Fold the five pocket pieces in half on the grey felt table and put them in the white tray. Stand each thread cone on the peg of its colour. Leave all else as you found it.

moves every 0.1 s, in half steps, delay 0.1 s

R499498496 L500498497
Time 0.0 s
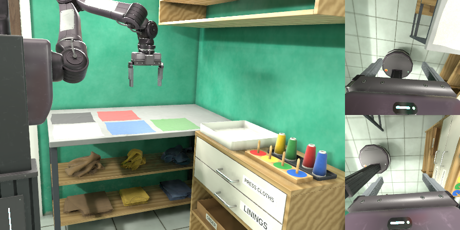C512 R470542566500600500590500543110e394460575 L327590599500600500590500543110e273509552

E509501
E531505
E562510
L498500497 E595515
E621519
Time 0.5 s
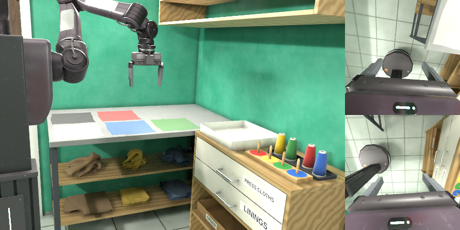C512 R470542566500600500590500543110e394460575 L327589599500600500590500543110e273509552

E638522
E642523
E634521
E614518
E584513
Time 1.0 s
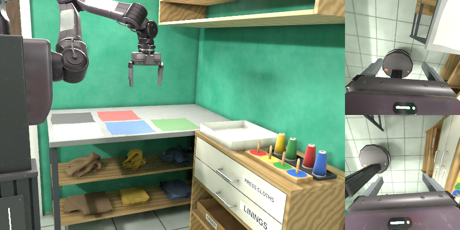C512 R470542566500600500590500543110e394460575 L327590599500600500590500543110e273509552

L499498498 E549508
hold
hold
hold
hold
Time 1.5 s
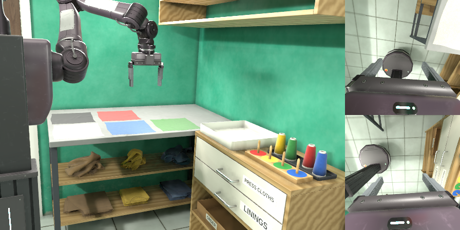C512 R470542566500600500590500543110e394460575 L327590599500600500590500543110e273509552

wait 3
B503495500
B507487499
B512477498
B517469497
R506504505 B521462497
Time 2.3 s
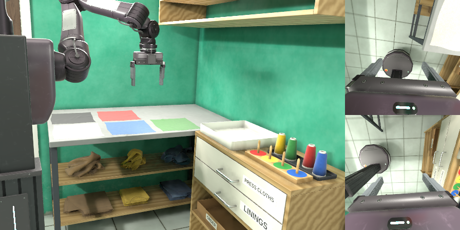C512 R473541569500600500590500543110e397460580 L330589603500600500590500543110e276509557

B524456496
B527451496
B529447496
B530444495
B531443495
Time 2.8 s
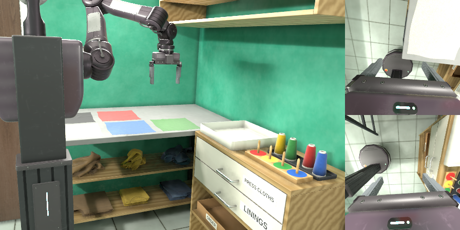C512 R491542592500600500591500542110e415460603 L349590627500600500591500541110e294509581

B531444495
B530445496
B528448496
B526453496
B523458496
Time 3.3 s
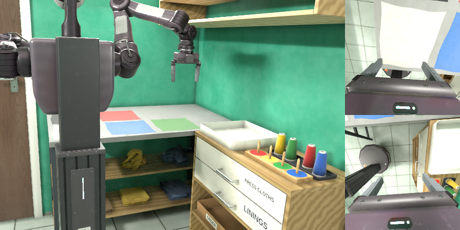C512 R514542618500600500592500540110e438460630 L372590656500600500592500540110e316509610

B519465497
B515472498
B511480498
B506489499
hold
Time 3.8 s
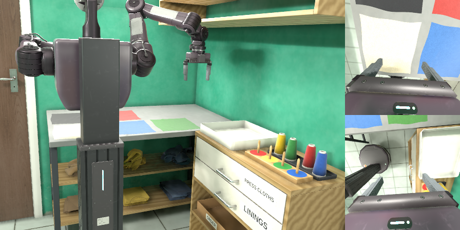C512 R528542633500600500592500539110e451460646 L386590673500600500592500539110e329509627

hold
hold
hold
hold
hold
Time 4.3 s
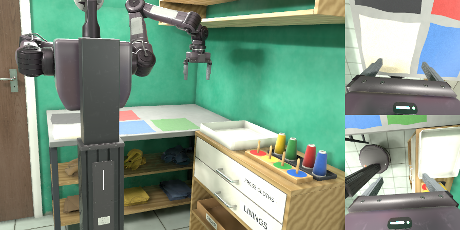C512 R527542633500600500592500539110e452460647 L386589672500600500592500539110e330509628

hold
hold
L495498496500502500500
L495500496500504500500e503488499
L495500496500506500500e502480496
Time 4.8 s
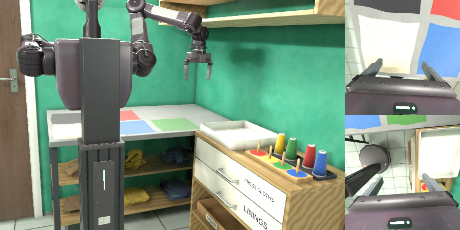C512 R528542633500600500592500539110e452460647 L387590673500600500593500538110e330509628

R501500498 L493500495500508500496e498482495
L489500491500512500500e493490495
L484500491500516500493e490484492
L480502490500520500500e491476490
L479502489501524498500e490474487
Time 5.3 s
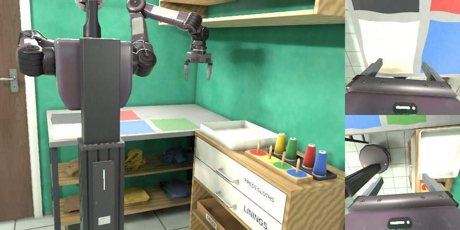C512 R528542633500600500592500539110e452460647 L384590672500600499596501529110e329504627

L477504488501526498497e486482487
L475504487500528500493
L473504487500530500500
L473504487500530500496
L473504487500530500500
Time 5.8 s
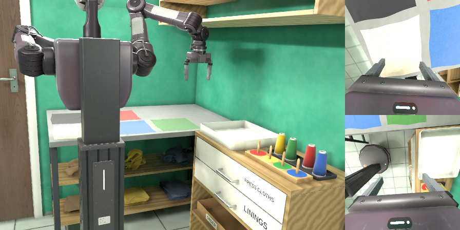C512 R528542633500600500592500539110e452460647 L377592669500600500600500500092e323499622

L473502487502532501497
L472502484502532501500
L472504484500530500496
L473504487500530500500e485490485
L472504488500530500496
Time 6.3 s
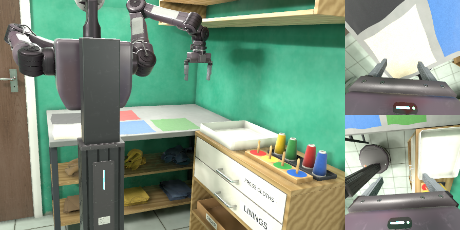C512 R528542633500600500592500539110e452460647 L370593666500600500596500474085e319498619

L473504487500530500500
L473504487500530500497
L471504486500530500500
L473504487501530498496
L473504487500530500500
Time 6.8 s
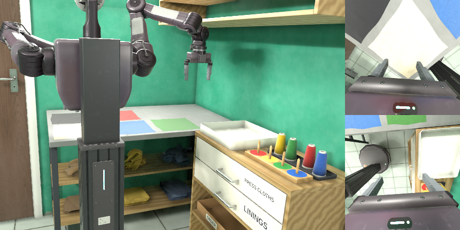C512 R528542633500600500592500539110e452460647 L363594663500600500585500447078e314497615

L473504487500530500496
L473504487500530500500e489490485
L471504486500530500497
L473502487500530500500
L475504487500528500497
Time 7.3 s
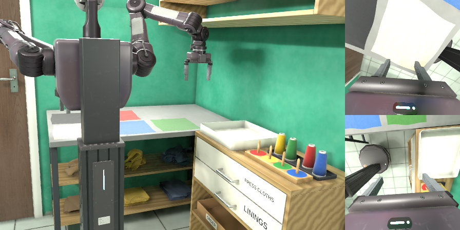C512 R528542633500600500592500539110e452460647 L355596659500600500563500423067e309495609

L477504488502528501500
L479502489502524501500
L480502490500520500500
L485502489500518500496
L488502493500514500500
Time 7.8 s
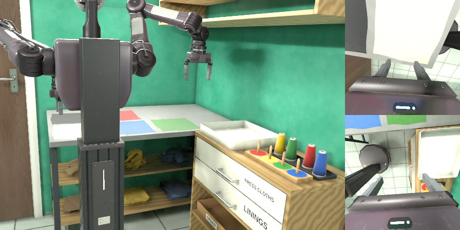C512 R528542633500600500592500539110e452460647 L350597657500600500545500411064e307494606

L490500494500510500500
L493500495500506500500
L495500496500504500500
hold
hold
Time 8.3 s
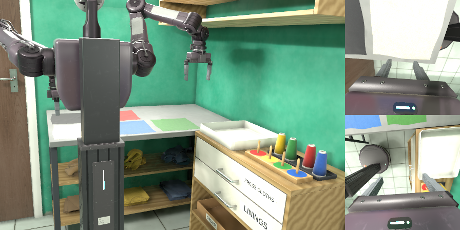C512 R528542633500600500592500539110e452460647 L347597656500600500537500407060e305494604

hold
hold
hold
L500498496
hold
hold
L499498497
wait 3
R500498494498498499500
R501498492496496498500
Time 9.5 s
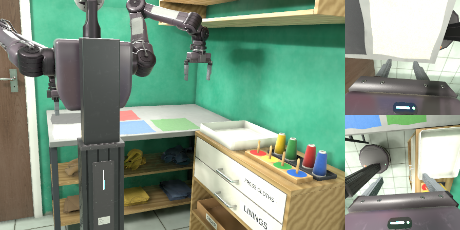C512 R528542633500600500592500539110e452460647 L347597656500600500537500407060e305494604

R502498490494496500500
R501500487494496500500
R502500486492492499500
R503498482488490497500
R504496480486490498500
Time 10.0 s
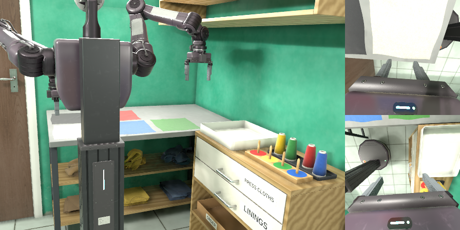C512 R529542631501600494590502543110e452463649 L347597656500600500537500407060e305494604

R503494477485490500500
R504494476483488499500
R505494474481486499500
R505492472478484500500e488526523
R504488469478484501500
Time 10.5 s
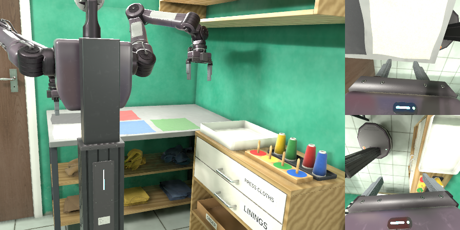C512 R530541625504598479585508552110e450469656 L347597656500600500537500407060e305494604

R505486467476484501500
R505484467473484502500
R503480467472482505500
R503476467470482505500e488544528
R501474466469482507500e487548527
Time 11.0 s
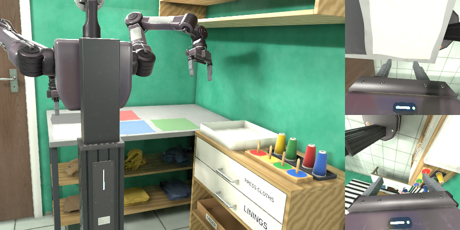C512 R531537617507590456575524562110e449478664 L347597656500600500537500407060e305494604

R499470467468484510500e489552530
R499466467466484509500e493558527
R498462469465484511500e491562527
R495458472463486515500e494566526
R493456475463488517500e494570526
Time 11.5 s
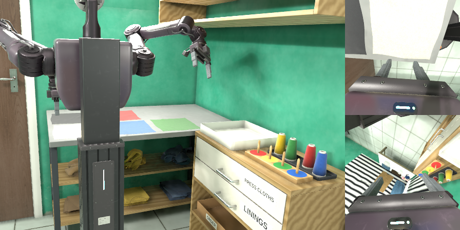C512 R531528609508572432561550561110e447493672 L347597656500600500537500407060e305494604

R491452479463490517500e498574521
R490450483460492518500e497578516
R487448486461494520500e500580515
R482446492460496522500e501586509
R477444497462498523500e501586503
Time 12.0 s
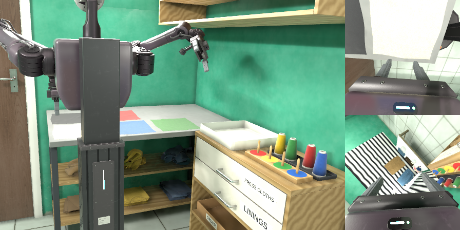C512 R529515605506544411545579542110e448514677 L347597656500600500537500407060e305494604

R475446503461502525500e505588498
R472446510461506525500e509588495
R470448515464510524500e514588487
R467452521466512525500e514586482
R464456528467516523500e516588472
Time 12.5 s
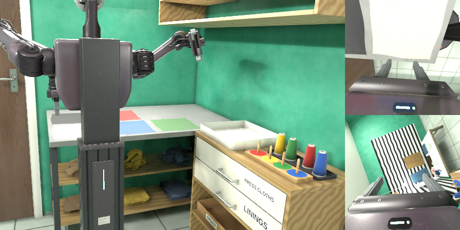C512 R522501607496510401525597508110e451538676 L347597656500600500537500407060e305494604

R460462533467518521500e520590467
R458468539471520523500e524588463
R456474542474524521500e527584457
R453480545476526516500e530580450
R448490547478526510500e533578442
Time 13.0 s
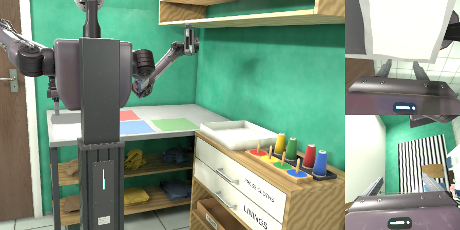C512 R511491618480478405502597477110e457562667 L347597656500600500537500407060e305494604

R436498549483526504500e537574438
R420508551488522493500e541566433
R405520551491512475500e543560429
R400530553486492451500e547554424
R409530562467466430500e556546424
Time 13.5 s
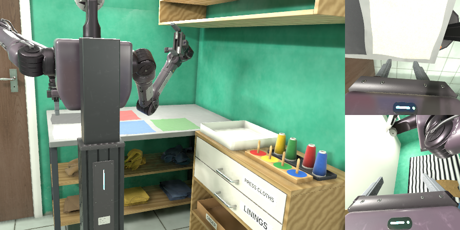C512 R488493634460467415505592462110e470584646 L347597656500600500537500407060e305494604

R426518582435442412500
R438506617403424401500
R439504650384418404500
R428514671379418412500
R401534684381414422500e552490480
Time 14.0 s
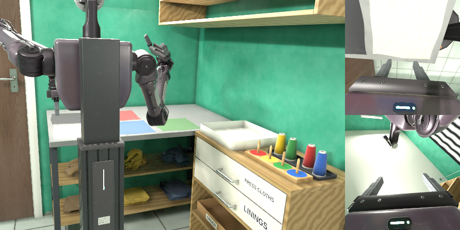C512 R469497666473431433588510453110e485589629 L347597656500600500537500407060e305494604

R370550669395418434500e537484509
R349552632418428446500e517480533
R339544589441438455500e503478549
R338538555454448461500e496476555
R337542536461454460500e494474556
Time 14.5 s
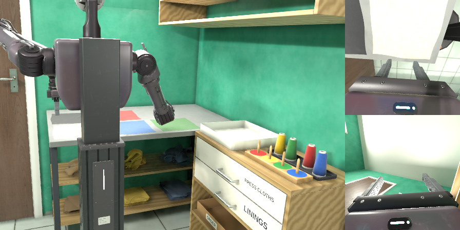C512 R436510700460412474584454529110e489586634 L347597656500600500537500407060e305494604

R341552522467458456500e494468556
R347566512467462454500e495466554
R359578506467466449500e495466552
R371592502470470448500e496464550
R385604499471474445500e495460548
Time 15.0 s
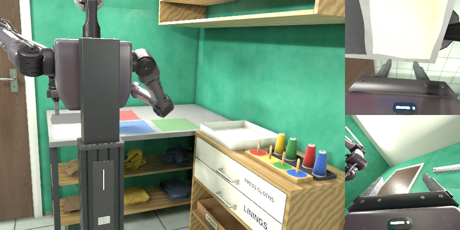C512 R394527707435426481543445572110e487578647 L347597656500600500537500407060e305494604

R401614498472478443500e497460544
R420620494474482443500e497460542
R439624496478486443500e498458540
R456616497481486442500e496454542
R469604491484486441500e494450541
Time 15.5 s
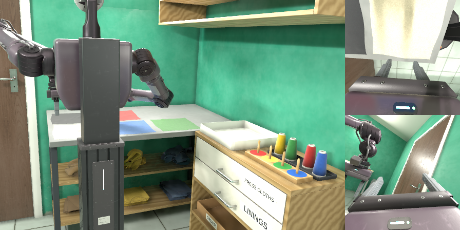C512 R368563706408466480496457590110e487566660 L347597656500600500537500407060e305494604

R478584484488486445500e492446540
R484560480493486449500e489442541
R489538476496484453500e483442541
R490524472497484455500e479444535
R495520472501486457500e478444532
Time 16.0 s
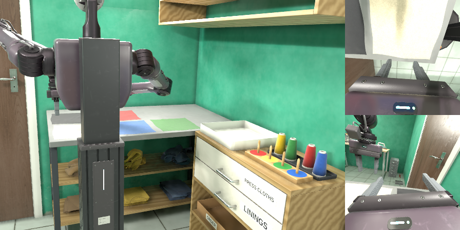C512 R364581702405506469468473591110e486554668 L347597656500600500537500407060e305494604

R498520473503488458500e475444529
R504522480503490458500e469446526
R512526488505492457500e469444522
R519528495508494456500
R527528503510496456500
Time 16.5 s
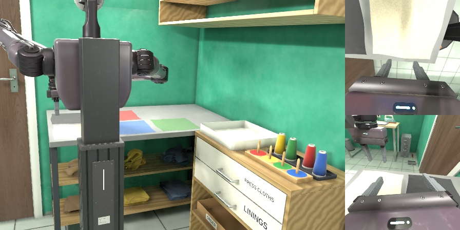C512 R364588697419543460451488586110e480539675 L347597656500600500537500407060e305494604

R533526509512498457500
R541522517513500458500
R545516521514502461500e470450509
R550510525514504461500e471448507
R553504529516504463500e474450506
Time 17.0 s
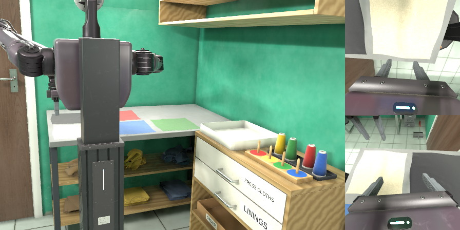C512 R374595701443575466448500586110e473526679 L347597656500600500537500407060e305493604

R554500531515506465500e473456502
R553492533516506468500e474458500
R553488533515506469500e477460499
R552484531514506471500
R549482529513506473500
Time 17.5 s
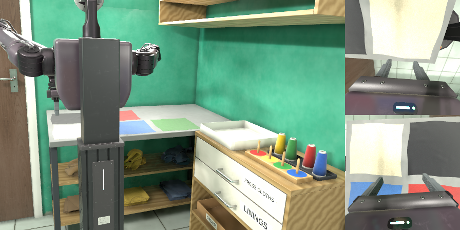C512 R389594710469593481454503589110e469514679 L347597656500600500537500407060e305494604

R546480526512506477500
R544480525513506479500
R539478521512506481500
R536480517510506482500e483476495
R530480517508506486500e483476495
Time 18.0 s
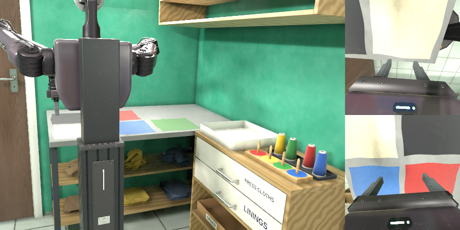C512 R401589718490599493459502591110e466506678 L347597656500600500537500407060e305494604

R525482513506504490500
R520486509506502492500
R516490504505502493500
R508494501
R504496500501500498500
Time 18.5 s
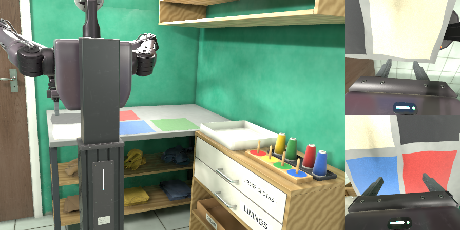C512 R407585722499600500463500593110e465502677 L347597656500600500537500407060e305494604

hold
hold
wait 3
R500498494
hold
hold
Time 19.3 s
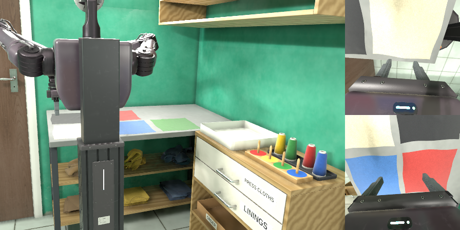C512 R407585722500600500463500593110e465501677 L347597656500600500537500407060e305494604

R502498496
R501498492
R497500486500500500496e494492498
R494500474e495484496
R490500461500500500490e498482495
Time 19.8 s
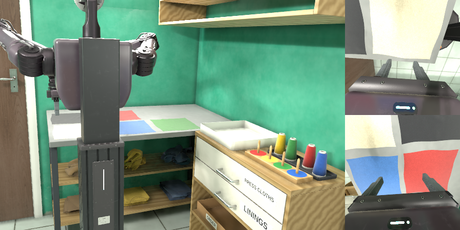C512 R407585720500600500463500593110e466500676 L347597656500600500537500407060e305494604

R487504449e500480494 L501500498
R484508439500500500491e500484494 L501502498
R484514435e501496498 L501504498
R483518432500502500493 L501506498500502500500
R481522431 L501508498
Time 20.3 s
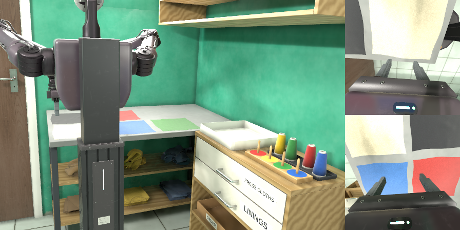C512 R403587705500600500463500593088e468496675 L347598656500600500537500407060e305494604

R482526434500500500492 L501512498
R483530437 L501514498
R484536439500500500492 L501516498
R486542440 L501518498e503504508
R486544444499500502490 L501520498
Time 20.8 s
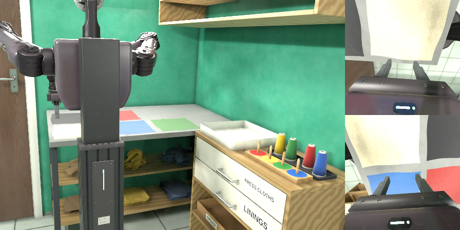C512 R398596688500600501464500593071e467500676 L347602656500600500536500407060e305496605

R487550449 L503524499
R490554457e472526505 L503532499
R493556465 L501540498
R495556472500500500500 L501546498
R498550480 L501546498
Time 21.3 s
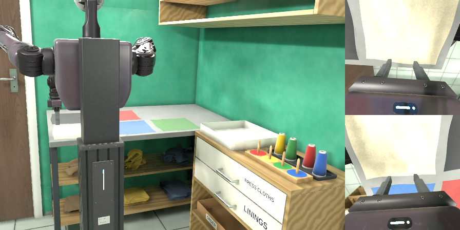C512 R395611676500600500464500593061e461507678 L347611656500600500536500407060e306500608

R498538488 L501538498
R500524494 L501526498e494528504
R502514496 L501514498e493528501
L501506498
R501500498
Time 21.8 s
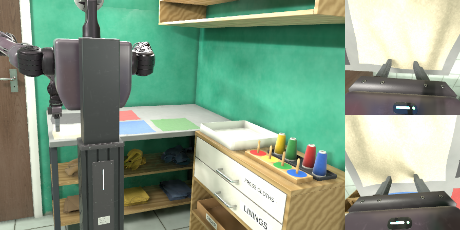C512 R394619674500600500464500593061e458513679 L347619656500600500536500407060e306507610

hold
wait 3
L503498499
R500498500
hold
hold
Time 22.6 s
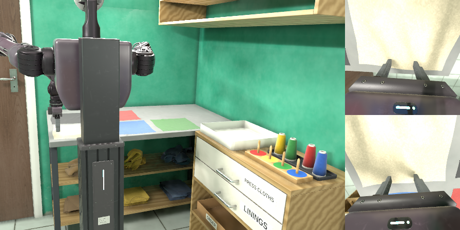C512 R394619674500600500464500593061e458513679 L347619656500600500536500407060e306508611

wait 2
R503502499 L501502498
R503504499 L501504498
R501504498 L501506498
R501504498 L501506498
L502504496
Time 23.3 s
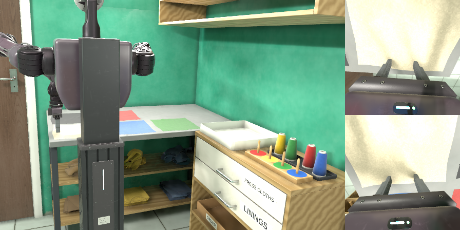C512 R394620674500600500464500593061e458513679 L347621656500600500536500407060e306508611

L503504497
R501500498 L503504499
R501502498 L501504498
R501504498 L501504498
R501504498 L501506498
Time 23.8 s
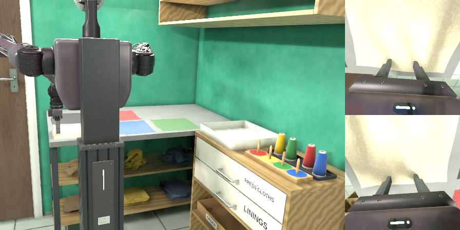C512 R394621674500600500464500593061e458514679 L347622656500600500536500407060e306509611

R501504498
R501504498
R501504498 L501504498
R501504498500500500497
R501504498500500500508
hold
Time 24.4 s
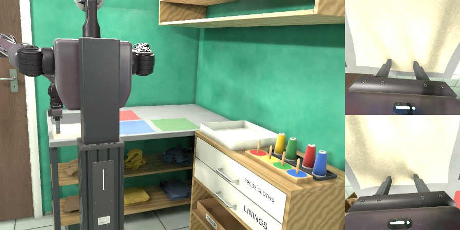C512 R394622674500600500464500593061e458514679 L347622656500600500536500407060e306509612

R501504498500500500510
hold
R503504499500500500490
R503504497500500500490
hold
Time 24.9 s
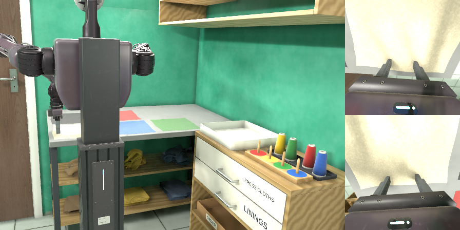C512 R394622674500600500464500593067e458514679 L347622656500600500536500407060e306509611

hold
hold
R503504499500500500494 L501504498500500500492
hold
R503504497500500500494
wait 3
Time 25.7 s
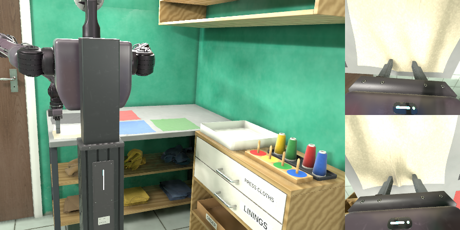C512 R394622674500600500464500593053e458514679 L347622656500600500536500407053e306509612

R503502499500500500493 L499502497500500500494
L499504497
R501504498
hold
hold
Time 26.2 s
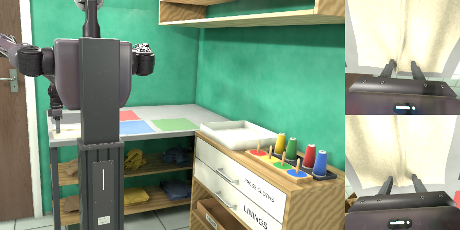C512 R394622674500600500464500593052e458514679 L347622656500600500536500407047e306509611

hold
R503504499500500500494 L501504498500500500493
hold
hold
L501506498500500500504
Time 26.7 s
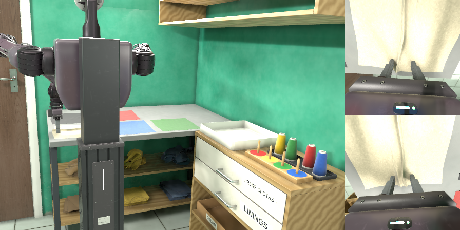C512 R394622674500600500464500593041e458514679 L347622656500600500536500407047e306509611

hold
L499504497
R503502499500500500493 L499504497500500500494
hold
R502504496
R503504497500500500504
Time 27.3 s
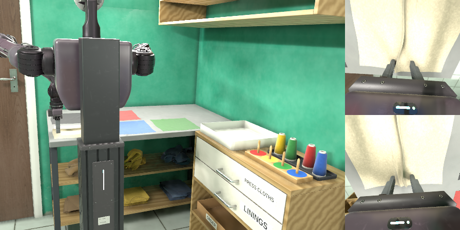C512 R394622674500600500464500593041e458514679 L347622656500600500536500407041e306510611

hold
R503504499
R503504499501500498494 L501506498500500500493
hold
hold
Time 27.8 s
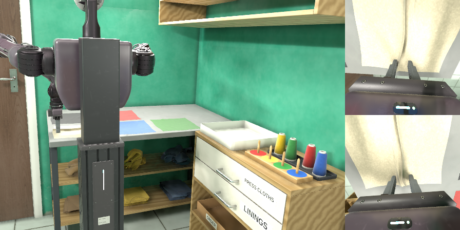C512 R394622674500600500464500593035e458515679 L347622656500600500536500407029e306510611

hold
R503506499 L499504497
hold
R503504499500500500493 L501504498500500500494
hold
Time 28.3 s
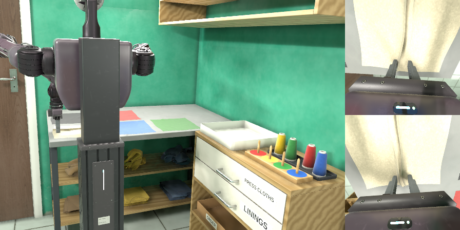C512 R394622674500600500464500593023e457515679 L347622656500600500536500407029e306510611

hold
R503506499 L501506498
hold
L499504497
R503504499500500500494 L499504497498500499492
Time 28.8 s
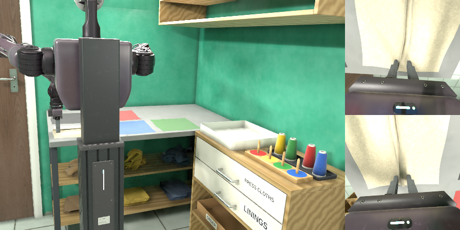C512 R394622674500600500464500593023e458515679 L348622656500600500536500407024e306510611

hold
L501506498500500500500
hold
R502506496
L501504498
R503506499500500500493 L501504498500500500495
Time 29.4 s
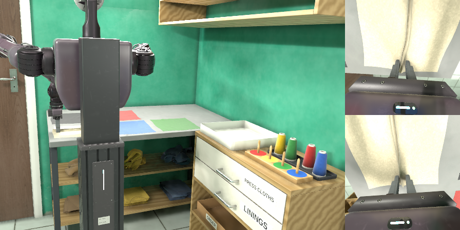C512 R394622674500600500464500593017e458515679 L347622656500600500536500407016e306510611

hold
R503504497
hold
hold
hold
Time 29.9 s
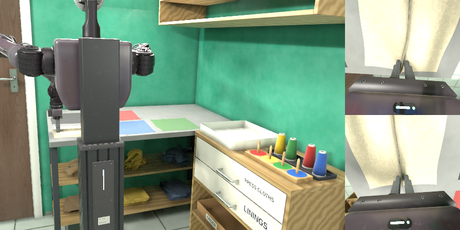C512 R394622674500600500464500593011e458515679 L347622656500600500536500407011e306510611

R503506499500500500497 L499506497500500500496
R503506499500500500497
L499504497
R503504499500500500497
hold
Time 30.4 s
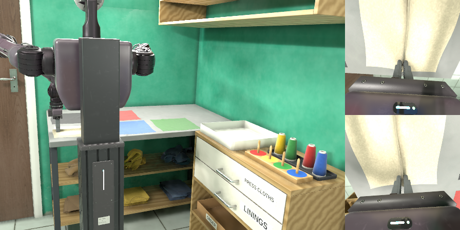C512 R394622674500600500464500593007e458515679 L347622656500600500536500407005e306510611

R502506501500500500503 L501506498
R503504499500500500495 L501506498500500500495
hold
L499504497
R500506500
hold
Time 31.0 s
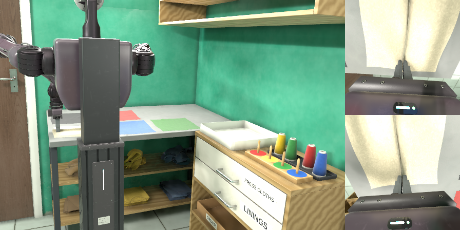C512 R394622674500600500464500593002e458515679 L347622656500600500536500407002e306510611

R502504501 L501506498
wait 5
L499504497
R500506500
hold
hold
R502502501 L501500498
R502496501 L499494497
R502484501 L499484497
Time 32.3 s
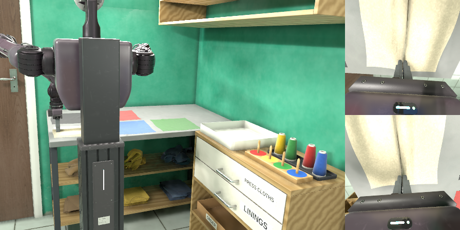C512 R394622674500600500464500593002e458515679 L347622656500600500536500407002e306510611

R501472498501500498500 L498472499
R502462501 L498462499499500502500
R501456503 L497456501
R500456504 L498456504
R500458506 L496456505
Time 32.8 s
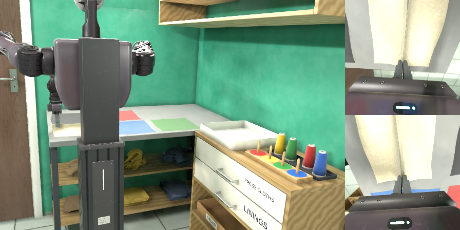C512 R394614675500600500464500593002e460511679 L347614657500600500536500407002e305506609

R499458508 L495458507
R497456512 L495458511
R496458514e498474495 L495458513e509476499
R496458516 L494458515
R496460516 L493460517
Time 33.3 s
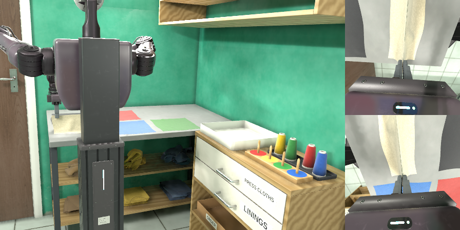C512 R393602678500600500464500593002e461504677 L346602659500600500536500407002e305499607

R495462517 L492462518
R495468517 L493468517
R496474514 L495474513
R496482509e492484494 L496482509
R498488506e490484494 L498488506
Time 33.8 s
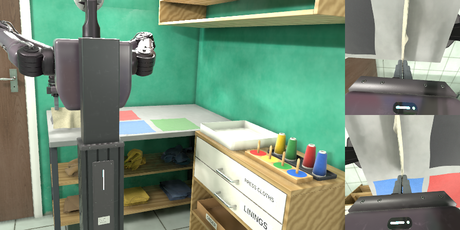C512 R391593682500600500464500593002e461500676 L344593664500600500536500407002e306495606

Re493492497
hold
hold
hold
hold
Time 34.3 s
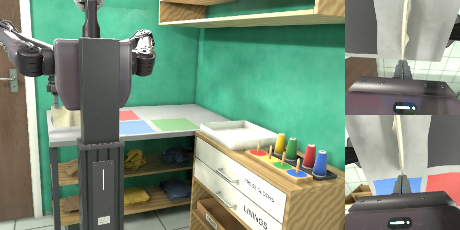C512 R391592683500600500464500593002e460497675 L343592665500600500536500407002e307495606

hold
hold
R503500497502500501500 L502502496
R504504495 L502504494
R505510493504500502500 L502510490504500502500
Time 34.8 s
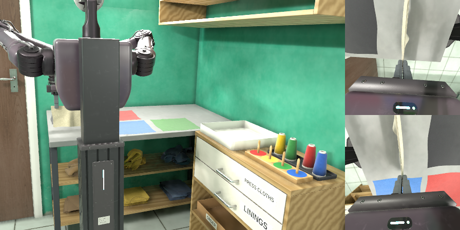C512 R391592683500600500464500593002e460497675 L343592665500600500536500407002e307495606

R505516489507500503500 L503516488507500503500
R507520483509500504500 L505520483509498504500
R510524480509500504500 L507524479509498504500
R512526477511500505500 L511526474511500505500e493506495
R513528473511500505500 L511528470511500505500
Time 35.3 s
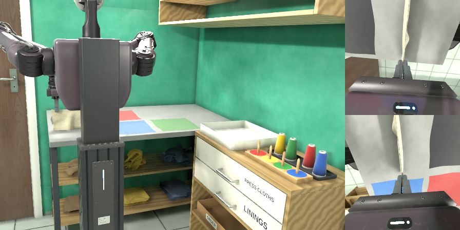C512 R392597680497600507464493593002e462499676 L345597662498600506537507407002e304497604

R515526469512500503500 L511526468511500505500
R514526467512500503500 L511524468511500505500
R514524467511500505500 L511524468510500506500
R513524469511500505500 L512524466510500506500
R515524469512500503500 L512524466511500505500
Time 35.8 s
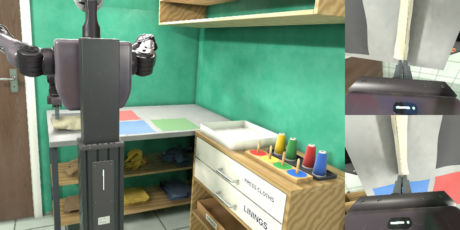C512 R395604672493598517465481592002e463503677 L348604654493598517536518408002e302499603

R515526469512500503500 L511524468513500505500
R513526469513500505500e478512501 L511526468513500505500
R513526469513500505500 L511526468511500505500
R515526469511500505500 L511526470511500505500
R514526471512500503500 L511526470511500505500e502530512
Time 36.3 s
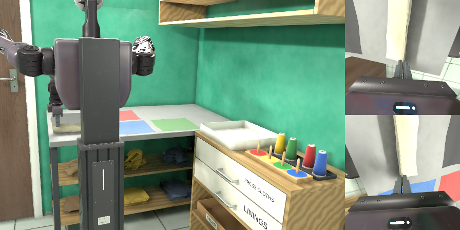C512 R398611664488595528466469589002e459506678 L351611646489595528535530411002e301504604

R512524472512500503500 L510524472511500505500e500540511
R511522474512500503500 L509522473510500506500e502536512
R511518479510500502500 L507518477508500506500e502534510
R510514482506500502500 L506514481507500503500e498528504
R506508490504500502500 L505508487e493528497
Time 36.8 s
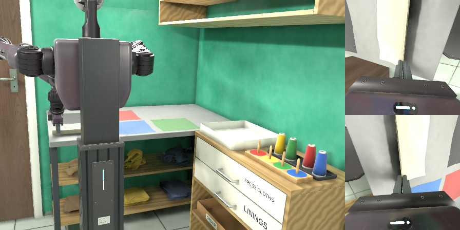C512 R401618656485591538467459585002e449513677 L354618638486592538533540415002e301514607

R505506493 L503504493501500503500e496522498
L500502496
hold
hold
R502498501502500501516 L501500498500500500516
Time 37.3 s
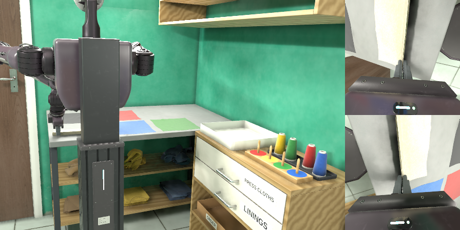C512 R402620655484591539467458585002e448514677 L354619637485591539533542415002e301517607

hold
hold
L500498500
L500498500
hold
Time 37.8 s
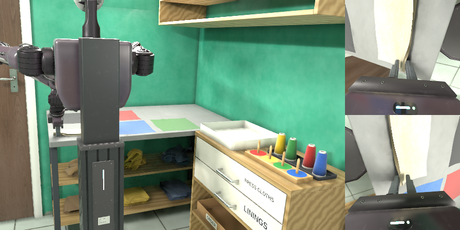C512 R402620655484590540467457584018e448514677 L354619637485591539533542415018e301517606

R501498498
R503496493498500499500 L505496493
R506494485496500498505 L506494485498500499505
R510488476496502498500 L510490476496500500500
R514482467493502495512 L512484471492500499512
R513478469484500491500 L512478471483500493500
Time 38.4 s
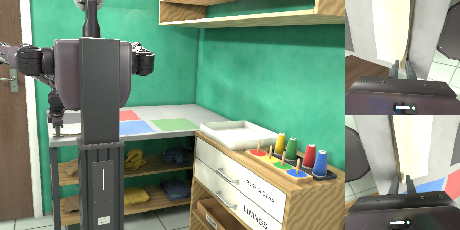C512 R403618653485591538467459585023e447513677 L355618634485592537533540415018e301517607

R510476476476500490506 L509474478476500490518
R508476482472500490500 L508476482472500490500
R505480487470500489503e550482504 L507480488470500489503
R501486498470500489500 L503484499470500489500
R497488507474500489500 L499488508474500489500
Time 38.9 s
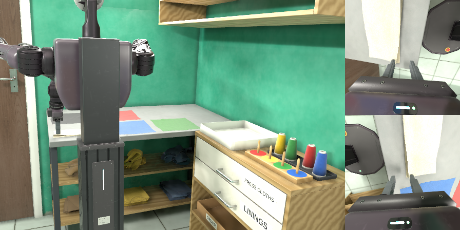C512 R405612647494598517465482592039e457509678 L357612628493598516536517408039e298512602

R496492509482500492500 L498494510482500492500
R497496507486500496500 L499496508487500495500
R498498504 L498498504
hold
hold
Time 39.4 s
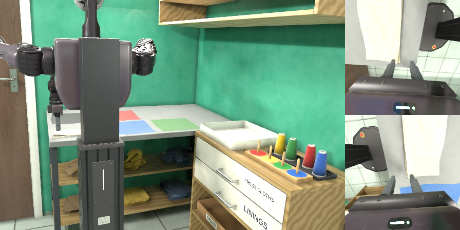C512 R404611649500600500464500593039e463508678 L357611631500600500536500407039e298511601

hold
hold
R503502499 L501500498
L501502498
hold
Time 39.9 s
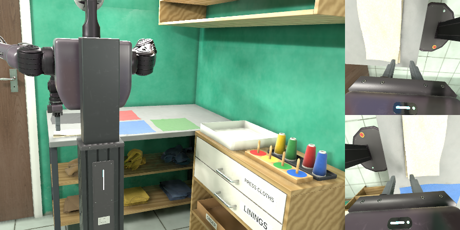C512 R404611649500600500464499593039e463508678 L357611631500600500536500407039e297511601

hold
hold
R498500504 L501500503
R494504508 L501502509
R491510516 L498508514
R490514520500500500497 L496512520500500500497
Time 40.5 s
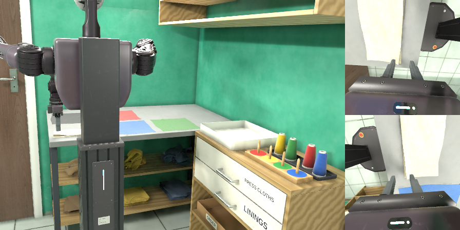C512 R403612650500600501464499593039e462509678 L356612632500600500536500407039e298511602

R490520520 L499518519
R492524514 L498524514
R497528507 L499528508e503514508
R501528503500500500500 L498528504e505512509
R500522500 L502522501e505510509
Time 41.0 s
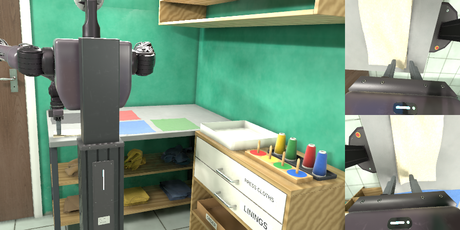C512 R401619655500600500464500593036e461513679 L355618636500600500536500407036e299514604

R500514500 L503514499
R503508497 L501508498
hold
hold
hold
hold
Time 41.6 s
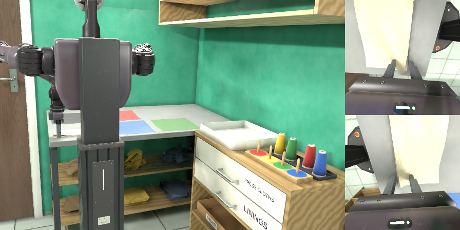C512 R401621655500600500464500593036e460515679 L355621637500600500536500407036e300516605

hold
L503496499
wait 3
R501500498500498500495 L501500498501498498495
R500500496500498500490 L502502496501498498490
hold
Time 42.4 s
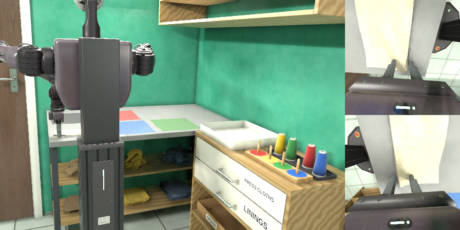C512 R401621655500600500463500593036e460515679 L356621637500600500537500407036e299516605

R502498494500500500484 L502500496500500500484
L502500494
R503500497500500500493 L502498494500500500495
R502500494 L502498494
R502500494500500500494 L502498494500500500495
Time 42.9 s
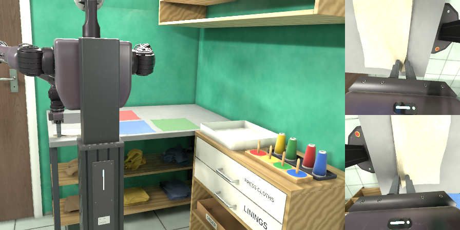C512 R401622654500600500463500593015e460515679 L356622636501600500537500407015e299516604

R502498494500500500495
R502498494500500500497 L502500496500500500497
L502500494
R503500497500500500495 L502498494500500500495
R504500495500500500495 L502498494
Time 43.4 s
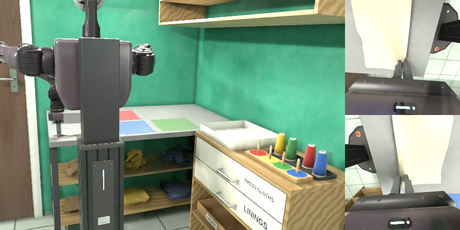C512 R401622653500600500463500593010e459515679 L356622635501600500537500407004e299516604

R502498494 L504498495
R502498496
hold
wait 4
R500494500 L500496500
R499490502 L499490502
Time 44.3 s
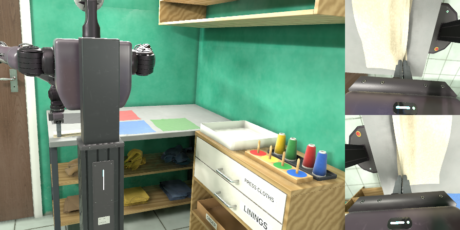C512 R402622652500600500463500593002e460515679 L356621634501600500537500407002e299517604

R500480504e501484498 L498480506501500503500
R499472508e505478498 L496470509
R496462514e508476497 L496460514
R495454517502502501500e512472497 L493454517
R490446524504502502500 L492448525501500503500
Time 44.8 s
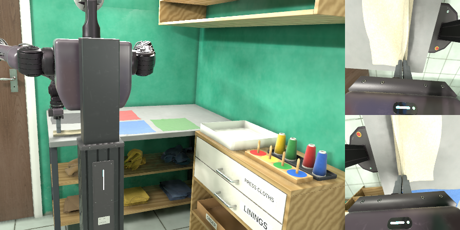C512 R401615655500600500463500593002e461511679 L355615637500600500537501407002e299513603

R490446528506500502500 L488446528505500504500
R489446532506500502500 L489446532506502502500
R488448534506500502500 L487450536506500502500e504468495
R484450537506500502500 L486450538506500502500
R486450539506500502500 L486450538506500502500e512462498
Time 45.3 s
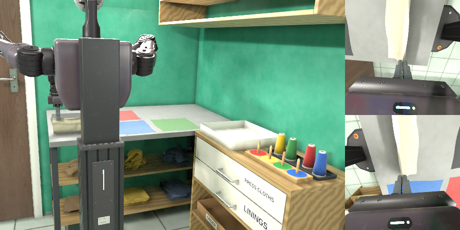C512 R398601663498600504464495593002e464502677 L352601645498600504537505407002e299505601

R486450539506500502500 L486450538506500502500e514454497
R486450538506500502500e497460486 L486450538507500503500e512462497
R486450538508500501500e493450482 L486450538507500503500e508474497
R484450537508500501500e494460484 L484450537507500503500e510476498
R484450537507500503500e498474488 L486450538507500503500e517464496
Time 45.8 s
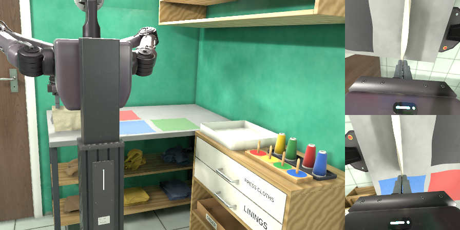C512 R394587674496599510464489593002e465492674 L348587656496599510536511407002e302495600

R486452538509500504500e500480489 L486450539509500504500e519462497
R487454536509500504500 L486452538509500504500e514472497
R488458534507500503500 L489458532507500503500e511482500
R489466526506500502500 L491466527506500502500
R491472520504500502500 L491474520504500502500
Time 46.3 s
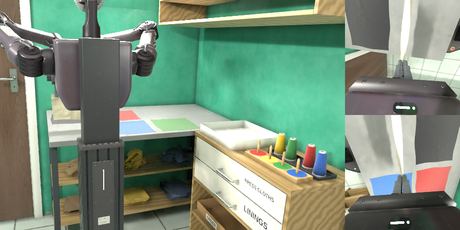C512 R389575685493598517464482592002e465486671 L344575667493598517536518409002e305486598

R495480513504500502500 L495482513504500502500
R498488506 L498488506
L500494500
hold
hold
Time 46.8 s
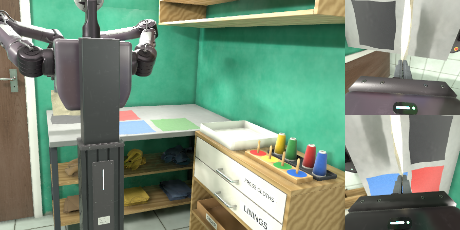C512 R388570688492598519464479591002e465484670 L342570670492598519536521409002e306485598

hold
hold
hold
R503498499
hold
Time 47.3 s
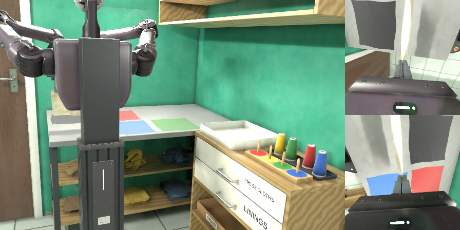C512 R388570688492598520464479591002e465484670 L342570670492598519536521409002e306485598

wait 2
B500500499
B502498490
B506495476
B511492460
B514489447
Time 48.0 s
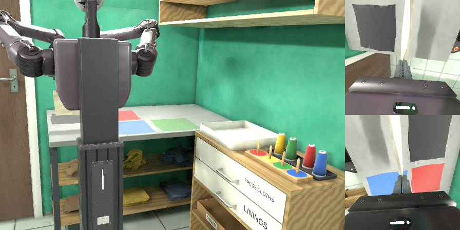C512 R394570691494598520469479593002e473484669 L347570675493598520531521407002e309485609

R505502504 B516487438
L504500499 B518486433
L503498495 B518486431
B517486434
B514488441
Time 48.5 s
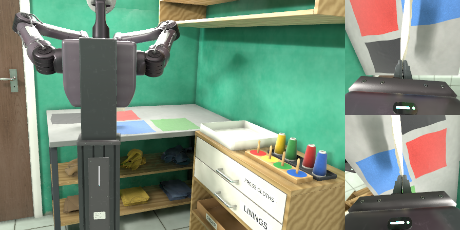C512 R426571705498598521490479597002e495484666 L377571699497598521510521403002e323485639

B512490452
B509493465
B505496481
hold
B500500499
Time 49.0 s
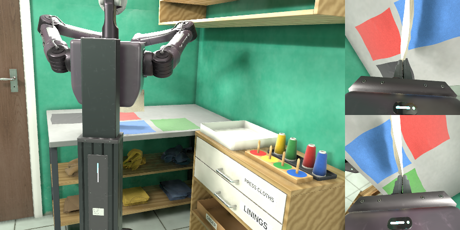C512 R451570709501598521506479598002e513484659 L402571711500598521494521402002e339485661

B501500498
B501499496
B502499494
B502499492
B503498491
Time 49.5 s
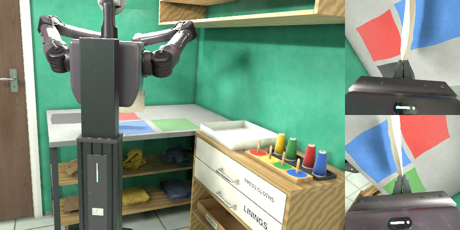C512 R452570709502598521507479598002e514484659 L403571712501598521493521402002e340485662

B503498490
B503498489
B503498488
B503497487
B504497486
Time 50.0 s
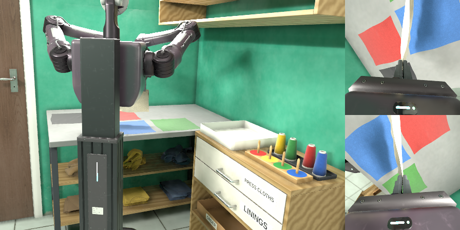C512 R458570709502598521511479597002e518484657 L410571714502598521489521403002e344485667

B504497485
B504497484
B504497483
B504497483
B505496483
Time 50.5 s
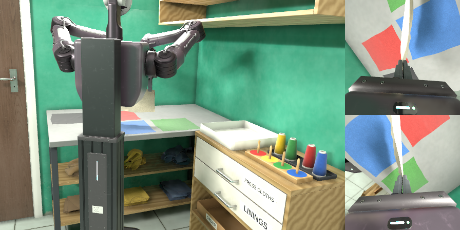C512 R467570709504598521517479596002e524484653 L419571717503598521484521404002e351485674

B505496483
B505497483
B504497483
B504497483
B504497483
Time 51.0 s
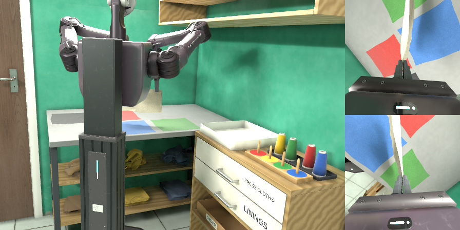C512 R478570709505598520523479595002e530484649 L430571720504598521477521405002e359485681

B505497483
B504496484
B504497485
B504497486
B504497487
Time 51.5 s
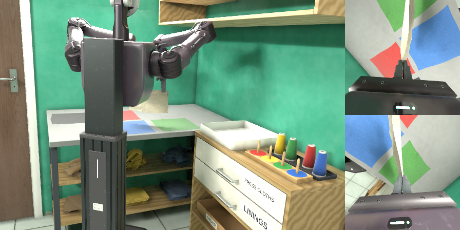C512 R487570708506598520529479593002e536484645 L440571722506598520471521407002e367485688

B503498488
B503498489
B503498490
B502498492
B501499493
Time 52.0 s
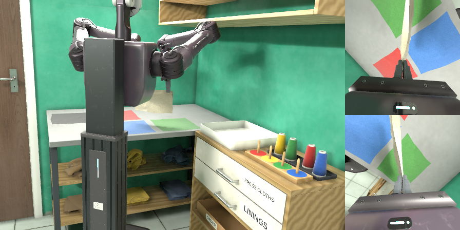C512 R494570706507598520533479592002e540484642 L448571723507598520467521408002e373485692

B501499494
B501499496
B501499497
hold
hold
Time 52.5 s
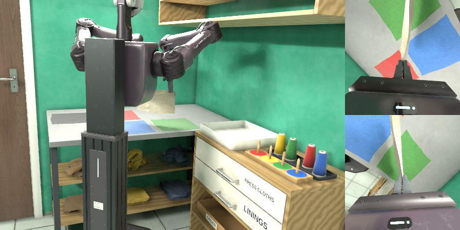C512 R497570706508598520535479591002e541484640 L451571723507598520465521409002e376485694

hold
hold
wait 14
E496495
E478475
E450444
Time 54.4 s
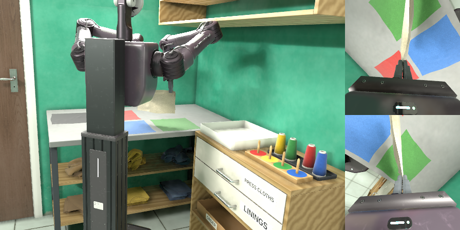C512 R497570706508598520535479591002e541484640 L451571723507598520465521409002e376485694

E420410
E398385
E388375
E394382
E413404
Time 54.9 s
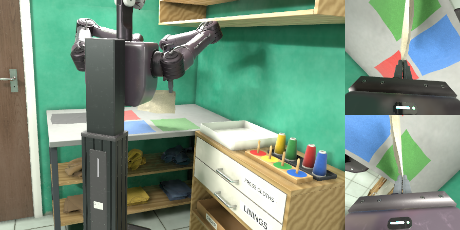C512 R497570706508598520535479591002e541484640 L451571723507598520465521409002e376485694

E444438
hold
hold
hold
hold
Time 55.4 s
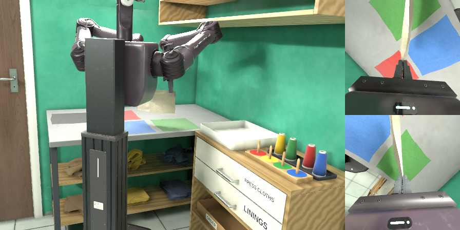C512 R497570706508598520535479591002e541484640 L451571723507598520465521409002e376485694

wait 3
E512513
E535539
E565574
E591604
E607622
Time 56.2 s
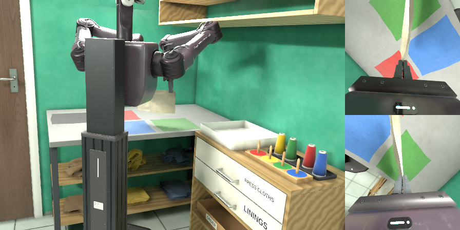C512 R497570706508598520535479591002e541484640 L451571723507598520465521409002e376485694

E610625
E598612
E574584
E543549
hold
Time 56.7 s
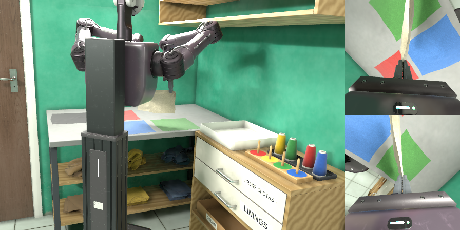C512 R497570706508598520535479591002e541484640 L451571723507598520465521409002e376485694

hold
hold
hold
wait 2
B500500498
B499499489
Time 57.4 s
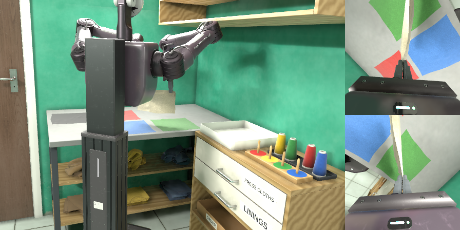C512 R497570706508598520535479591002e541484640 L451571723507598520465521409002e376485694

B498498474
B496497458
B495497446
B495496437
B495495432
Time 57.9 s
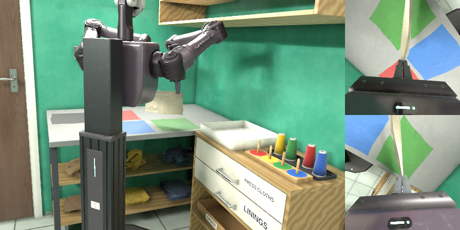C512 R513570694510598518548479585002e548484619 L470571717510598519453521415002e394485700

B494495432
B494496436
B495497444
B496497455
B498498469
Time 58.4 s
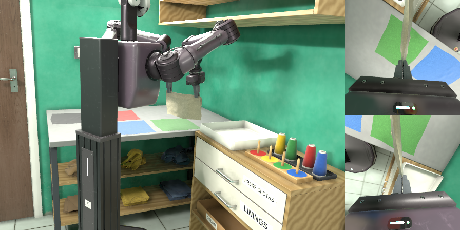C512 R534570671514598516565479573002e552484594 L498570704513598516435521427002e417485704

B499499485
B502499491
B508498483
B515496466
B520494451
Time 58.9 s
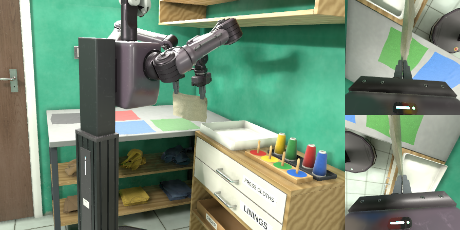C512 R541570663516598514571479567002e553484585 L507570699515598515429521433002e427485705

B524491440
B527490434
B528490433
B527491436
B524492442
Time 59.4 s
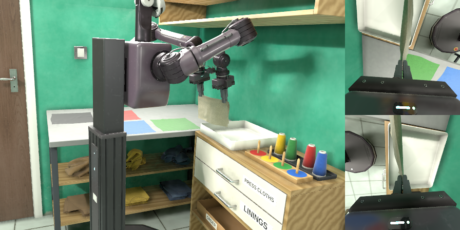C512 R569571644518598511584479549002e562484565 L544571686518598511416521450002e467485710

B519494453
B513496467
B506498483
hold
hold
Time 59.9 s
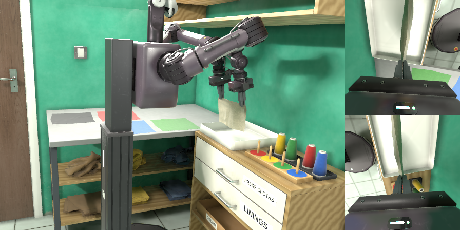C512 R585571627519598508591479536002e566484550 L567571672519598509409521464002e494485709

hold
hold
hold
hold
hold
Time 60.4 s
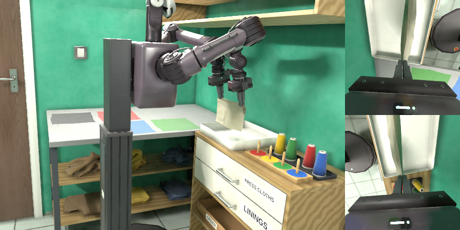C512 R584570628520598508591479536002e566484551 L566571673519598508409521464002e494485709

hold
hold
hold
hold
R502500501 L502500501
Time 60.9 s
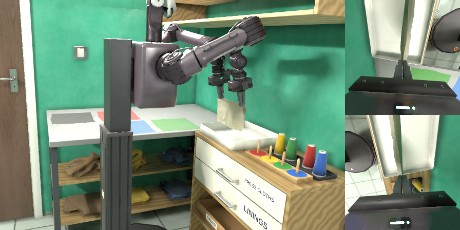C512 R584570627520598508591479536002e566484550 L566570673519598508409521464002e494485709

R506500502 L506500502
R510500507501500498500 L510500507501500498500
R517502512502500496500 L517502512502500496500
R526506515502500496500 L526504515502500496500
R531508520502500496500 L532506518502500494500
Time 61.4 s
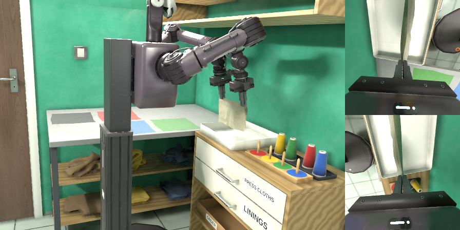C512 R587571629521597508591478536002e566485552 L569571675520597509409522464002e495486709

R535510519502498494500 L535510519502500494500
R537512520502498494500 L537512520502500494500
R537514520502500494500 L537514520502500494500
R537516520503500493500 L537516520502500494500
R538518518503500493500 L538518518501500492500e519510491
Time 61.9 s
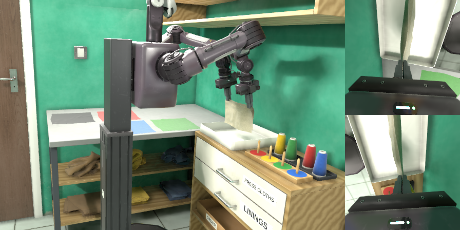C512 R599575636525596510589473536002e568489559 L580575681525596511411527464002e500489707

R536520517502500494500 L538518518501498492500
R536520517502500494500 L537518516502500494500
R537520516502500494500e502516527 L535520515502500494500
R534524512502500494500e502516525 L533524514502500494500
R528528510e504522521 L528528510502500496500
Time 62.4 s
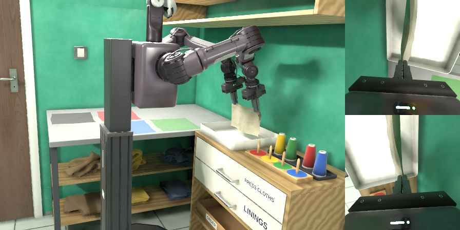C512 R608580640530595512588468535002e568492564 L590580686530595512412532464002e504492705

R510534502e506522511 L510532502502500496500
R489536495501500498500 L489536495
R476534490 L476534490
R471532487501500498500 L469534487
R467534486 L467532486
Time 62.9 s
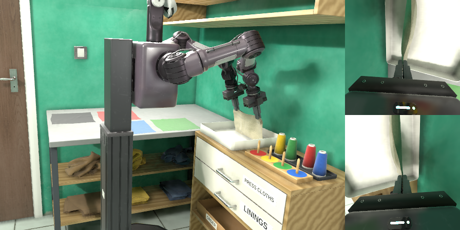C512 R610590641531594512587466535002e570496565 L592590686532594513413534465002e506497706

R467532486 L467532486
R468530484 L467532486
R465530485 L467530486
R465530485 L465530485
R465530485 L465530485e501510503
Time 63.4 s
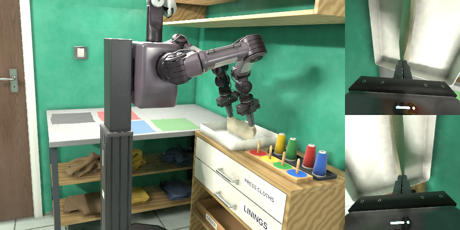C512 R601599638532594513587466535002e572500562 L583599683532594513413534465002e504500709

R465530485 L467530486
R465530485e502508501 L467528486
R467530486 L465530485e498526510
R467530486 L465530485e496536514
R465530485 L466530488e495532513
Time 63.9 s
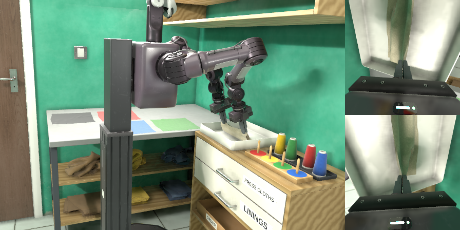C512 R592607634532594513587466535002e572503562 L574607679532594513413534465002e503504711

R467530486 L467530486
R469528487 L469528487
R471526486 L471526487
R475522487 L474522489
R480516491 L480516491
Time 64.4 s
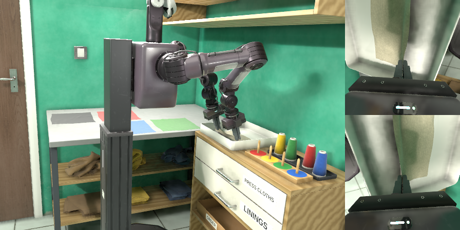C512 R584616630532594513587466535002e573507562 L565616676532594513413534465002e502510714

R485510494 L485510494
R491506496 L489506495
R494502498
R498500499
hold
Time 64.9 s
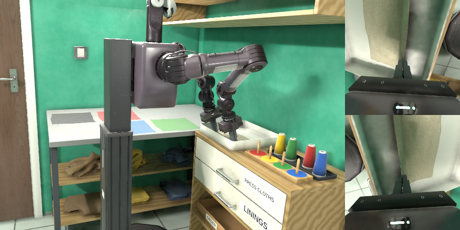C512 R580619629532594513587466535002e574509562 L562619674532594513413534465002e502512714

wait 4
R499496497 L501498498
hold
hold
hold
R498500499500500500514 L498498499500500500514
hold
hold
hold
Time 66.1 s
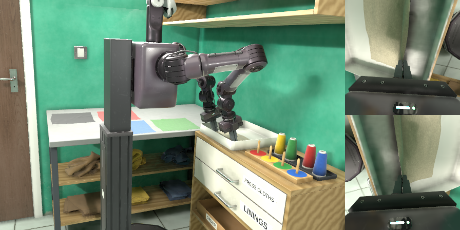C512 R580619629532594513587466535002e574509562 L562619674532594513413534465002e502512714

hold
hold
R496496498 L497496497
R494490498 L493492495
R492480494500500500505 L489482495500500500505
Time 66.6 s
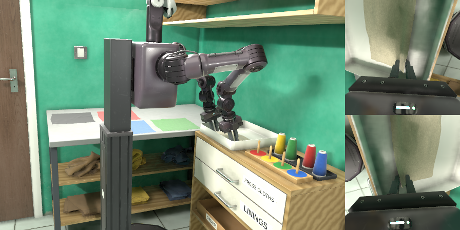C512 R580618629532594513587466535016e574509562 L562618674532594513413534465016e501512714

R488472493 L487470495
R487464495500500500506 L487460495500500500511e494476499
R491458496 L491456496
R493456495500500500513e495470487 L491456496500500500524
R491456496e493470491 L492458494
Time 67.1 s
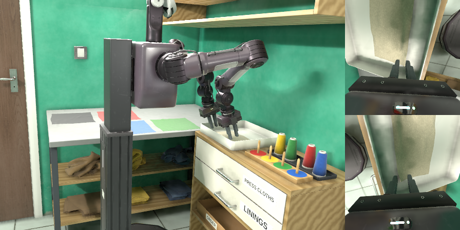C512 R578610628532594513587466535027e573504560 L560610673532594513413534465023e499507715

R487458495500500500515 L489458495500500500518
R483462493 L483460493
R483468493500500500506 L483468493500500500506
R488478493 L487478495
R493488495 L493488495
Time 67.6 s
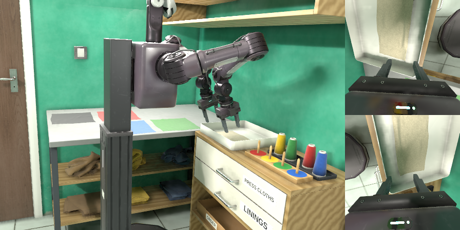C512 R575600627532594513587466535060e571498557 L556600672532594512413534465060e495502716

hold
hold
hold
hold
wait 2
R498500499e502496505 Le508494497
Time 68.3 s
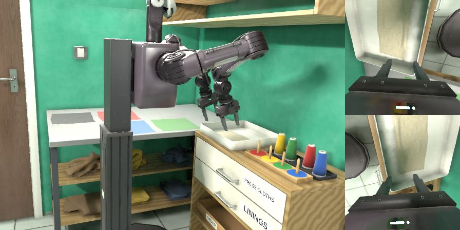C512 R574598626532594513587466535060e571497556 L556598672532594512413534465060e494501716

Re503492508 L498500499
Re503494508 Le510492498
Re504494506 Le510492498
R498500499e503492508 Le510490498
Re505490509 Le510488498
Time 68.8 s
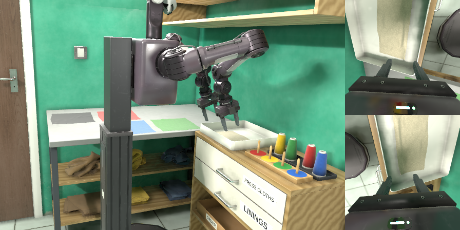C512 R574599626531594513587466536060e572495558 L556599672532594512413534465060e496499716

Re505490509 Le512488497
Re505488509 Le514486497
Re506488511 Le514486497
Re504486510 L499500497e515486495
Re504488510 Le513486495
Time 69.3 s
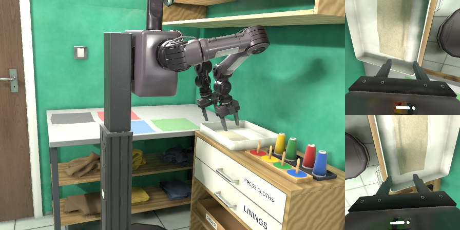C512 R574599627532594513587466535060e573491560 L556599672532594513413534465060e499494716

Re504488510 Le512486497
Re503486512 Le513484495
Re502486512 Le513484495
Re502488510 Le511486494
Re502488510 Le511486494
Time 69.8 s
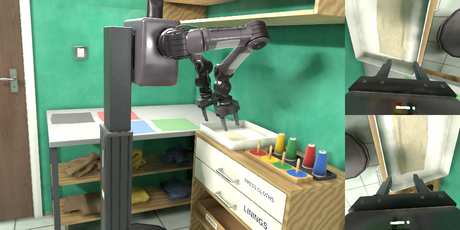C512 R574599627531594513587466535060e574487563 L556599671532594513413534465060e502490714

Re501486509 Le511484494
Re500482511 L501500503500500500500e511484494
R507508503499500502500 L508488506e497490501 B500500500
Le491478505 B501500500
R509508504
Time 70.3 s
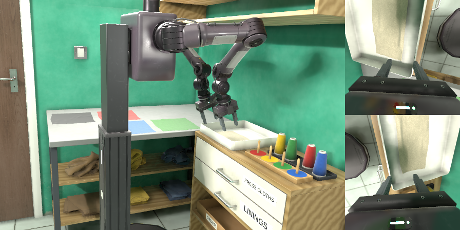C512 R572598625532594513587465535060e574486564 L554600670532594513413535465060e504489713

hold
R511506505499500502500
R508506506e502508496 B500500500
Re502512490
Re503516488
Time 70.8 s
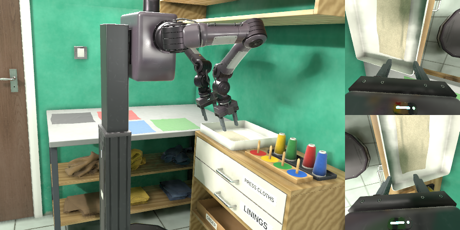C512 R573599626531594513587466535060e574487564 L555598671532594513413534465060e503488714

R493494495
hold
hold
R498498499
hold
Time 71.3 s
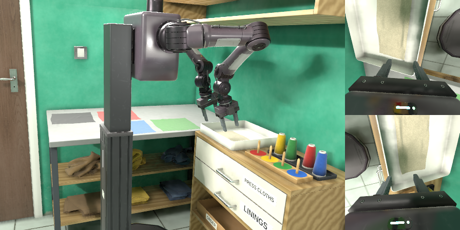C512 R573599626531594513587466535060e575488562 L555598671532594513413534465060e503488714

Re503516493
R498498499e505540474
Re503560462
Re499568461
Re496568464
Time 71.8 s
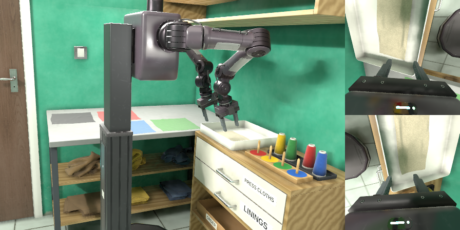C512 R573599626531594513588467535060e575500555 L556599671532594513413534465060e503488714

Re490570467
Re486570470
Re482568475
Re478566480
Re475564483
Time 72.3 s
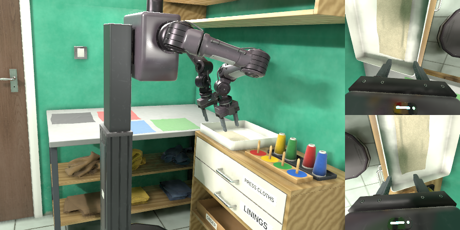C512 R573599626531594513588467535060e572515548 L556599671532594513413534465060e503488714

Re471564486
Re467564490
Re470552494
hold
R498498499
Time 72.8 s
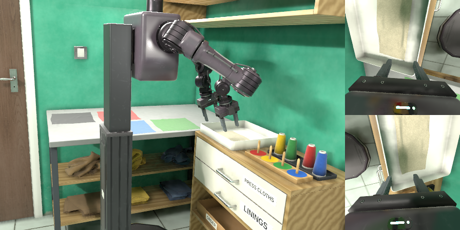C512 R573599626531594513588467535060e564532545 L556599671532594513413534465060e503488714

hold
hold
Le494510504
Le483534515
Le472556521
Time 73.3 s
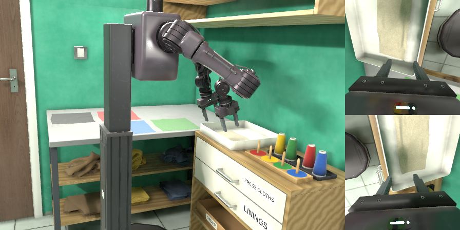C512 R573599626531594513587466535060e564532545 L556599671532594513413534465060e502488714

R498498499 Le468564519
Le470560515
Le470562509
Le472560505
Le473558502
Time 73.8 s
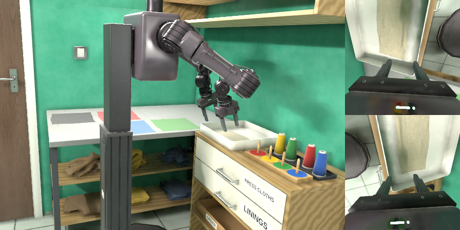C512 R573599626531594513587466535060e564532544 L556599671532594513413534465060e494504719

Le473558497
Le474556494
Le475554492
Le475556487
Le477556484
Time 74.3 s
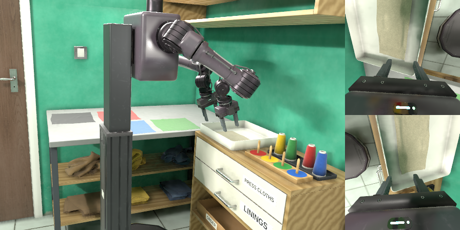C512 R573599626531594513587466535060e564532544 L556599671532594512413534465060e486520718

Le478554480
Le478554475
Le479554472
Le480554470
Le486538477
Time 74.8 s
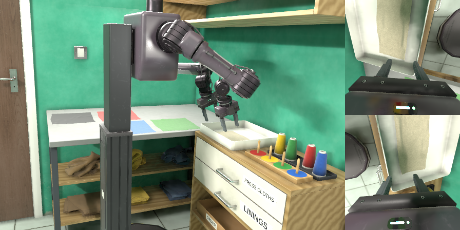C512 R573599626531594513588466535060e564532544 L556599671532594512413534465060e479535713

L500498500
L500498500
hold
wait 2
B501500503
B501501508
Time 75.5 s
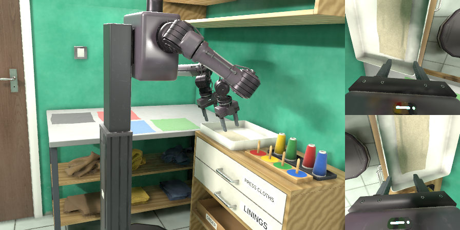C512 R573599626531594513587466535060e564532544 L556599671532594513413534465060e477540710

B502502514
B503503520
B503503526
B504504532
B505505537
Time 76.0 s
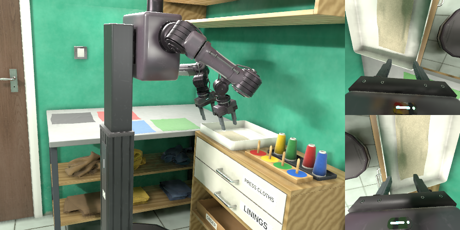C512 R572599636530594515585467541060e569532556 L551599680531594515416534459060e468539713

B505506542
B505506547
B506507552
B507508557
B507508561
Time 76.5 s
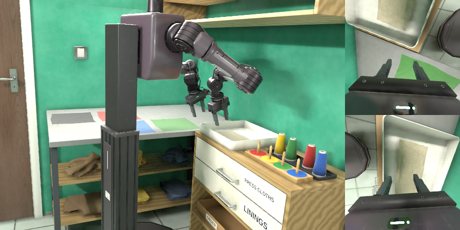C512 R565599656527594519577466554060e575532575 L538599696528594520423534446060e453539716

B508508565
B508509569
B509510572
B509510575
B509511578
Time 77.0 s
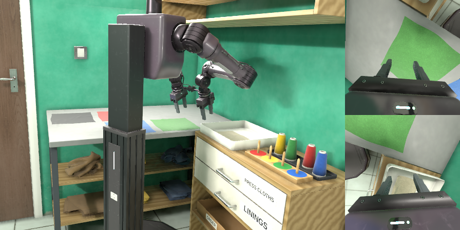C512 R549599686522594526561467572060e578532610 L512599719522594526439534428060e424539716

B509511580
B509511581
B509511583
B510512584
B510512584
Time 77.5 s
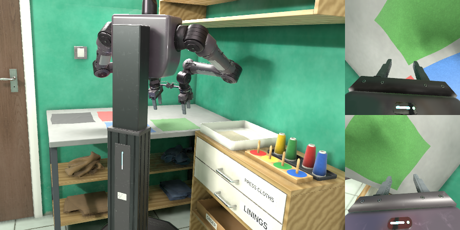C512 R519599716513594531536467587060e570532653 L474599735513594531464534413060e391539706

B510511584
B510511584
B510511583
B509511581
B509511580
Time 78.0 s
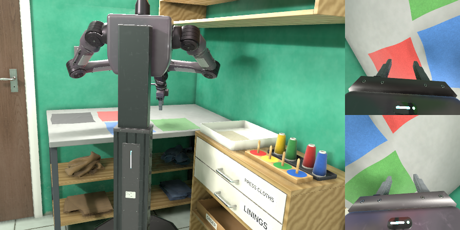C512 R479599736502594533506467594060e548532692 L431599740502594534494534406060e362539686

B509511578
B509510575
B508510572
B508510569
B508509565
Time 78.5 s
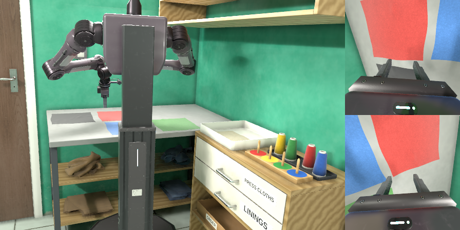C512 R439599742492594533479467592060e518532720 L391599732492594533522534408060e342539660

B507508561
B507507557
B506507553
B506506548
B505506542
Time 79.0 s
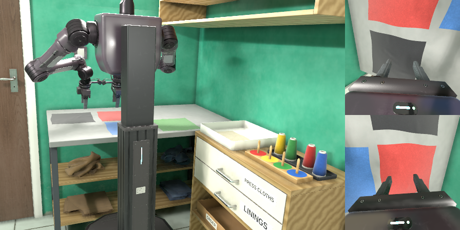C512 R408599739485594530458466584060e489532736 L364599718485594531542534416060e332539636

B505505537
B504504532
B503503526
B502503520
B502502514
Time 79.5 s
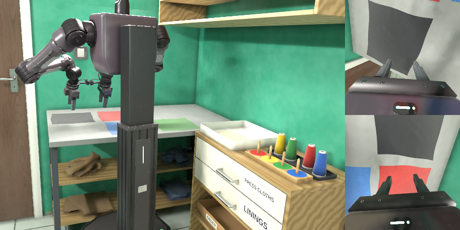C512 R390599733481594528447467578060e471532741 L349599706481594528553534422060e329539621

B501501509
hold
hold
hold
hold
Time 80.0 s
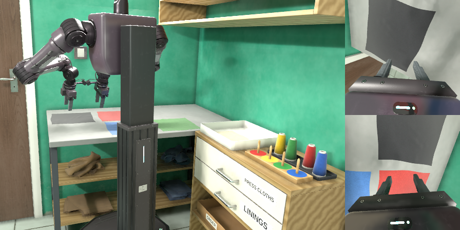C512 R386599732480594527445466576060e467532742 L346599704480594528555534424060e328539618

R501500498e501494498 L501500498e502492497
Re505486496 Le503484492
Re506480495 L501500498e504478491
Re506478495 Le504474491
Re506474495 Le503470490
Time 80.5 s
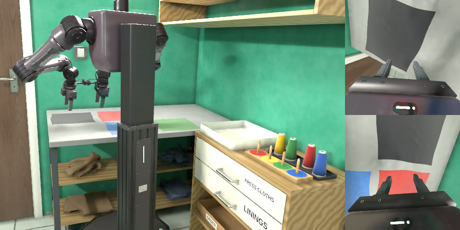C512 R386599732480594527445466576060e468529742 L346599704480594528555534424060e329537617

Re506472495 Le503468490
Re505474496 Le503468492
Re504476495 L501498498e501472496
R501498498e501482498 Le501480498
Re500488500 L501496498
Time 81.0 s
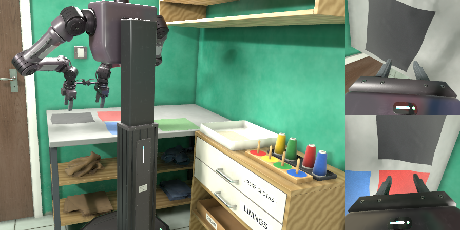C512 R386599732480594527445467576060e470522740 L346599704480594527555534424060e330528614

hold
hold
hold
R501496498e506514489
Re517540470
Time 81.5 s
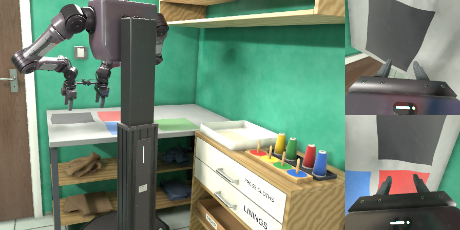C512 R386599732480594527445466576060e470521740 L346599704480594528555534424060e330527614

Re521554456
Re520554450
R501498498e520552447
Re518548443 L501500498
Re516544442
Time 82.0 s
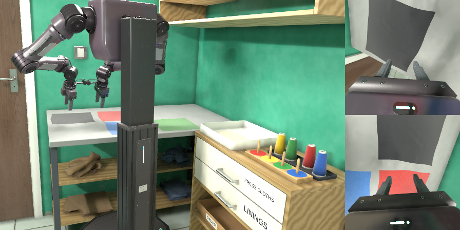C512 R386599732480594527445467576060e476534728 L346599704480594528555534424060e330527614

Re515540444
Re513534447
Re513528450
Re512522454
Re513518460
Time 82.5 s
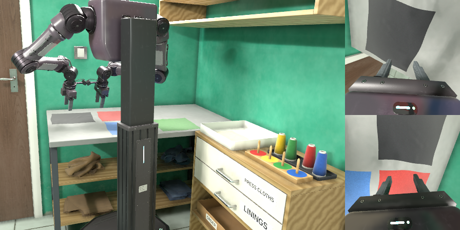C512 R386599732480594527445467577060e480545712 L346599704480594528555534424060e330526614

Re512514464
R503498500e510510470
Re506506485
hold
hold
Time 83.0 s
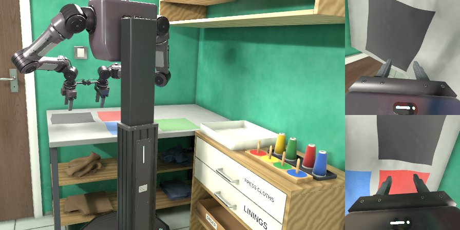C512 R386599732480594527445467576060e483548703 L346599704480594528555534424060e330526614

hold
L503498500e510512497
Le530532487
Le546546479
Le554548478
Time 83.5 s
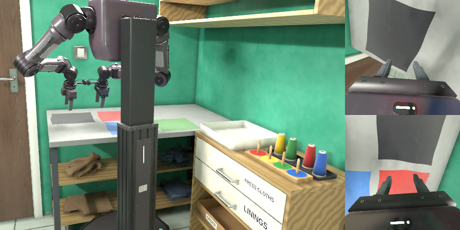C512 R386599732480594527445466576060e483548703 L346599704480594528555534424060e335532611

Le557548481
Le559544482
Le560540483
Le562534484
Le559528485
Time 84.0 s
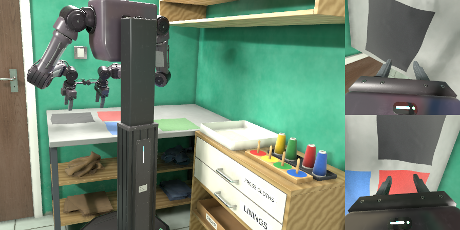C512 R386599732480594527445466576060e483548703 L346599704480594527555534424060e349542606

Le555524487
Le548520489
L500498500e544516488
Le537510491
L501498498
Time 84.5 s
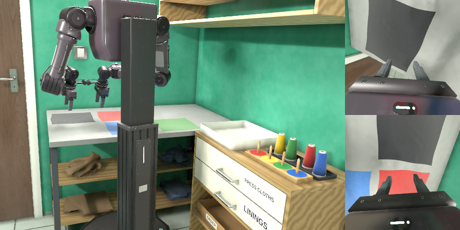C512 R386599732480594527445466576060e483548703 L346599704481594527556534424060e364549602

hold
hold
R497500500 L495498504
R492500501498502499500 L487498508498502499500
R480500503494506498500 L474500515494506498500
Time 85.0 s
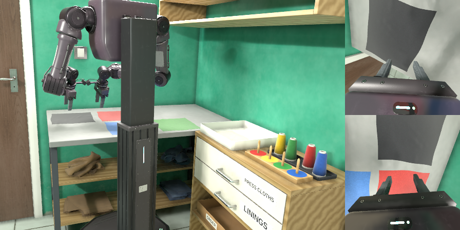C512 R386599732480594527445467576060e483548704 L345599704480594527555534424060e366549602

R471502506492508497500 L462504521492508497500
R464508508489510494500 L452508527491510496500
R461510508488510493500 L446512529488510493500
R460516507488512493500 L446516532488512493500
R462520511488514493500 L449520531486514492500
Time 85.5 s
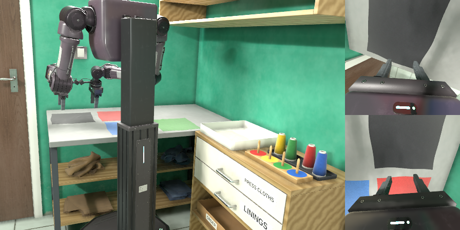C512 R376602734487597519450477584060e469549700 L333601711487597520550524417060e368550618

R466526512486514492500 L453526529485514494500
R470534513484516491500 L460532530483516492500
R478542513484516491500 L470540527483516492500
R484546515483514492500 L479546524484514491500
R490548513488508496500 L488550516489508494500
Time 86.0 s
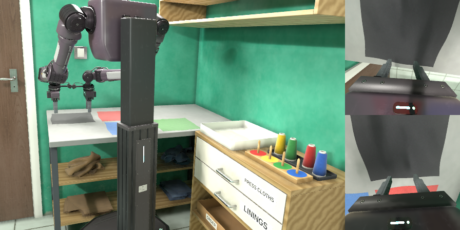C512 R367613738499600504463496593060e448543703 L321613721499600504537504407060e354538641

R496544509494502498500 L496546509494502498500
R504532505 L502534501
R504518501 L503518500499500502500
R504508501500500500500
hold
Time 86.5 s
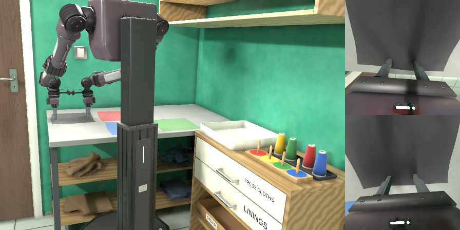C512 R366621740500600501464499593060e444540706 L320621722499600501536501407060e352534647

hold
hold
hold
R502498497 L502498497
R502498497
L504496495
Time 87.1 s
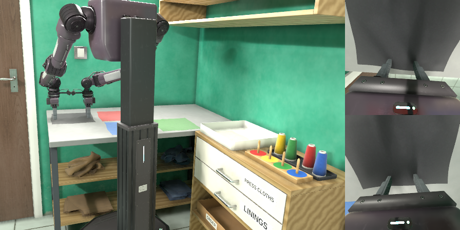C512 R366621740500600501464499593060e444540706 L320621722499600501536501407060e352534647

hold
hold
hold
L501500498
R501502498 L501502498
R501504498 L504502498
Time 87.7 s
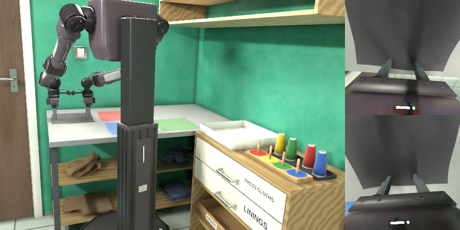C512 R366621740500600501464499593060e444540706 L320621722499600501536501407060e352534647

R504504498 L504502498
R504504498 L504504498
L503506500
hold
hold
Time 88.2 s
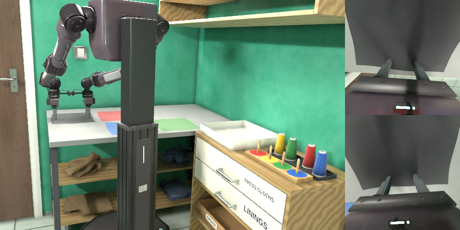C512 R366622740500600501464499593060e444539707 L320622722499600500535501407060e352533648

R504506498500500500490 L502504497500498500491
R504506498500500500490
R504504498500500500490
hold
hold
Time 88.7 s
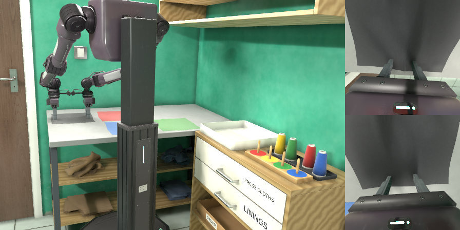C512 R366622740500600500464500593058e443539707 L320622722499600500536500407052e352533648

hold
R504504498500500500490 L503504500503500500490
R504504498500500500490
R504504498500500500490
hold
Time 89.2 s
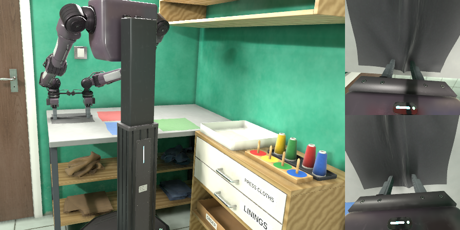C512 R366622740500600500464500593050e443539707 L320622722500600500536500407042e352533648

hold
hold
R503504500500500500491 L501504498500500500490
L501504498500500500490
L503504500502500501490
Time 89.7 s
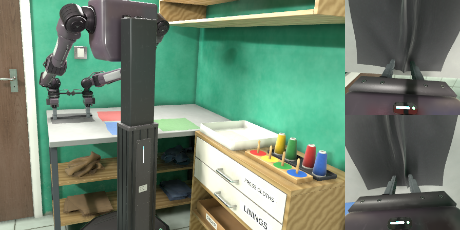C512 R366622740500600500464500593032e443539707 L320622722500600500536500407042e352533649

hold
hold
hold
R506504499500500500492 L502504497500500500490
L502504497502500501490
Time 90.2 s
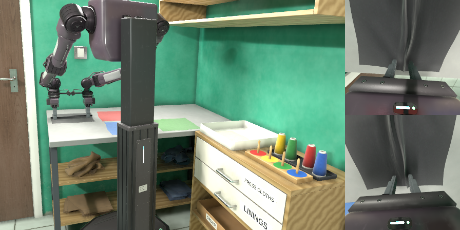C512 R366622740500600500464500593032e443539707 L320622722500600500536500407023e352533648

R504504498500500500492
L502506497500500500503
hold
hold
R506504499500500500490 L504504495500500500490
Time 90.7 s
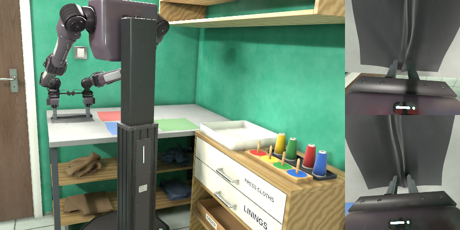C512 R366622740500600500464500593024e443539707 L320622722500600500536500407026e352533649

R506504499500500500490
hold
hold
hold
hold
R506504499501500498494 L502506497502500501492
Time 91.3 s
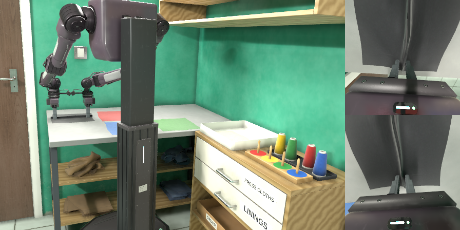C512 R366622740499600500464500593015e444539706 L320622722500600500536500407017e352533648

hold
L502504497
hold
R504506501500500500495 L502504497500498500495
L502506497500498500495
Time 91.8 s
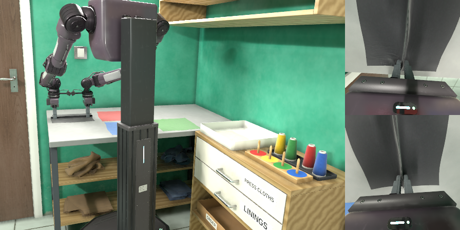C512 R366622740500600500464499593003e444539706 L320622722499600501536501407003e352533648

R506504499
hold
hold
hold
L502504497
hold
L502506497500500500500
hold
hold
R506506499 L502504497
hold
hold
R506504499 L502506497
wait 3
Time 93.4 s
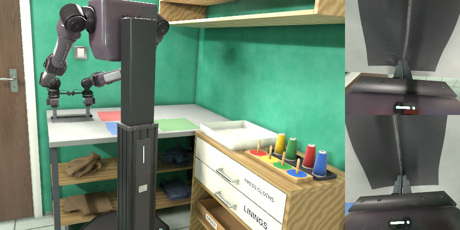C512 R366622740500600501464499593002e444539706 L320622722500600500536501407002e352533648

hold
L502504497
R506506499
hold
L502506497
R506504499
hold
hold
hold
L502504497
R506506499
hold
L502506497
R506504499
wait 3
L502504497
R506506499
hold
L502506497
R506504499
hold
hold
L502504497
hold
R506506499
L502506497
R506504499
hold
hold
L502504497
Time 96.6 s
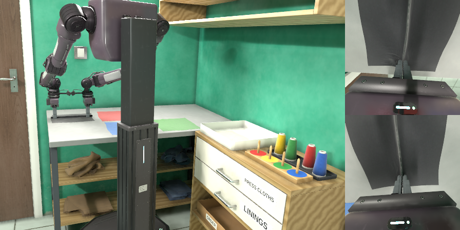C512 R366622740500600501464499593002e444539706 L320622722500600500536501407002e352533648

R506506499
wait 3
R506500499 L502500497
R506494499 L504494498
R506480499 L504480498502500501500
R506466499502500501500 L504466495504500501500
R507458498504500501500 L505456494504500501500
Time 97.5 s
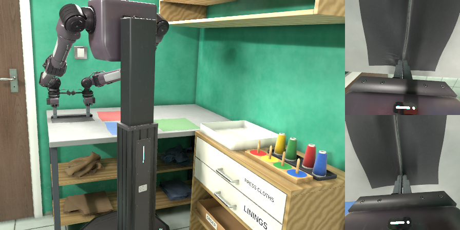C512 R366620740500600500464499593002e445540706 L320620723499600501536501407002e352534647

R507454498506500502500 L504454495504500501500
R504452501508500503500 L501452498508500503500
R503454502509500502500 L503454500509500504500
R503454502510500503500 L502454497509498504500
R503454500510500503500 L501452498509500504500
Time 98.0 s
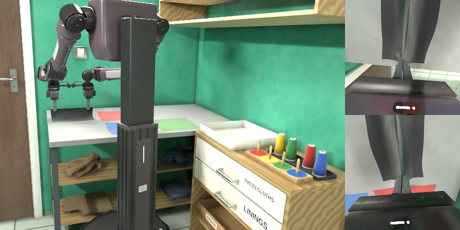C512 R367607740497600508464492593002e450544702 L320607722497600508536509407002e355540640

R504454498510500503500 L501452498509500504500
R504454498510500503500 L501452498509500504500
R503458500509500504500 L501456498509500504500
R503464500508500503500 L501464498508500503500
R503476500 L501474498506500502500
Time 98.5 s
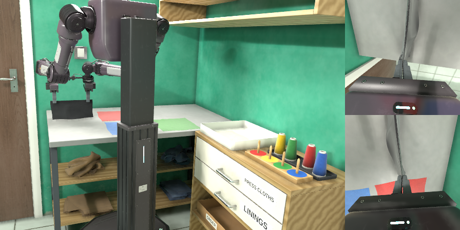C512 R367596740493598516464483592002e453545701 L320596722493598517536518408002e359542637

R503484500503500500500 L501484498
R503492500503500500500 L501492498
R504498501
L503498500
hold
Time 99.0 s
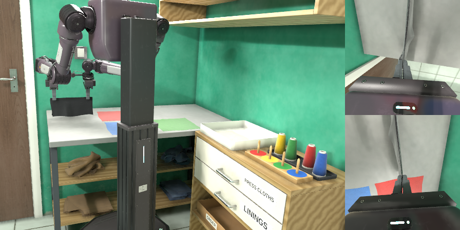C512 R367592740493598519464480591002e453545701 L320592722493598519535521409002e360543637

hold
hold
hold
hold
hold
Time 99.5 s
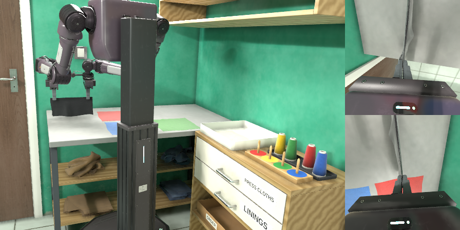C512 R367592740493598519464480591002e453545701 L320592722493598519535521409002e360543637

hold
hold
hold
hold
R503502500 L502500497
R502504497502500501500 L502504497502500501500
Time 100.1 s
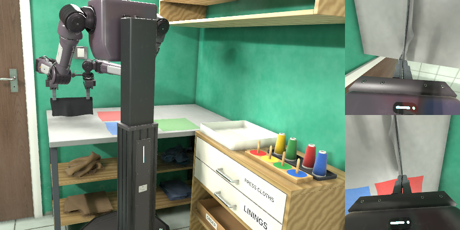C512 R367592740493598519464480591002e453545701 L320592722493598519535521409002e360543637

R505510494503500502500 L505510494503500502500
R506516489503500502500 L507514490503500502500
R506520485506502502500 L508520486503500502500
R507524480506500502500 L510524483506500502500
R509526474506500502500 L512526477508500503500
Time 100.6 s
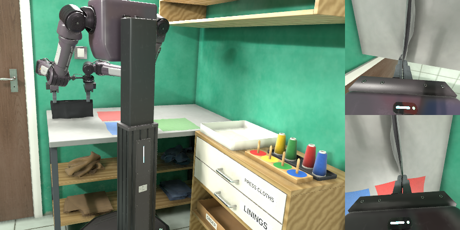C512 R368597737491597523465475590002e458546703 L322597719491597523535524410002e359545630

R512526471506500505500 L513526472508500503500
R513526470506500505500 L514524471508500503500
R513526470506500502500 L514522471508500503500
R513524470506500502500 L513524470506502502500
R513522470506500502500 L511524468506502502500
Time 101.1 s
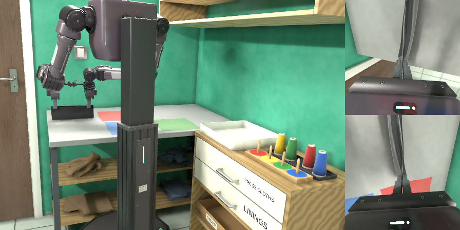C512 R370604729489595529466469589002e465546706 L325604711489595529534531411002e359547615

R514524471506500502500 L513524470506500502500
R513524470508500503500 L514524468506500502500
R513524470 L513524470508500503500
R513524470505500504500 L513524470
R514526471505500504500 L513524470506500502500e506498462
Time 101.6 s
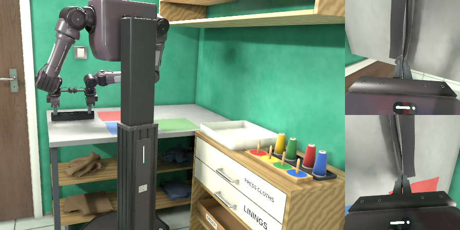C512 R374611720487593534467463587002e469545710 L328611703487593534533537413002e358546601

R514526471506500502500 L514526471506500502500
R513524472506500502500 L513524472505500504500
R511520476 L511520476505500504500
R510516480502500501500 L508518479
R508514483503500502500 L508514483504500501500
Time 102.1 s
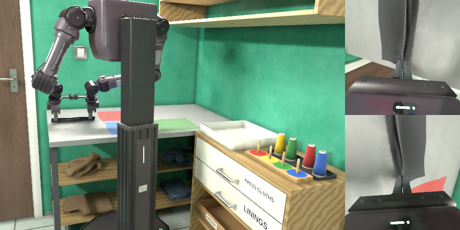C512 R376618714486591538468459585002e469544713 L331618696485591538533541415002e359545593

R506510489 L507508488
R505504494 L505504494
hold
hold
L503498500
hold
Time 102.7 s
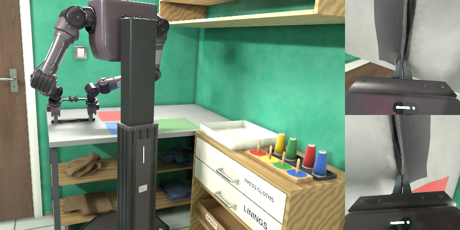C512 R377619712485591539468458585002e469544714 L331619694485590540532543415002e359544589

hold
hold
R503500500
L502500501
hold
hold
L503498500
hold
R503500500500500500516 L503498500500500500516
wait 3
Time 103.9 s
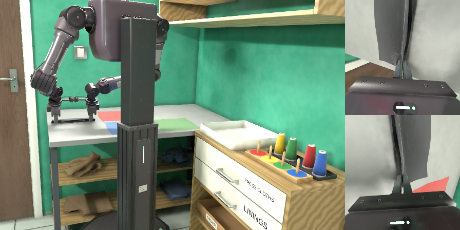C512 R377620712485591539468458585012e469544714 L331620694485591540532542415005e359544590

hold
hold
R502498497 L504498495
R505496494 L506496492499500502500
R508492486498498499503 L508492486497498500503
R511490478497498498500 L512488477494498498500
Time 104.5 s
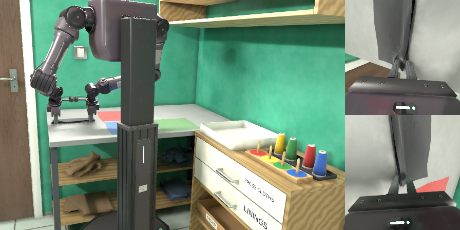C512 R377619711485591539468458585018e469544714 L332619694485591539532542415018e359544589

R512486474492500497509 L513484472491500496509
R511480476485500494500 L511480476485500494500
R507476480480500493514 L509478482479500492505
R504478488476500492500 L508478489476500492500
R504482495474500491500 L504482495473500490500
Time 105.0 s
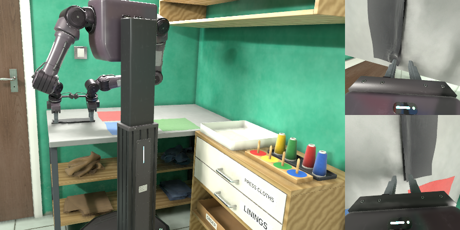C512 R379615705489595529465469589032e473548706 L334615688489595529535531411032e362545590

R504486501474500488500 L500486500473500490500
R500490510476500489503 L498490509474500491504e536520612
R494494518479500492500 L496492519476500492500e539512615
R496496519484500495500 L498494523482500494500e527502593
R498496516490500497500 L500496517488500496500e512496557
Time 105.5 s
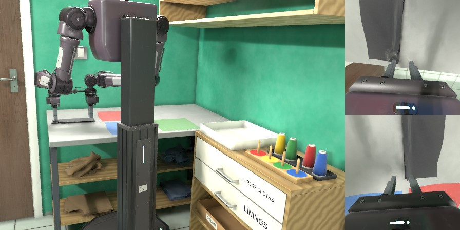C512 R379612707498600506463494593035e467552687 L333612689497600506537506407036e371551615

R500498507495500496500 L502498507494500498500
L503496502498500499500
L501498498
hold
hold
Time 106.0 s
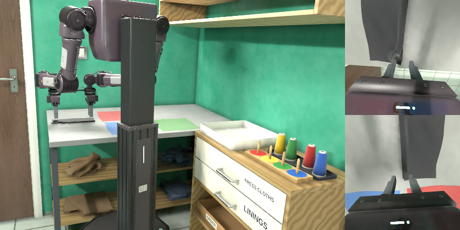C512 R378612709501600500463500593035e463551685 L333612691500600500537500407036e373550623

R501504506 L502502507
R500508510499502502500 L503508512
R498516513 L504516515e482498497
R496522512 L504522515500502500500e479496494
R498528509 L503528510
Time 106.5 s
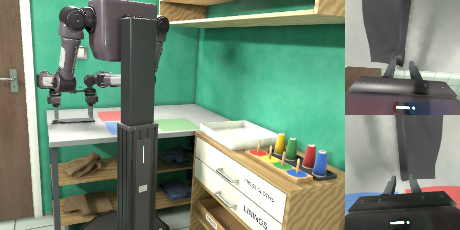C512 R378614711500600500464500593035e462551687 L333614694500600500537500407036e370550622

R501530506500500503500 L501528506
R503526502 L500524500
R502516501 L501516498
R501508498 L501508498
R501502498500500500496 L501500498502500501495
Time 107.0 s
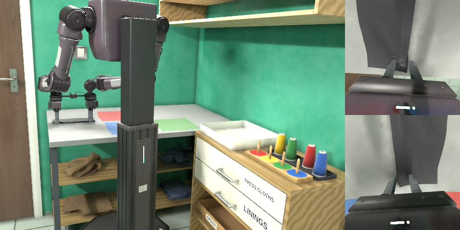C512 R377621712499600500464500593035e462550690 L333621695500600499536500407036e365549620

L503498500
R502498497500500500490 L504498498500500500489
R504498495 L504498495
R504498495500500500484 L504498495500500500483
R505498496 L504498495
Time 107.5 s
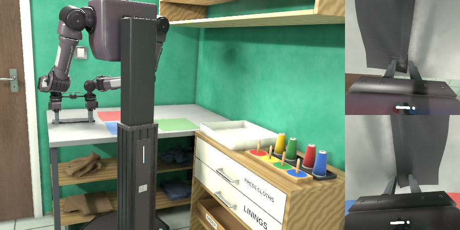C512 R377621712499600500464500593027e462550690 L333621695500600500536500407027e364549619

R505500496500500500494 L504500495500500500494
R504500495 L504500495
R504498495500500500494 L504498495500500500494
L504498495
R502498497500500500495 L505498496500500500495
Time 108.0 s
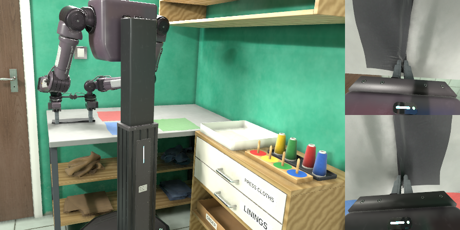C512 R378622711500600500464500593005e462551690 L333622694500600500536500407004e365549619

R504500495 L504498495
R504500495 L504498495
hold
hold
hold
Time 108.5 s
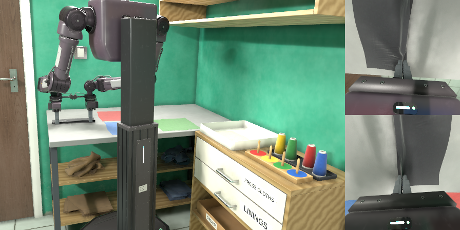C512 R378622710500600500464500593002e463551689 L334622693500600500536500407002e365549618

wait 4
Re503502490
R503496500 L503496500
R503492500502500501500 L502492501
R498486506503500502500 L501486506502500501500
R497476510503500502500 L499476512503498502500
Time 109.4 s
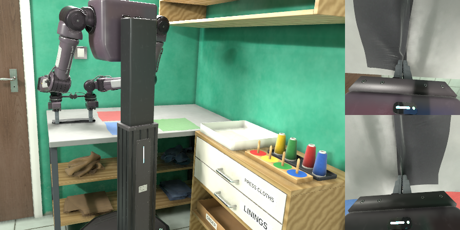C512 R378621710499600500464499593002e463551688 L333621693500600500536500407002e366549618

R495464516506500502500 L495464516505498504500
R493456522508500503500 L493454522508500503500
R491448528508500503500 L491448528508500503500
R490444533510500503500 L489444534509500504500
R486444535512500504500 L487444538511500506500
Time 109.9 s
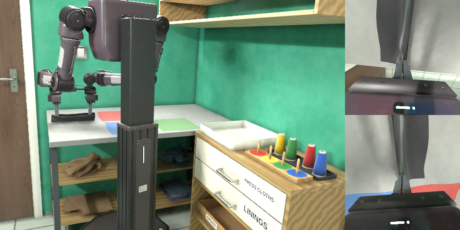C512 R375608717496600508464491593002e463551690 L331608700497600508536508407002e369550624

R486446535512500504500 L484444541512500504500
R487444538512500504500 L484444541512500504500
R488442536512500504500 L487442538514500505500
R491440536514498505500 L493440532514498505500
R496438532515496506500 L500436523515496506500e526502515
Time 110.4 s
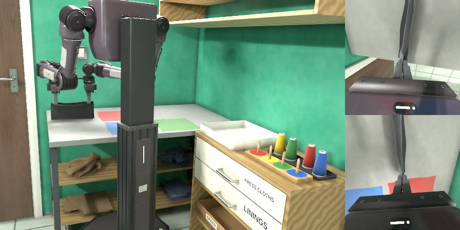C512 R371594727493598518464481591002e461550694 L327594710493598518536520409002e370548630

R507440533515492506500 L515438516514492508500e536506502
R525446534514488508500 L534444511512488507500e530508490
R537452533512484507500 L548452509512484507500e523508480
R542456534512484507500 L554456508512482507500e510508473
R540462533511484506500 L553462510511484506500
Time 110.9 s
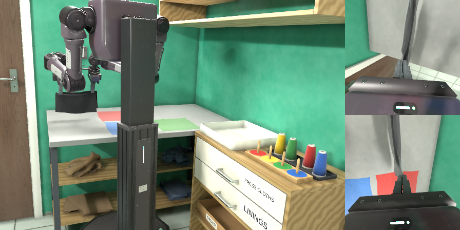C512 R376579736484594529457467584002e466550696 L334579715484594529544533416002e379550630

R535468534509484504500 L550468510509484504500
R529474532508484503500 L544474508508484503500
R525480526508486503500 L537480508508488503500
R520484517505490504500 L528486506505492504500
R513490510503494502500 L518490503502494501500
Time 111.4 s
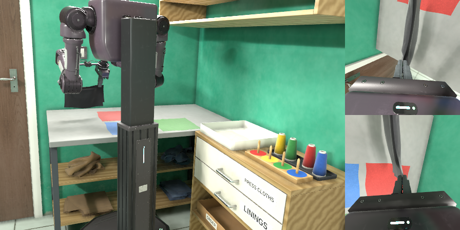C512 R385572745475591534447458574002e473551693 L346572717475591533553542426002e378551623

R508496503 L510494500
R504498501
hold
hold
hold
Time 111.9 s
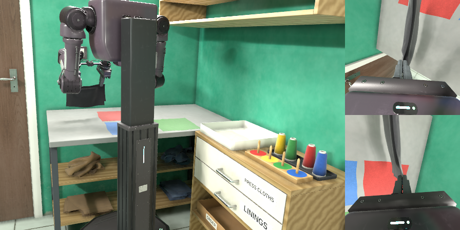C512 R386571746474591534446458573002e474552691 L348571718475591533554542427002e377551623

L501498498
R500498497 L500498497
hold
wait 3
B500500498
B499499492
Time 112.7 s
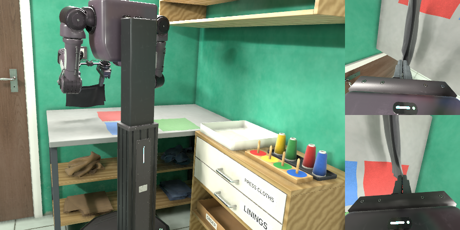C512 R385571746474591534446458573002e474552692 L347571718475591533554542427002e377551623

B498498485
L503498500502498501500 B498498479
B498498473
L501498498 B497497468
B496496462
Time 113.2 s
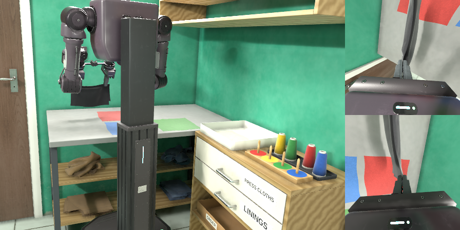C512 R394571749476591535451457576002e478552689 L354571723476591535550542425002e377551626

B496495457
B495495452
B495495447
B494495442
B494494438
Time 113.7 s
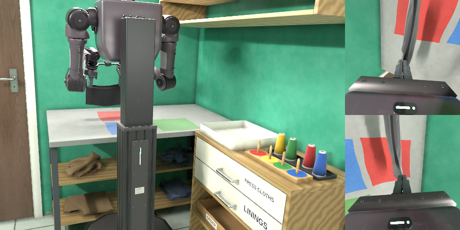C512 R418571755483591539464458583002e491552682 L375571736483591539536542417002e381551637

B493493434
B493493430
B493493427
L501498496500502500500 B492493424
B492492422
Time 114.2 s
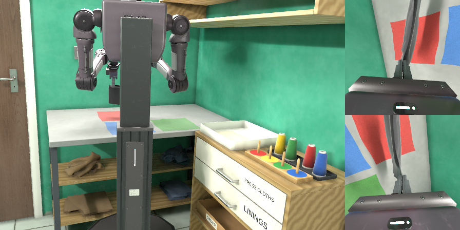C512 R456571755493591542487458590002e508552666 L409571749493591542514542410002e389551651

B492492420
R500498498 B492492418
B491492417
B491492416
B491492416
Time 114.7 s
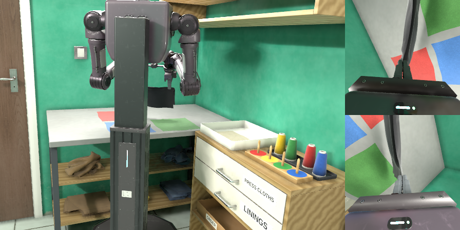C512 R499571744507591542515458589002e521552643 L453571752506591542485542411002e405551665

B492492416
B492492417
B492492417
B492493419
L499498498 B492493421
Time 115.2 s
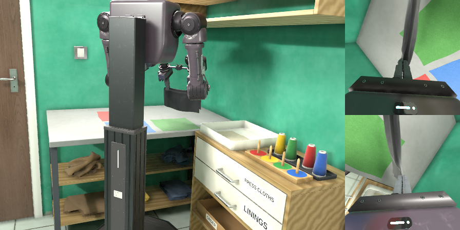C512 R539571718520591538543458580002e527552615 L497571740519591537457542420002e424551673

B492493424
B492492426
B493493429
B493494433
B494494437
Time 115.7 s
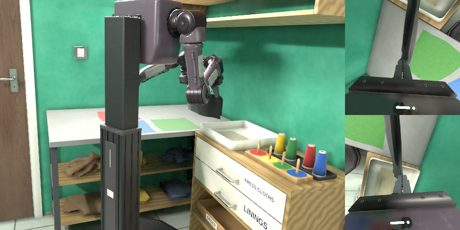C512 R565571685530590531564457564002e525552590 L532571718529591530436542436002e442551675

B494494441
B495494445
B495495450
B495496455
B496496460
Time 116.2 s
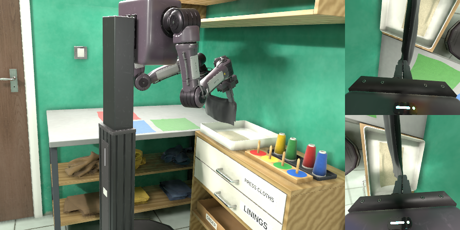C512 R578571655536590523576457548002e518552572 L553571695535591523423542451002e456551673

B497496466
B497497472
B498498477
B499499483
B499499489
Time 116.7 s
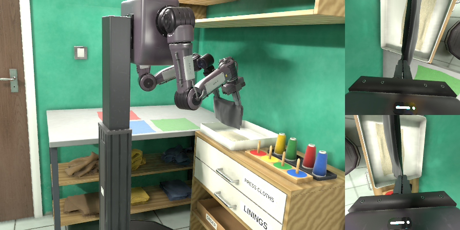C512 R583571638538591519582457538002e512552563 L563571680538591518418542461002e464551671

hold
hold
hold
hold
hold
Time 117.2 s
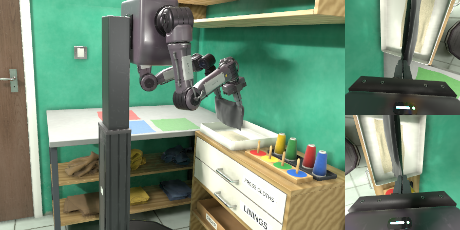C512 R583571635539591518583457537002e511552561 L564571678538591518417542463002e465551671

R503498499 L503498499
R506500501 L506498501
R514500502 L516500503
R523502502500502500500 L525502503500502500500
R531504503 L535504505
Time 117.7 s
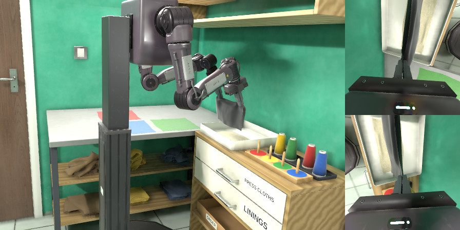C512 R586571636539591518583458537002e513551562 L567571679538591518417542463002e467551672

R538506504500502500500 L543506506
R543508506 L545508507501502498500
R545510507500502500500 L546510510501504498500
R544512509500504500500 L546512510498504499500
R543512511 L545512512
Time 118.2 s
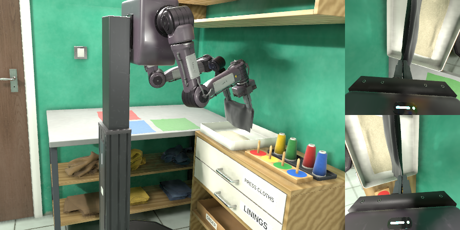C512 R598574638538591517584458535002e520549565 L580574681539591517416542465002e476547680

R543514513501502498500 L544512514501502498500
R543516513 L544514514501502498500
R542516515 L542516515
R541516516 L541516516
R540520518 L541518516
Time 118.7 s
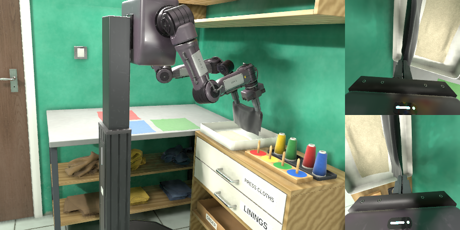C512 R610579642539591516584458534002e531545567 L593579685539591516416542466002e485540687

R537524515 L536524517
R519530506 L518532508
R498536499 L497538501
R477540492 L479538493
R466538487 L467536485500502500500
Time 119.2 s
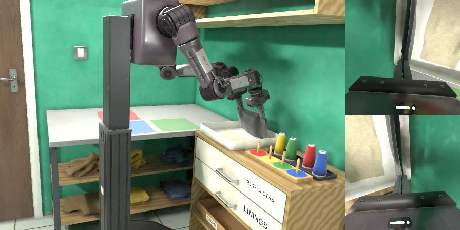C512 R615589644539591516584458534002e537542566 L598589688539591516416542466002e489537692

R465536486500500500500 L464536483
R463534485499500502500 L463536485499500502500
R463534485 L463534485
R461532484499500502500 L461532484
R461532484 L461532484
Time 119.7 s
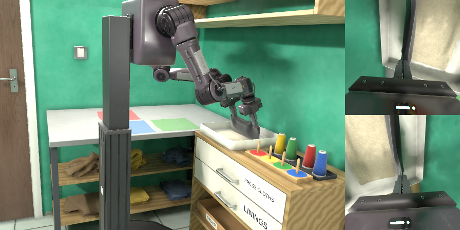C512 R606598640538591516584458534002e533544560 L589598684539591516416542466002e482540693

R461532484 L459532484499500502500
R461534484499500502500 L461532484
R462534483 L463534485499500502500
R463534485499500502500 L461536484498500504500
R463534485498500504500 L463534485
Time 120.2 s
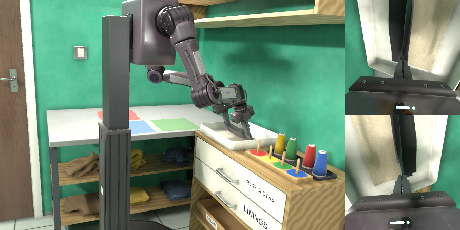C512 R596608636537592515585460534002e528546553 L578608680537592515415540465002e474542695

R465532486 L463532485499500502500
R465530486499502502500 L466530487499500502500
R470526489 L470526489499500502500
R475520491499500502500 L478520490
R484512493 L485512493
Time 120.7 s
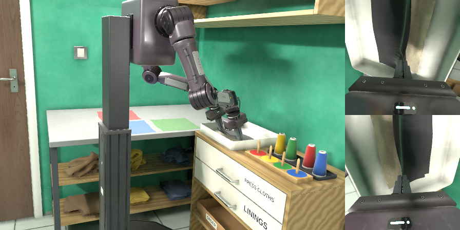C512 R587616633535592514586462534002e525546548 L570616676535592514414538465002e468543696

R491506496 L488508497
R496502498
hold
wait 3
R499498497 L501498498
hold
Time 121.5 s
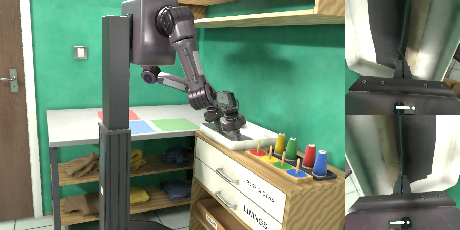C512 R586618632535593514586462535002e525546547 L568618676535592514414538465002e467543696

hold
L498498499
hold
hold
R498500499500500500514 L498498499500500500514
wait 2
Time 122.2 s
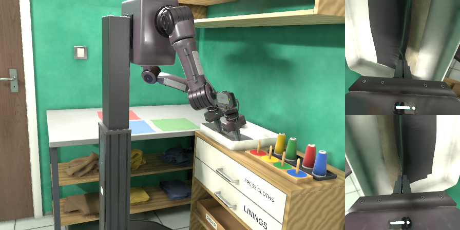C512 R586618632535593514586463535002e525546547 L569617675535593514414538465002e467544696

hold
hold
hold
R498494499 L496496498
R495488498 L494490499499500502500
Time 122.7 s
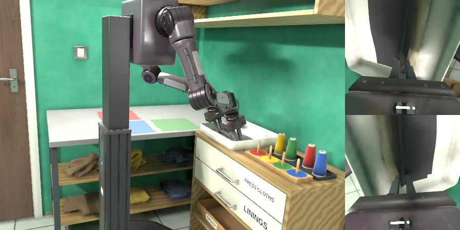C512 R586618632535593514586463535016e525546547 L568617675535593514414538465016e467544696

R491478496499500502506 L490478498498500504506
R486466496500500504500 L485464493498502504500
R485456495500500504513 L485456493498502504513
R487452494498500504500 L486454496498500504500
R485454495498500505528 L485452493500500504518
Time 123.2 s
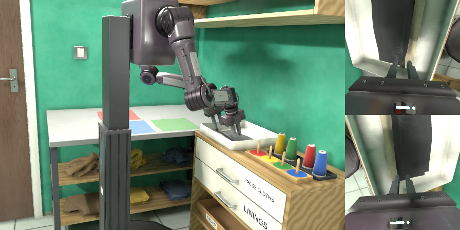C512 R583609631532594514587465535016e521548546 L566609674532594513413535465029e465545694

R479456493497500507500 L480456491499500508500
R472460489496500509540 L472460489496500509513
R467466485496500509500 L466466487496500509500
R469474486497500507526 L468474488499500508504
R478484490 L477484492499500506500
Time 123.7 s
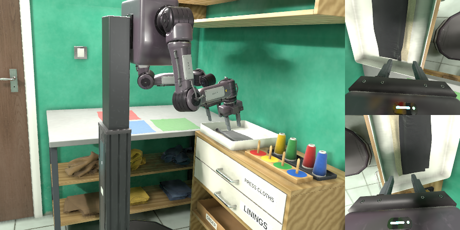C512 R577599628525596511589472536056e511551552 L559598672526596510411528464060e461550683

R487492494499500502500 L487492494
L495498498
hold
hold
hold
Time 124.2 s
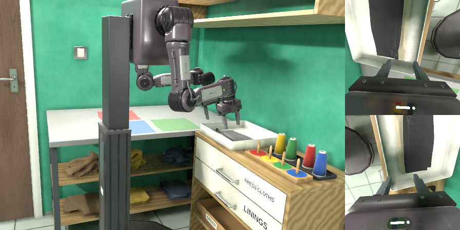C512 R575597627524597510590474536060e507552553 L557597671524597510410526464060e460551677

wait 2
B500500504
B499499510
B498498517
B498498524
B498498531
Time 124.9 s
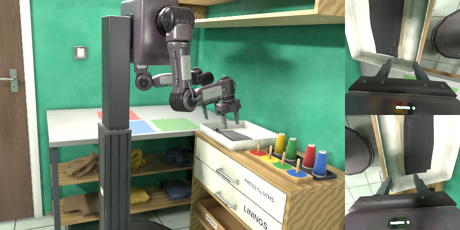C512 R574597630524597511589474539060e508552554 L555597673523597510411526462060e458551677

B497497538
B496496544
B496496550
B495496556
B495495561
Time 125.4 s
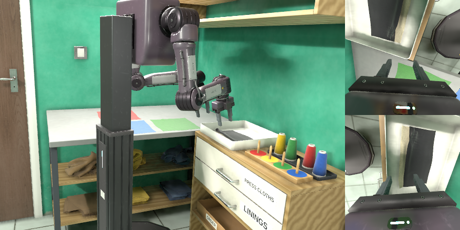C512 R568597645522597515582474552060e514552560 L543597685522597514418526449060e446551673

B495495565
B494494569
B494494573
B494494576
B494494579
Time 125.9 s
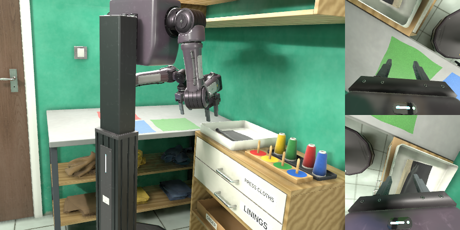C512 R551597669517597520564474573060e524552574 L515597700517597519436526428060e424551661

B493493581
B493493582
B493493582
B493493583
B493493583
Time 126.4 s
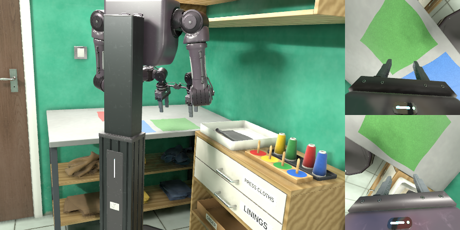C512 R528597688510597524541474587060e529552587 L485597708511597523459526413060e410551646

B494493581
B494493579
B494494576
B494494574
B494494571
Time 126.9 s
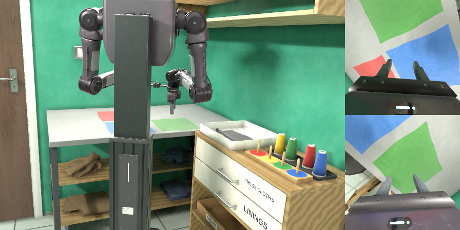C512 R495597700502597526509474596060e529552608 L448597705502597526490526404060e397551620

B494495567
B495495561
B496495556
B496496551
B496497546
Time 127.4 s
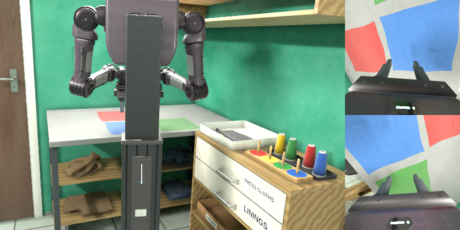C512 R472597702496597526488474596060e526552618 L425597696497597526511526404060e395551605

B497497540
B497497533
B498498526
B498498519
B499499512
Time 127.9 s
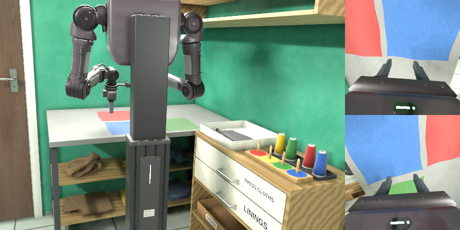C512 R457597701492597525474474593060e523552625 L412597688493597525525526407060e394551593

hold
hold
hold
R505508498496498499500 L505508491496498499500
R513518494492498497500 L512518485492496497500
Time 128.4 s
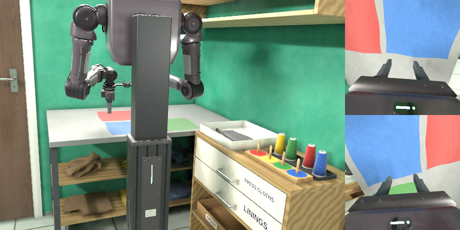C512 R455597701492597525472474593060e522552626 L410597687493597525527526407060e394551592

R520532492487496495500 L516534478487494495500
R525546494483492494500 L519546475483494494500
R523554495479492493500 L519554477479492493500
R516558495480492491500 L513558481479490493500
R510558497484494492500 L508560490483494494500
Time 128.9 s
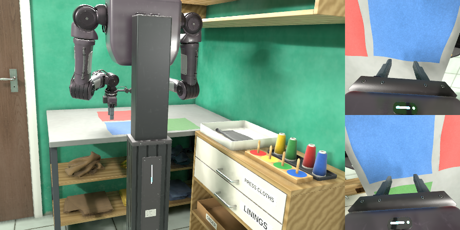C512 R460608700496599511467488594060e516552625 L414607682496599511533511406060e400551593

R504554499487496495500 L501556496489498496500
R500542500492498497500 L500542500492498497500
R498528499496500499500 L498526499
R500512500 L501512498
L501502498501500498500
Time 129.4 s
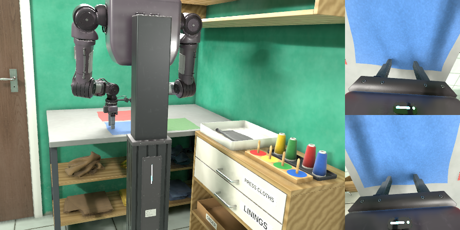C512 R461621700500600500463500593060e513552632 L415621681499600500537500407060e399550598

hold
hold
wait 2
R501500498 L498500499
L499502497
R501502498 L501504498
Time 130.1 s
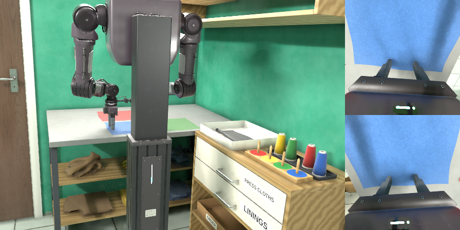C512 R461621700500600500463500593060e513551632 L414621681500600500537500407060e399550599

L501506498
L501506498
R501502498 L501508498
L501506498
R500502500
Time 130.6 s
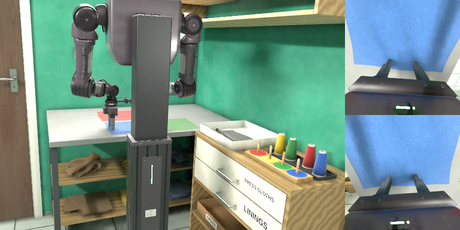C512 R461622700500600500463500593060e514551632 L414622681500600500537500407060e398550599

R500504500 L501504498
hold
R500504500500500500494 L501504498500500500495
R500502500
L501506498
hold
L501504498
hold
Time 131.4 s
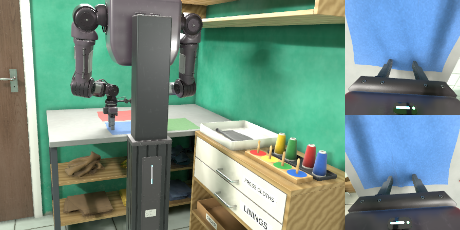C512 R461622700500600500463500593054e513551633 L414622681500600500537500407055e398550599

R501504498500500500496 L501504498500500500495
hold
hold
R501502496
R501502496500500500495 L501506496500500500495
hold
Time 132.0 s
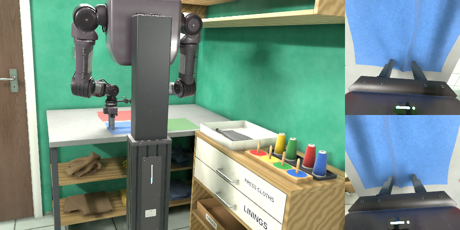C512 R461622700500600500463500593050e514551632 L414622682500600500537500407050e398550599

R501504498 L501504496
hold
R501504498500500500496 L501504496500500500496
R501502498
hold
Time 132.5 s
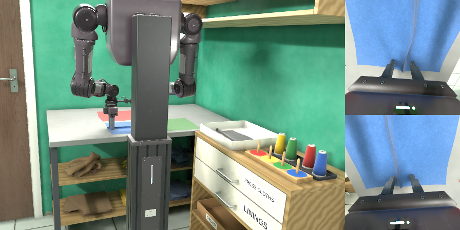C512 R461622700500600500463500593042e514551632 L414622682500600500537500407042e398550599

R501504498 L501506498
R501504498500500500495 L501504498500500500495
hold
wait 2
R501504498500500500495 L501506496500500500495
L501504496
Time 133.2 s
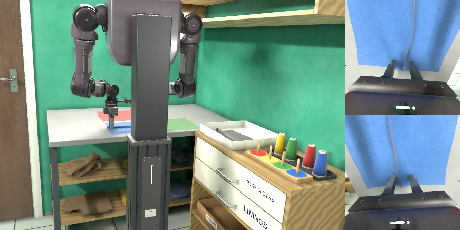C512 R461622700500600500463500593033e514551633 L415622682500600500537500407033e398550599

hold
hold
R501504496500500500495 L501506498500500500495
hold
L501504496
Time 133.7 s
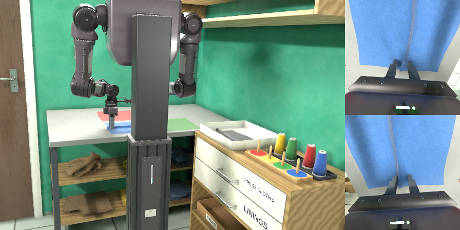C512 R461622700500600500463500593028e514551633 L415622682500600500536500407028e398550599

hold
R501504498500500500496 L501504498500500500495
hold
hold
hold
R501504498500500500494 L501506496500500500495
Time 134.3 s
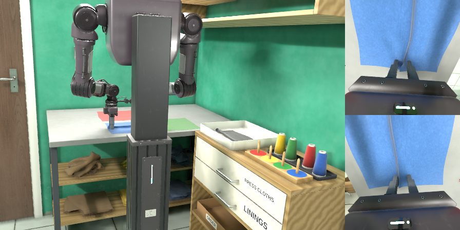C512 R461622700500600500463500593025e514551633 L415622682500600500537500407024e398550599

hold
hold
L499504497
R501504498500500500495 L501504498500500500495
hold
L499506496
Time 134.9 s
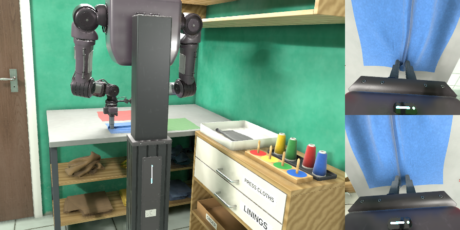C512 R461622700500600500463500593015e514551633 L415622682500600500536500407015e398550599

hold
R501502498500500500495 L501504496500500500495
R501504498
L501506498
hold
R501504498500500500497 L501506498500500500497
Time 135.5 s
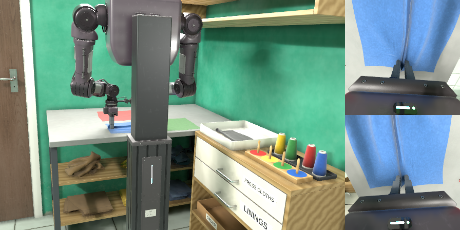C512 R461622700500600500463500593011e514551633 L415622682500600500536500407011e398550599

L499504497500500500497
hold
hold
L499506496500500500495
hold
R501504496500500500495 L499506496
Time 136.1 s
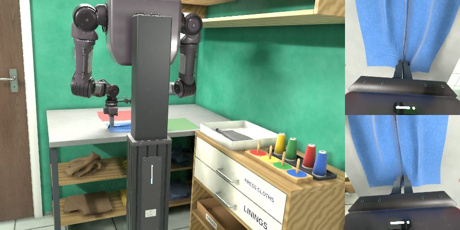C512 R461622700500600500463500593007e514551633 L415622682500600500536500407002e398550599

hold
hold
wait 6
R501506498
hold
hold
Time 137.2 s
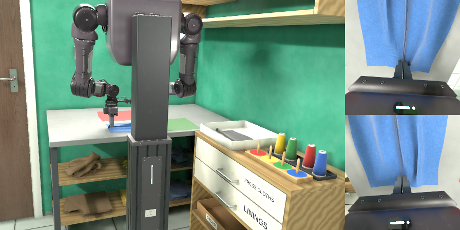C512 R461622700500600500463500593002e514551633 L415622682500600500536500407002e398550599

R501502498 L499500497
R501496498 L499494497500500500500
R501484498502500501500 L499484497502500501500
R501470498 L499472497
R500462500504500501500 L500462500504500501500
R499456502506500502500 L499456502505498504500
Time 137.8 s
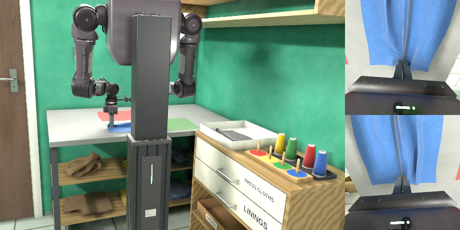C512 R461619700499600501463499593002e513552631 L415619682500600501536501407002e400551598

R498454506506500502500 L498454506505500504500
R497454509508500503500 L497454509508500503500
R495456513509500503500 L494456513509500503500
R493458514509500503500 L493456514509500503500
R492456516509500503500 L492456516509500503500
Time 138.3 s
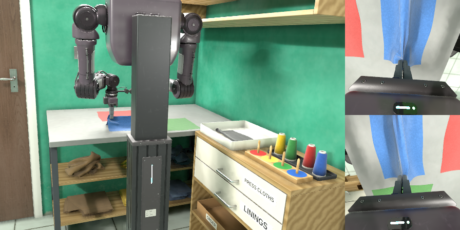C512 R460607702497600507463492593002e511552627 L414607684497600508536508407002e403551596

R493456519509500503500 L492458518509500505500
R493460521509500503500 L491460520507500505500
R490462522508500503500 L491462520508500503500
R491466520508500503500 L491468520508500503500
R494472517506500502500 L492472516508500503500
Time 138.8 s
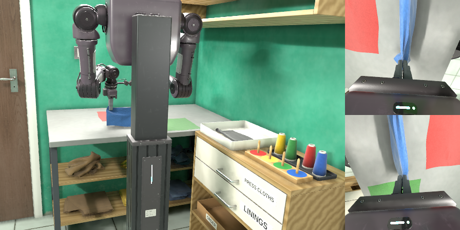C512 R457595708494599515464483592002e508552628 L412595690494599515536517408002e405551598

R496482511504500501500 L496480511
R498488506 L498488506501500503500
R499494502502500501500
hold
hold
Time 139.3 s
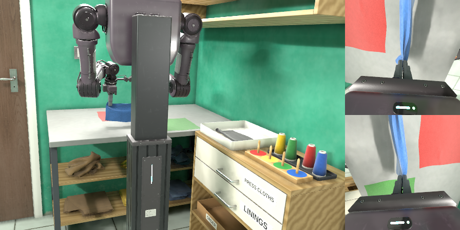C512 R456591711492598519464480591002e507551630 L410591693492598519536520409002e405550600

hold
hold
L499500497
R499500497 L497500497
hold
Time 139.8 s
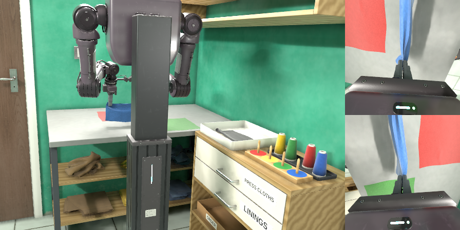C512 R456591711492598519464480591002e507551630 L410591693492598519536520409002e405550600

hold
hold
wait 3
R501502496 L501502496502500501500
R504504495503500499500 L502506494
R505510493504500499500 L503510492502500501500
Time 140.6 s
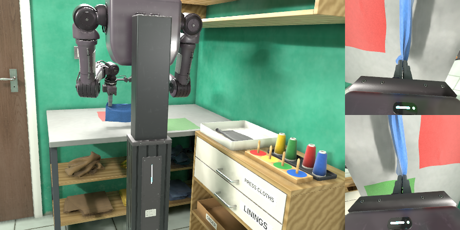C512 R456592711492598519464480591002e507551630 L410592693492598519536521409002e404551600

R506516489504500501500 L505516491504500501500
R507522486504502501500 L506522487506500502500
R508526482506502502500 L508526484508500501500
R510528478508500503500 L510528476508500501500
R512528472508500503500 L512526472508500503500
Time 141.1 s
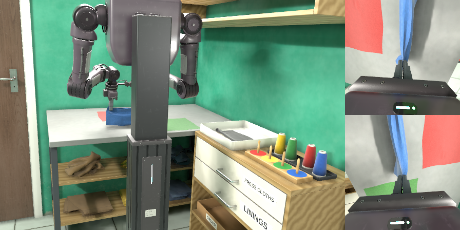C512 R458598708492597523465475590002e517552629 L412598690491597524536526410002e395550595

R512526470508500503500 L512526470506500502500
R513524469507500505500 L511524468506500502500
R513524469507500505500 L512524466508500503500
R511524468508500503500 L513522469508500503500
R511524468506498502500 L511524468506500502500
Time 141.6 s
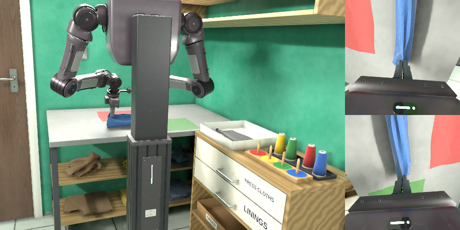C512 R461605700489595530466468588002e534549629 L415605682488595530535532412002e381547589

R511526468506498502500 L513526469506500502500
R511526468506500502500 L513526469506500502500
R513524469506500502500 L513526469506500502500
R513524469505500504500 L512526470506500502500
R513526469506500502500 L510526470506500502500
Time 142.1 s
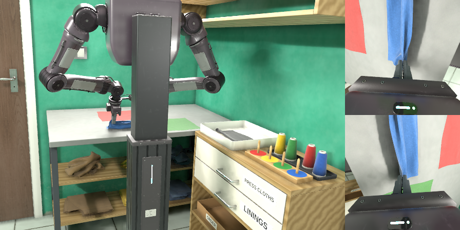C512 R464612691487593535466463586002e548543632 L419612673486593535534537414002e369542589

R510524472506500502500 L510524470506502502500
R509522474506500502500 L510522472506500502500
R510518478504500501500 L507518479504500501500
R508514484504500501500 L506514483
R504508489 L505508487502500501500
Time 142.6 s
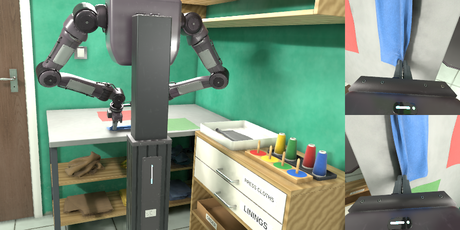C512 R467618685485591539467458585002e555538635 L421618667485591539534542416002e363537593

R503504492 L503504491
R502502494 L501502496
hold
hold
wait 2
R500498500500500500516 L501498498502500501516
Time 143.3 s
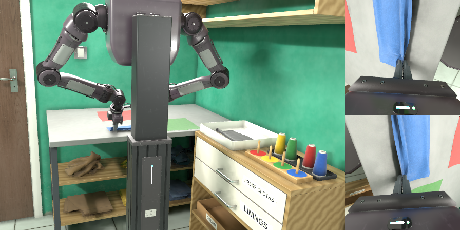C512 R467619684485591539467458584002e556537636 L421620666485591539534542416002e362537593

hold
hold
hold
hold
hold
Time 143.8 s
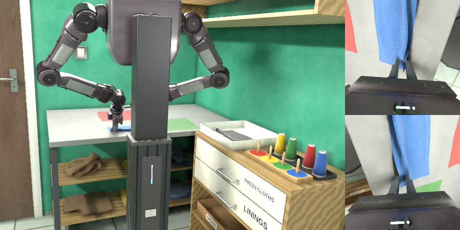C512 R467619684485591539467458584018e556537636 L422619666485590540533543416018e362536594

R499498496
R501498492 L502498494498500499500
R504496489500500500504 L505496487498500499504
R507492481496500499500 L508492477496500499500
R507488473494500498509 L510488472494500498509
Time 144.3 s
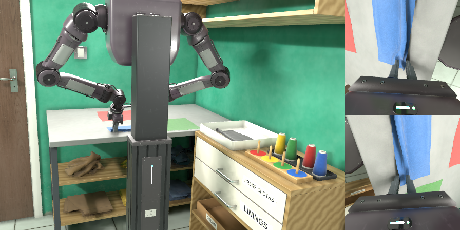C512 R468619681485591538467459585018e557537635 L422619663485591538534541415018e362537592

R507482473489500496500 L512482472489500496500
R505478479481500493514 L509478480481502493512
R503478484477500492500 L507478486478502490500
R504480489476500490503 L501480490475500492500
R503484497474500489500 L497482497474498491500
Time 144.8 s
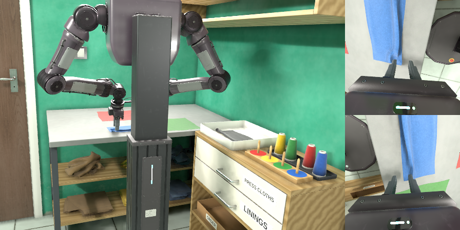C512 R469614677490596524465474590035e554541626 L425614658491597524535526410032e370543581

R501490503474500489500 L493488502474498491503
R496494511476500490500 L490494511477500492500
R492496518480500491500 L488496521481500493500
R492496518486500493500 L492498518487500495500
R494498511493500495500 L496498511492500497500
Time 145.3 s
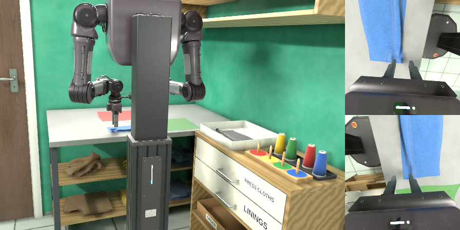C512 R469612679499600503464497593035e522552611 L423612661499600503536503407035e403552576

L497498503
R501496498500500500500
hold
hold
hold
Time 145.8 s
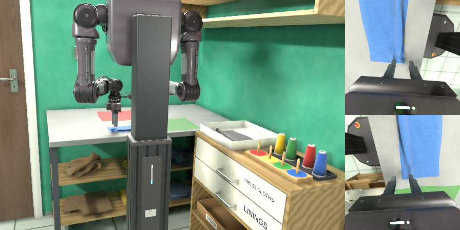C512 R468611680500600500464500593035e517552611 L423612662500600501536501407035e408553578

R500500500
R500500500 L502498501
R500500500 L502498501
hold
hold
R499504502500498500500 L501504503498498499500
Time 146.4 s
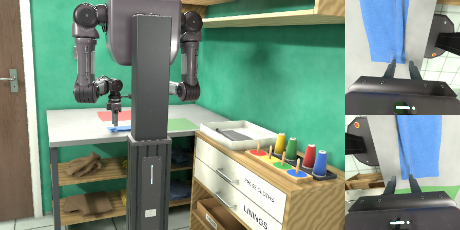C512 R468612681500600500464499593035e517552612 L423612663500600501536501407035e407553579

R501510504500498500495 L504512506
R500518506498498499500 L504520506500498500500
R498526506498496499500 L502526505500496500500
R499530504 L501528504
R499528502 L499528502
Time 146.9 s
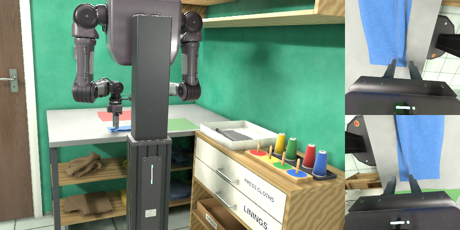C512 R468616682500600499462501592035e518552615 L423616664500600500539500408035e405553581

R500522500 L500522500
R500516500 L501514498
R501508498 L501508498
R501502498502500501495 L501502498500500500494
R499500496
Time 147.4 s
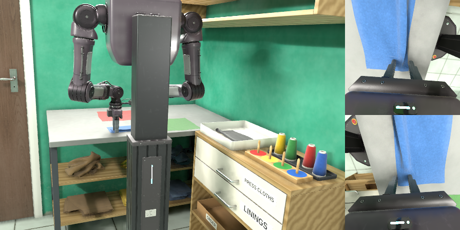C512 R468622683500600500461501592030e522552619 L423621665500600500539500408035e400552583

R500500494500500500494 L501500496500500500488
L502500494
R501500496500500500496 L502500494500500500483
R502498494 L501498496
R502500494500500500495 L501498496500500500492
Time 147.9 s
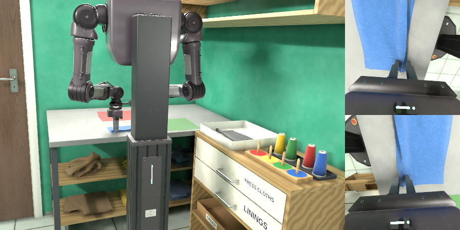C512 R468622682500600500461500592015e523552619 L424622664500600500539499408018e400552583

R501500496 L502498494
R501500496500500500497 L502500494500500500497
L499500496
R501500496500500500495 L499498496500500500495
R502498494 L502498494
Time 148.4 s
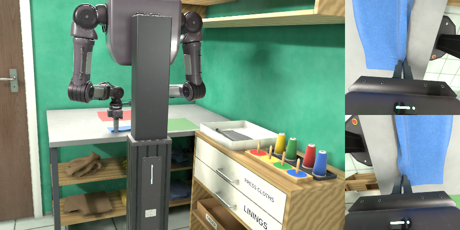C512 R468622682500600500461500592002e524552618 L424622663500600499539499408002e400552582

R502500494
hold
hold
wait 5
L501498496
hold
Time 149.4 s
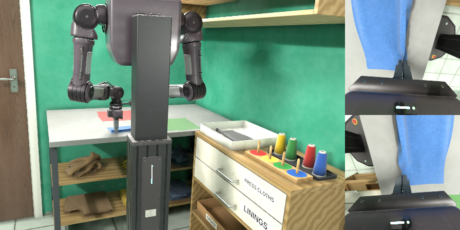C512 R468622681500600500461500592002e524552618 L424621663500600499539499408002e400552582

hold
hold
R500494500 L498496499502500501500
R499488502502500501500 L497490503
R495478507504500501500 L497478508504500501500
R494466513506500502500 L495468513506500502500
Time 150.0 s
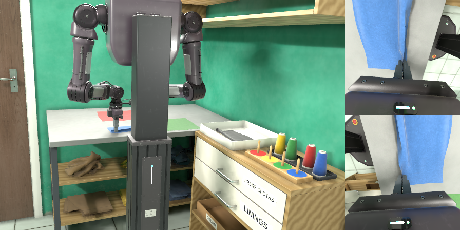C512 R468620682500600501461499592002e523552617 L424620663500600500539500408002e401552581

R491454520508500503500 L491458520507500505500
R489448526509500503500 L489448526509500505500
R485444531511500504500 L488444530511500504500
R484440533511500504500 L487442531513500505500
R486440535513500506500 L486440533513500506500
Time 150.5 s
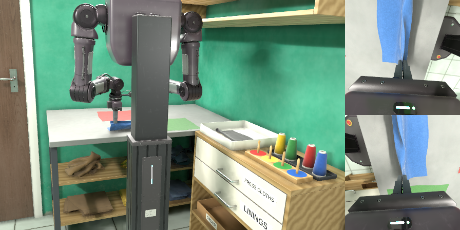C512 R465607689497600509461491592002e517553616 L421607670496600509539510408002e403553582

R485440537513500506500 L486440535513500506500
R485442537513500505500 L486442535513500505500
R483442537513500505500 L483442537513500505500
R483440532513502505500 L481440536513502506500
R481440530514502507500 L480440533514504507500
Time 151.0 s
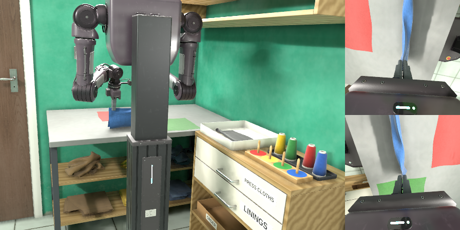C512 R461592698492598519462479590002e512553618 L417592680492598520538521410002e404552586

R477442524516504508500 L475442529517504506500
R472442520517504506500 L467444527517504506500
R470448519515504505500 L465450528515504505500
R469456521513506505500 L466456531513504506500
R472466520511506504500 L471464528509506505500
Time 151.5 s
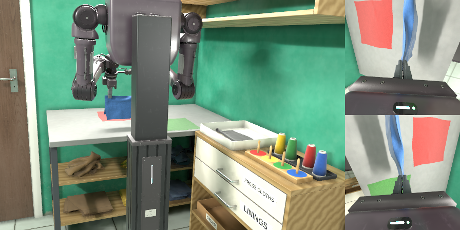C512 R454577705488593533467464587002e511552624 L410577688488593534533536413002e402552590

R479476518508504503500 L475474523508504503500
R485484512505502504500 L484484516506502502500
R492490504 L491490507504502501500
R498494499502500501500
hold
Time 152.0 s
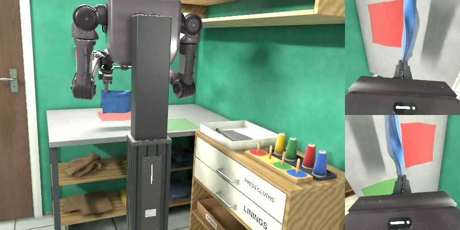C512 R449571710486591540471458586002e512552631 L404571695486591540529542414002e401551594

R501500498 L501498498
hold
hold
hold
hold
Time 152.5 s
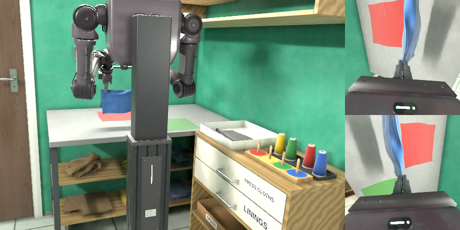C512 R449571710486591540471458586002e513552631 L404571695486591540529542414002e401551594

R499498496
hold
R501498496
hold
R501498498
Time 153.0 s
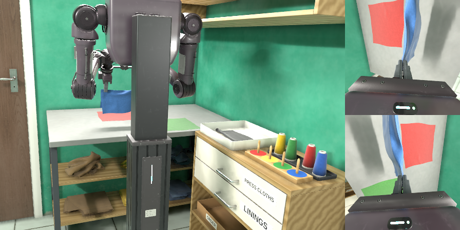C512 R449571709486591540471458586002e513552631 L404571695486591540529542414002e401551594

hold
B500500498
B501501493
B501501486
B501501478
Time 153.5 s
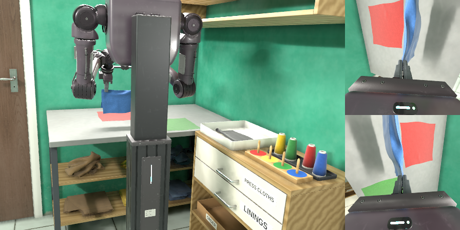C512 R450571710487591540472458586002e513552631 L405571696487591540528542414002e401551595

B502502471
B503503465
B504503459
B504503453
B504504447
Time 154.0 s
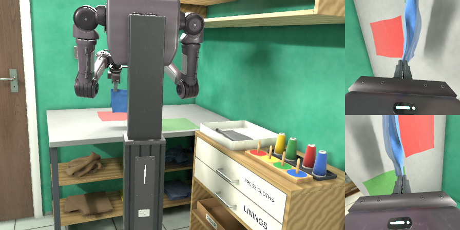C512 R465571712492591542483458589002e516552626 L418571704492591542516542411002e401551603

B504505442
B505505437
B505505433
L500500498 B506505429
B506505426
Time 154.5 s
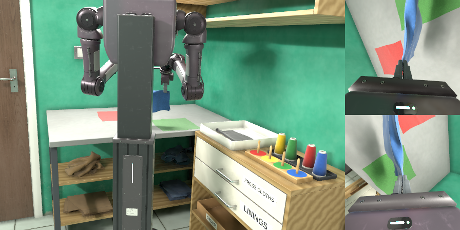C512 R492571710502591542505458590002e521552615 L445571713502591542495542410002e404551619

B506505423
B506505421
B507506419
B507506417
B507506417
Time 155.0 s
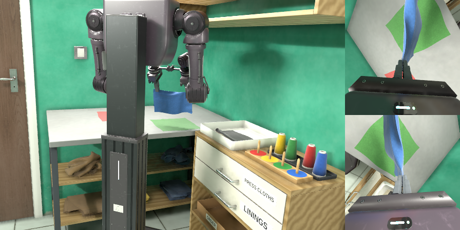C512 R525571699515591540532458585002e525552600 L481571716515591540468542415002e413551639

B507506417
B507506418
B506506419
B506505421
B506505423
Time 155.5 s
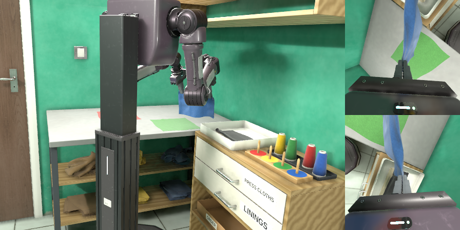C512 R554571678526591533557458571002e523552584 L518571708527591533443542430002e429551655

B506505426
B506505429
B505505434
B505505438
B505504443
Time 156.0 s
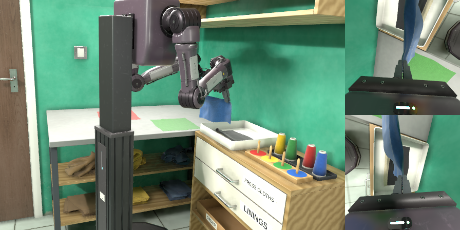C512 R573571653534591525574458553002e517552570 L546571692534591525426542448002e447551665

B504504448
B503503454
B503503460
B503503466
B502502472
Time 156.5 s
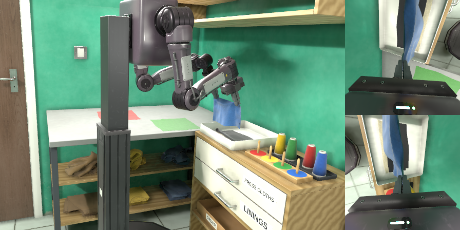C512 R581571634538591518582458538002e511552562 L562571677538591518418542462002e460551669

B501501479
B501501487
B501501493
hold
hold
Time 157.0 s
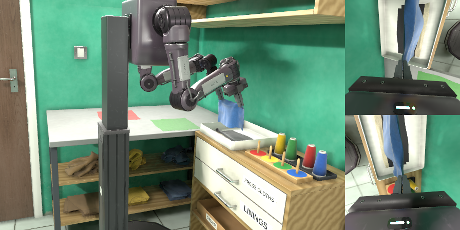C512 R583571627539591516584458533002e508552560 L566571671539591516416542467002e465551670

hold
hold
hold
hold
hold
R502498501 L501498503
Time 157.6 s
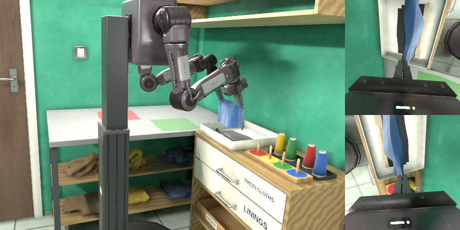C512 R583571627539591516584458533002e508552560 L566571672539591516416542467002e465551670

R505500504 L505498504
R513500510 L512500507
R521500513 L521502513
R530502516 L529504518
R535506520 L535504520
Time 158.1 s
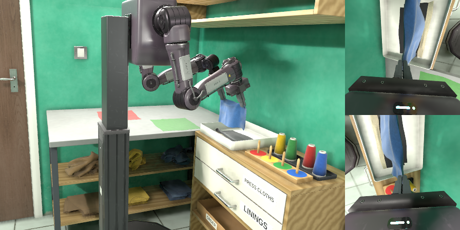C512 R587571630539591516584458534002e511551561 L570571674539591516416542467002e468551671

R539506522 L539506522
R542506523 L540506523
R543508522 L541508521
R543510522 L541510521
R541512521 L541512521
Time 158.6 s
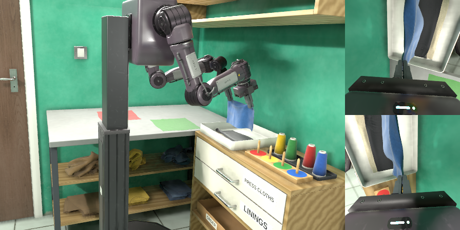C512 R599574636539591515584458533002e523547564 L582574680539591516416542467002e477547677

R541512521 L542512519
R543512522 L543512522
R544512520 L543512522
R543514517 L542512519
R543514517 L543514517
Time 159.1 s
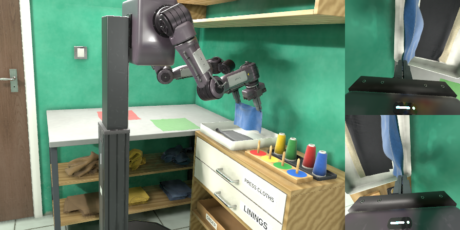C512 R612578642539591515584458533002e535541566 L594578686539591516416542467002e486542685

R541516516 L541516516
R537520515 L537520515
R523528507 L522528509
R504536500 L504536501
R483540493 L483538493
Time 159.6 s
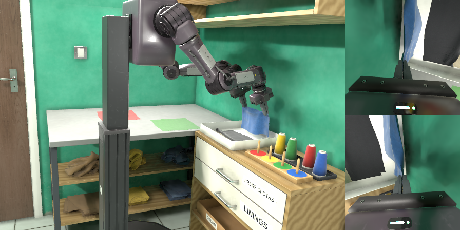C512 R622585646539591515584458533002e543535570 L604585690539591516416542467002e494535689

R468538487 L469538485
R461536484 L462536483500500500500
R461534484499500502500 L461534484499500502500
R461532484 L461532484
R461532484 L461532484
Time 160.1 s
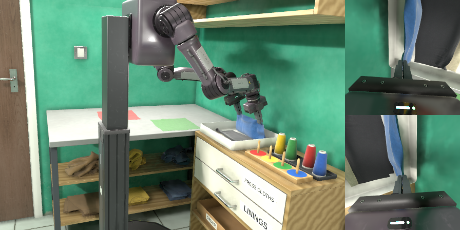C512 R612596642539591515584458534002e538539563 L595596686539591516415542467002e486540690

R459532484499500502500 L459532484499500502500
R462532483 L459532484
R461532484 L461532484499500502500
R461532484499500502500 L461534484499500502500
R461532484499500504500 L461534484499500502500
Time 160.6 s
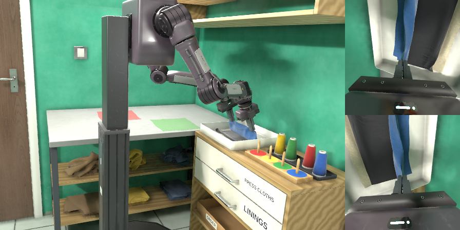C512 R603605639538591515585459534002e534542557 L585605683537591515415540466002e479542691

R461534484 L461534484499500504500
R463532485499500502500 L464530488
R467530487 L467528487499500502500
R472524489501500503500 L472524489
R478518491 L476520490499500502500
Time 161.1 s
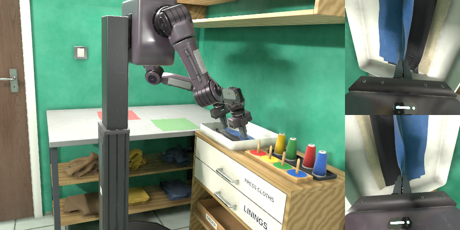C512 R593614635536592514586462534002e530544552 L576614679535592514414538466002e472544692

R485512494499500502500 L485512494
R489508496 L491506496
L494502498
hold
hold
hold
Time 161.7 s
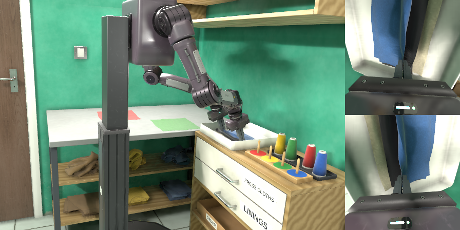C512 R591617634535593514586463534002e529545550 L573617678535593514414537466002e470544693

hold
hold
R499498497
hold
hold
R498498499
hold
R498498499500500500514 L498498499500500500514
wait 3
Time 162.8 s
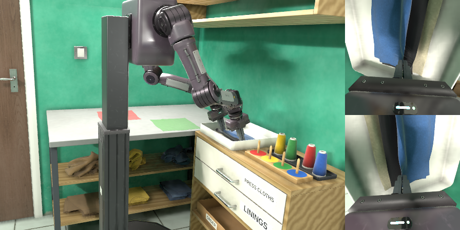C512 R591617634535593514586463534002e529545550 L573616678535593514414537465003e470544693

hold
hold
R498494499 L496496499
R496488499 L494490498
R491478496499500502505 L490478498499500502506
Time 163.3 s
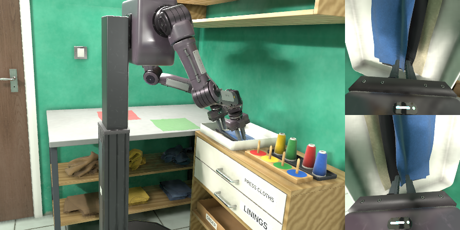C512 R591616634534593514586463534016e529545550 L573616678535593514414537466016e470544693

R487466495 L487466495
R486456497499500502509 L487456495499500504514
R487454495499500504500 L487454495
R483454493498500506514 L485454494498500506514
R476458490497500507500 L478458491496500509500
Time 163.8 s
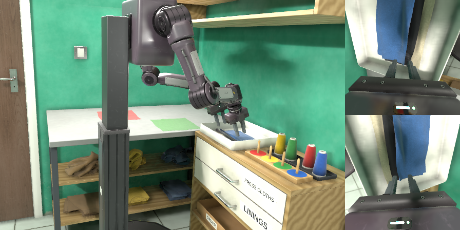C512 R588607633533594513587465535030e525546550 L570607676533594513413535465030e467546690

R470464488496500509513 L470462488496500509513
R467470487494500509500 L465470486498500510500
R468478487495500507504 L466478488499500508504
R476486490498500506500 L475486492
R486492492 L487492495499500502500
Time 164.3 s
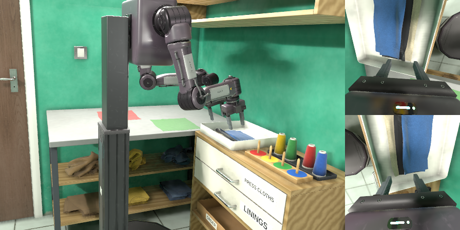C512 R580598629525596510589473536060e513551556 L562598673525596510410527464060e463551677

L494498498
hold
hold
hold
hold
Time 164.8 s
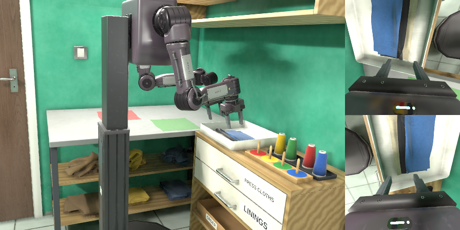C512 R579597629524597510590474536060e512551556 L561597673524597510410526464060e463551676

hold
L499496497
hold
L499498497
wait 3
B500500504
B501501510
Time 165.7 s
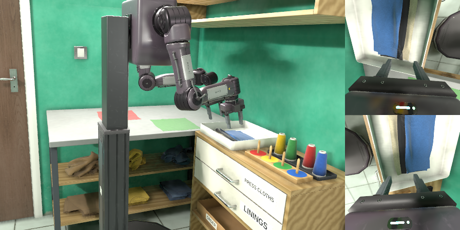C512 R579597629524597510590474536060e512551556 L561597673524597510410526464060e463551676

B502502517
B502503524
B502504531
B503505538
B504505544
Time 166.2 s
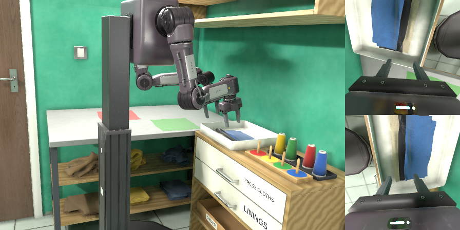C512 R577597639523597512587474543060e516551561 L556597682523597512413526458060e458551678

B504506549
B504506555
B505507560
B505508565
B505509569
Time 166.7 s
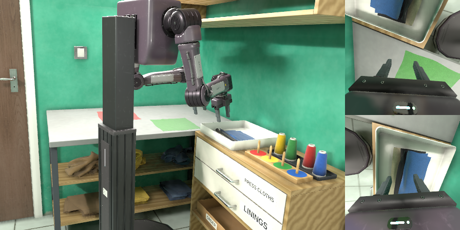C512 R568597666521597516577474559060e524551578 L540597703521597516423526441060e444551680

B506509573
B506509576
B506509578
B506509580
B506510582
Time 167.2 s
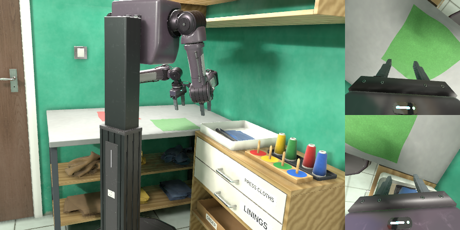C512 R547597700515597521557474578060e529551603 L509597728515597521443526422060e424551679

B506510583
B506510583
B507510582
B507510581
B506510580
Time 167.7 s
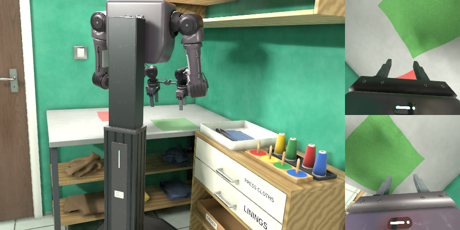C512 R513597729508597525530474592060e527551632 L468597744508597525470526408060e403551671

B505509577
B506509574
R499498496 B506509571
B505508568
B504507563
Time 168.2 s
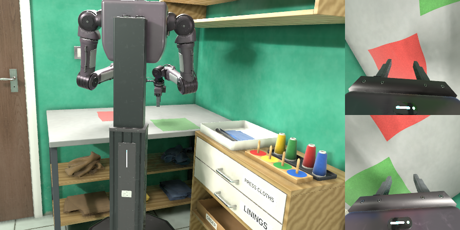C512 R475597746501597526502474597060e516551656 L428597747500597526498526403060e386551657

B505507558
B505506552
B504505547
B503505541
B503505534
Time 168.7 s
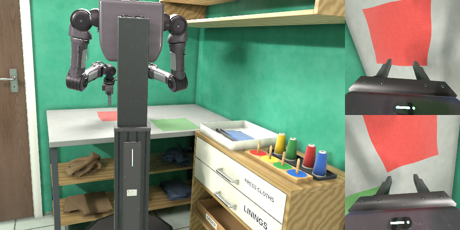C512 R442597751495597525479474594060e503551674 L396597740495597525520526406060e376551643

B502503528
B501502521
B501502514
B501501507
hold
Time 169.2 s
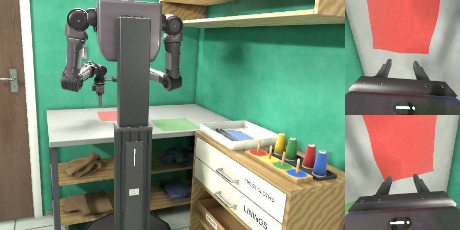C512 R430597750492597525472474592060e498551678 L385597736492597525528526408060e374551639

hold
hold
hold
hold
R503500505498500499500 L501500503498500499500
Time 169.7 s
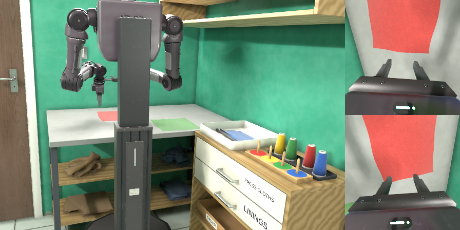C512 R430597750492597525471474592060e498551678 L385597736492597525528526408060e374551639

R505504512 L503504509
R509510526494498498500 L507510519494498498500
R512516537490496497500 L507518525490496497500
R512524542489496496500 L509522530489496496500
R514528542489496496500 L509528532489496496500
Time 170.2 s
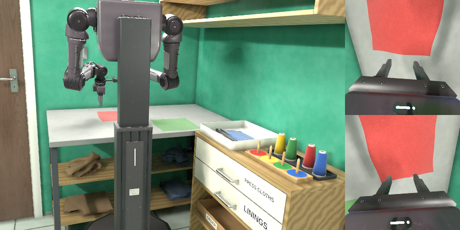C512 R432600756493598520470479593060e493550681 L386600740493598520530521407060e376550645

R513534538487496496500 L508534530487496494500
R509538532487496496500 L507540525485496493500
R507544525487496494500 L503544518485494495500
R505548518485496493500 L502548513487496496500
R501548511489498496500 L500548508491498495500
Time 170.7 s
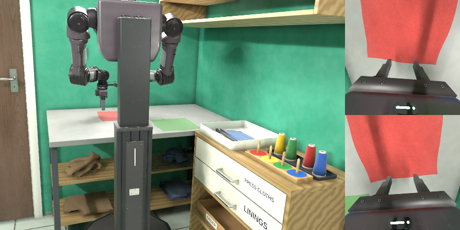C512 R434610766497600507465492593060e487545694 L388610748498600506535507407060e378545659

R498544506494500498500 L499544504495498496500
R502532501497500497500 L498532499496500499500
R503518497 L499518497498500499500
L501506498
R501500496
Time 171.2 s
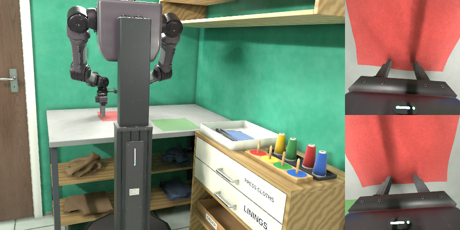C512 R435621768500600500464500593060e485541701 L387621750500600500536500407060e377542666

R499498497
hold
hold
R501500498 L501502498
R501502498 L501504498
L501506498
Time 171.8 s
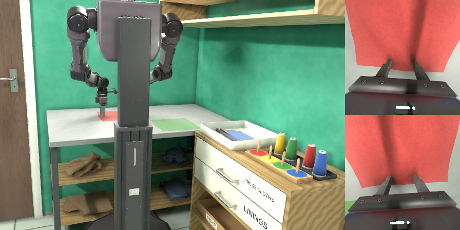C512 R434622768500600500464500593060e485541701 L387622750500600500536500407060e377542666

R501500496 L501506496
R501502498 L501508496
hold
R501504498 L501506498
hold
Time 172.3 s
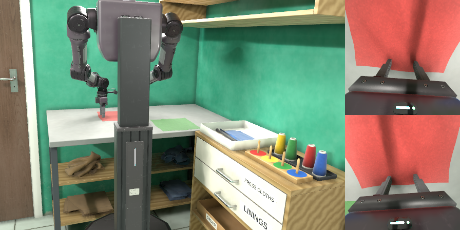C512 R435622768500600500464500593060e484540702 L387622750500600500536500407060e377541667

hold
R501504498500500500491 L501504496500500500491
hold
hold
R501502498 L501506498
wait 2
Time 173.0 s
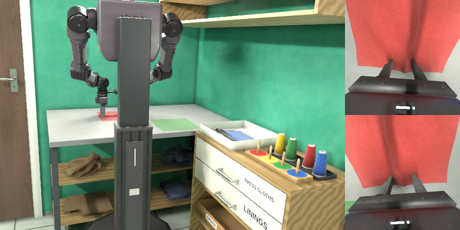C512 R434622768500600500464500593052e484540702 L387622750500600500536500407052e377541667

R501504498500500500495 L499504496500500500495
hold
R501504498500500500493 L499504496500500500493
L499506496
R501502496500500500494 L501506498500500500494
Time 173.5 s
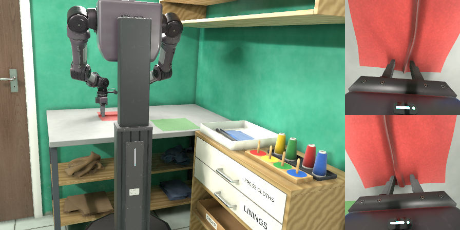C512 R434622768500600500464500593041e484540702 L387622750500600500536500407041e377541667

hold
R501504498500500500493 L499504496500500500493
hold
R501504496500500500494 L499504496500500500494
L499506496
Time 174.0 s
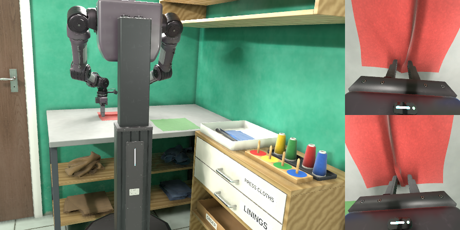C512 R434622768500600500464500593023e484540702 L387622750500600500536500407023e377541667

R503502497500500500493 L499506497500500500493
hold
R501504498500500500494 L501504496500500500494
hold
R501504498500500500496 L499504496500500500496
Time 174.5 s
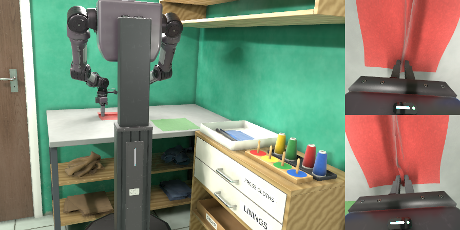C512 R434622768500600500464500593011e484540702 L387622750500600500536500407011e377541667

hold
R503502497500500500495 L499506497500500500495
hold
hold
L499504496
R501504498
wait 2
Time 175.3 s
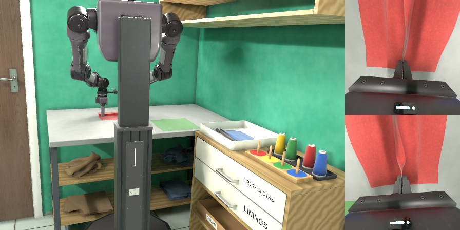C512 R434622768500600500464500593002e484540702 L387622750500600500536500407002e377541667

hold
R501500498 L499500496
R501492498502500501500 L499492496
R501478498 L501480498502500501500
R501466496504500501500 L501466498504500501500
R500458494506500502500 L502456494506500502500
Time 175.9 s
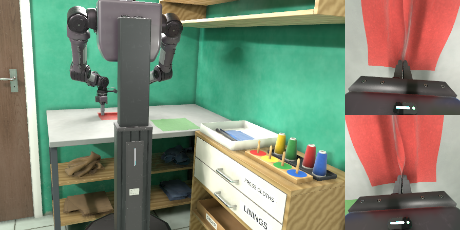C512 R434619769500600501464499593002e485541701 L387619750500600501536501407002e377542666

R501452496506500502500 L501452496505500504500
R501450498506500502500 L501452498507500504500
R498452499508500502500 L500452500510500503500
R501454498509500505500 L501454498510500503500
R501452498511500505500 L501452498509500505500
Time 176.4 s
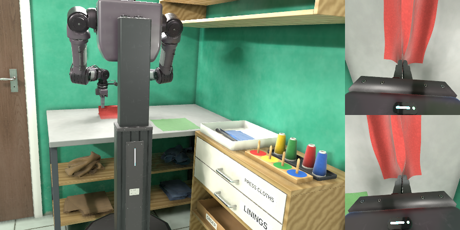C512 R434606768497600508464492593002e486544695 L387606750497600508536509407002e378545660

R501452496511500504500 L501452498509500505500
R501452496510500503500 L501452498510500503500
R501456498510500503500 L501458498510500503500
R501464498508500502500 L499464497509500505500
R499474497506500502500 L499474497
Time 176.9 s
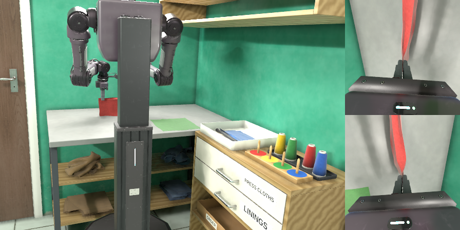C512 R435594768493598518465481592002e486547689 L388594750493598517535518408002e380547656

R501484498504500501500 L501484498502500501500
R501492498 L503490499
L501496498502500501500
hold
hold
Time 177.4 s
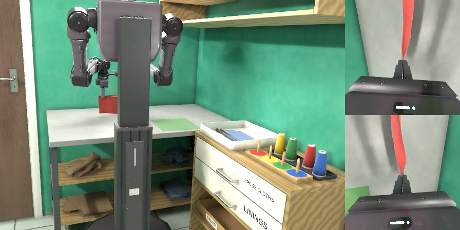C512 R434591768493598519465479591002e485547688 L388591750492598519535521409002e381548655

hold
hold
hold
L499500497
hold
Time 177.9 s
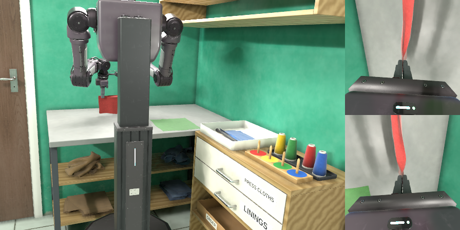C512 R434591768493598519465479591002e485547688 L387591750492598519535521409002e381548655

hold
hold
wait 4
R501502498 L501502496
R501504496502500501500 L501504496
R502510492 L502510492502500501500
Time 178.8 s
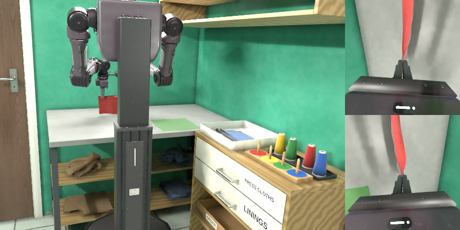C512 R434592768493598520465479591002e486547688 L388592750492598519535521409002e380548655

R504516489504500501500 L505516489504500501500
R505522485505500504500 L507522485506500502500
R508526481505500504500 L508524481506500502500
R509528478506500502500 L510526476508500502500
R511528472508500502500 L511528472508500502500
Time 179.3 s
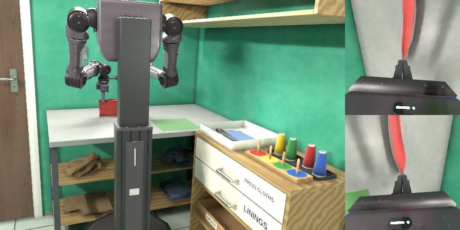C512 R436597765491597523466475590002e494548686 L389597747491597523535525410002e375548650

R512526468507500504500 L511526470508500502500
R512524468505500504500 L512524468506500502500
R512522468506500502500 L512522468506500500500
R512522468508500502500 L512524468508500502500
R513524466508500502500 L512524468508500502500
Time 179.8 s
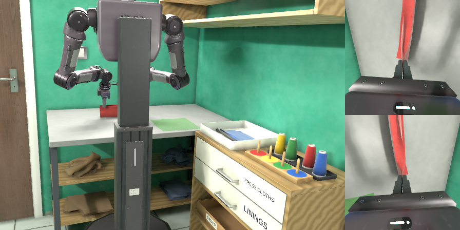C512 R439605756489595529466469589002e508548683 L392605738489595529535531412002e365548642

R513524466507498504500 L512524468506500502500
R512526468505498504500 L512526468506500502500
R511526470506500502500 L512526468506500502500
R510526468506500502500 L512526468506500502500
R510526468506500502500 L511526470506502502500
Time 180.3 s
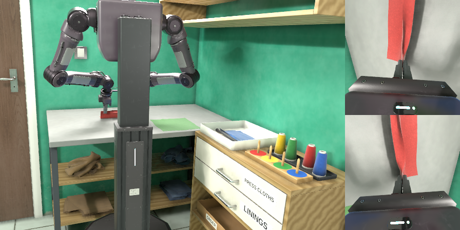C512 R442612748486593535467463587002e522545681 L396612730487593535534537414002e354544638

R511524472506500502500 L509522471506502502500
R510522476506500502500 L508520473506500502500
R508516480 L509518478
R508512481504500501500 L507514483502500501500
R504508487 L504510487502500501500
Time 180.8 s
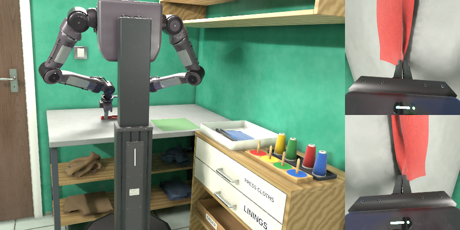C512 R445618741485591539467459585002e529541681 L398618723485591539533541415002e348541639

R502504492 L502504492
R499502496 L501500496
hold
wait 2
R501498498500500500516 L501500498500500500516
hold
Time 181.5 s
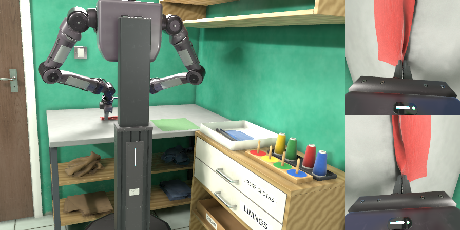C512 R445619740485591539467458585002e530540681 L399619722485591539533542415002e347540639

hold
hold
hold
hold
hold
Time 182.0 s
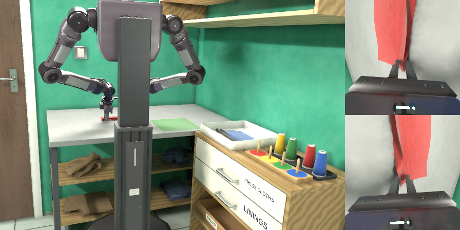C512 R445619740485591539467458585018e530540681 L399619722485591539533542415018e347541639

R502498494 L502496494
R504494489498500499504 L504494487500500500504
R508490480496500499500 L507492477496500499500
R511488472494500498505 L509490471494500498509
R508484473489500496500 L510484474489500496500
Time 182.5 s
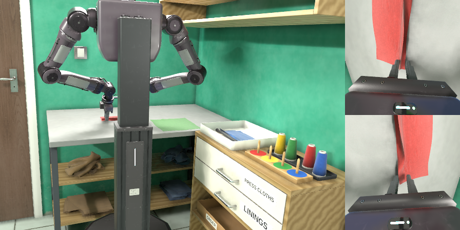C512 R446618737485592537467460585027e532540680 L400618719486592537533540415018e347541637

R507480479481500492505 L508480480483500495513
R504478487478500491500 L507478485478500491500
R505480491474502490503 L503480490474500490503
R503484497474502488500 L497484495473500492500
R499488502474500488500 L495490503473498492500
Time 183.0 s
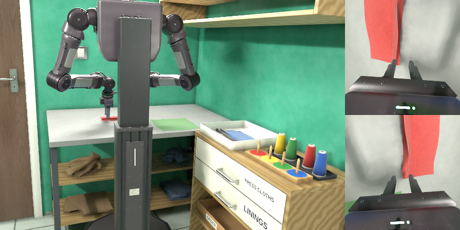C512 R448613733494598517465482592035e515549668 L401613715494598517535518408035e368550627

R494492513476498490500 L492494512477498493500
R490496518480500492500 L490496520481500492500
R491498516485500493500 L492496519487500494500
R493498508492500498500 L497496510492500498500
R497496501498500499500
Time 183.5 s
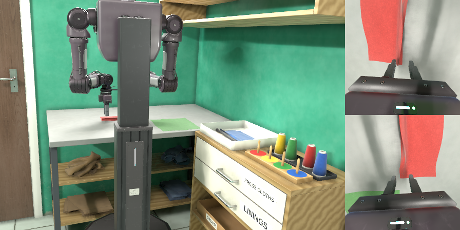C512 R446612737500600500464499593035e492552668 L400612719500600501536501407035e386553633

hold
hold
hold
L499500502
hold
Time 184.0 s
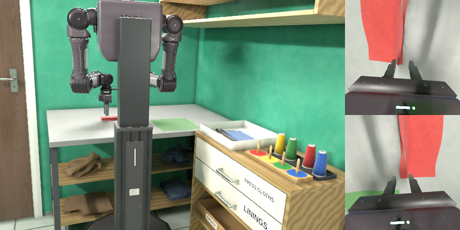C512 R446611737500600500464500593035e491552668 L400612719500600501536501407035e387552634

R501502498500500500503 L500502500
R499506496 L499506504
R497514495500498500504 L497512510498498499497
R497522497 L496520511
R498528499 L496526511
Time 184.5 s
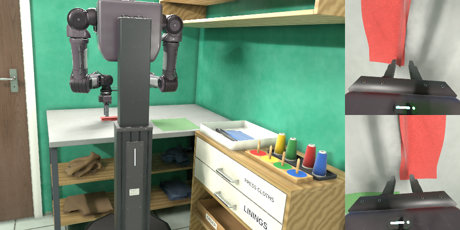C512 R446614737500600500463500593039e493552669 L399614721500600500537500407035e386552636

R498530499 L496532505
R500526500 L497528501
R502520501500500500500 L501520498
R501512498 L501512498
L501504498
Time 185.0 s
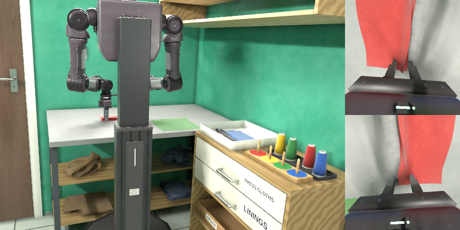C512 R446621737500600500463500593039e499552674 L399621722500600500537500407032e381552639

R501500498500500500494 L499500497500500500495
R500500500 L501500496
R498498499500500500487 L501500496500500500490
R498498499 L502498494
R499498502500500500481 L502498494500500500494
L501500496
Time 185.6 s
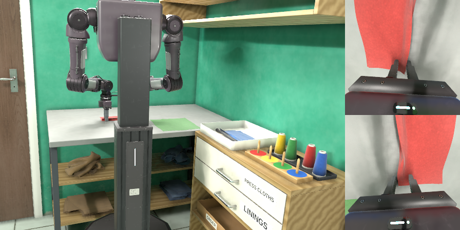C512 R445622737500600500463500593027e499551675 L399622722500600500537500407022e380552639

R500498500500500500490 L501500496500500500495
R498500499500500500490
R498500499500500500497 L501500496500500500497
R500498500 L501500496
R500498500500500500495 L500500494
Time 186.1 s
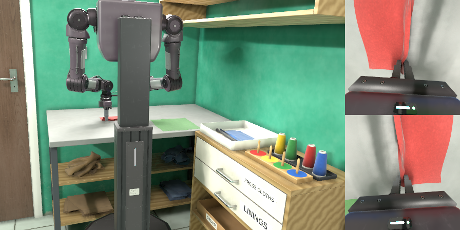C512 R445622738500600499463501593010e498551675 L399622721500600500537500407009e381552638

R500500500500500500495 L500500494
hold
L501500496
R501498498
hold
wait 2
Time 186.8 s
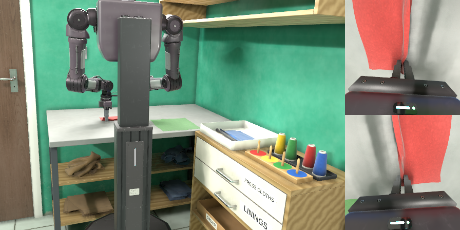C512 R445622738500600499463501593008e498551675 L399622721500600500537500407009e380552637

R500494500502500501500 L500494500
R499486504 L499486504502500501500
R495476509504500501500 L495474509504500501500
R493464517508500502500 L493464515506500502500
R491454522510500503500 L491452522510500503495
R487444527510500503500 L489446530511500504500
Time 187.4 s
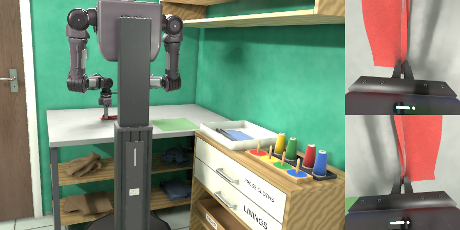C512 R444617741499600503463497593008e497551675 L399617723499600502537502407007e382552637

R483442535511500504500 L485444535511500505500
R484444539511500504500 L484444539511500505500
R483444541511500504500 L483444541511500504500
R483444543513500506500 L485444541511500504500
R484442537513500506500 L486440538513500506500
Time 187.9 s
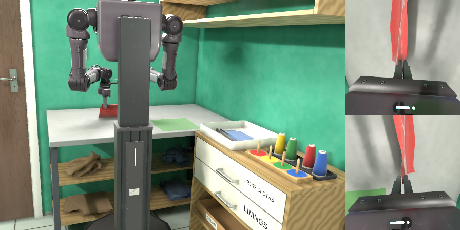C512 R440602751495599513464486592005e491551677 L395602733495599513537513408002e383551641

R489436530513500504500 L486438531515500507500
R490432513515502505500 L486434517517502507500
R489430501519504508490 L486430506517504507500
R488434490519506506500 L484432499519506506500
R484438485517506505500 L480438496519506506500
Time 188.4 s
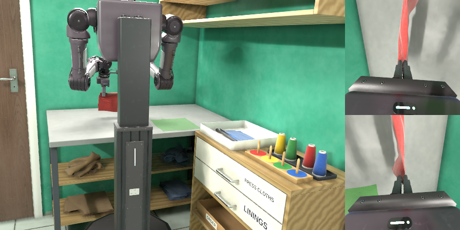C512 R436584758490596527466471590005e487551676 L391584740490596526534528410002e382551643

R481448486515506505500 L478450495515506507500
R483462488511506504500 L480460498511506505500
R488474492508504502500 L485474500508504502500
R494484494505502504500 L492486500506502502500
R497492495 L496492499
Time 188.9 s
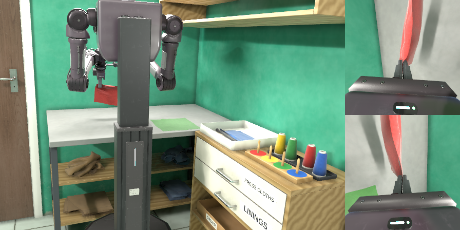C512 R432572755488591540472459587002e490551675 L385572740488591539528541413002e381552639

hold
R501498498
hold
hold
B500500499
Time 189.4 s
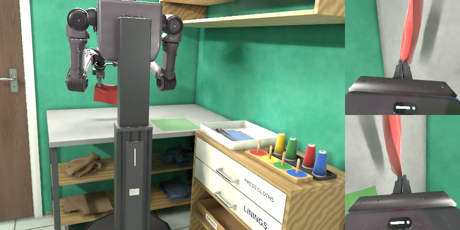C512 R431571754487591540473458587002e490551675 L385571740487591540527542414002e380552639

B500499495
B499499488
B498498481
B498497474
B498496467
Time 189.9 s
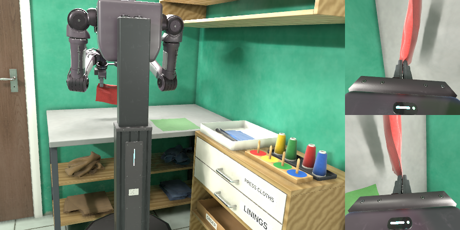C512 R436571754489591541476458587002e492551673 L389571742489591541524542413002e381552641

B497496460
B496495454
B496495449
B496494444
B495493438
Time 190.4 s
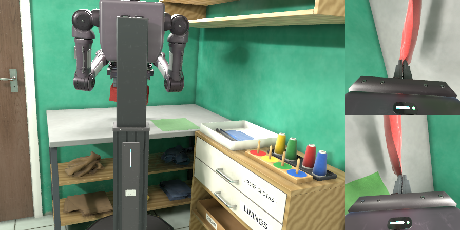C512 R459571753495591542490458590002e502551664 L411571748495591542510542410002e387552650

B494493434
B494493430
B494493426
B494492423
B494492421
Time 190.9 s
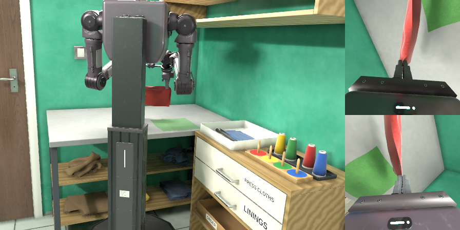C512 R495571744506591542514458589002e513551646 L447571751506591542487542410002e399552662

B493491419
B493491418
B493491417
B493492417
B493492418
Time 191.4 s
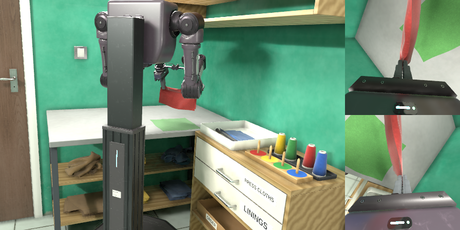C512 R534571720519591538541458581002e521551622 L491571742519591538460542419002e417552673

B494492419
B494492421
B494492423
B494492426
B494492430
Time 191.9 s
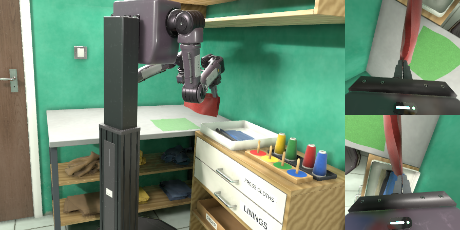C512 R565571683530591530565458563002e520551592 L532571718530591530435542437002e441552677

B494493434
B495494438
B496494443
B496495449
B496495454
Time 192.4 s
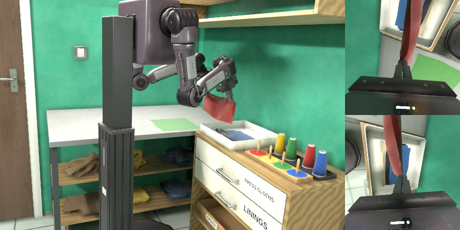C512 R578571653536591522577457547002e515551577 L553571695536591522423542453002e454552675

B497496460
B498496467
B498497474
B498498480
B499499487
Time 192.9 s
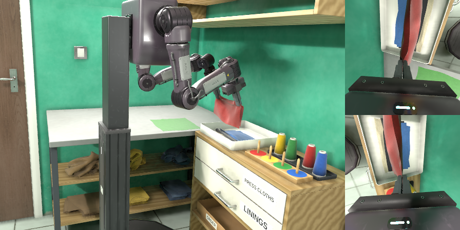C512 R583571633539591517583457535002e509551567 L564571678539591517417542465002e463552673

hold
hold
hold
hold
hold
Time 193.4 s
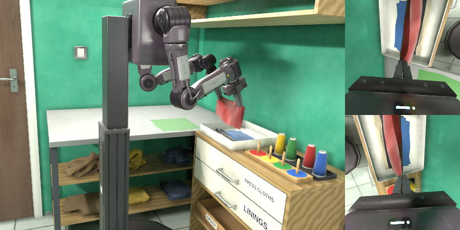C512 R583571630539591516584458533002e508551565 L566571675539591516416542466002e464552672

hold
R502498501 L502498501
R506500502 L506500502
R513500505 L513500505
R521500506 L520500508
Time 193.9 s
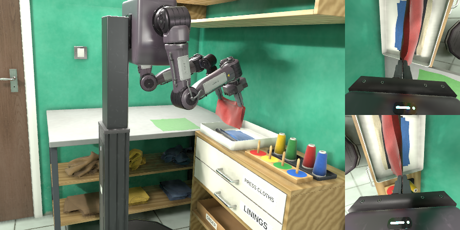C512 R584571630539591516584457533002e509551565 L567571676539591516416542466002e465551673

R530502510 L530500510
R535504514 L536502512
R541504516 L541504516
R545506518 L545506518
R545506518 L545506518
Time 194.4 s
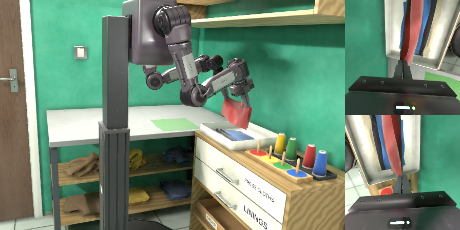C512 R594572634539591516584458533002e518549566 L577572679539591516416542466002e473549676

R545506518 L545508518
R543508515 L543510515
R543510515 L543510515500502500500
R545510516 L545510518
R545510518 L545510518
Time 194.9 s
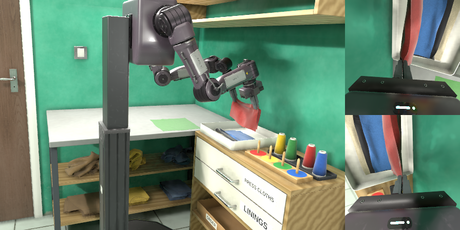C512 R607575639539591515584458533002e531543566 L590576684539591516415542467002e483544683

R543512517 L543510517
R543512515 L543510517
R543510515 L543510517
R543510517 L543512517
R540514518 L543516515
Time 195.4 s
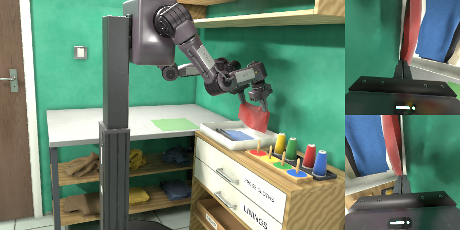C512 R620579644539591515584458533002e542536569 L603579689539591516415542467002e493537688

R537520515 L537518515
R523528507 L520528508
R502536501 L502536501
R480538492500502500500 L481538494
R467536487 L468536489
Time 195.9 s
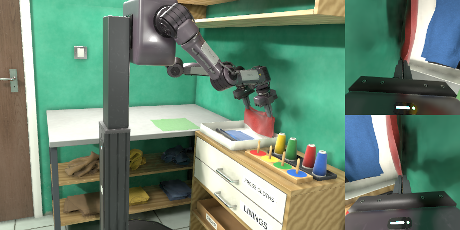C512 R627588647539591515584458533002e548530572 L609588692539591516415542467002e500532690

R462534487 L461534485
R463534485 L461532485
R462532483499500502500 L461532485499500502500
R459530484 L461532485
R459530484 L459530484
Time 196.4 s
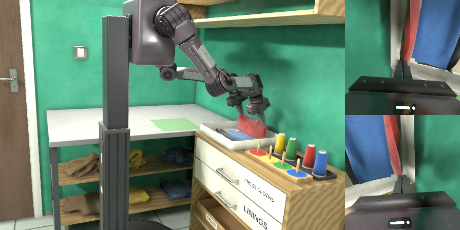C512 R616598643539591515585459533002e542537564 L598598688538591516415541467002e489538692

R459530484499500502500 L457530483499500502500
R459530484 L458530486
R461532485499500502500 L461532485499500502500
R461532485499500502500 L461532485499500502500
R461534485499500504500 L463532485499500504500
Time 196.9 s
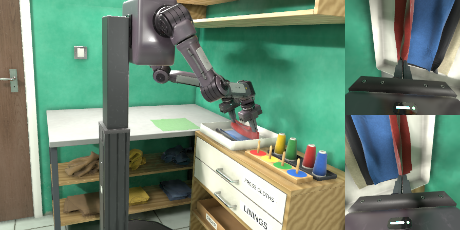C512 R606606639537592514585460533002e537540559 L589606684537592515415540466002e482541692

R464530488 L465530486
R467526487499500502500 L467528487499502502500
R472522489499500502500 L471522491
R478516491 L478516491
R485510494 L483510493499500502500
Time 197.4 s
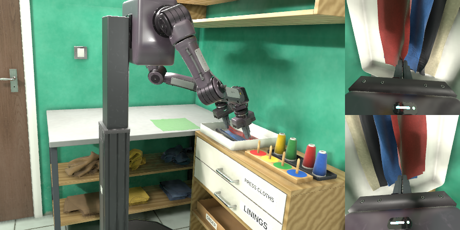C512 R598614636535593514586462534002e533542554 L580614681536592514414538467002e476544693

R491506496 L491506496
R494502498
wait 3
R498498499500500500516 L498498499500500500516
hold
hold
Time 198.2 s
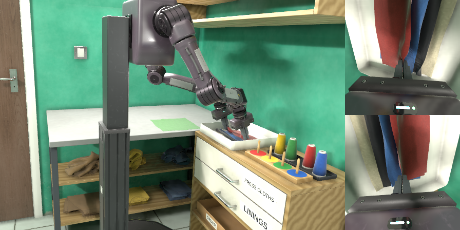C512 R596615635535593514586462534002e533542553 L579615680535593514413537467002e475544693

hold
hold
hold
R496496499 L494496500
R491492496 L488492497
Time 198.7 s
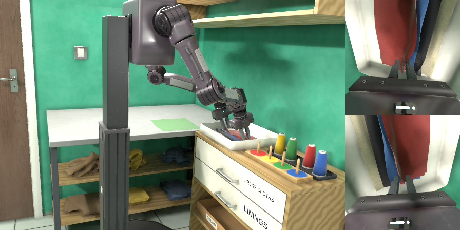C512 R596615635535593514586462534018e533542553 L579615680535593514413537467018e475544693

R481484493500500500505 L481484494499498497505
R474474490499500502500 L472474489
R472464489499500504507 L470464488499500502512
R476456490499500504500 L476456490498500506500
R475454492498500506513 L478454491497500507513
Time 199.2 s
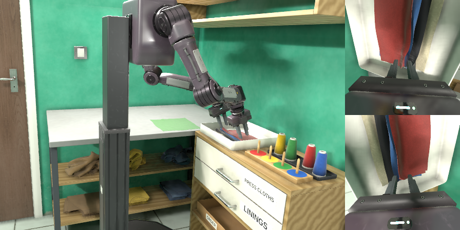C512 R592610633534593513587464534030e529544550 L573610678535593513414537466030e469545694

R474456490496500509500 L473458487496500509500
R468462487496500511513 L467462487496500509513
R461468485496500511500 L463468485496500509500
R465476486497500507504 L464476488499500508504
R474486490498500506500 L474484490500500506500
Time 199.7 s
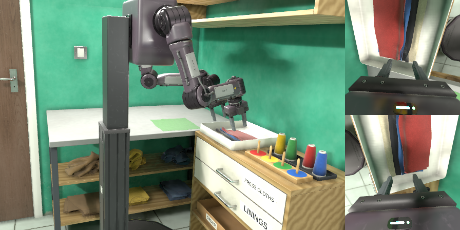C512 R584599630526596511589472535056e519549555 L566599675527596510411529465056e465550683

R485494494 L487492495499500504500
L494498498
hold
R498498499
hold
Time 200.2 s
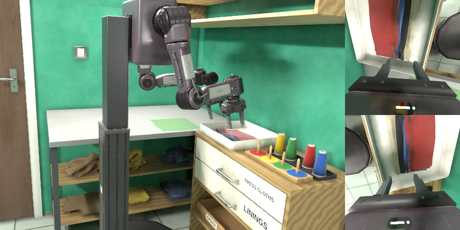C512 R580597629524597510590474535060e514550558 L562597674524597509410526464060e464551678

B500500502
B500500509
B500500519
B500501529
B500501539
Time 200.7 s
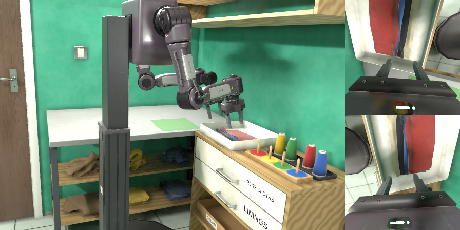C512 R579597632523597511589474538060e515550560 L560597676524597510411526462060e461551678

B500501547
B500501555
B500502561
B500502567
B500502572
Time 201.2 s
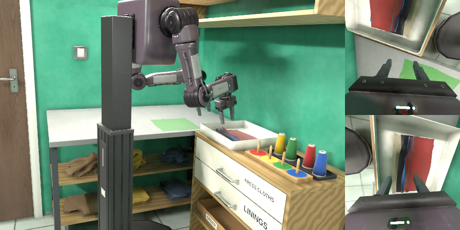C512 R572597655521597515580474554060e523550572 L545597695522597514420526446060e448551678

B500502576
B500502578
B500502579
B499502579
B499502577
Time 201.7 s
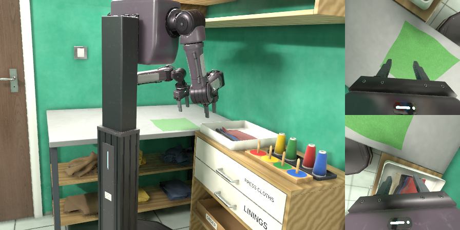C512 R553597687516597520561474575060e529550593 L515597717517597520439526425060e427551673

B500501574
B500501571
B500502566
B500502559
B500501551
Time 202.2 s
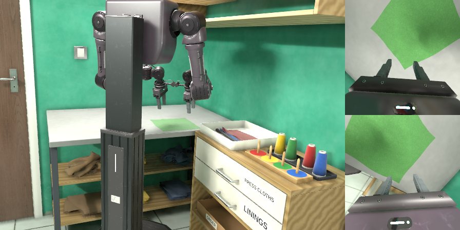C512 R526597710510597524538474589060e530550614 L481597729511597524462526411060e409551662

B500501543
L501498497 B500501535
B500500526
B500500516
hold
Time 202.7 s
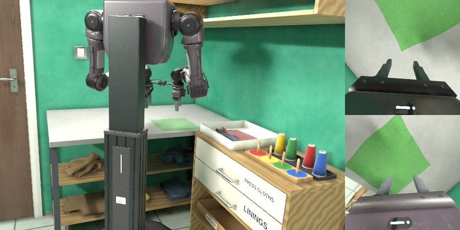C512 R509597720506597525524474594060e528550625 L462597732507597525477526406060e401551654

hold
hold
hold
hold
R502498500500498500500 L503498495500498500500
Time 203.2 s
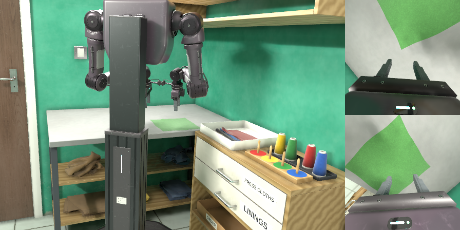C512 R508597721506597525523474594060e527550626 L461597732507597525478526406060e400551654

R508498500498496500500 L508498490498496500500
R515500503498494500500 L516500480498494500500
R522502505496490499500 L522502472496490499500
R530502507494484499500 L530504464494486499500
R535506508494482499500 L539506458494482499500
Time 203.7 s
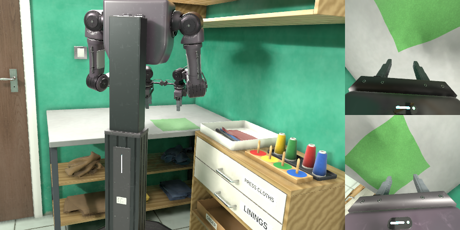C512 R512598722504597522516477596060e526550627 L465597728505597523484524404060e402551653

R540510511494480499500 L541512455492478500500
R540514511492476500500 L541514455492476500500
R540518511491474498500 L539520458490476500500
R537524510489474498500 L536524461489474498500
R530528507489474498500 L530528464489474498500
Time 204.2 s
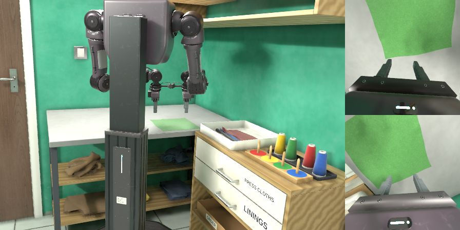C512 R523602725501599515495485599060e527548635 L476602716501599515505515401060e407551652

R526530506491474498500 L526530469489474498500
R519532504491474498500 L519532477489472498500
R515532503489474498500 L512536483490474500500
R506538501489478498500 L507540488490478500500
R502540500492484500500 L502542493491484498500
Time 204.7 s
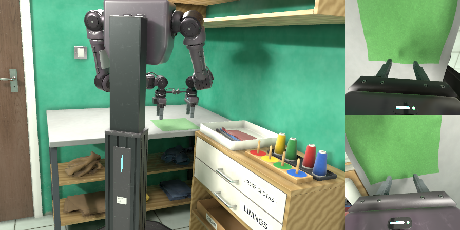C512 R529611727499600505470495595060e535543644 L482611710498600505530506405060e412551651

R498538500494490499500 L498540499493492498500
R498532500 L496534501495498497500
R498524500498500499500 L498522500
R498514499 L498514500
hold
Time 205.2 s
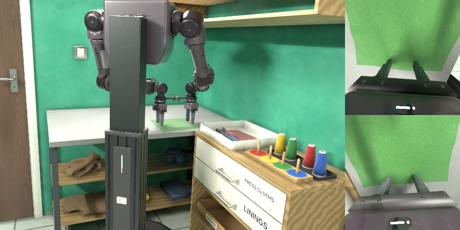C512 R529621728500600500464500593060e537539649 L482621710500600500535500406060e414551652

R498498499
hold
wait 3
R496498499
hold
hold
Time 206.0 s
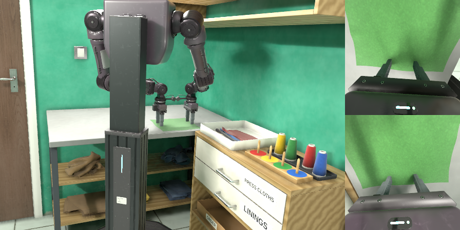C512 R529621728500600500464500593060e537539649 L482621710500600500535500406060e414551653

hold
L498500499
R499500496 L498502499
R499502496 L498506499
L498506500
R498500499 L498506499
R498502500 L498506499500498500500
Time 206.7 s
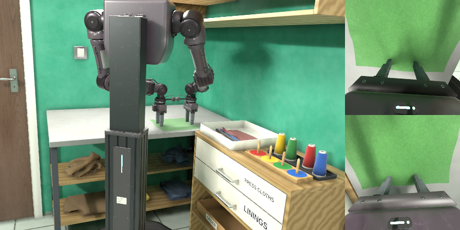C512 R529622727500600500464500593060e537539649 L482622710500600500535500406060e415551653

hold
L498504499
R500504498
hold
R500504498500500500492 L498506499500500500492
hold
L498504499
hold
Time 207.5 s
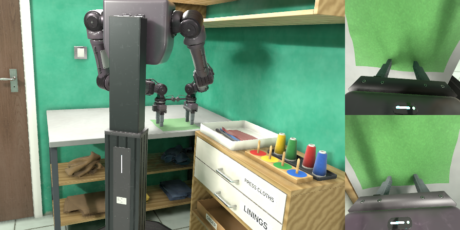C512 R529622728500600500464500593060e537539649 L482622710500600500535500406060e415551653

R498502499500500500504
L498506499
R500504498502502500495 L498506499500500500494
hold
R499504496500500500500 L498504499
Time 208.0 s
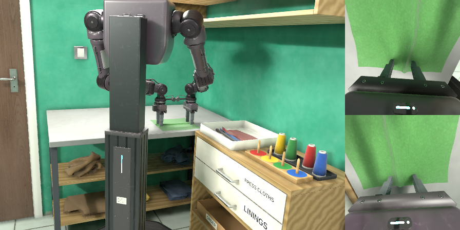C512 R529622728500600501465499594053e537539649 L482622710500600500535500406047e415551653

hold
R498502499500500500500
L498506499
R498502499500500500493 L497506497500500500494
hold
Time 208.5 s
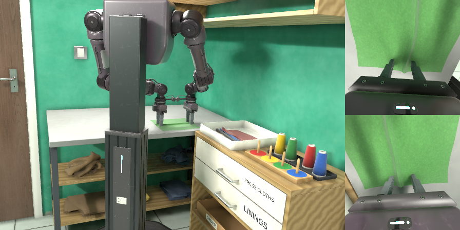C512 R529622728500600500465500594041e537539649 L482622710500600500535500406047e415551653

R500504498
hold
R499504496500500500494 L498504499500500500493
L498506499
hold
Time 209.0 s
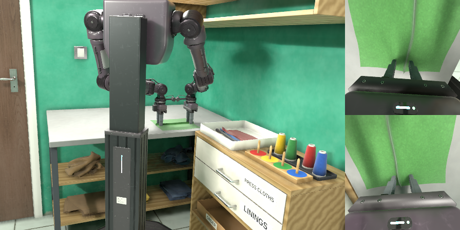C512 R529622728500600500464500593035e537539649 L482622710500600500535500406035e415551653

hold
R497504497500500500494 L498506499500500500494
hold
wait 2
R499504496500500500493 L495504497500500500493
hold
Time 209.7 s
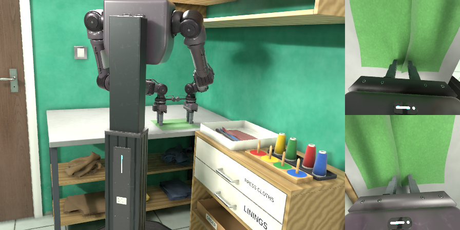C512 R529622728500600500464500593029e537539649 L482622710500600500535500406029e415551653

hold
L496506499
R500504498500502500494 L498506499500500500494
hold
R498504499500500500500
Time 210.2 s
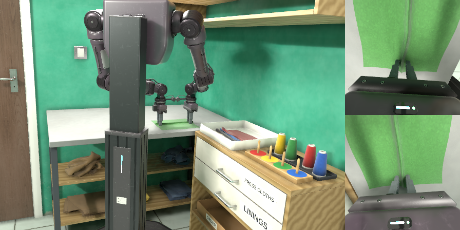C512 R529622728500600500465500594017e537539649 L482622710500600500535500406017e415551653

hold
R498504499500500500493 L495504497500500500493
hold
R499502496
L497506497
R499504496500500500497 L497506497500500500497
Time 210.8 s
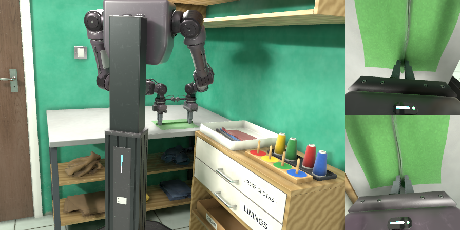C512 R529622728500600500465500593010e537539649 L482622710500600500535500406011e415551653

hold
R499504496500500500503
hold
R499504496500500500495
hold
hold
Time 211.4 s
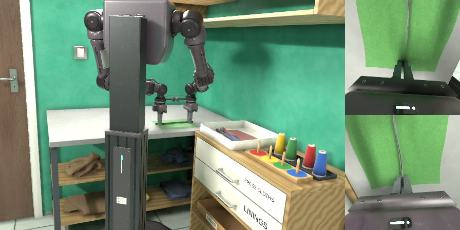C512 R529622728500600500464500593006e537539649 L482622710501600501535500406006e414551653

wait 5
L495504497
hold
L497506497499500502495
hold
R499506496 L497506497500500500500
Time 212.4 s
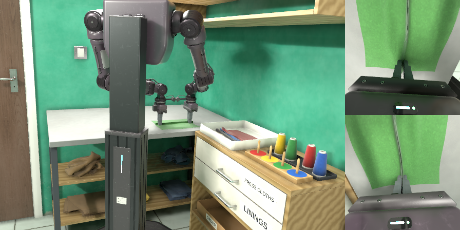C512 R529622728500600500464499593002e537539649 L482622710500600500535500406006e415551653

hold
R499504496
hold
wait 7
Le504502491
Le506502484
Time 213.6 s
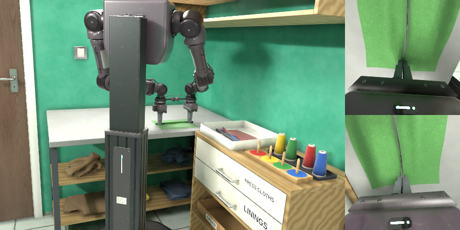C512 R529622728500600500464500593002e537539649 L482622710500600500535500406002e415551653

Le509502486
hold
L497506497e510500489
Le513500487
R499502496 L495502497
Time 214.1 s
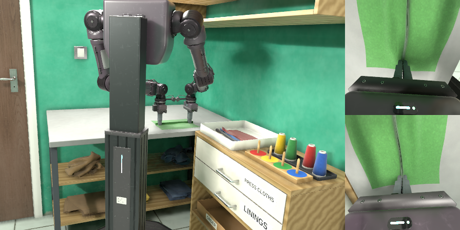C512 R529622728500600500464500593002e537539649 L482622710500600500535500406002e416551649

R499498496 L496498499
R498488499 L496488501
R497476503502502500500 L495476503502500501500
R494464508504502501500 L493466506504500501500
R492458508504500501500 L494460510504498501500
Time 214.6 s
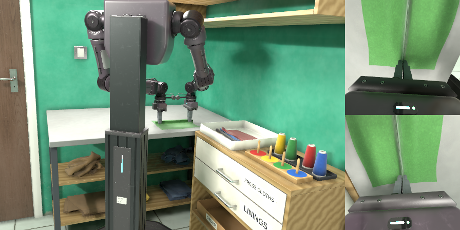C512 R528619729500600501465499594002e537540649 L482619711499600501535501406002e416551648

R491456513504500501500 L493458514505498503500
R490456519507500502500 L493456520507500502500
R489458523507500502500 L490458525507500502500
R488460526507500502500 L488460526507500502500
R488460526507500502500 L488462526507500502500
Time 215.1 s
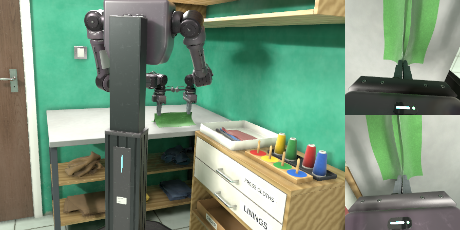C512 R526607734498600507465493593002e535539650 L480607716497600507536507407002e414551651

R486462528507500502500 L486462528507500504500
R487462530509500502500 L487464530507500504500
R487464530509500502500 L487464530509500502500
R486464528507500504500 L487466530509500502500
R488464528507500504500 L486466528507500502500
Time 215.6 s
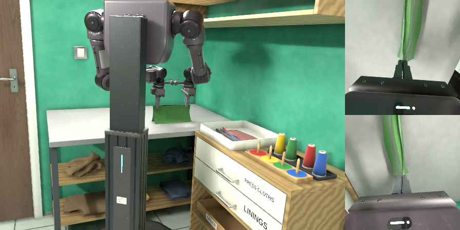C512 R523597743495599514465485593002e533537654 L476597725495599514535515408002e411550657

R489470523507500502500 L490470525507500502500
R490476519506500501500 L491476521507500502500
R493480512504500501500 L493482514
R496488507502500501500 L494490508502500501500
R497494503 L496494501
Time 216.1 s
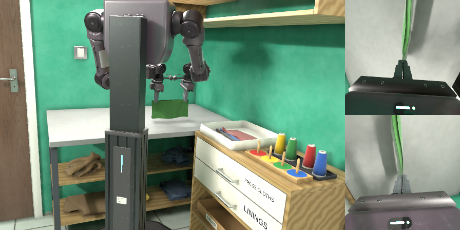C512 R521591748493598519466480592002e532535658 L474591731493598518535520408002e410549661

R498496499502500500500
hold
L500500498
hold
hold
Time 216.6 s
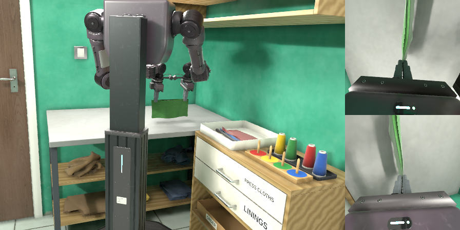C512 R520590749493598520466479592002e532535658 L474591731492598519535520409002e410549662

hold
hold
R499498496
hold
hold
R500502498 L500502498
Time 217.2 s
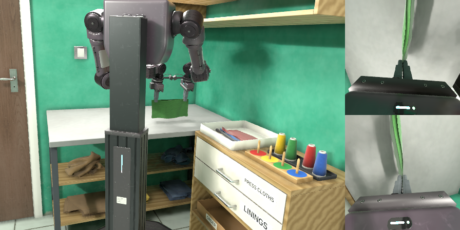C512 R521591749493598520466479592002e532535658 L474591731492598519535520409002e410549662

R501506496 L499506496502500500500
R501510494502500501500 L501510494
R502516489 L502516491504500501500
R503522485504498501500 L505524486504502501500
R505526485507498502500 L506528482506502501500
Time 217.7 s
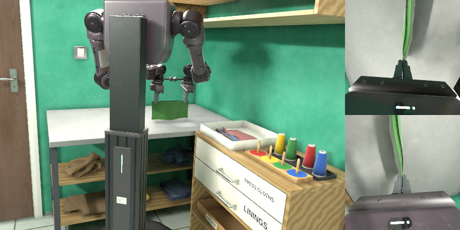C512 R521593748492598520466478591002e534536656 L475593730492598521535522409002e409549662

R507528478507500502500 L507530476506500501500
R508528473507500502500 L508528473507500502500
R509526469507500502500 L510526471507500502500
R511524467507500502500 L511526469
R511522467505500503500e511516460 L511524467504500501500
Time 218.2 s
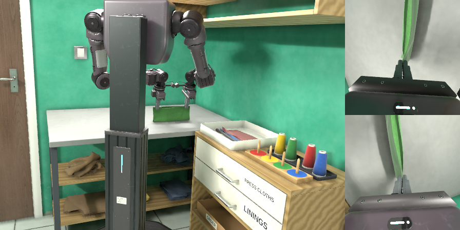C512 R523601742490596526466472590002e538541646 L477601724490596526534528410002e405549662

R511522467505500503500e509514461 L510522465507500502500
R511524467507500502500 L509524467507500502500
R511526467506500501500 L511524469504500501500
R509526469504500501500 L511526469504500501500
R511524469505500503500 L511526469507500502500
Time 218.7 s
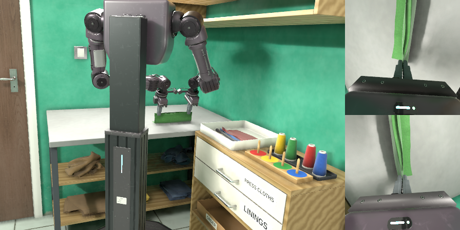C512 R527608733488594531466467588002e543544633 L480608715489594531533533412002e403549663

R511526469507500502500 L509526469
R509526469507500502500 L509524469504500501500
R510524471506500501500 L509524469504500501500
R508520473504500501500 L508522473504500501500
R505518478504500501500 L507518478504500501500
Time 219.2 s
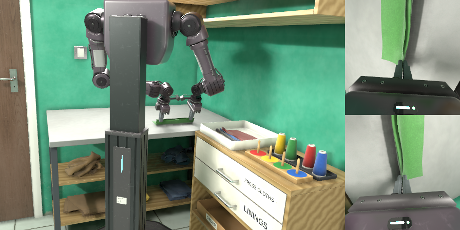C512 R530616725486592536467462586002e547545622 L483616707487593536533538413002e405548665

R504514483 L504512483
R501508487502500501500 L502508489502500501500
R500502492 L501506494
R499500496 L499502496
hold
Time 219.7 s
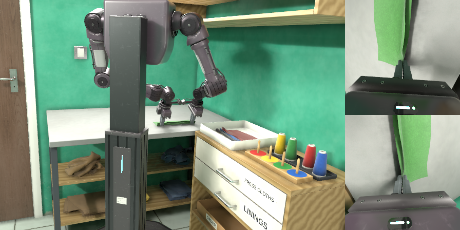C512 R531619721485591538468459585002e548545617 L485619703486591538532541415002e407548666

hold
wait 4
R496498501
hold
R498498499
hold
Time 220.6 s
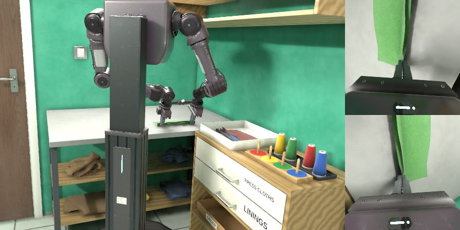C512 R531619721485591538468459585002e548545618 L485620703486591538532541414002e407548666

hold
R498498499500500500516 L498498499502500500516
hold
hold
hold
hold
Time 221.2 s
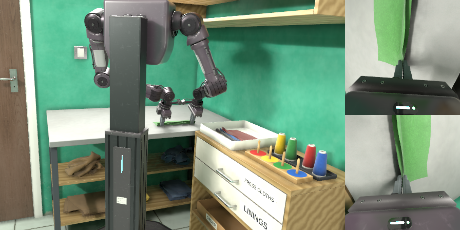C512 R531619721485591538468459585009e548545618 L485619703486591539532541415002e407548666

hold
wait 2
R499498496 L499498496
R502496489500500498500 L502496489498500499500
R506492480498500499505 L506492480495500497505
R510486471495500497500 L510486471495500497500
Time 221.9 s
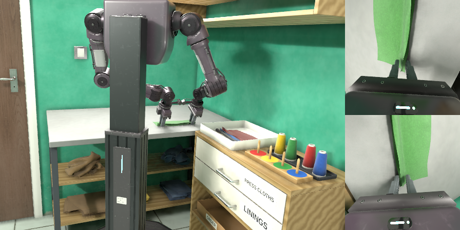C512 R531619720485591538467460586018e548545617 L485619702486591538533540414018e407548666

R509482469488500495511 L510482471489500496511
R507478476480500493500 L507476476482500494500
R503476487475500491505e479506548 L503476485475500491505
R500480492472500488500 L500480492473500490500
R496486501472500488500 L494488501473500490500
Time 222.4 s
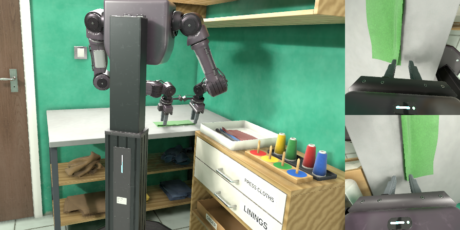C512 R534615714490596525466473590034e548545619 L488614696491596525534526410034e407550658

R492490516473500490500 L492492516475500490500
R489492521480500493500 L491496521482500492500
R490494517486500495500 L492498516488500495500
R493498506 L494498508
R496496501498500499500 L496498501498500500500
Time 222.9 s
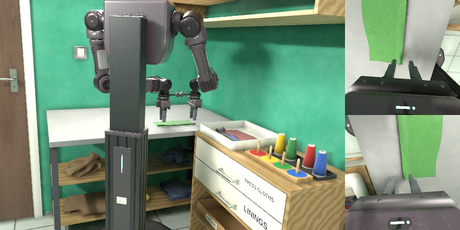C512 R532612717498600504465495593034e540544638 L486612700499600504535505407034e412552646

L498498499500500500500
L498498499
hold
R496502501 L496502501
R495506505498500499500 L497506505498500499500
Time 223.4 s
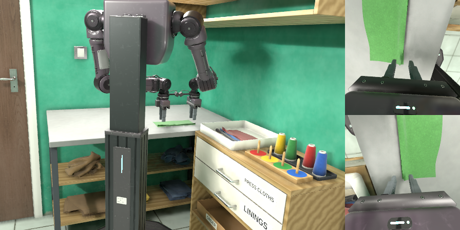C512 R532612718499600503465497593034e540543639 L486612700499600504535504407034e412552646

R496512507 L496512507496500499500
R494518510496500499500 L496520509496500499500
R495524505 L496524509496500499500
R495526503498500499500 L495526505
R496524501 L496524501
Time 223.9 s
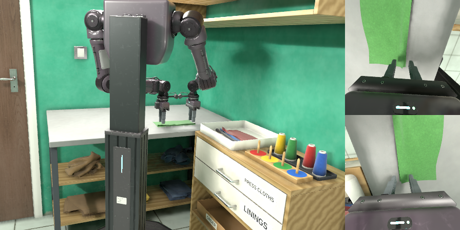C512 R531617720499600500465500593034e540542642 L486617702500600500535500406034e415552646

R498518500 L498518499
R500510498 L498510499
L500504498
R497500497502500500496 L500500498500500500496
L499500496
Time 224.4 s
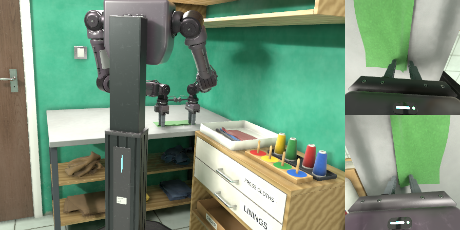C512 R531621720500600500464500593034e540541643 L485621703500600500535500406034e416552646

R499498494500500500490 L499500496502500500490
R501498494 L499498494
R501498494500500500493 L499498494500500500484
R501498494
R499498494500500500494 L501498496500500500495
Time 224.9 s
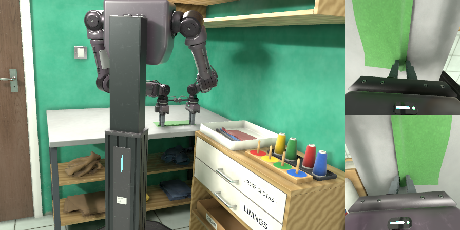C512 R531622720500600500464500593017e541542642 L486621702500600500535500406018e415552646

R499498494 L501498494
R499498494500500500497 L499498494500500498494
R501498496 L499500494
R501500494500500498495 L501500494500500500495
R501498494
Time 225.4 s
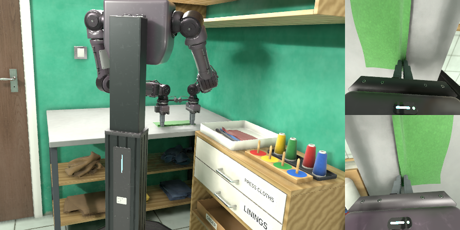C512 R532622719500600500464500593007e541542641 L486621701500600500535500406004e415552645

R501498494 L499498496
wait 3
L498500499
hold
hold
R497490503505500503500 L497490503504498501500
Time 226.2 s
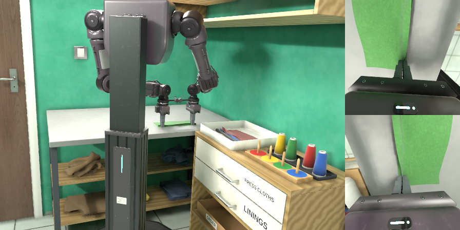C512 R532622718500600500464500593002e541542640 L486622700500600500535500406002e415552645

R494480508511498504500 L494480510509498504500
R490466517518498506500 L492464518518500506500
R486454526523500509500 L488454526522500507500
R484446528521504509500 L483448531520502507500
R482444529516506506500 L481446533516504506500
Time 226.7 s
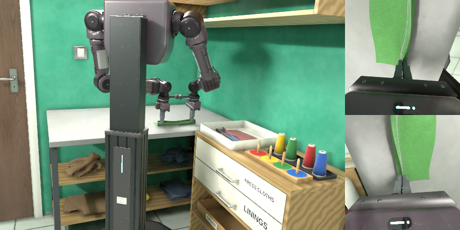C512 R531615722496599512464487592002e543543636 L485615704496599512536513407002e410552651

R480444529511506504500 L481446533511506504500
R479446532511506504500e483502514 L479446534511506504500
R478448530511506504500 L478446536511506504500
R479448525511506504500 L473450535511508504500
R480448519513506503500 L474452537512508505500
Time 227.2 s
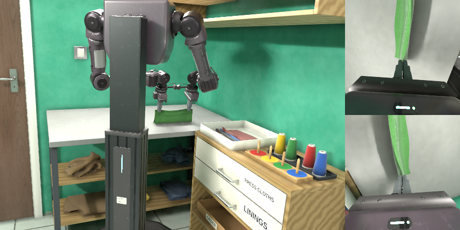C512 R526600730492597525470474592002e540544637 L480600714492597525530526408002e403550659

R482450512513508503500 L474452537514508505500
R484458502511516504500 L475456535511516504500
R484462494509524502500 L474462531509524502500
R482466484509528502500 L474468529508526500500
R481472480509526502500 L475472526508526500500
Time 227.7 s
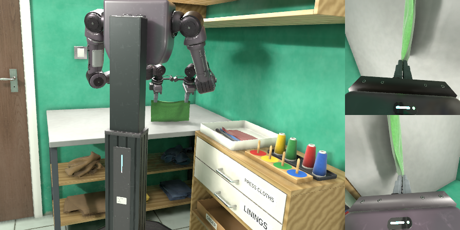C512 R521588733493593536483463592002e537546635 L473588724494593535516536408002e397548663

R485480481506520501500 L482480519506520501500
R490488486502514500500 L488488511504512501500
R496494493 L495494505
L499498502502502500500
hold
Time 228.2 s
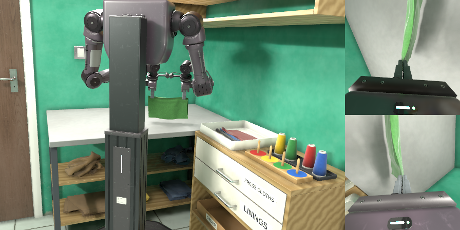C512 R518583729499591541499459591002e534548629 L469583729499592540502540408002e393548661

hold
hold
hold
hold
R499500496
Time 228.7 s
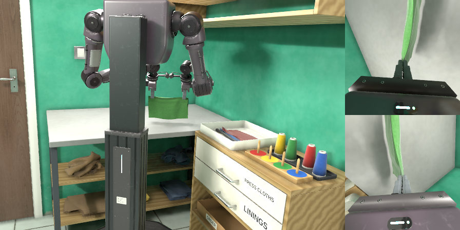C512 R518583729499591540499460591002e534548629 L469583729500591541502541409002e392548661

hold
hold
hold
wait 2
R490484492502508500500 L491484504500508500500
R480470486502516500500 L484470512500516500500
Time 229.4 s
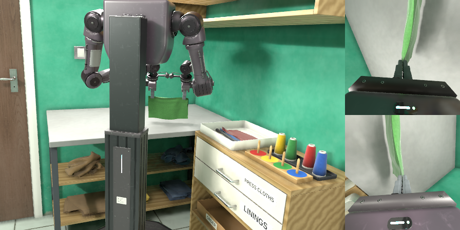C512 R518584729499591540499460591002e534548629 L469583729499591541502541409002e392548661

R473456480502524500500e437514493 L478458518502524500500
R468450477502528500500e429514488 L472452521502528500500
R470456478502526500500e451508491 L474458519502524500500
R478466485502520500500 L481468515502518501500
R490482492502510500500 L492482508502510501500
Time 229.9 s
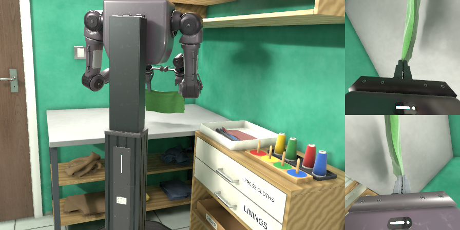C512 R511573724508591542518458589002e519551626 L463573734509591540483541411002e397551652

R497494497 L499494502
R501498498500500500500
hold
hold
hold
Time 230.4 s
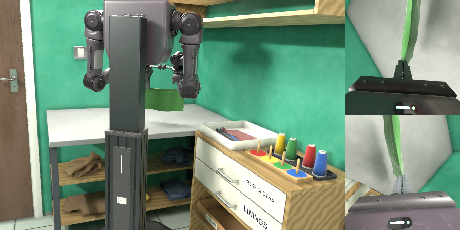C512 R510571724510590542522457588002e517552626 L462571735510591541479542412002e398551651

hold
L500498498 B500500496
B500500488
B500499477
B500499467
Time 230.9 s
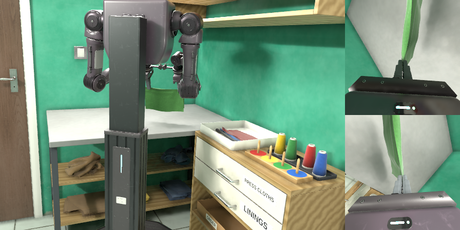C512 R512571723511590541523457587002e518552625 L464571735511591541477542412002e399551652

B500499457
B500498449
B500498442
B500498436
B500498430
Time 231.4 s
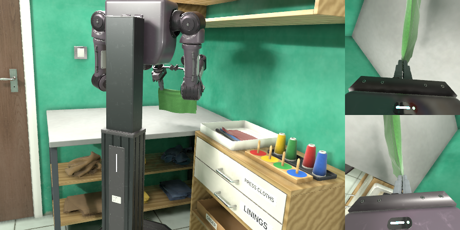C512 R531571711518590539538457582002e520552614 L487571732517591538463542417002e408551661

B500498426
B500498422
B500498421
B500497422
B500497423
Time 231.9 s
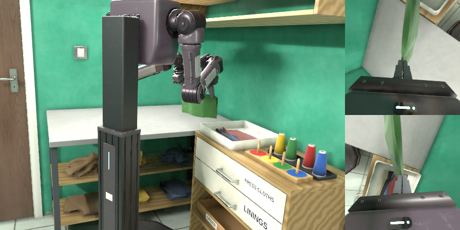C512 R561571682529590532562457566002e520552591 L525571716528591531439542433002e430551673

B500498425
B500498430
B500498435
B500498442
B500499449
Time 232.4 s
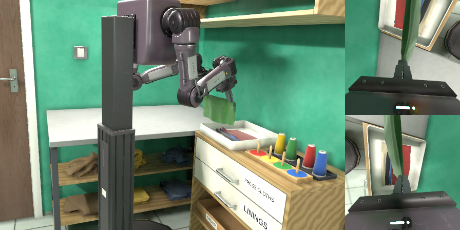C512 R577571654536590524576457549002e515552577 L551571695535591523424542450002e446551677

B500499457
B500499466
B500499477
B500500487
hold
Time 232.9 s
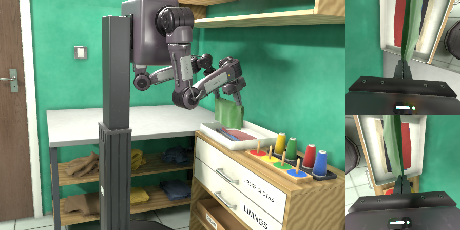C512 R583571635539590518582457537002e511552568 L563571679538591517417542462002e457551678

hold
hold
hold
hold
hold
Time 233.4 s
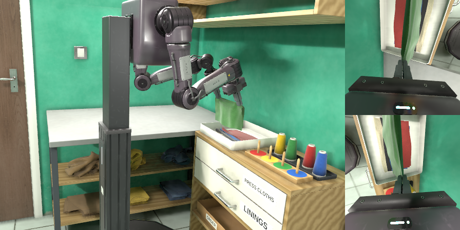C512 R583571634539590517583457536002e510552568 L564571679538591517417542463002e458551678

R503498499 L503498499
R506498501 L508498501
R514498502 L516500503
R523500504 L524500506501502498500
R531502505501502498500 L533500508
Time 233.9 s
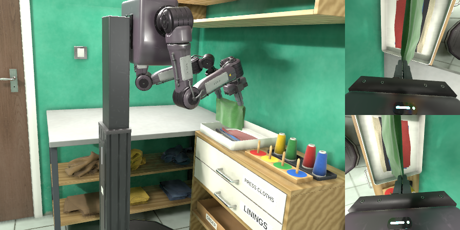C512 R585571634539590517583457536002e512551569 L566571679538591517417542463002e460551678

R538502508 L542502510501502498500
R544504509501502498500 L546504510
R545504511501502498500 L550504511501502498500
R545506511501502498500 L550506511
R545508511501502498500 L549506513502502496500
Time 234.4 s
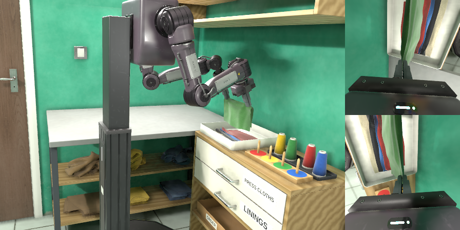C512 R597572637540590517583456535002e523548567 L578572682540590517417543465002e470549678

R547508512501502498500 L548508515
R546508514501502498500 L548510515501502498500
R544508515 L548510515501504498500
R545510516501502498500 L547510517
R545510516 L545510516502502496500
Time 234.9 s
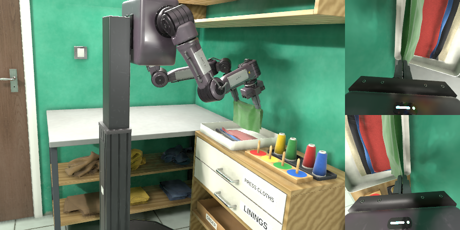C512 R610575641542589516583455533002e537542566 L592575686541590517417544467002e481545680

R545510516 L545510518
R545512518503500497500 L545512518
R545514518 L545514518
R543520517501500498500 L543518517501500498500
R537524516 L537524516
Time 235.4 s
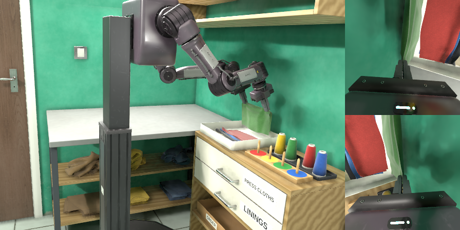C512 R623579646543589517583454532002e547535567 L606579691542589517417546468002e492539682

R516534507501500498500 L516536509
R494542499 L494542499499500497500
R475544491 L477544492
R466540487500500500500 L468540488500500500500
R463538485499500502500 L463538485499500502500
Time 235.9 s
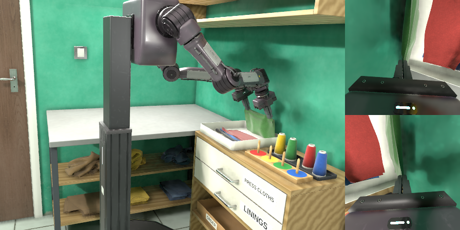C512 R627590647543588517582453532002e549533568 L609590693543588517418547468002e494538682

R461536485498500504500 L459536484498500504500
R459534484498500505500 L459534484498500504500
R457532483498500505500 L456532485499500506500
R455532482498500504500 L456532485
R457532483498500504500 L457532483498500504500
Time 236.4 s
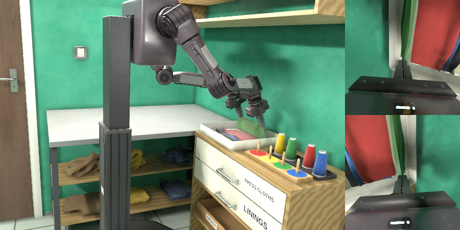C512 R616600643540590516584457533002e544537562 L598600688540590516416543467002e485543682

R457532483498500504500 L457532483498500505500
R458532486498500504500 L458532486e476512489
R460532487498500504500 L460532487498500504500
R464528486498500504500 L463528485498500504500
R469524486498500504500 L470524489498500504500
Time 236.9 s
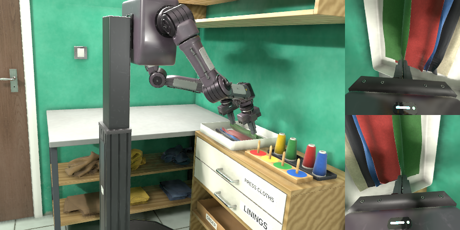C512 R605609639537592514585460533002e539540557 L587609684537592515415540466002e477547680

R475518491 L475520491
R483512494499500502500 L483512494499500502500
R489506495 L488506497
hold
hold
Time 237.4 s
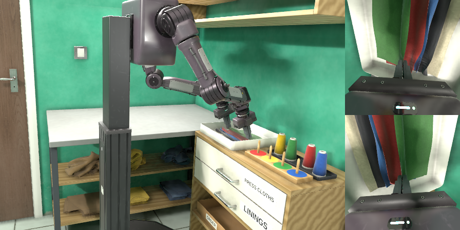C512 R600614636535593514586462534002e537542555 L582614682535593514414537466002e473548680

hold
hold
R498498499500500500516 L498498499500500500516
hold
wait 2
R497498501
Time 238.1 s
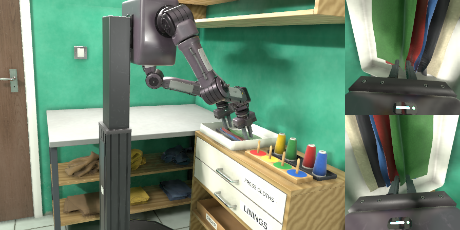C512 R600614636535593514586462534018e537542554 L582614682535593514414537466018e473548680

R496494500 L496494500
R494490499500500500503 L494490499500500500503
R492484499 L490484498
R488476497502500501505 L488476497500500500505
R485466493 L486466496
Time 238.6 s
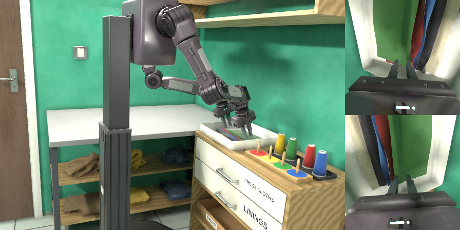C512 R598611636535593514586463534026e536542553 L580611682535593514414537466026e471549680

R484458493499500502508 L483458494499500502509
R481452494498502505500 L481450494498500504500
R481446494499504506503 L477446492498500505504
R481450489504514506500 L468452494498498504500
R482458481506524505503 L458460501499498502504
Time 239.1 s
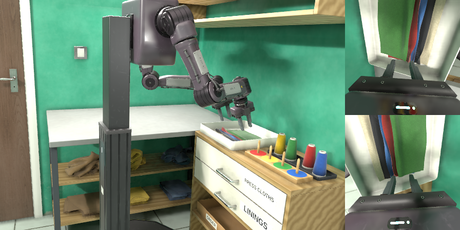C512 R594599634532594513589466531037e531545554 L576599680532594512413534465039e468550679

R483464475509528504500 L447468507500496500500
R486466472509530504503 L441470509500496500504
R489470471509530504500 L440474512
R492476470509530504500 L442478516502498501504
R498480471509530504500 L451484517502496501500
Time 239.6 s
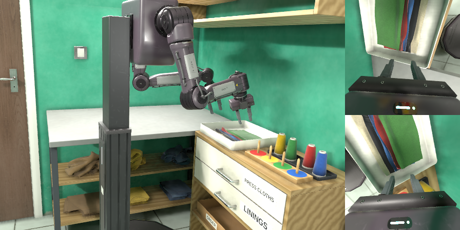C512 R591590626531594513595469500043e516550557 L559590683531594514414534463051e453552676

R501480474509530504503 L458486516
R502482477511530505500 L465488515
R501486478511530505500 L467490514
R503486479510530502500 L470490513
R503484479509530504500 L472490514500500500503
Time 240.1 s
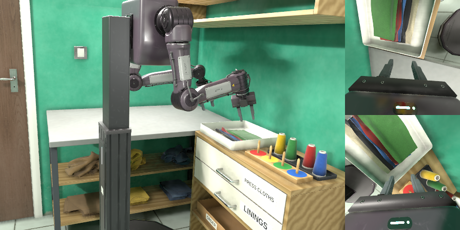C512 R591585620531594514592474470046e508552560 L550587687531594514414534462051e444552673

R503484479511530505500 L472492514
R502486481511530505503 L472492514500500500504
R503488479509532504500 L475492513
R505488480509532504500 L475494513
R505490478509530504500 L477494512
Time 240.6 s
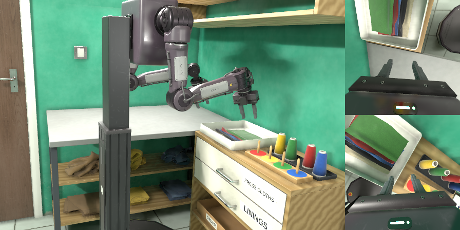C512 R592582615531594514581482444049e504552563 L543586691531594514414534462055e440551669

R505490480512530503500 L479494513500500500503
R504490482512530503500 L480494515
R504492482509530504500 L479496513
R505492480509530504500 L482496512
R506494481509528504503 L486496511
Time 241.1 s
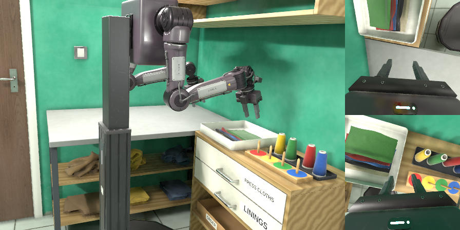C512 R594580610531594514562491422049e501553565 L538584695531594514414534462058e437551663

R505496485509526504500 L489498510
R504496486507522503500 L491498509
R503498488505518502500 L493498506
R501498492504514502500 L495498506500498500503
R501498494504508502500
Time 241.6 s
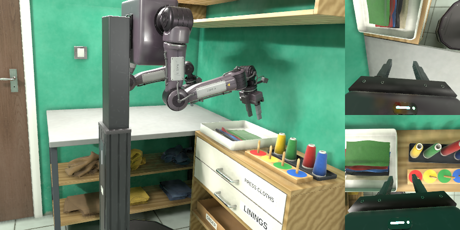C512 R596579606531594514543499410052e500553566 L536584697531594514414534462058e436551659

R500498496503504499500 L497498501
hold
hold
hold
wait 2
B500497500
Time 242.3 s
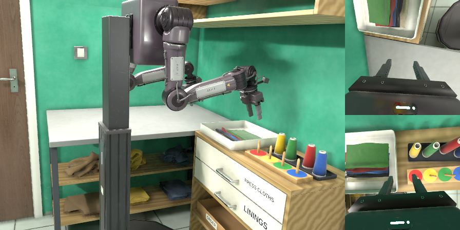C512 R596579606531594515541500409052e499553566 L536584698531594514414534461061e436551659

B500487499
B500474498
B500462497
B500452495
B500446495
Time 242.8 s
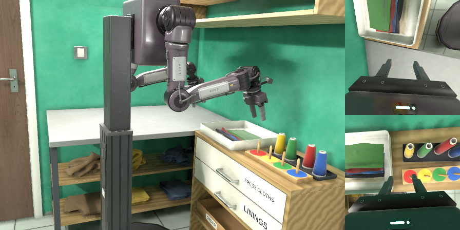C512 R601579593532594514540500408052e505553552 L541584686531594513414534462061e443551646

B500444495
B500447496
B500453496
B500462497
B499472497
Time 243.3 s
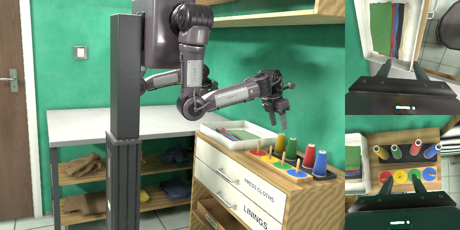C512 R612579566532594514539501408052e514553529 L554584659531594514413534463061e453551624

B500485498
hold
hold
hold
hold
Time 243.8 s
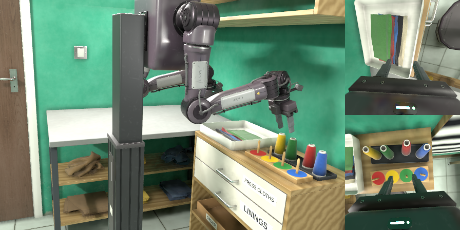C512 R615579558532594514538500408052e517553522 L557584652531594513413534464061e457551616

hold
hold
hold
hold
hold
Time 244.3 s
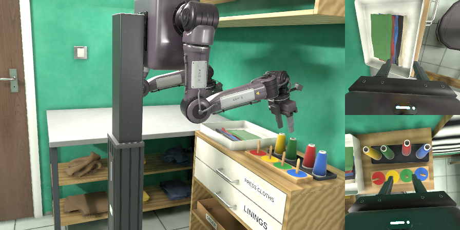C512 R615579558532594514538500408052e517553522 L557584652531594513413534464061e457551617

R505498493
R515498485
R529500473
R544502462
R555502456
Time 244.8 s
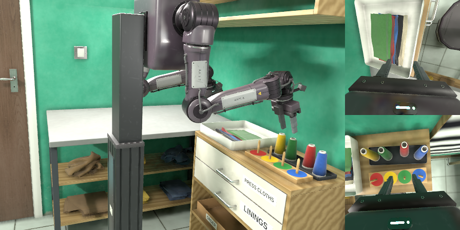C512 R618579555532594514538500408052e519552524 L557584652531594513413534464061e457551617

R560504453
R561506456
R562510461
R566518471498500499500
R566526482
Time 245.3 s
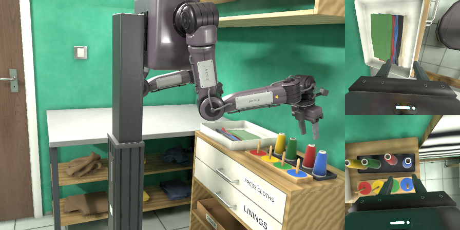C512 R635582544531594514539501408052e532550526 L557584652531594513413534464061e457551617

R554536496
R536542508
R520536510
R508522506
R501508503
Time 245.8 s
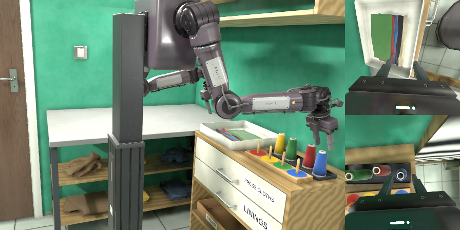C512 R649592543531594513539500408052e543547521 L557584652531594513413534464061e457551617

hold
hold
hold
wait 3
R499498502
hold
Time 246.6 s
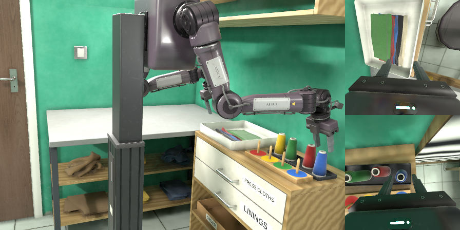C512 R649593543532594513539500408052e544547520 L557584652531594513413534464061e457551617

hold
hold
R497510503
R496524505
R496536505500502500500
R498540504
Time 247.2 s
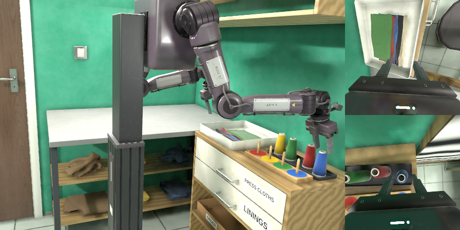C512 R649596544532594513538500408052e544547519 L557584652531594513413534464061e456551617

R499536502
R499528502
R497514501
R497502501
hold
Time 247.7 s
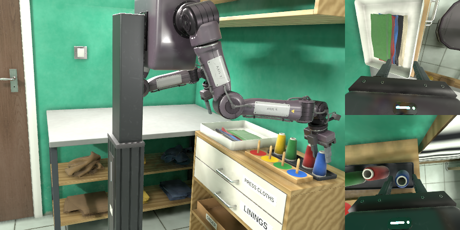C512 R649604544532594513538500407052e544547518 L557584652531594513413534464061e457551617

R498498499500500500496
hold
hold
hold
R497498501500500500496
hold
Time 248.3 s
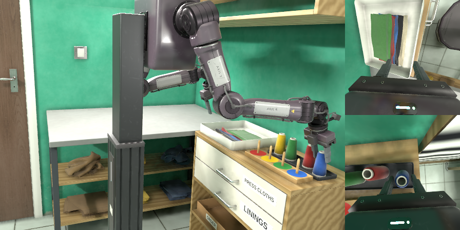C512 R649604544532594513538500407044e544547518 L557584652531594513413534464061e456551617

R497498501500500500496
hold
R498498499500500500496
hold
hold
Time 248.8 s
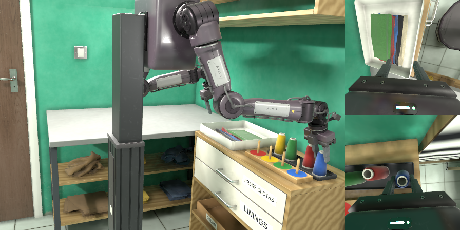C512 R649604544531594513538500407038e545547518 L557584652531594513413534464061e456551617

hold
R498492499500500500496
R498484499
R497472501501498498500
R497460501
R494450500
R488444497
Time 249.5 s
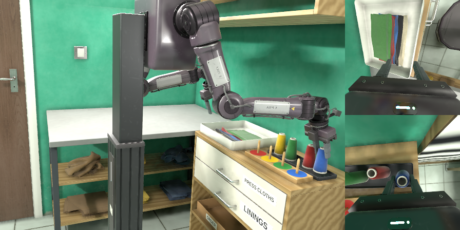C512 R649599544532594513538500408038e544547519 L557584652531594513413534464061e456551617

R479444493
R471448492
R461456488
R456460486
R450468484
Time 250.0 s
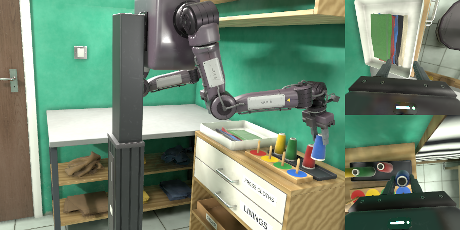C512 R642584542532594513538500408038e537549525 L557584652531594513413534464061e456551617

R448478485
R444488483
R445494482
R450498484
R460500488
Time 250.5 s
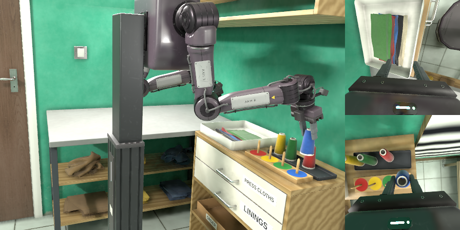C512 R629580538532594513538500408038e526551529 L557584652531594513413534464061e457551617

R473502493
R483502495
hold
hold
R498498499
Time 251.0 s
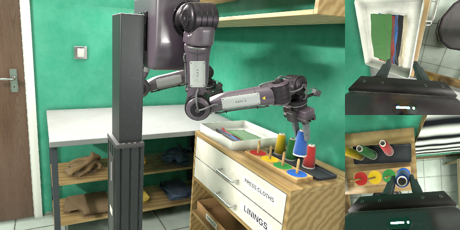C512 R622581536532594513538500408038e520551530 L557584652531594513413534464061e457551617

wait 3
R498500499
R496506498
R496510498
R496508498
R498508499
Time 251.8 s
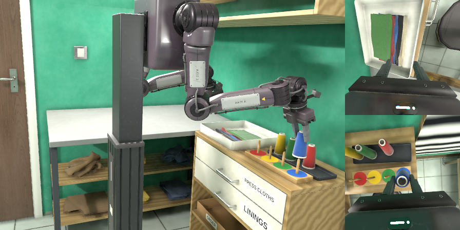C512 R622582536532594513538500408038e519552529 L557584652531594513413534464061e457551617

R498510499
R496510498
R496510498
R498510499
R498508499
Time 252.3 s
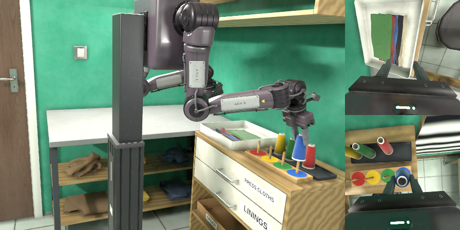C512 R622586536532594513538500408038e518552527 L557584652531594513413534464061e457551617

R498508499
R498510499
R498510499
R498508499
R498510499
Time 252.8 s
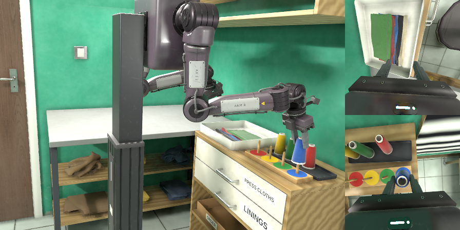C512 R622589536532594513538500408038e518552525 L557584652531594513413534464061e457551617

R498510499
R498510499
R497508501
R497508501
R498510499
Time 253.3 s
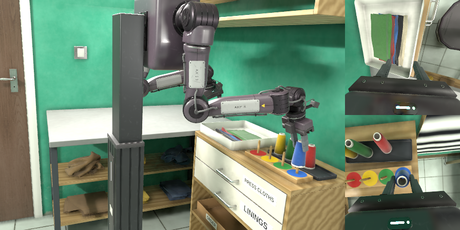C512 R622592536532594513538500408038e517552523 L557584652531594513413534464061e457551617

R498510499
R498508499
R498508499
R498510499
R497510501
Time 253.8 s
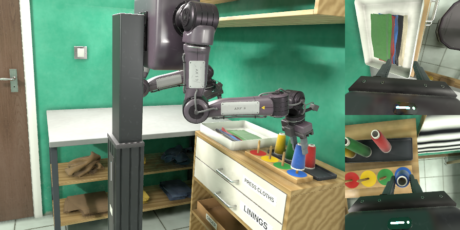C512 R622595536532594513538500408038e517553521 L557584652531594513413534464061e457551617

R496510500
R496508498
R498508499
R500508500
R498510499
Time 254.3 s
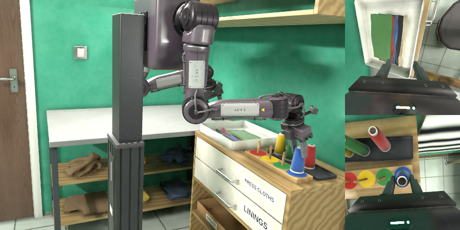C512 R622598536532594513538500408038e517553520 L557584652531594513413534464061e457551617

R498510499
R497506501
hold
hold
hold
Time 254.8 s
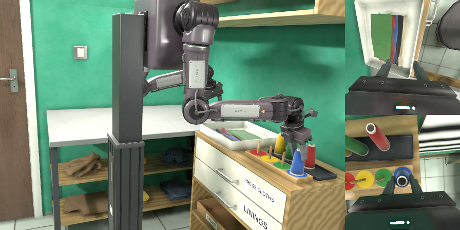C512 R622600536532594513538500408038e517553518 L557584652531594513413534464061e457551617

R498500499
R498502499500500500515
R498504499
hold
hold
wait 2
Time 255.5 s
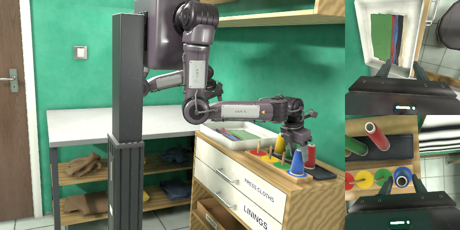C512 R622601536532594513538500408053e517553518 L557584652531594513413534464061e457551617

hold
R499494502
R502488501
R504480502
R507474503
R512466507
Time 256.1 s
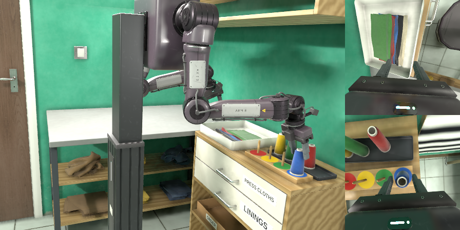C512 R623598536532594513539500408053e517553519 L557584652531594513413534464061e457551617

R518462514
R524462525
R526466537499500502500
R526474541
R527482546
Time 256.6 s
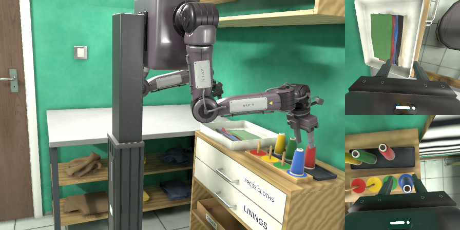C512 R629589543531594513538500408053e525552523 L557584652531594513413534464061e457551617

R528492546
R533498546
R534504544
R534508544
R534510544
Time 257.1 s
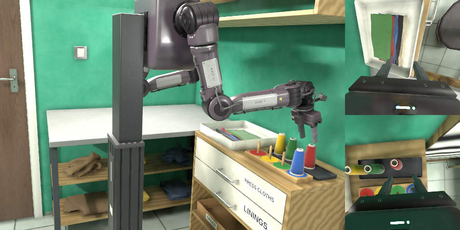C512 R639588555531594513538500408053e536550523 L557584652531594513413534464061e457551617

R533514542
R529524534
R523534527
R514540514
R505542504
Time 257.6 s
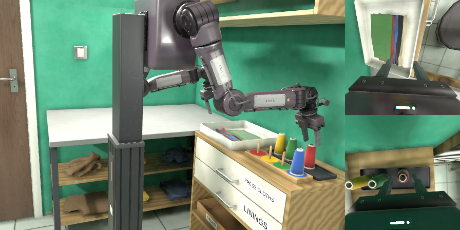C512 R647595565531594513538500408053e546546523 L557584652531594513413534464061e456551617

R502536501
R500528500
R498518499
R498510499
R498504499
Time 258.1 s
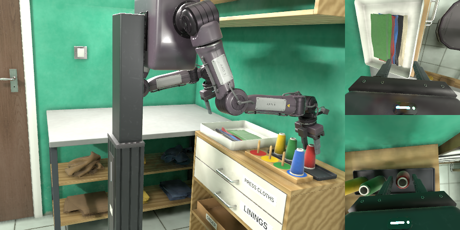C512 R648604565531594513538500408053e548545523 L557584652531594513413534464061e456551617

hold
hold
R497498501500500500496
hold
R498498499
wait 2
R498498499501500498496
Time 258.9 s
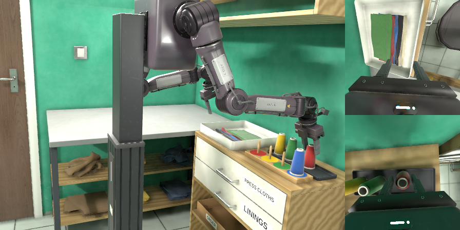C512 R648604565531594513538500408049e548545523 L557584652531594513413534464061e456551617

Re507498494
R496498498500500500496
R498498499
R497498501500500500496
hold
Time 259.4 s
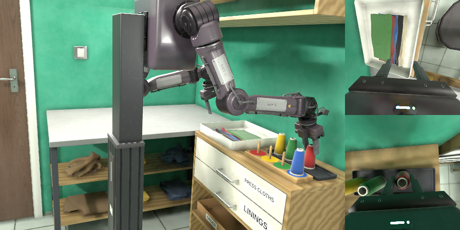C512 R648604565531594513538500408038e548545522 L557584652531594513413534464061e456551617

R498498499500500500496
R498498499
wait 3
R497494501
R498490499
R496482498
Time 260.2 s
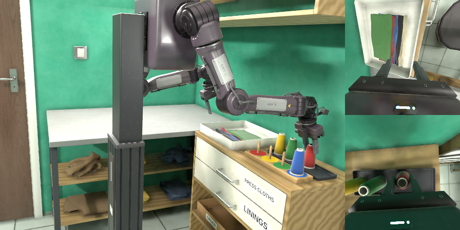C512 R648604565531594513538500408038e548545522 L557584652531594513413534464061e456551617

R496474498
R498464499
R496456500
R481452499
R465454496
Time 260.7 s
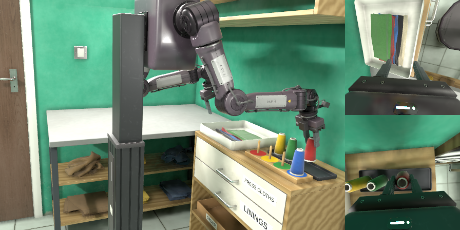C512 R647595565531594513538500408038e548545523 L557584652531594513413534464061e456551617

R455460494
R450464496
R445470501
R446472506
R446474515
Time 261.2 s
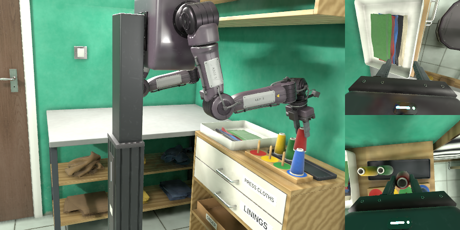C512 R634585565532594513538500408038e537549523 L557584652531594513413534464061e456551617

R447478524
R447482528
R448484531
R449488533
R451494534
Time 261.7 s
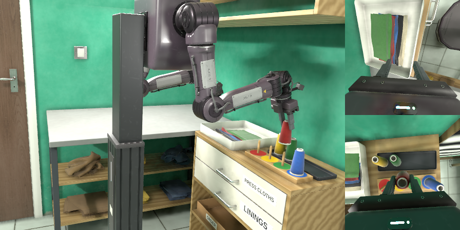C512 R620580572531594513538500408038e528552522 L557584652531594513413534464061e457551617

R451498536
R452498538
R454500537
R456500538
R461500536
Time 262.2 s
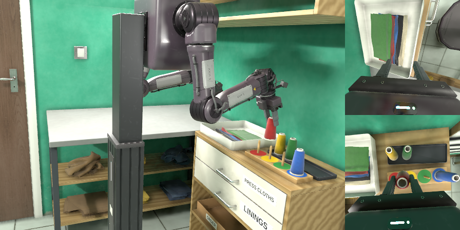C512 R607580582531594513538500408038e526552517 L557584652531594513413534464061e457551617

R467500532
R474500526
R479500519
R487500512
R493500506
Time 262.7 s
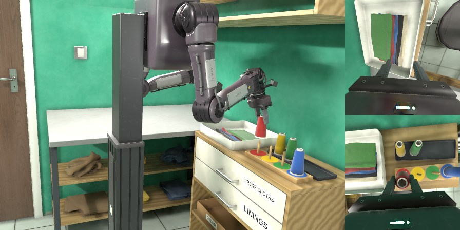C512 R600580590531594513538500408038e528552515 L557584652531594513413534464061e457551617

hold
R497498501
hold
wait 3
R499498497
R500498496
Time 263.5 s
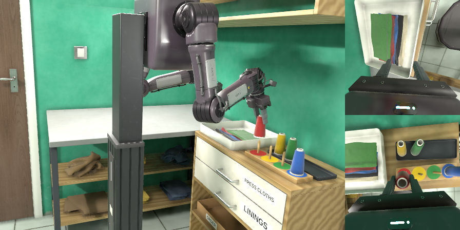C512 R600581591531594513538500408038e528552515 L557584652531594513413534464061e457551617

hold
hold
hold
R499502497
R500506496501502498500
R500508494
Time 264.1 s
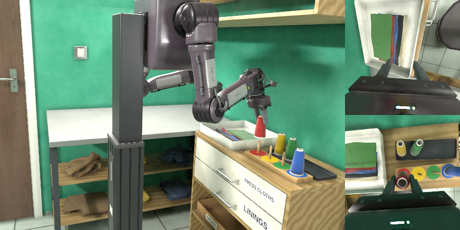C512 R600581590531594513538500408038e528552515 L557584652531594513413534464061e457551617

R500508496
R499510497
R499510497
R499508497
R499508497
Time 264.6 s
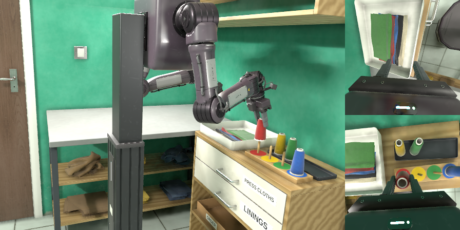C512 R600584590532594513538500407038e528552513 L557584652531594513413534464061e457551617

R498510499
R498510499
R498510499
R498510499
R498510499
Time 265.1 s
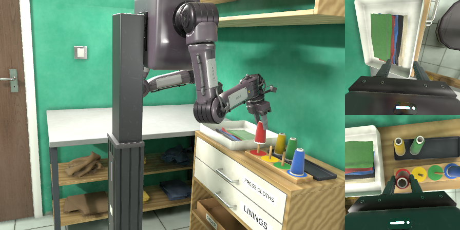C512 R600587590532594513538500407038e528551512 L557584652531594513413534464061e457551617

R498510499
R498508499
R499508497
R499510497
R498510499
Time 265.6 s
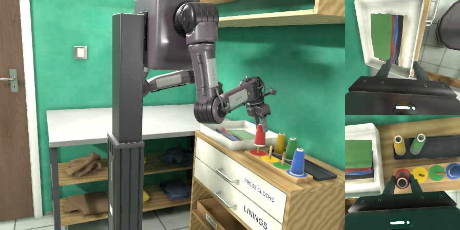C512 R600590590532594513538500407038e529551511 L557584652531594513413534464061e457551617

R498510499
R498510499
R498510499
R498508499
R498508499
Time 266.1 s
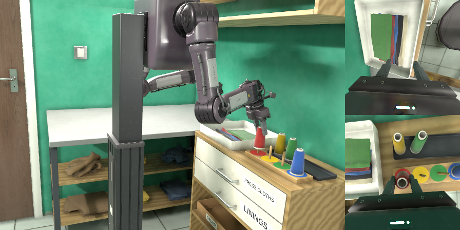C512 R600593590532594513538500407038e529551510 L557584652531594513413534464061e457551617

R498510499
R498510499
R498508499
R499508497
R499510497
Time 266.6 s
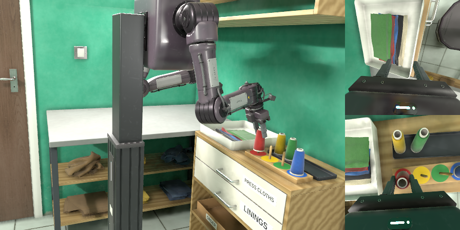C512 R600596590532594513538500407038e529551510 L557584652531594513413534464061e457551617

R498510499
R498510499
R498510499
R498510499
R498506499
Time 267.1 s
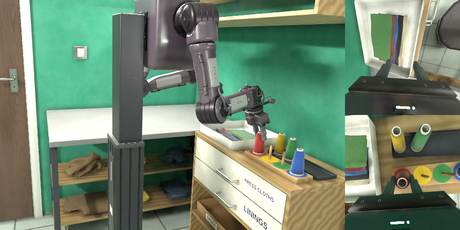C512 R600600590532594513538500407038e530551509 L557584652531594513413534464061e457551617

R498504499
hold
R498498499
hold
hold
hold
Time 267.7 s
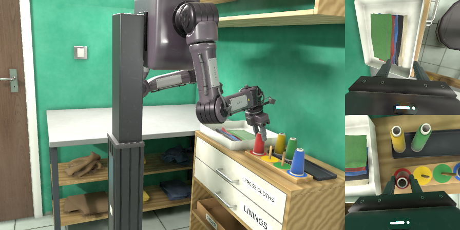C512 R601600590532594513538500407038e530551509 L557584652531594513413534464061e457551617

hold
hold
R498500499500498500515
hold
hold
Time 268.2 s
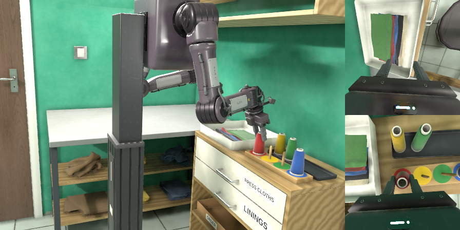C512 R601600590532594513538500408038e530551509 L557584652531594513413534464061e457551617

hold
hold
hold
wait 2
R498494499
R500488500
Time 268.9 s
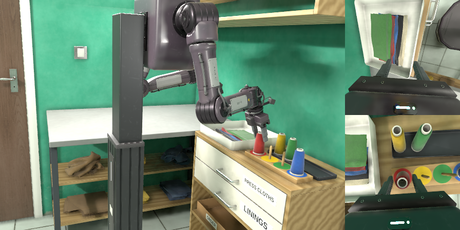C512 R600600590532594513538500408053e530551509 L557584652531594513413534464061e457551617

R504480502
R507474503499500502500
R515466506
R522460509
R531462513
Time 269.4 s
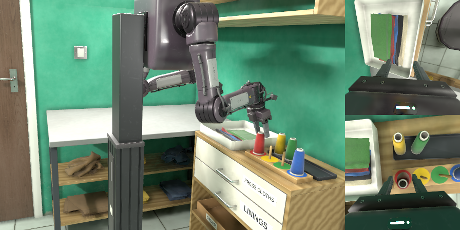C512 R603594591531594513539500408053e530551513 L557584652531594513413534464061e457551617

R536468517
R543478518
R546490519
R548500520
R548506520
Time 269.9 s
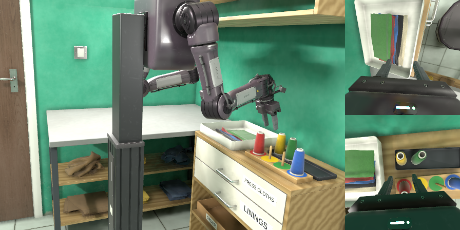C512 R614588595531594513538500408053e537550522 L557584652531594513413534464061e457551617

R545510521
R544514520
R539524516
R530534512
R517542507
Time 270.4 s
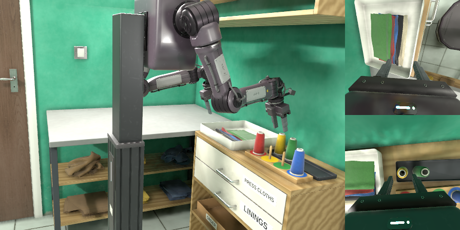C512 R627592601531594513538500408053e546545530 L557584652531594513413534464061e457551617

R506544502
R501538498
R501528498
R500518500
R498510499
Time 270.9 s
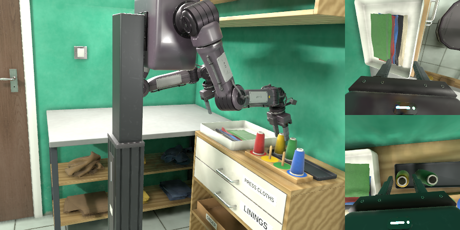C512 R629603602531594513538500408053e549544531 L557584652531594513413534464061e456551617

R498504499
hold
hold
R497498497502500501496
hold
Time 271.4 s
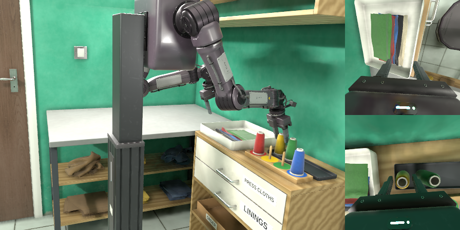C512 R629604602531594513538500408053e549544531 L557584652531594513413534464061e456551617

R498498499
hold
hold
R498498499500500500496
hold
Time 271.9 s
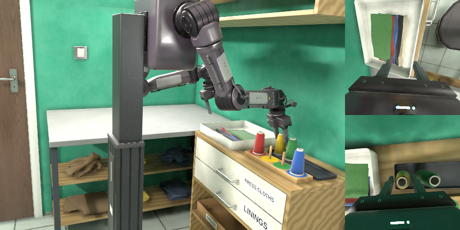C512 R629604602531594514538501408049e549544531 L557584652531594513413534464061e456551617

R499498497500500500496
hold
R498500499500500500496
hold
hold
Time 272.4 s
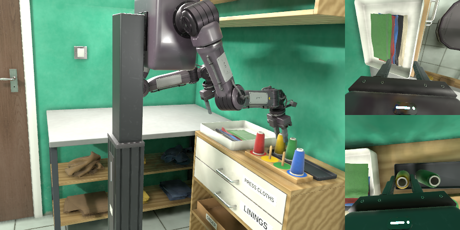C512 R629604602531594513538501408039e549544531 L557584652531594513413534464061e456551617

R498500499501500498496
hold
R499500497500500500500
hold
hold
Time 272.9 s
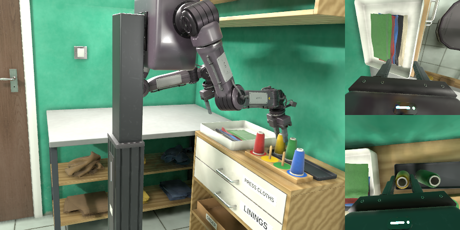C512 R629604602531594514538501408039e549544531 L557584652531594513413534464061e457551617

R499494497
R499486497
R498472499
R496462498
R493452495499500497500
R487446488
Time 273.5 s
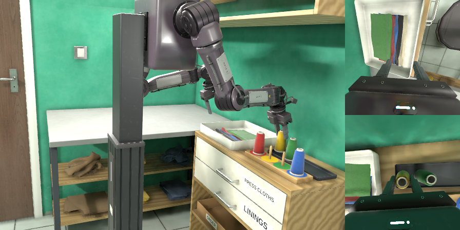C512 R629600602531594513538500408039e548544531 L557584652531594513413534464061e456551617

R478448476
R471454466
R467462460
R468466457
R472470452
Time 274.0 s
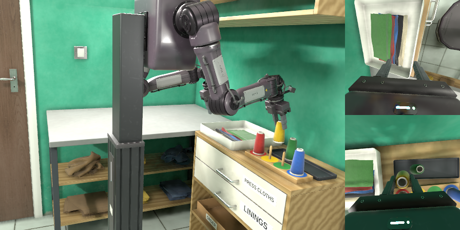C512 R622586594532594513538500408039e539549524 L557584652531594513413534464061e457551617

R476472447
R478478443
R475484444
R469492448
R465498453
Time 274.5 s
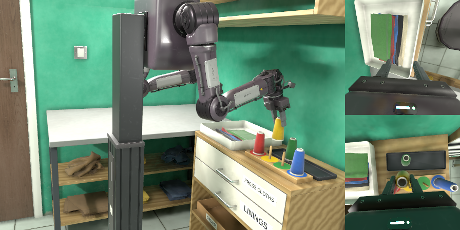C512 R616580581532594513538500408039e530551520 L557584652531594513413534464061e457551617

R467502460
R472502469
R480502481
R487502488
R493500495
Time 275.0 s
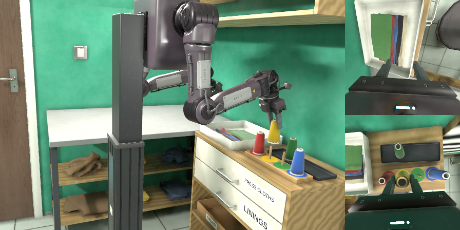C512 R609580572532594513538500408039e520553515 L557584652531594513413534464061e457551617

hold
hold
hold
R496500498
R494504500
R492506503
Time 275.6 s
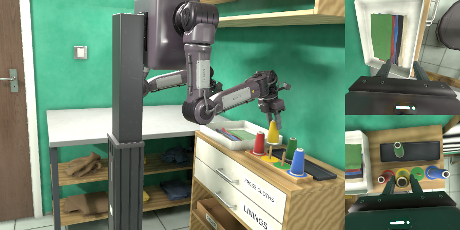C512 R608581571532594513538500408039e519553515 L557584652531594513413534464061e457551617

R495508502
R496510500
R496510498
R496510498
R498510499
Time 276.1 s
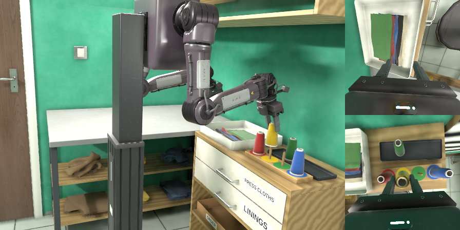C512 R607584572532594513538500408039e519552513 L557584652531594513413534464061e457551617

R498510499
R498508499
R498508499
R498510499
R496510498
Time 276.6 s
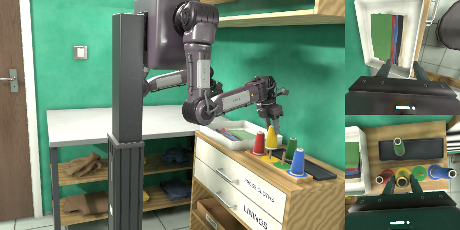C512 R607587572532594513538500408039e519552512 L557584652531594513413534464061e457551617

R496510498
R498510499
R498510499
R498508499
R498508499
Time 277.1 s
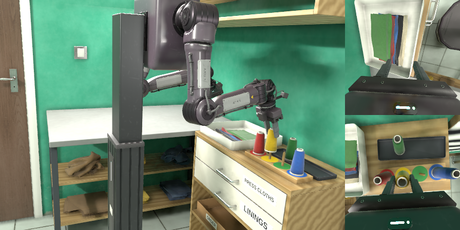C512 R607590572532594513538500408039e519552510 L557584652531594513413534464061e457551617

R498510499
R498510499
R498510499
R498508499
R498508499
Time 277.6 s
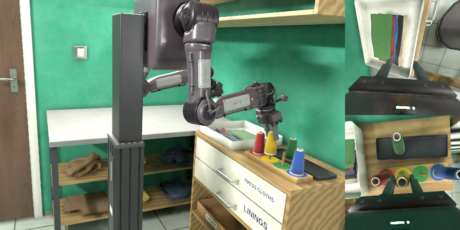C512 R607593572532594513538500408039e520552509 L557584652531594513413534464061e457551617

R498510499
R498510499
R498510499
R498510499
R498508499
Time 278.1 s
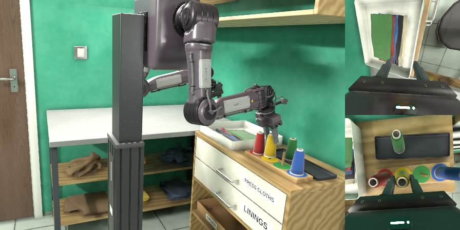C512 R607596572532594513538500408039e520552508 L557584652531594513413534464061e457551617

R498508499
R498510499
R498510499
R498508499
R498508499
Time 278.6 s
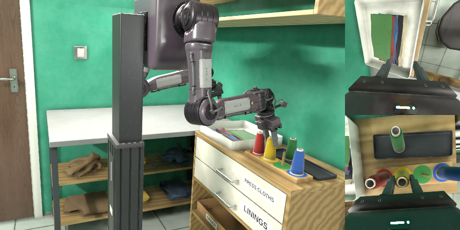C512 R607599572532594513538500408039e521552507 L557584652531594513413534464061e457551617

hold
R498498499
hold
hold
hold
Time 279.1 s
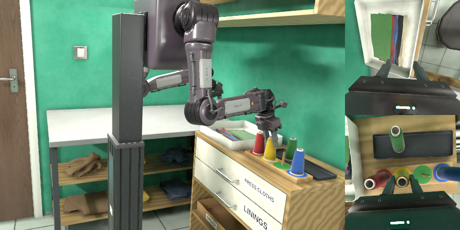C512 R607600572532594513538500408039e521552506 L557584652531594513413534464061e457551617

hold
hold
R496498498501500503514
hold
R497500501
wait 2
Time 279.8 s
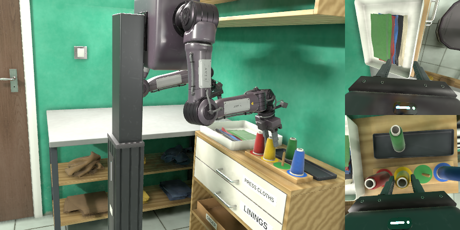C512 R607600572531594513538501408053e520552508 L557584652531594513413534464061e457551617

hold
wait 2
R498494499
R500488500
R504480502
R507472503499500497500
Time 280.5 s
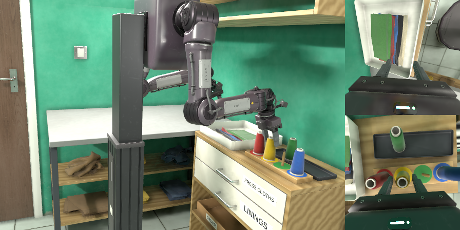C512 R607598572531594513538500408053e520552509 L557584652531594513413534464061e457551617

R515466506
R524462510
R533462516
R537468520
R542480519
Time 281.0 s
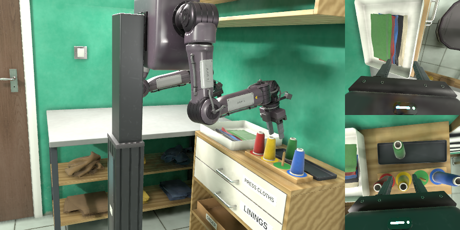C512 R613590574532594513538500408053e524552514 L557584652531594513413534464061e457551617

R545490521
R547498522
R547504522
R545510521
R544516520
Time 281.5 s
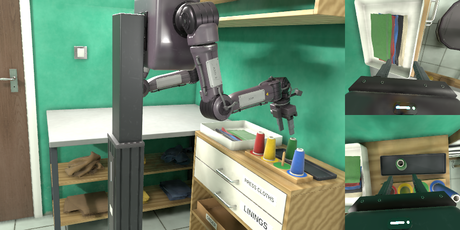C512 R626588580531594513538500408053e536550522 L557584652531594513413534464061e457551617

R538524518
R530532512
R518540508
R507544503
R503538499
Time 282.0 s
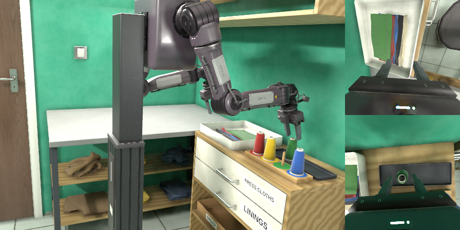C512 R636598585531594513538500408053e545546525 L557584652531594513413534464061e456551617

R499530497
R498520499
R498512499
hold
hold
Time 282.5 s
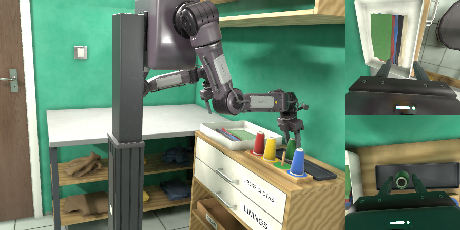C512 R636604585532594513538500408053e546546525 L557584652531594513413534464061e456551617

R498498499500500500496
hold
hold
hold
R498498499501500498496
hold
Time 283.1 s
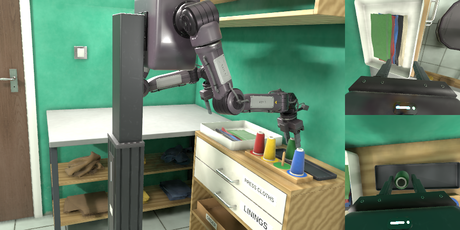C512 R636604585532594513538500408046e546546524 L557584652531594513413534464061e457551617

R496498498500500500496
hold
R498498499500500500496
hold
R498500499500500500496
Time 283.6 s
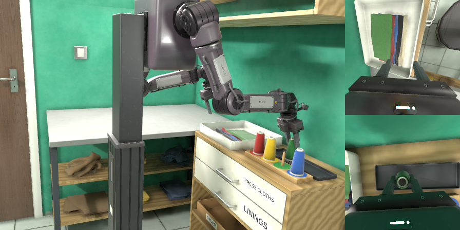C512 R636604585532594513538499408039e546546524 L557584652531594513413534464061e457551617

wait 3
R498494499
R498486499
R498474499502500501500
R496464498
R495452491
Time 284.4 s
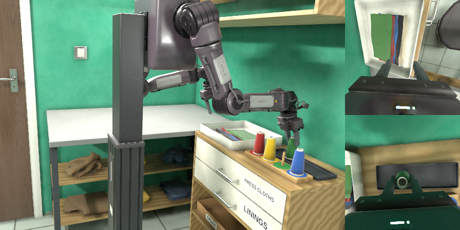C512 R636602585532594513538500408039e545546525 L557584652531594513413534464061e457551617

R492446484
R486450471
R480458459
R476464453
R475466451
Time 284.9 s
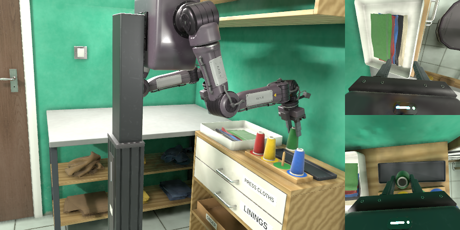C512 R633589579532594513538500408039e540548524 L557584652531594513413534464061e457551617

R475468451
R476470449
R471476449
R467484449
R462492452
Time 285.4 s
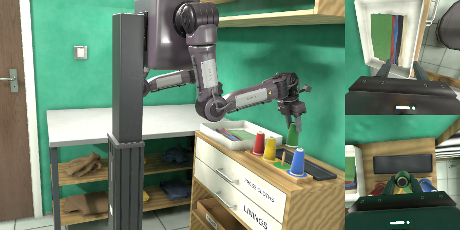C512 R625581564532594514538500408039e527552523 L557584652531594513413534464061e457551617

R459496457
R462500467
R468502474
R477502482
R486502492
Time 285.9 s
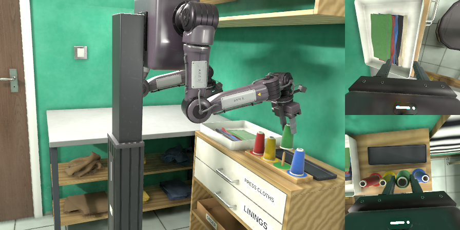C512 R617580555532594513538500408039e517553522 L557584652531594513413534464061e457551617

R493500497
hold
hold
hold
R500500500
R500506500
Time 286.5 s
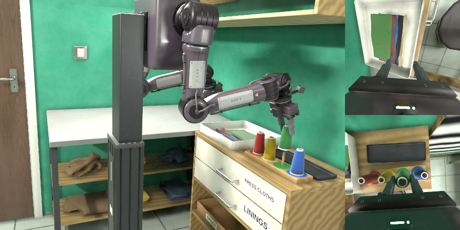C512 R615581554532594513538500408039e515553522 L557584652531594513413534464061e457551617

R500510500
R500510500
R498510499
R498510499
R498510499
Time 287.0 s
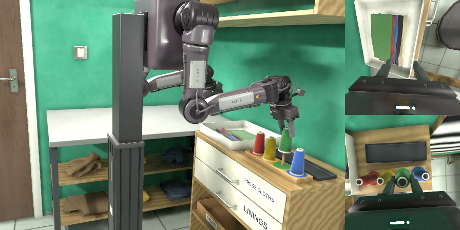C512 R615584554532594513538500408039e515553521 L557584652531594513413534464061e457551617

R498508499
R498508499
R498510499
R498510499
R498510499
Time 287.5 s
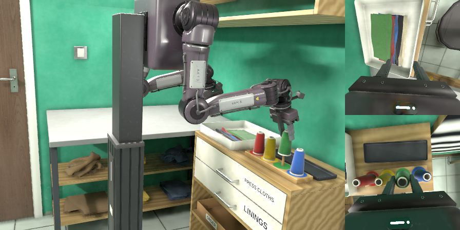C512 R615587554532594513538500408039e515553519 L557584652531594513413534464061e457551617

R498510499
R498510499
R498508499
R498508499
R497510501
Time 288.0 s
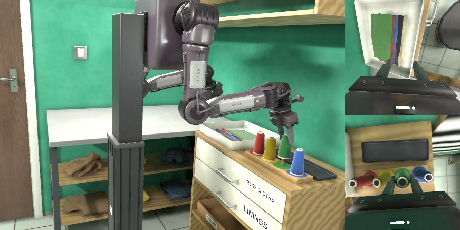C512 R616590554532594513538500408039e515553517 L557584652531594513413534464061e457551617

R497510501
R498508499
R499508497
R496510498
R496510498
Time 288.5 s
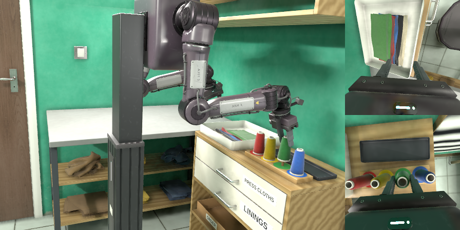C512 R616593554532594513538500408039e515553516 L557584652531594513413534464061e457551617

R498510499
R498510499
R497510501
R497510501
R498508499
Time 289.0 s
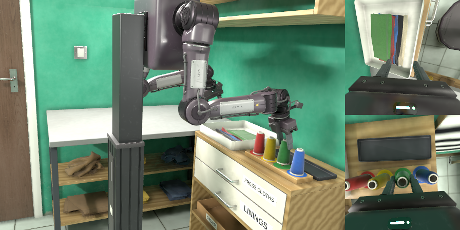C512 R615596554532594513538500408039e515553514 L557584652531594513413534464061e457551617

R499508497
R498510499
R498510499
R498508499
R497506501
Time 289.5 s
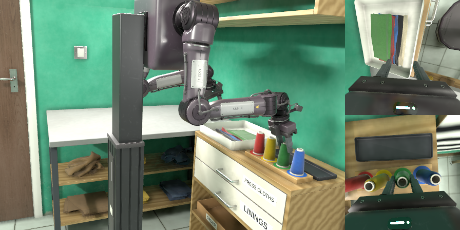C512 R615599554532594513538500408039e515553512 L557584652531594513413534464061e457551617

hold
hold
hold
R498504499501500503514
hold
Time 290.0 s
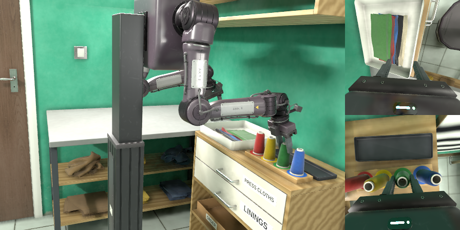C512 R615600554532594513538500408039e516552511 L557584652531594513413534464061e457551617

R497504501501500503500
hold
hold
hold
hold
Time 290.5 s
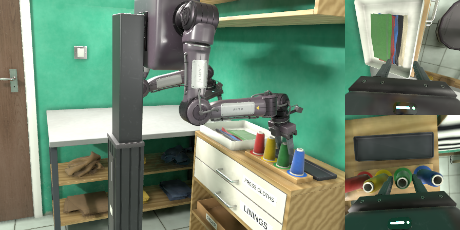C512 R615601554531594513538501408053e516553512 L557584652531594513413534464061e457551617

hold
hold
hold
R500492500
R502482501
R502468501
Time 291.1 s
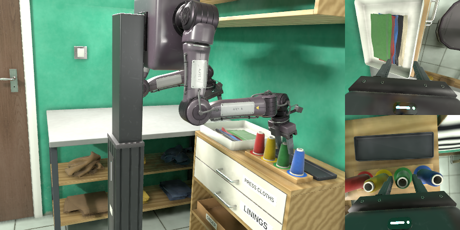C512 R615600554531594513538501408053e516553513 L557584652531594513413534464061e457551617

R503458499499500497500
R500446500
R496440498501500498512
R491438496503500493500
R484440491505500487529
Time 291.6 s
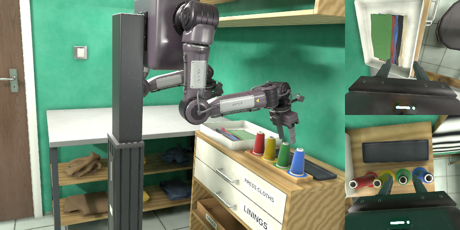C512 R616586554533593514538500408053e514553519 L557584652531594513413534464061e457551617

R476446486508500482500
R467452480509500478540
R460460477508500480527
R459466474508500482523e431486478
R461474475507500483500e435482473
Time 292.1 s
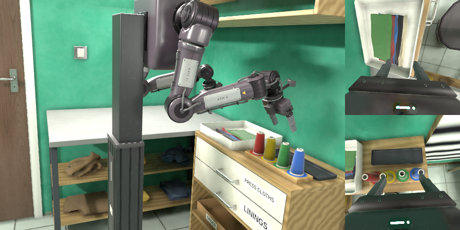C512 R609574550547586520538500408097e500551517 L557584652531594513413534464061e457551617

R463482478506500485500
R474490485504500491500
R484494491502500494500
R493496495
R496500498
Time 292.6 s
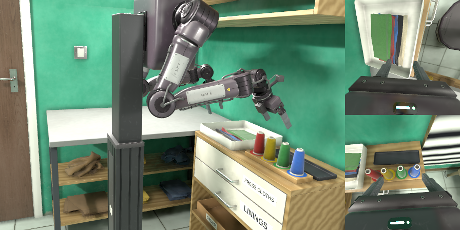C512 R601569545557579523538500408107e487546510 L557584652531594513413534464061e457551617

hold
hold
hold
hold
hold
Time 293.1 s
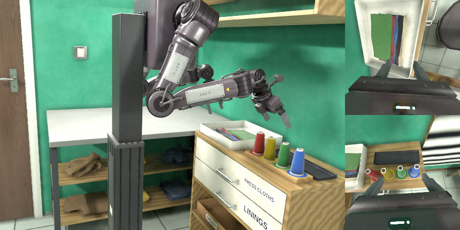C512 R601569545557579523538500408107e486546510 L557584652531594513413534464061e457551617

hold
hold
hold
hold
hold
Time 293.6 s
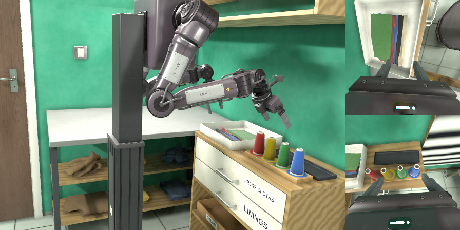C512 R601569545557579523538500408107e486546510 L557584652531594513413534464061e457551617

done
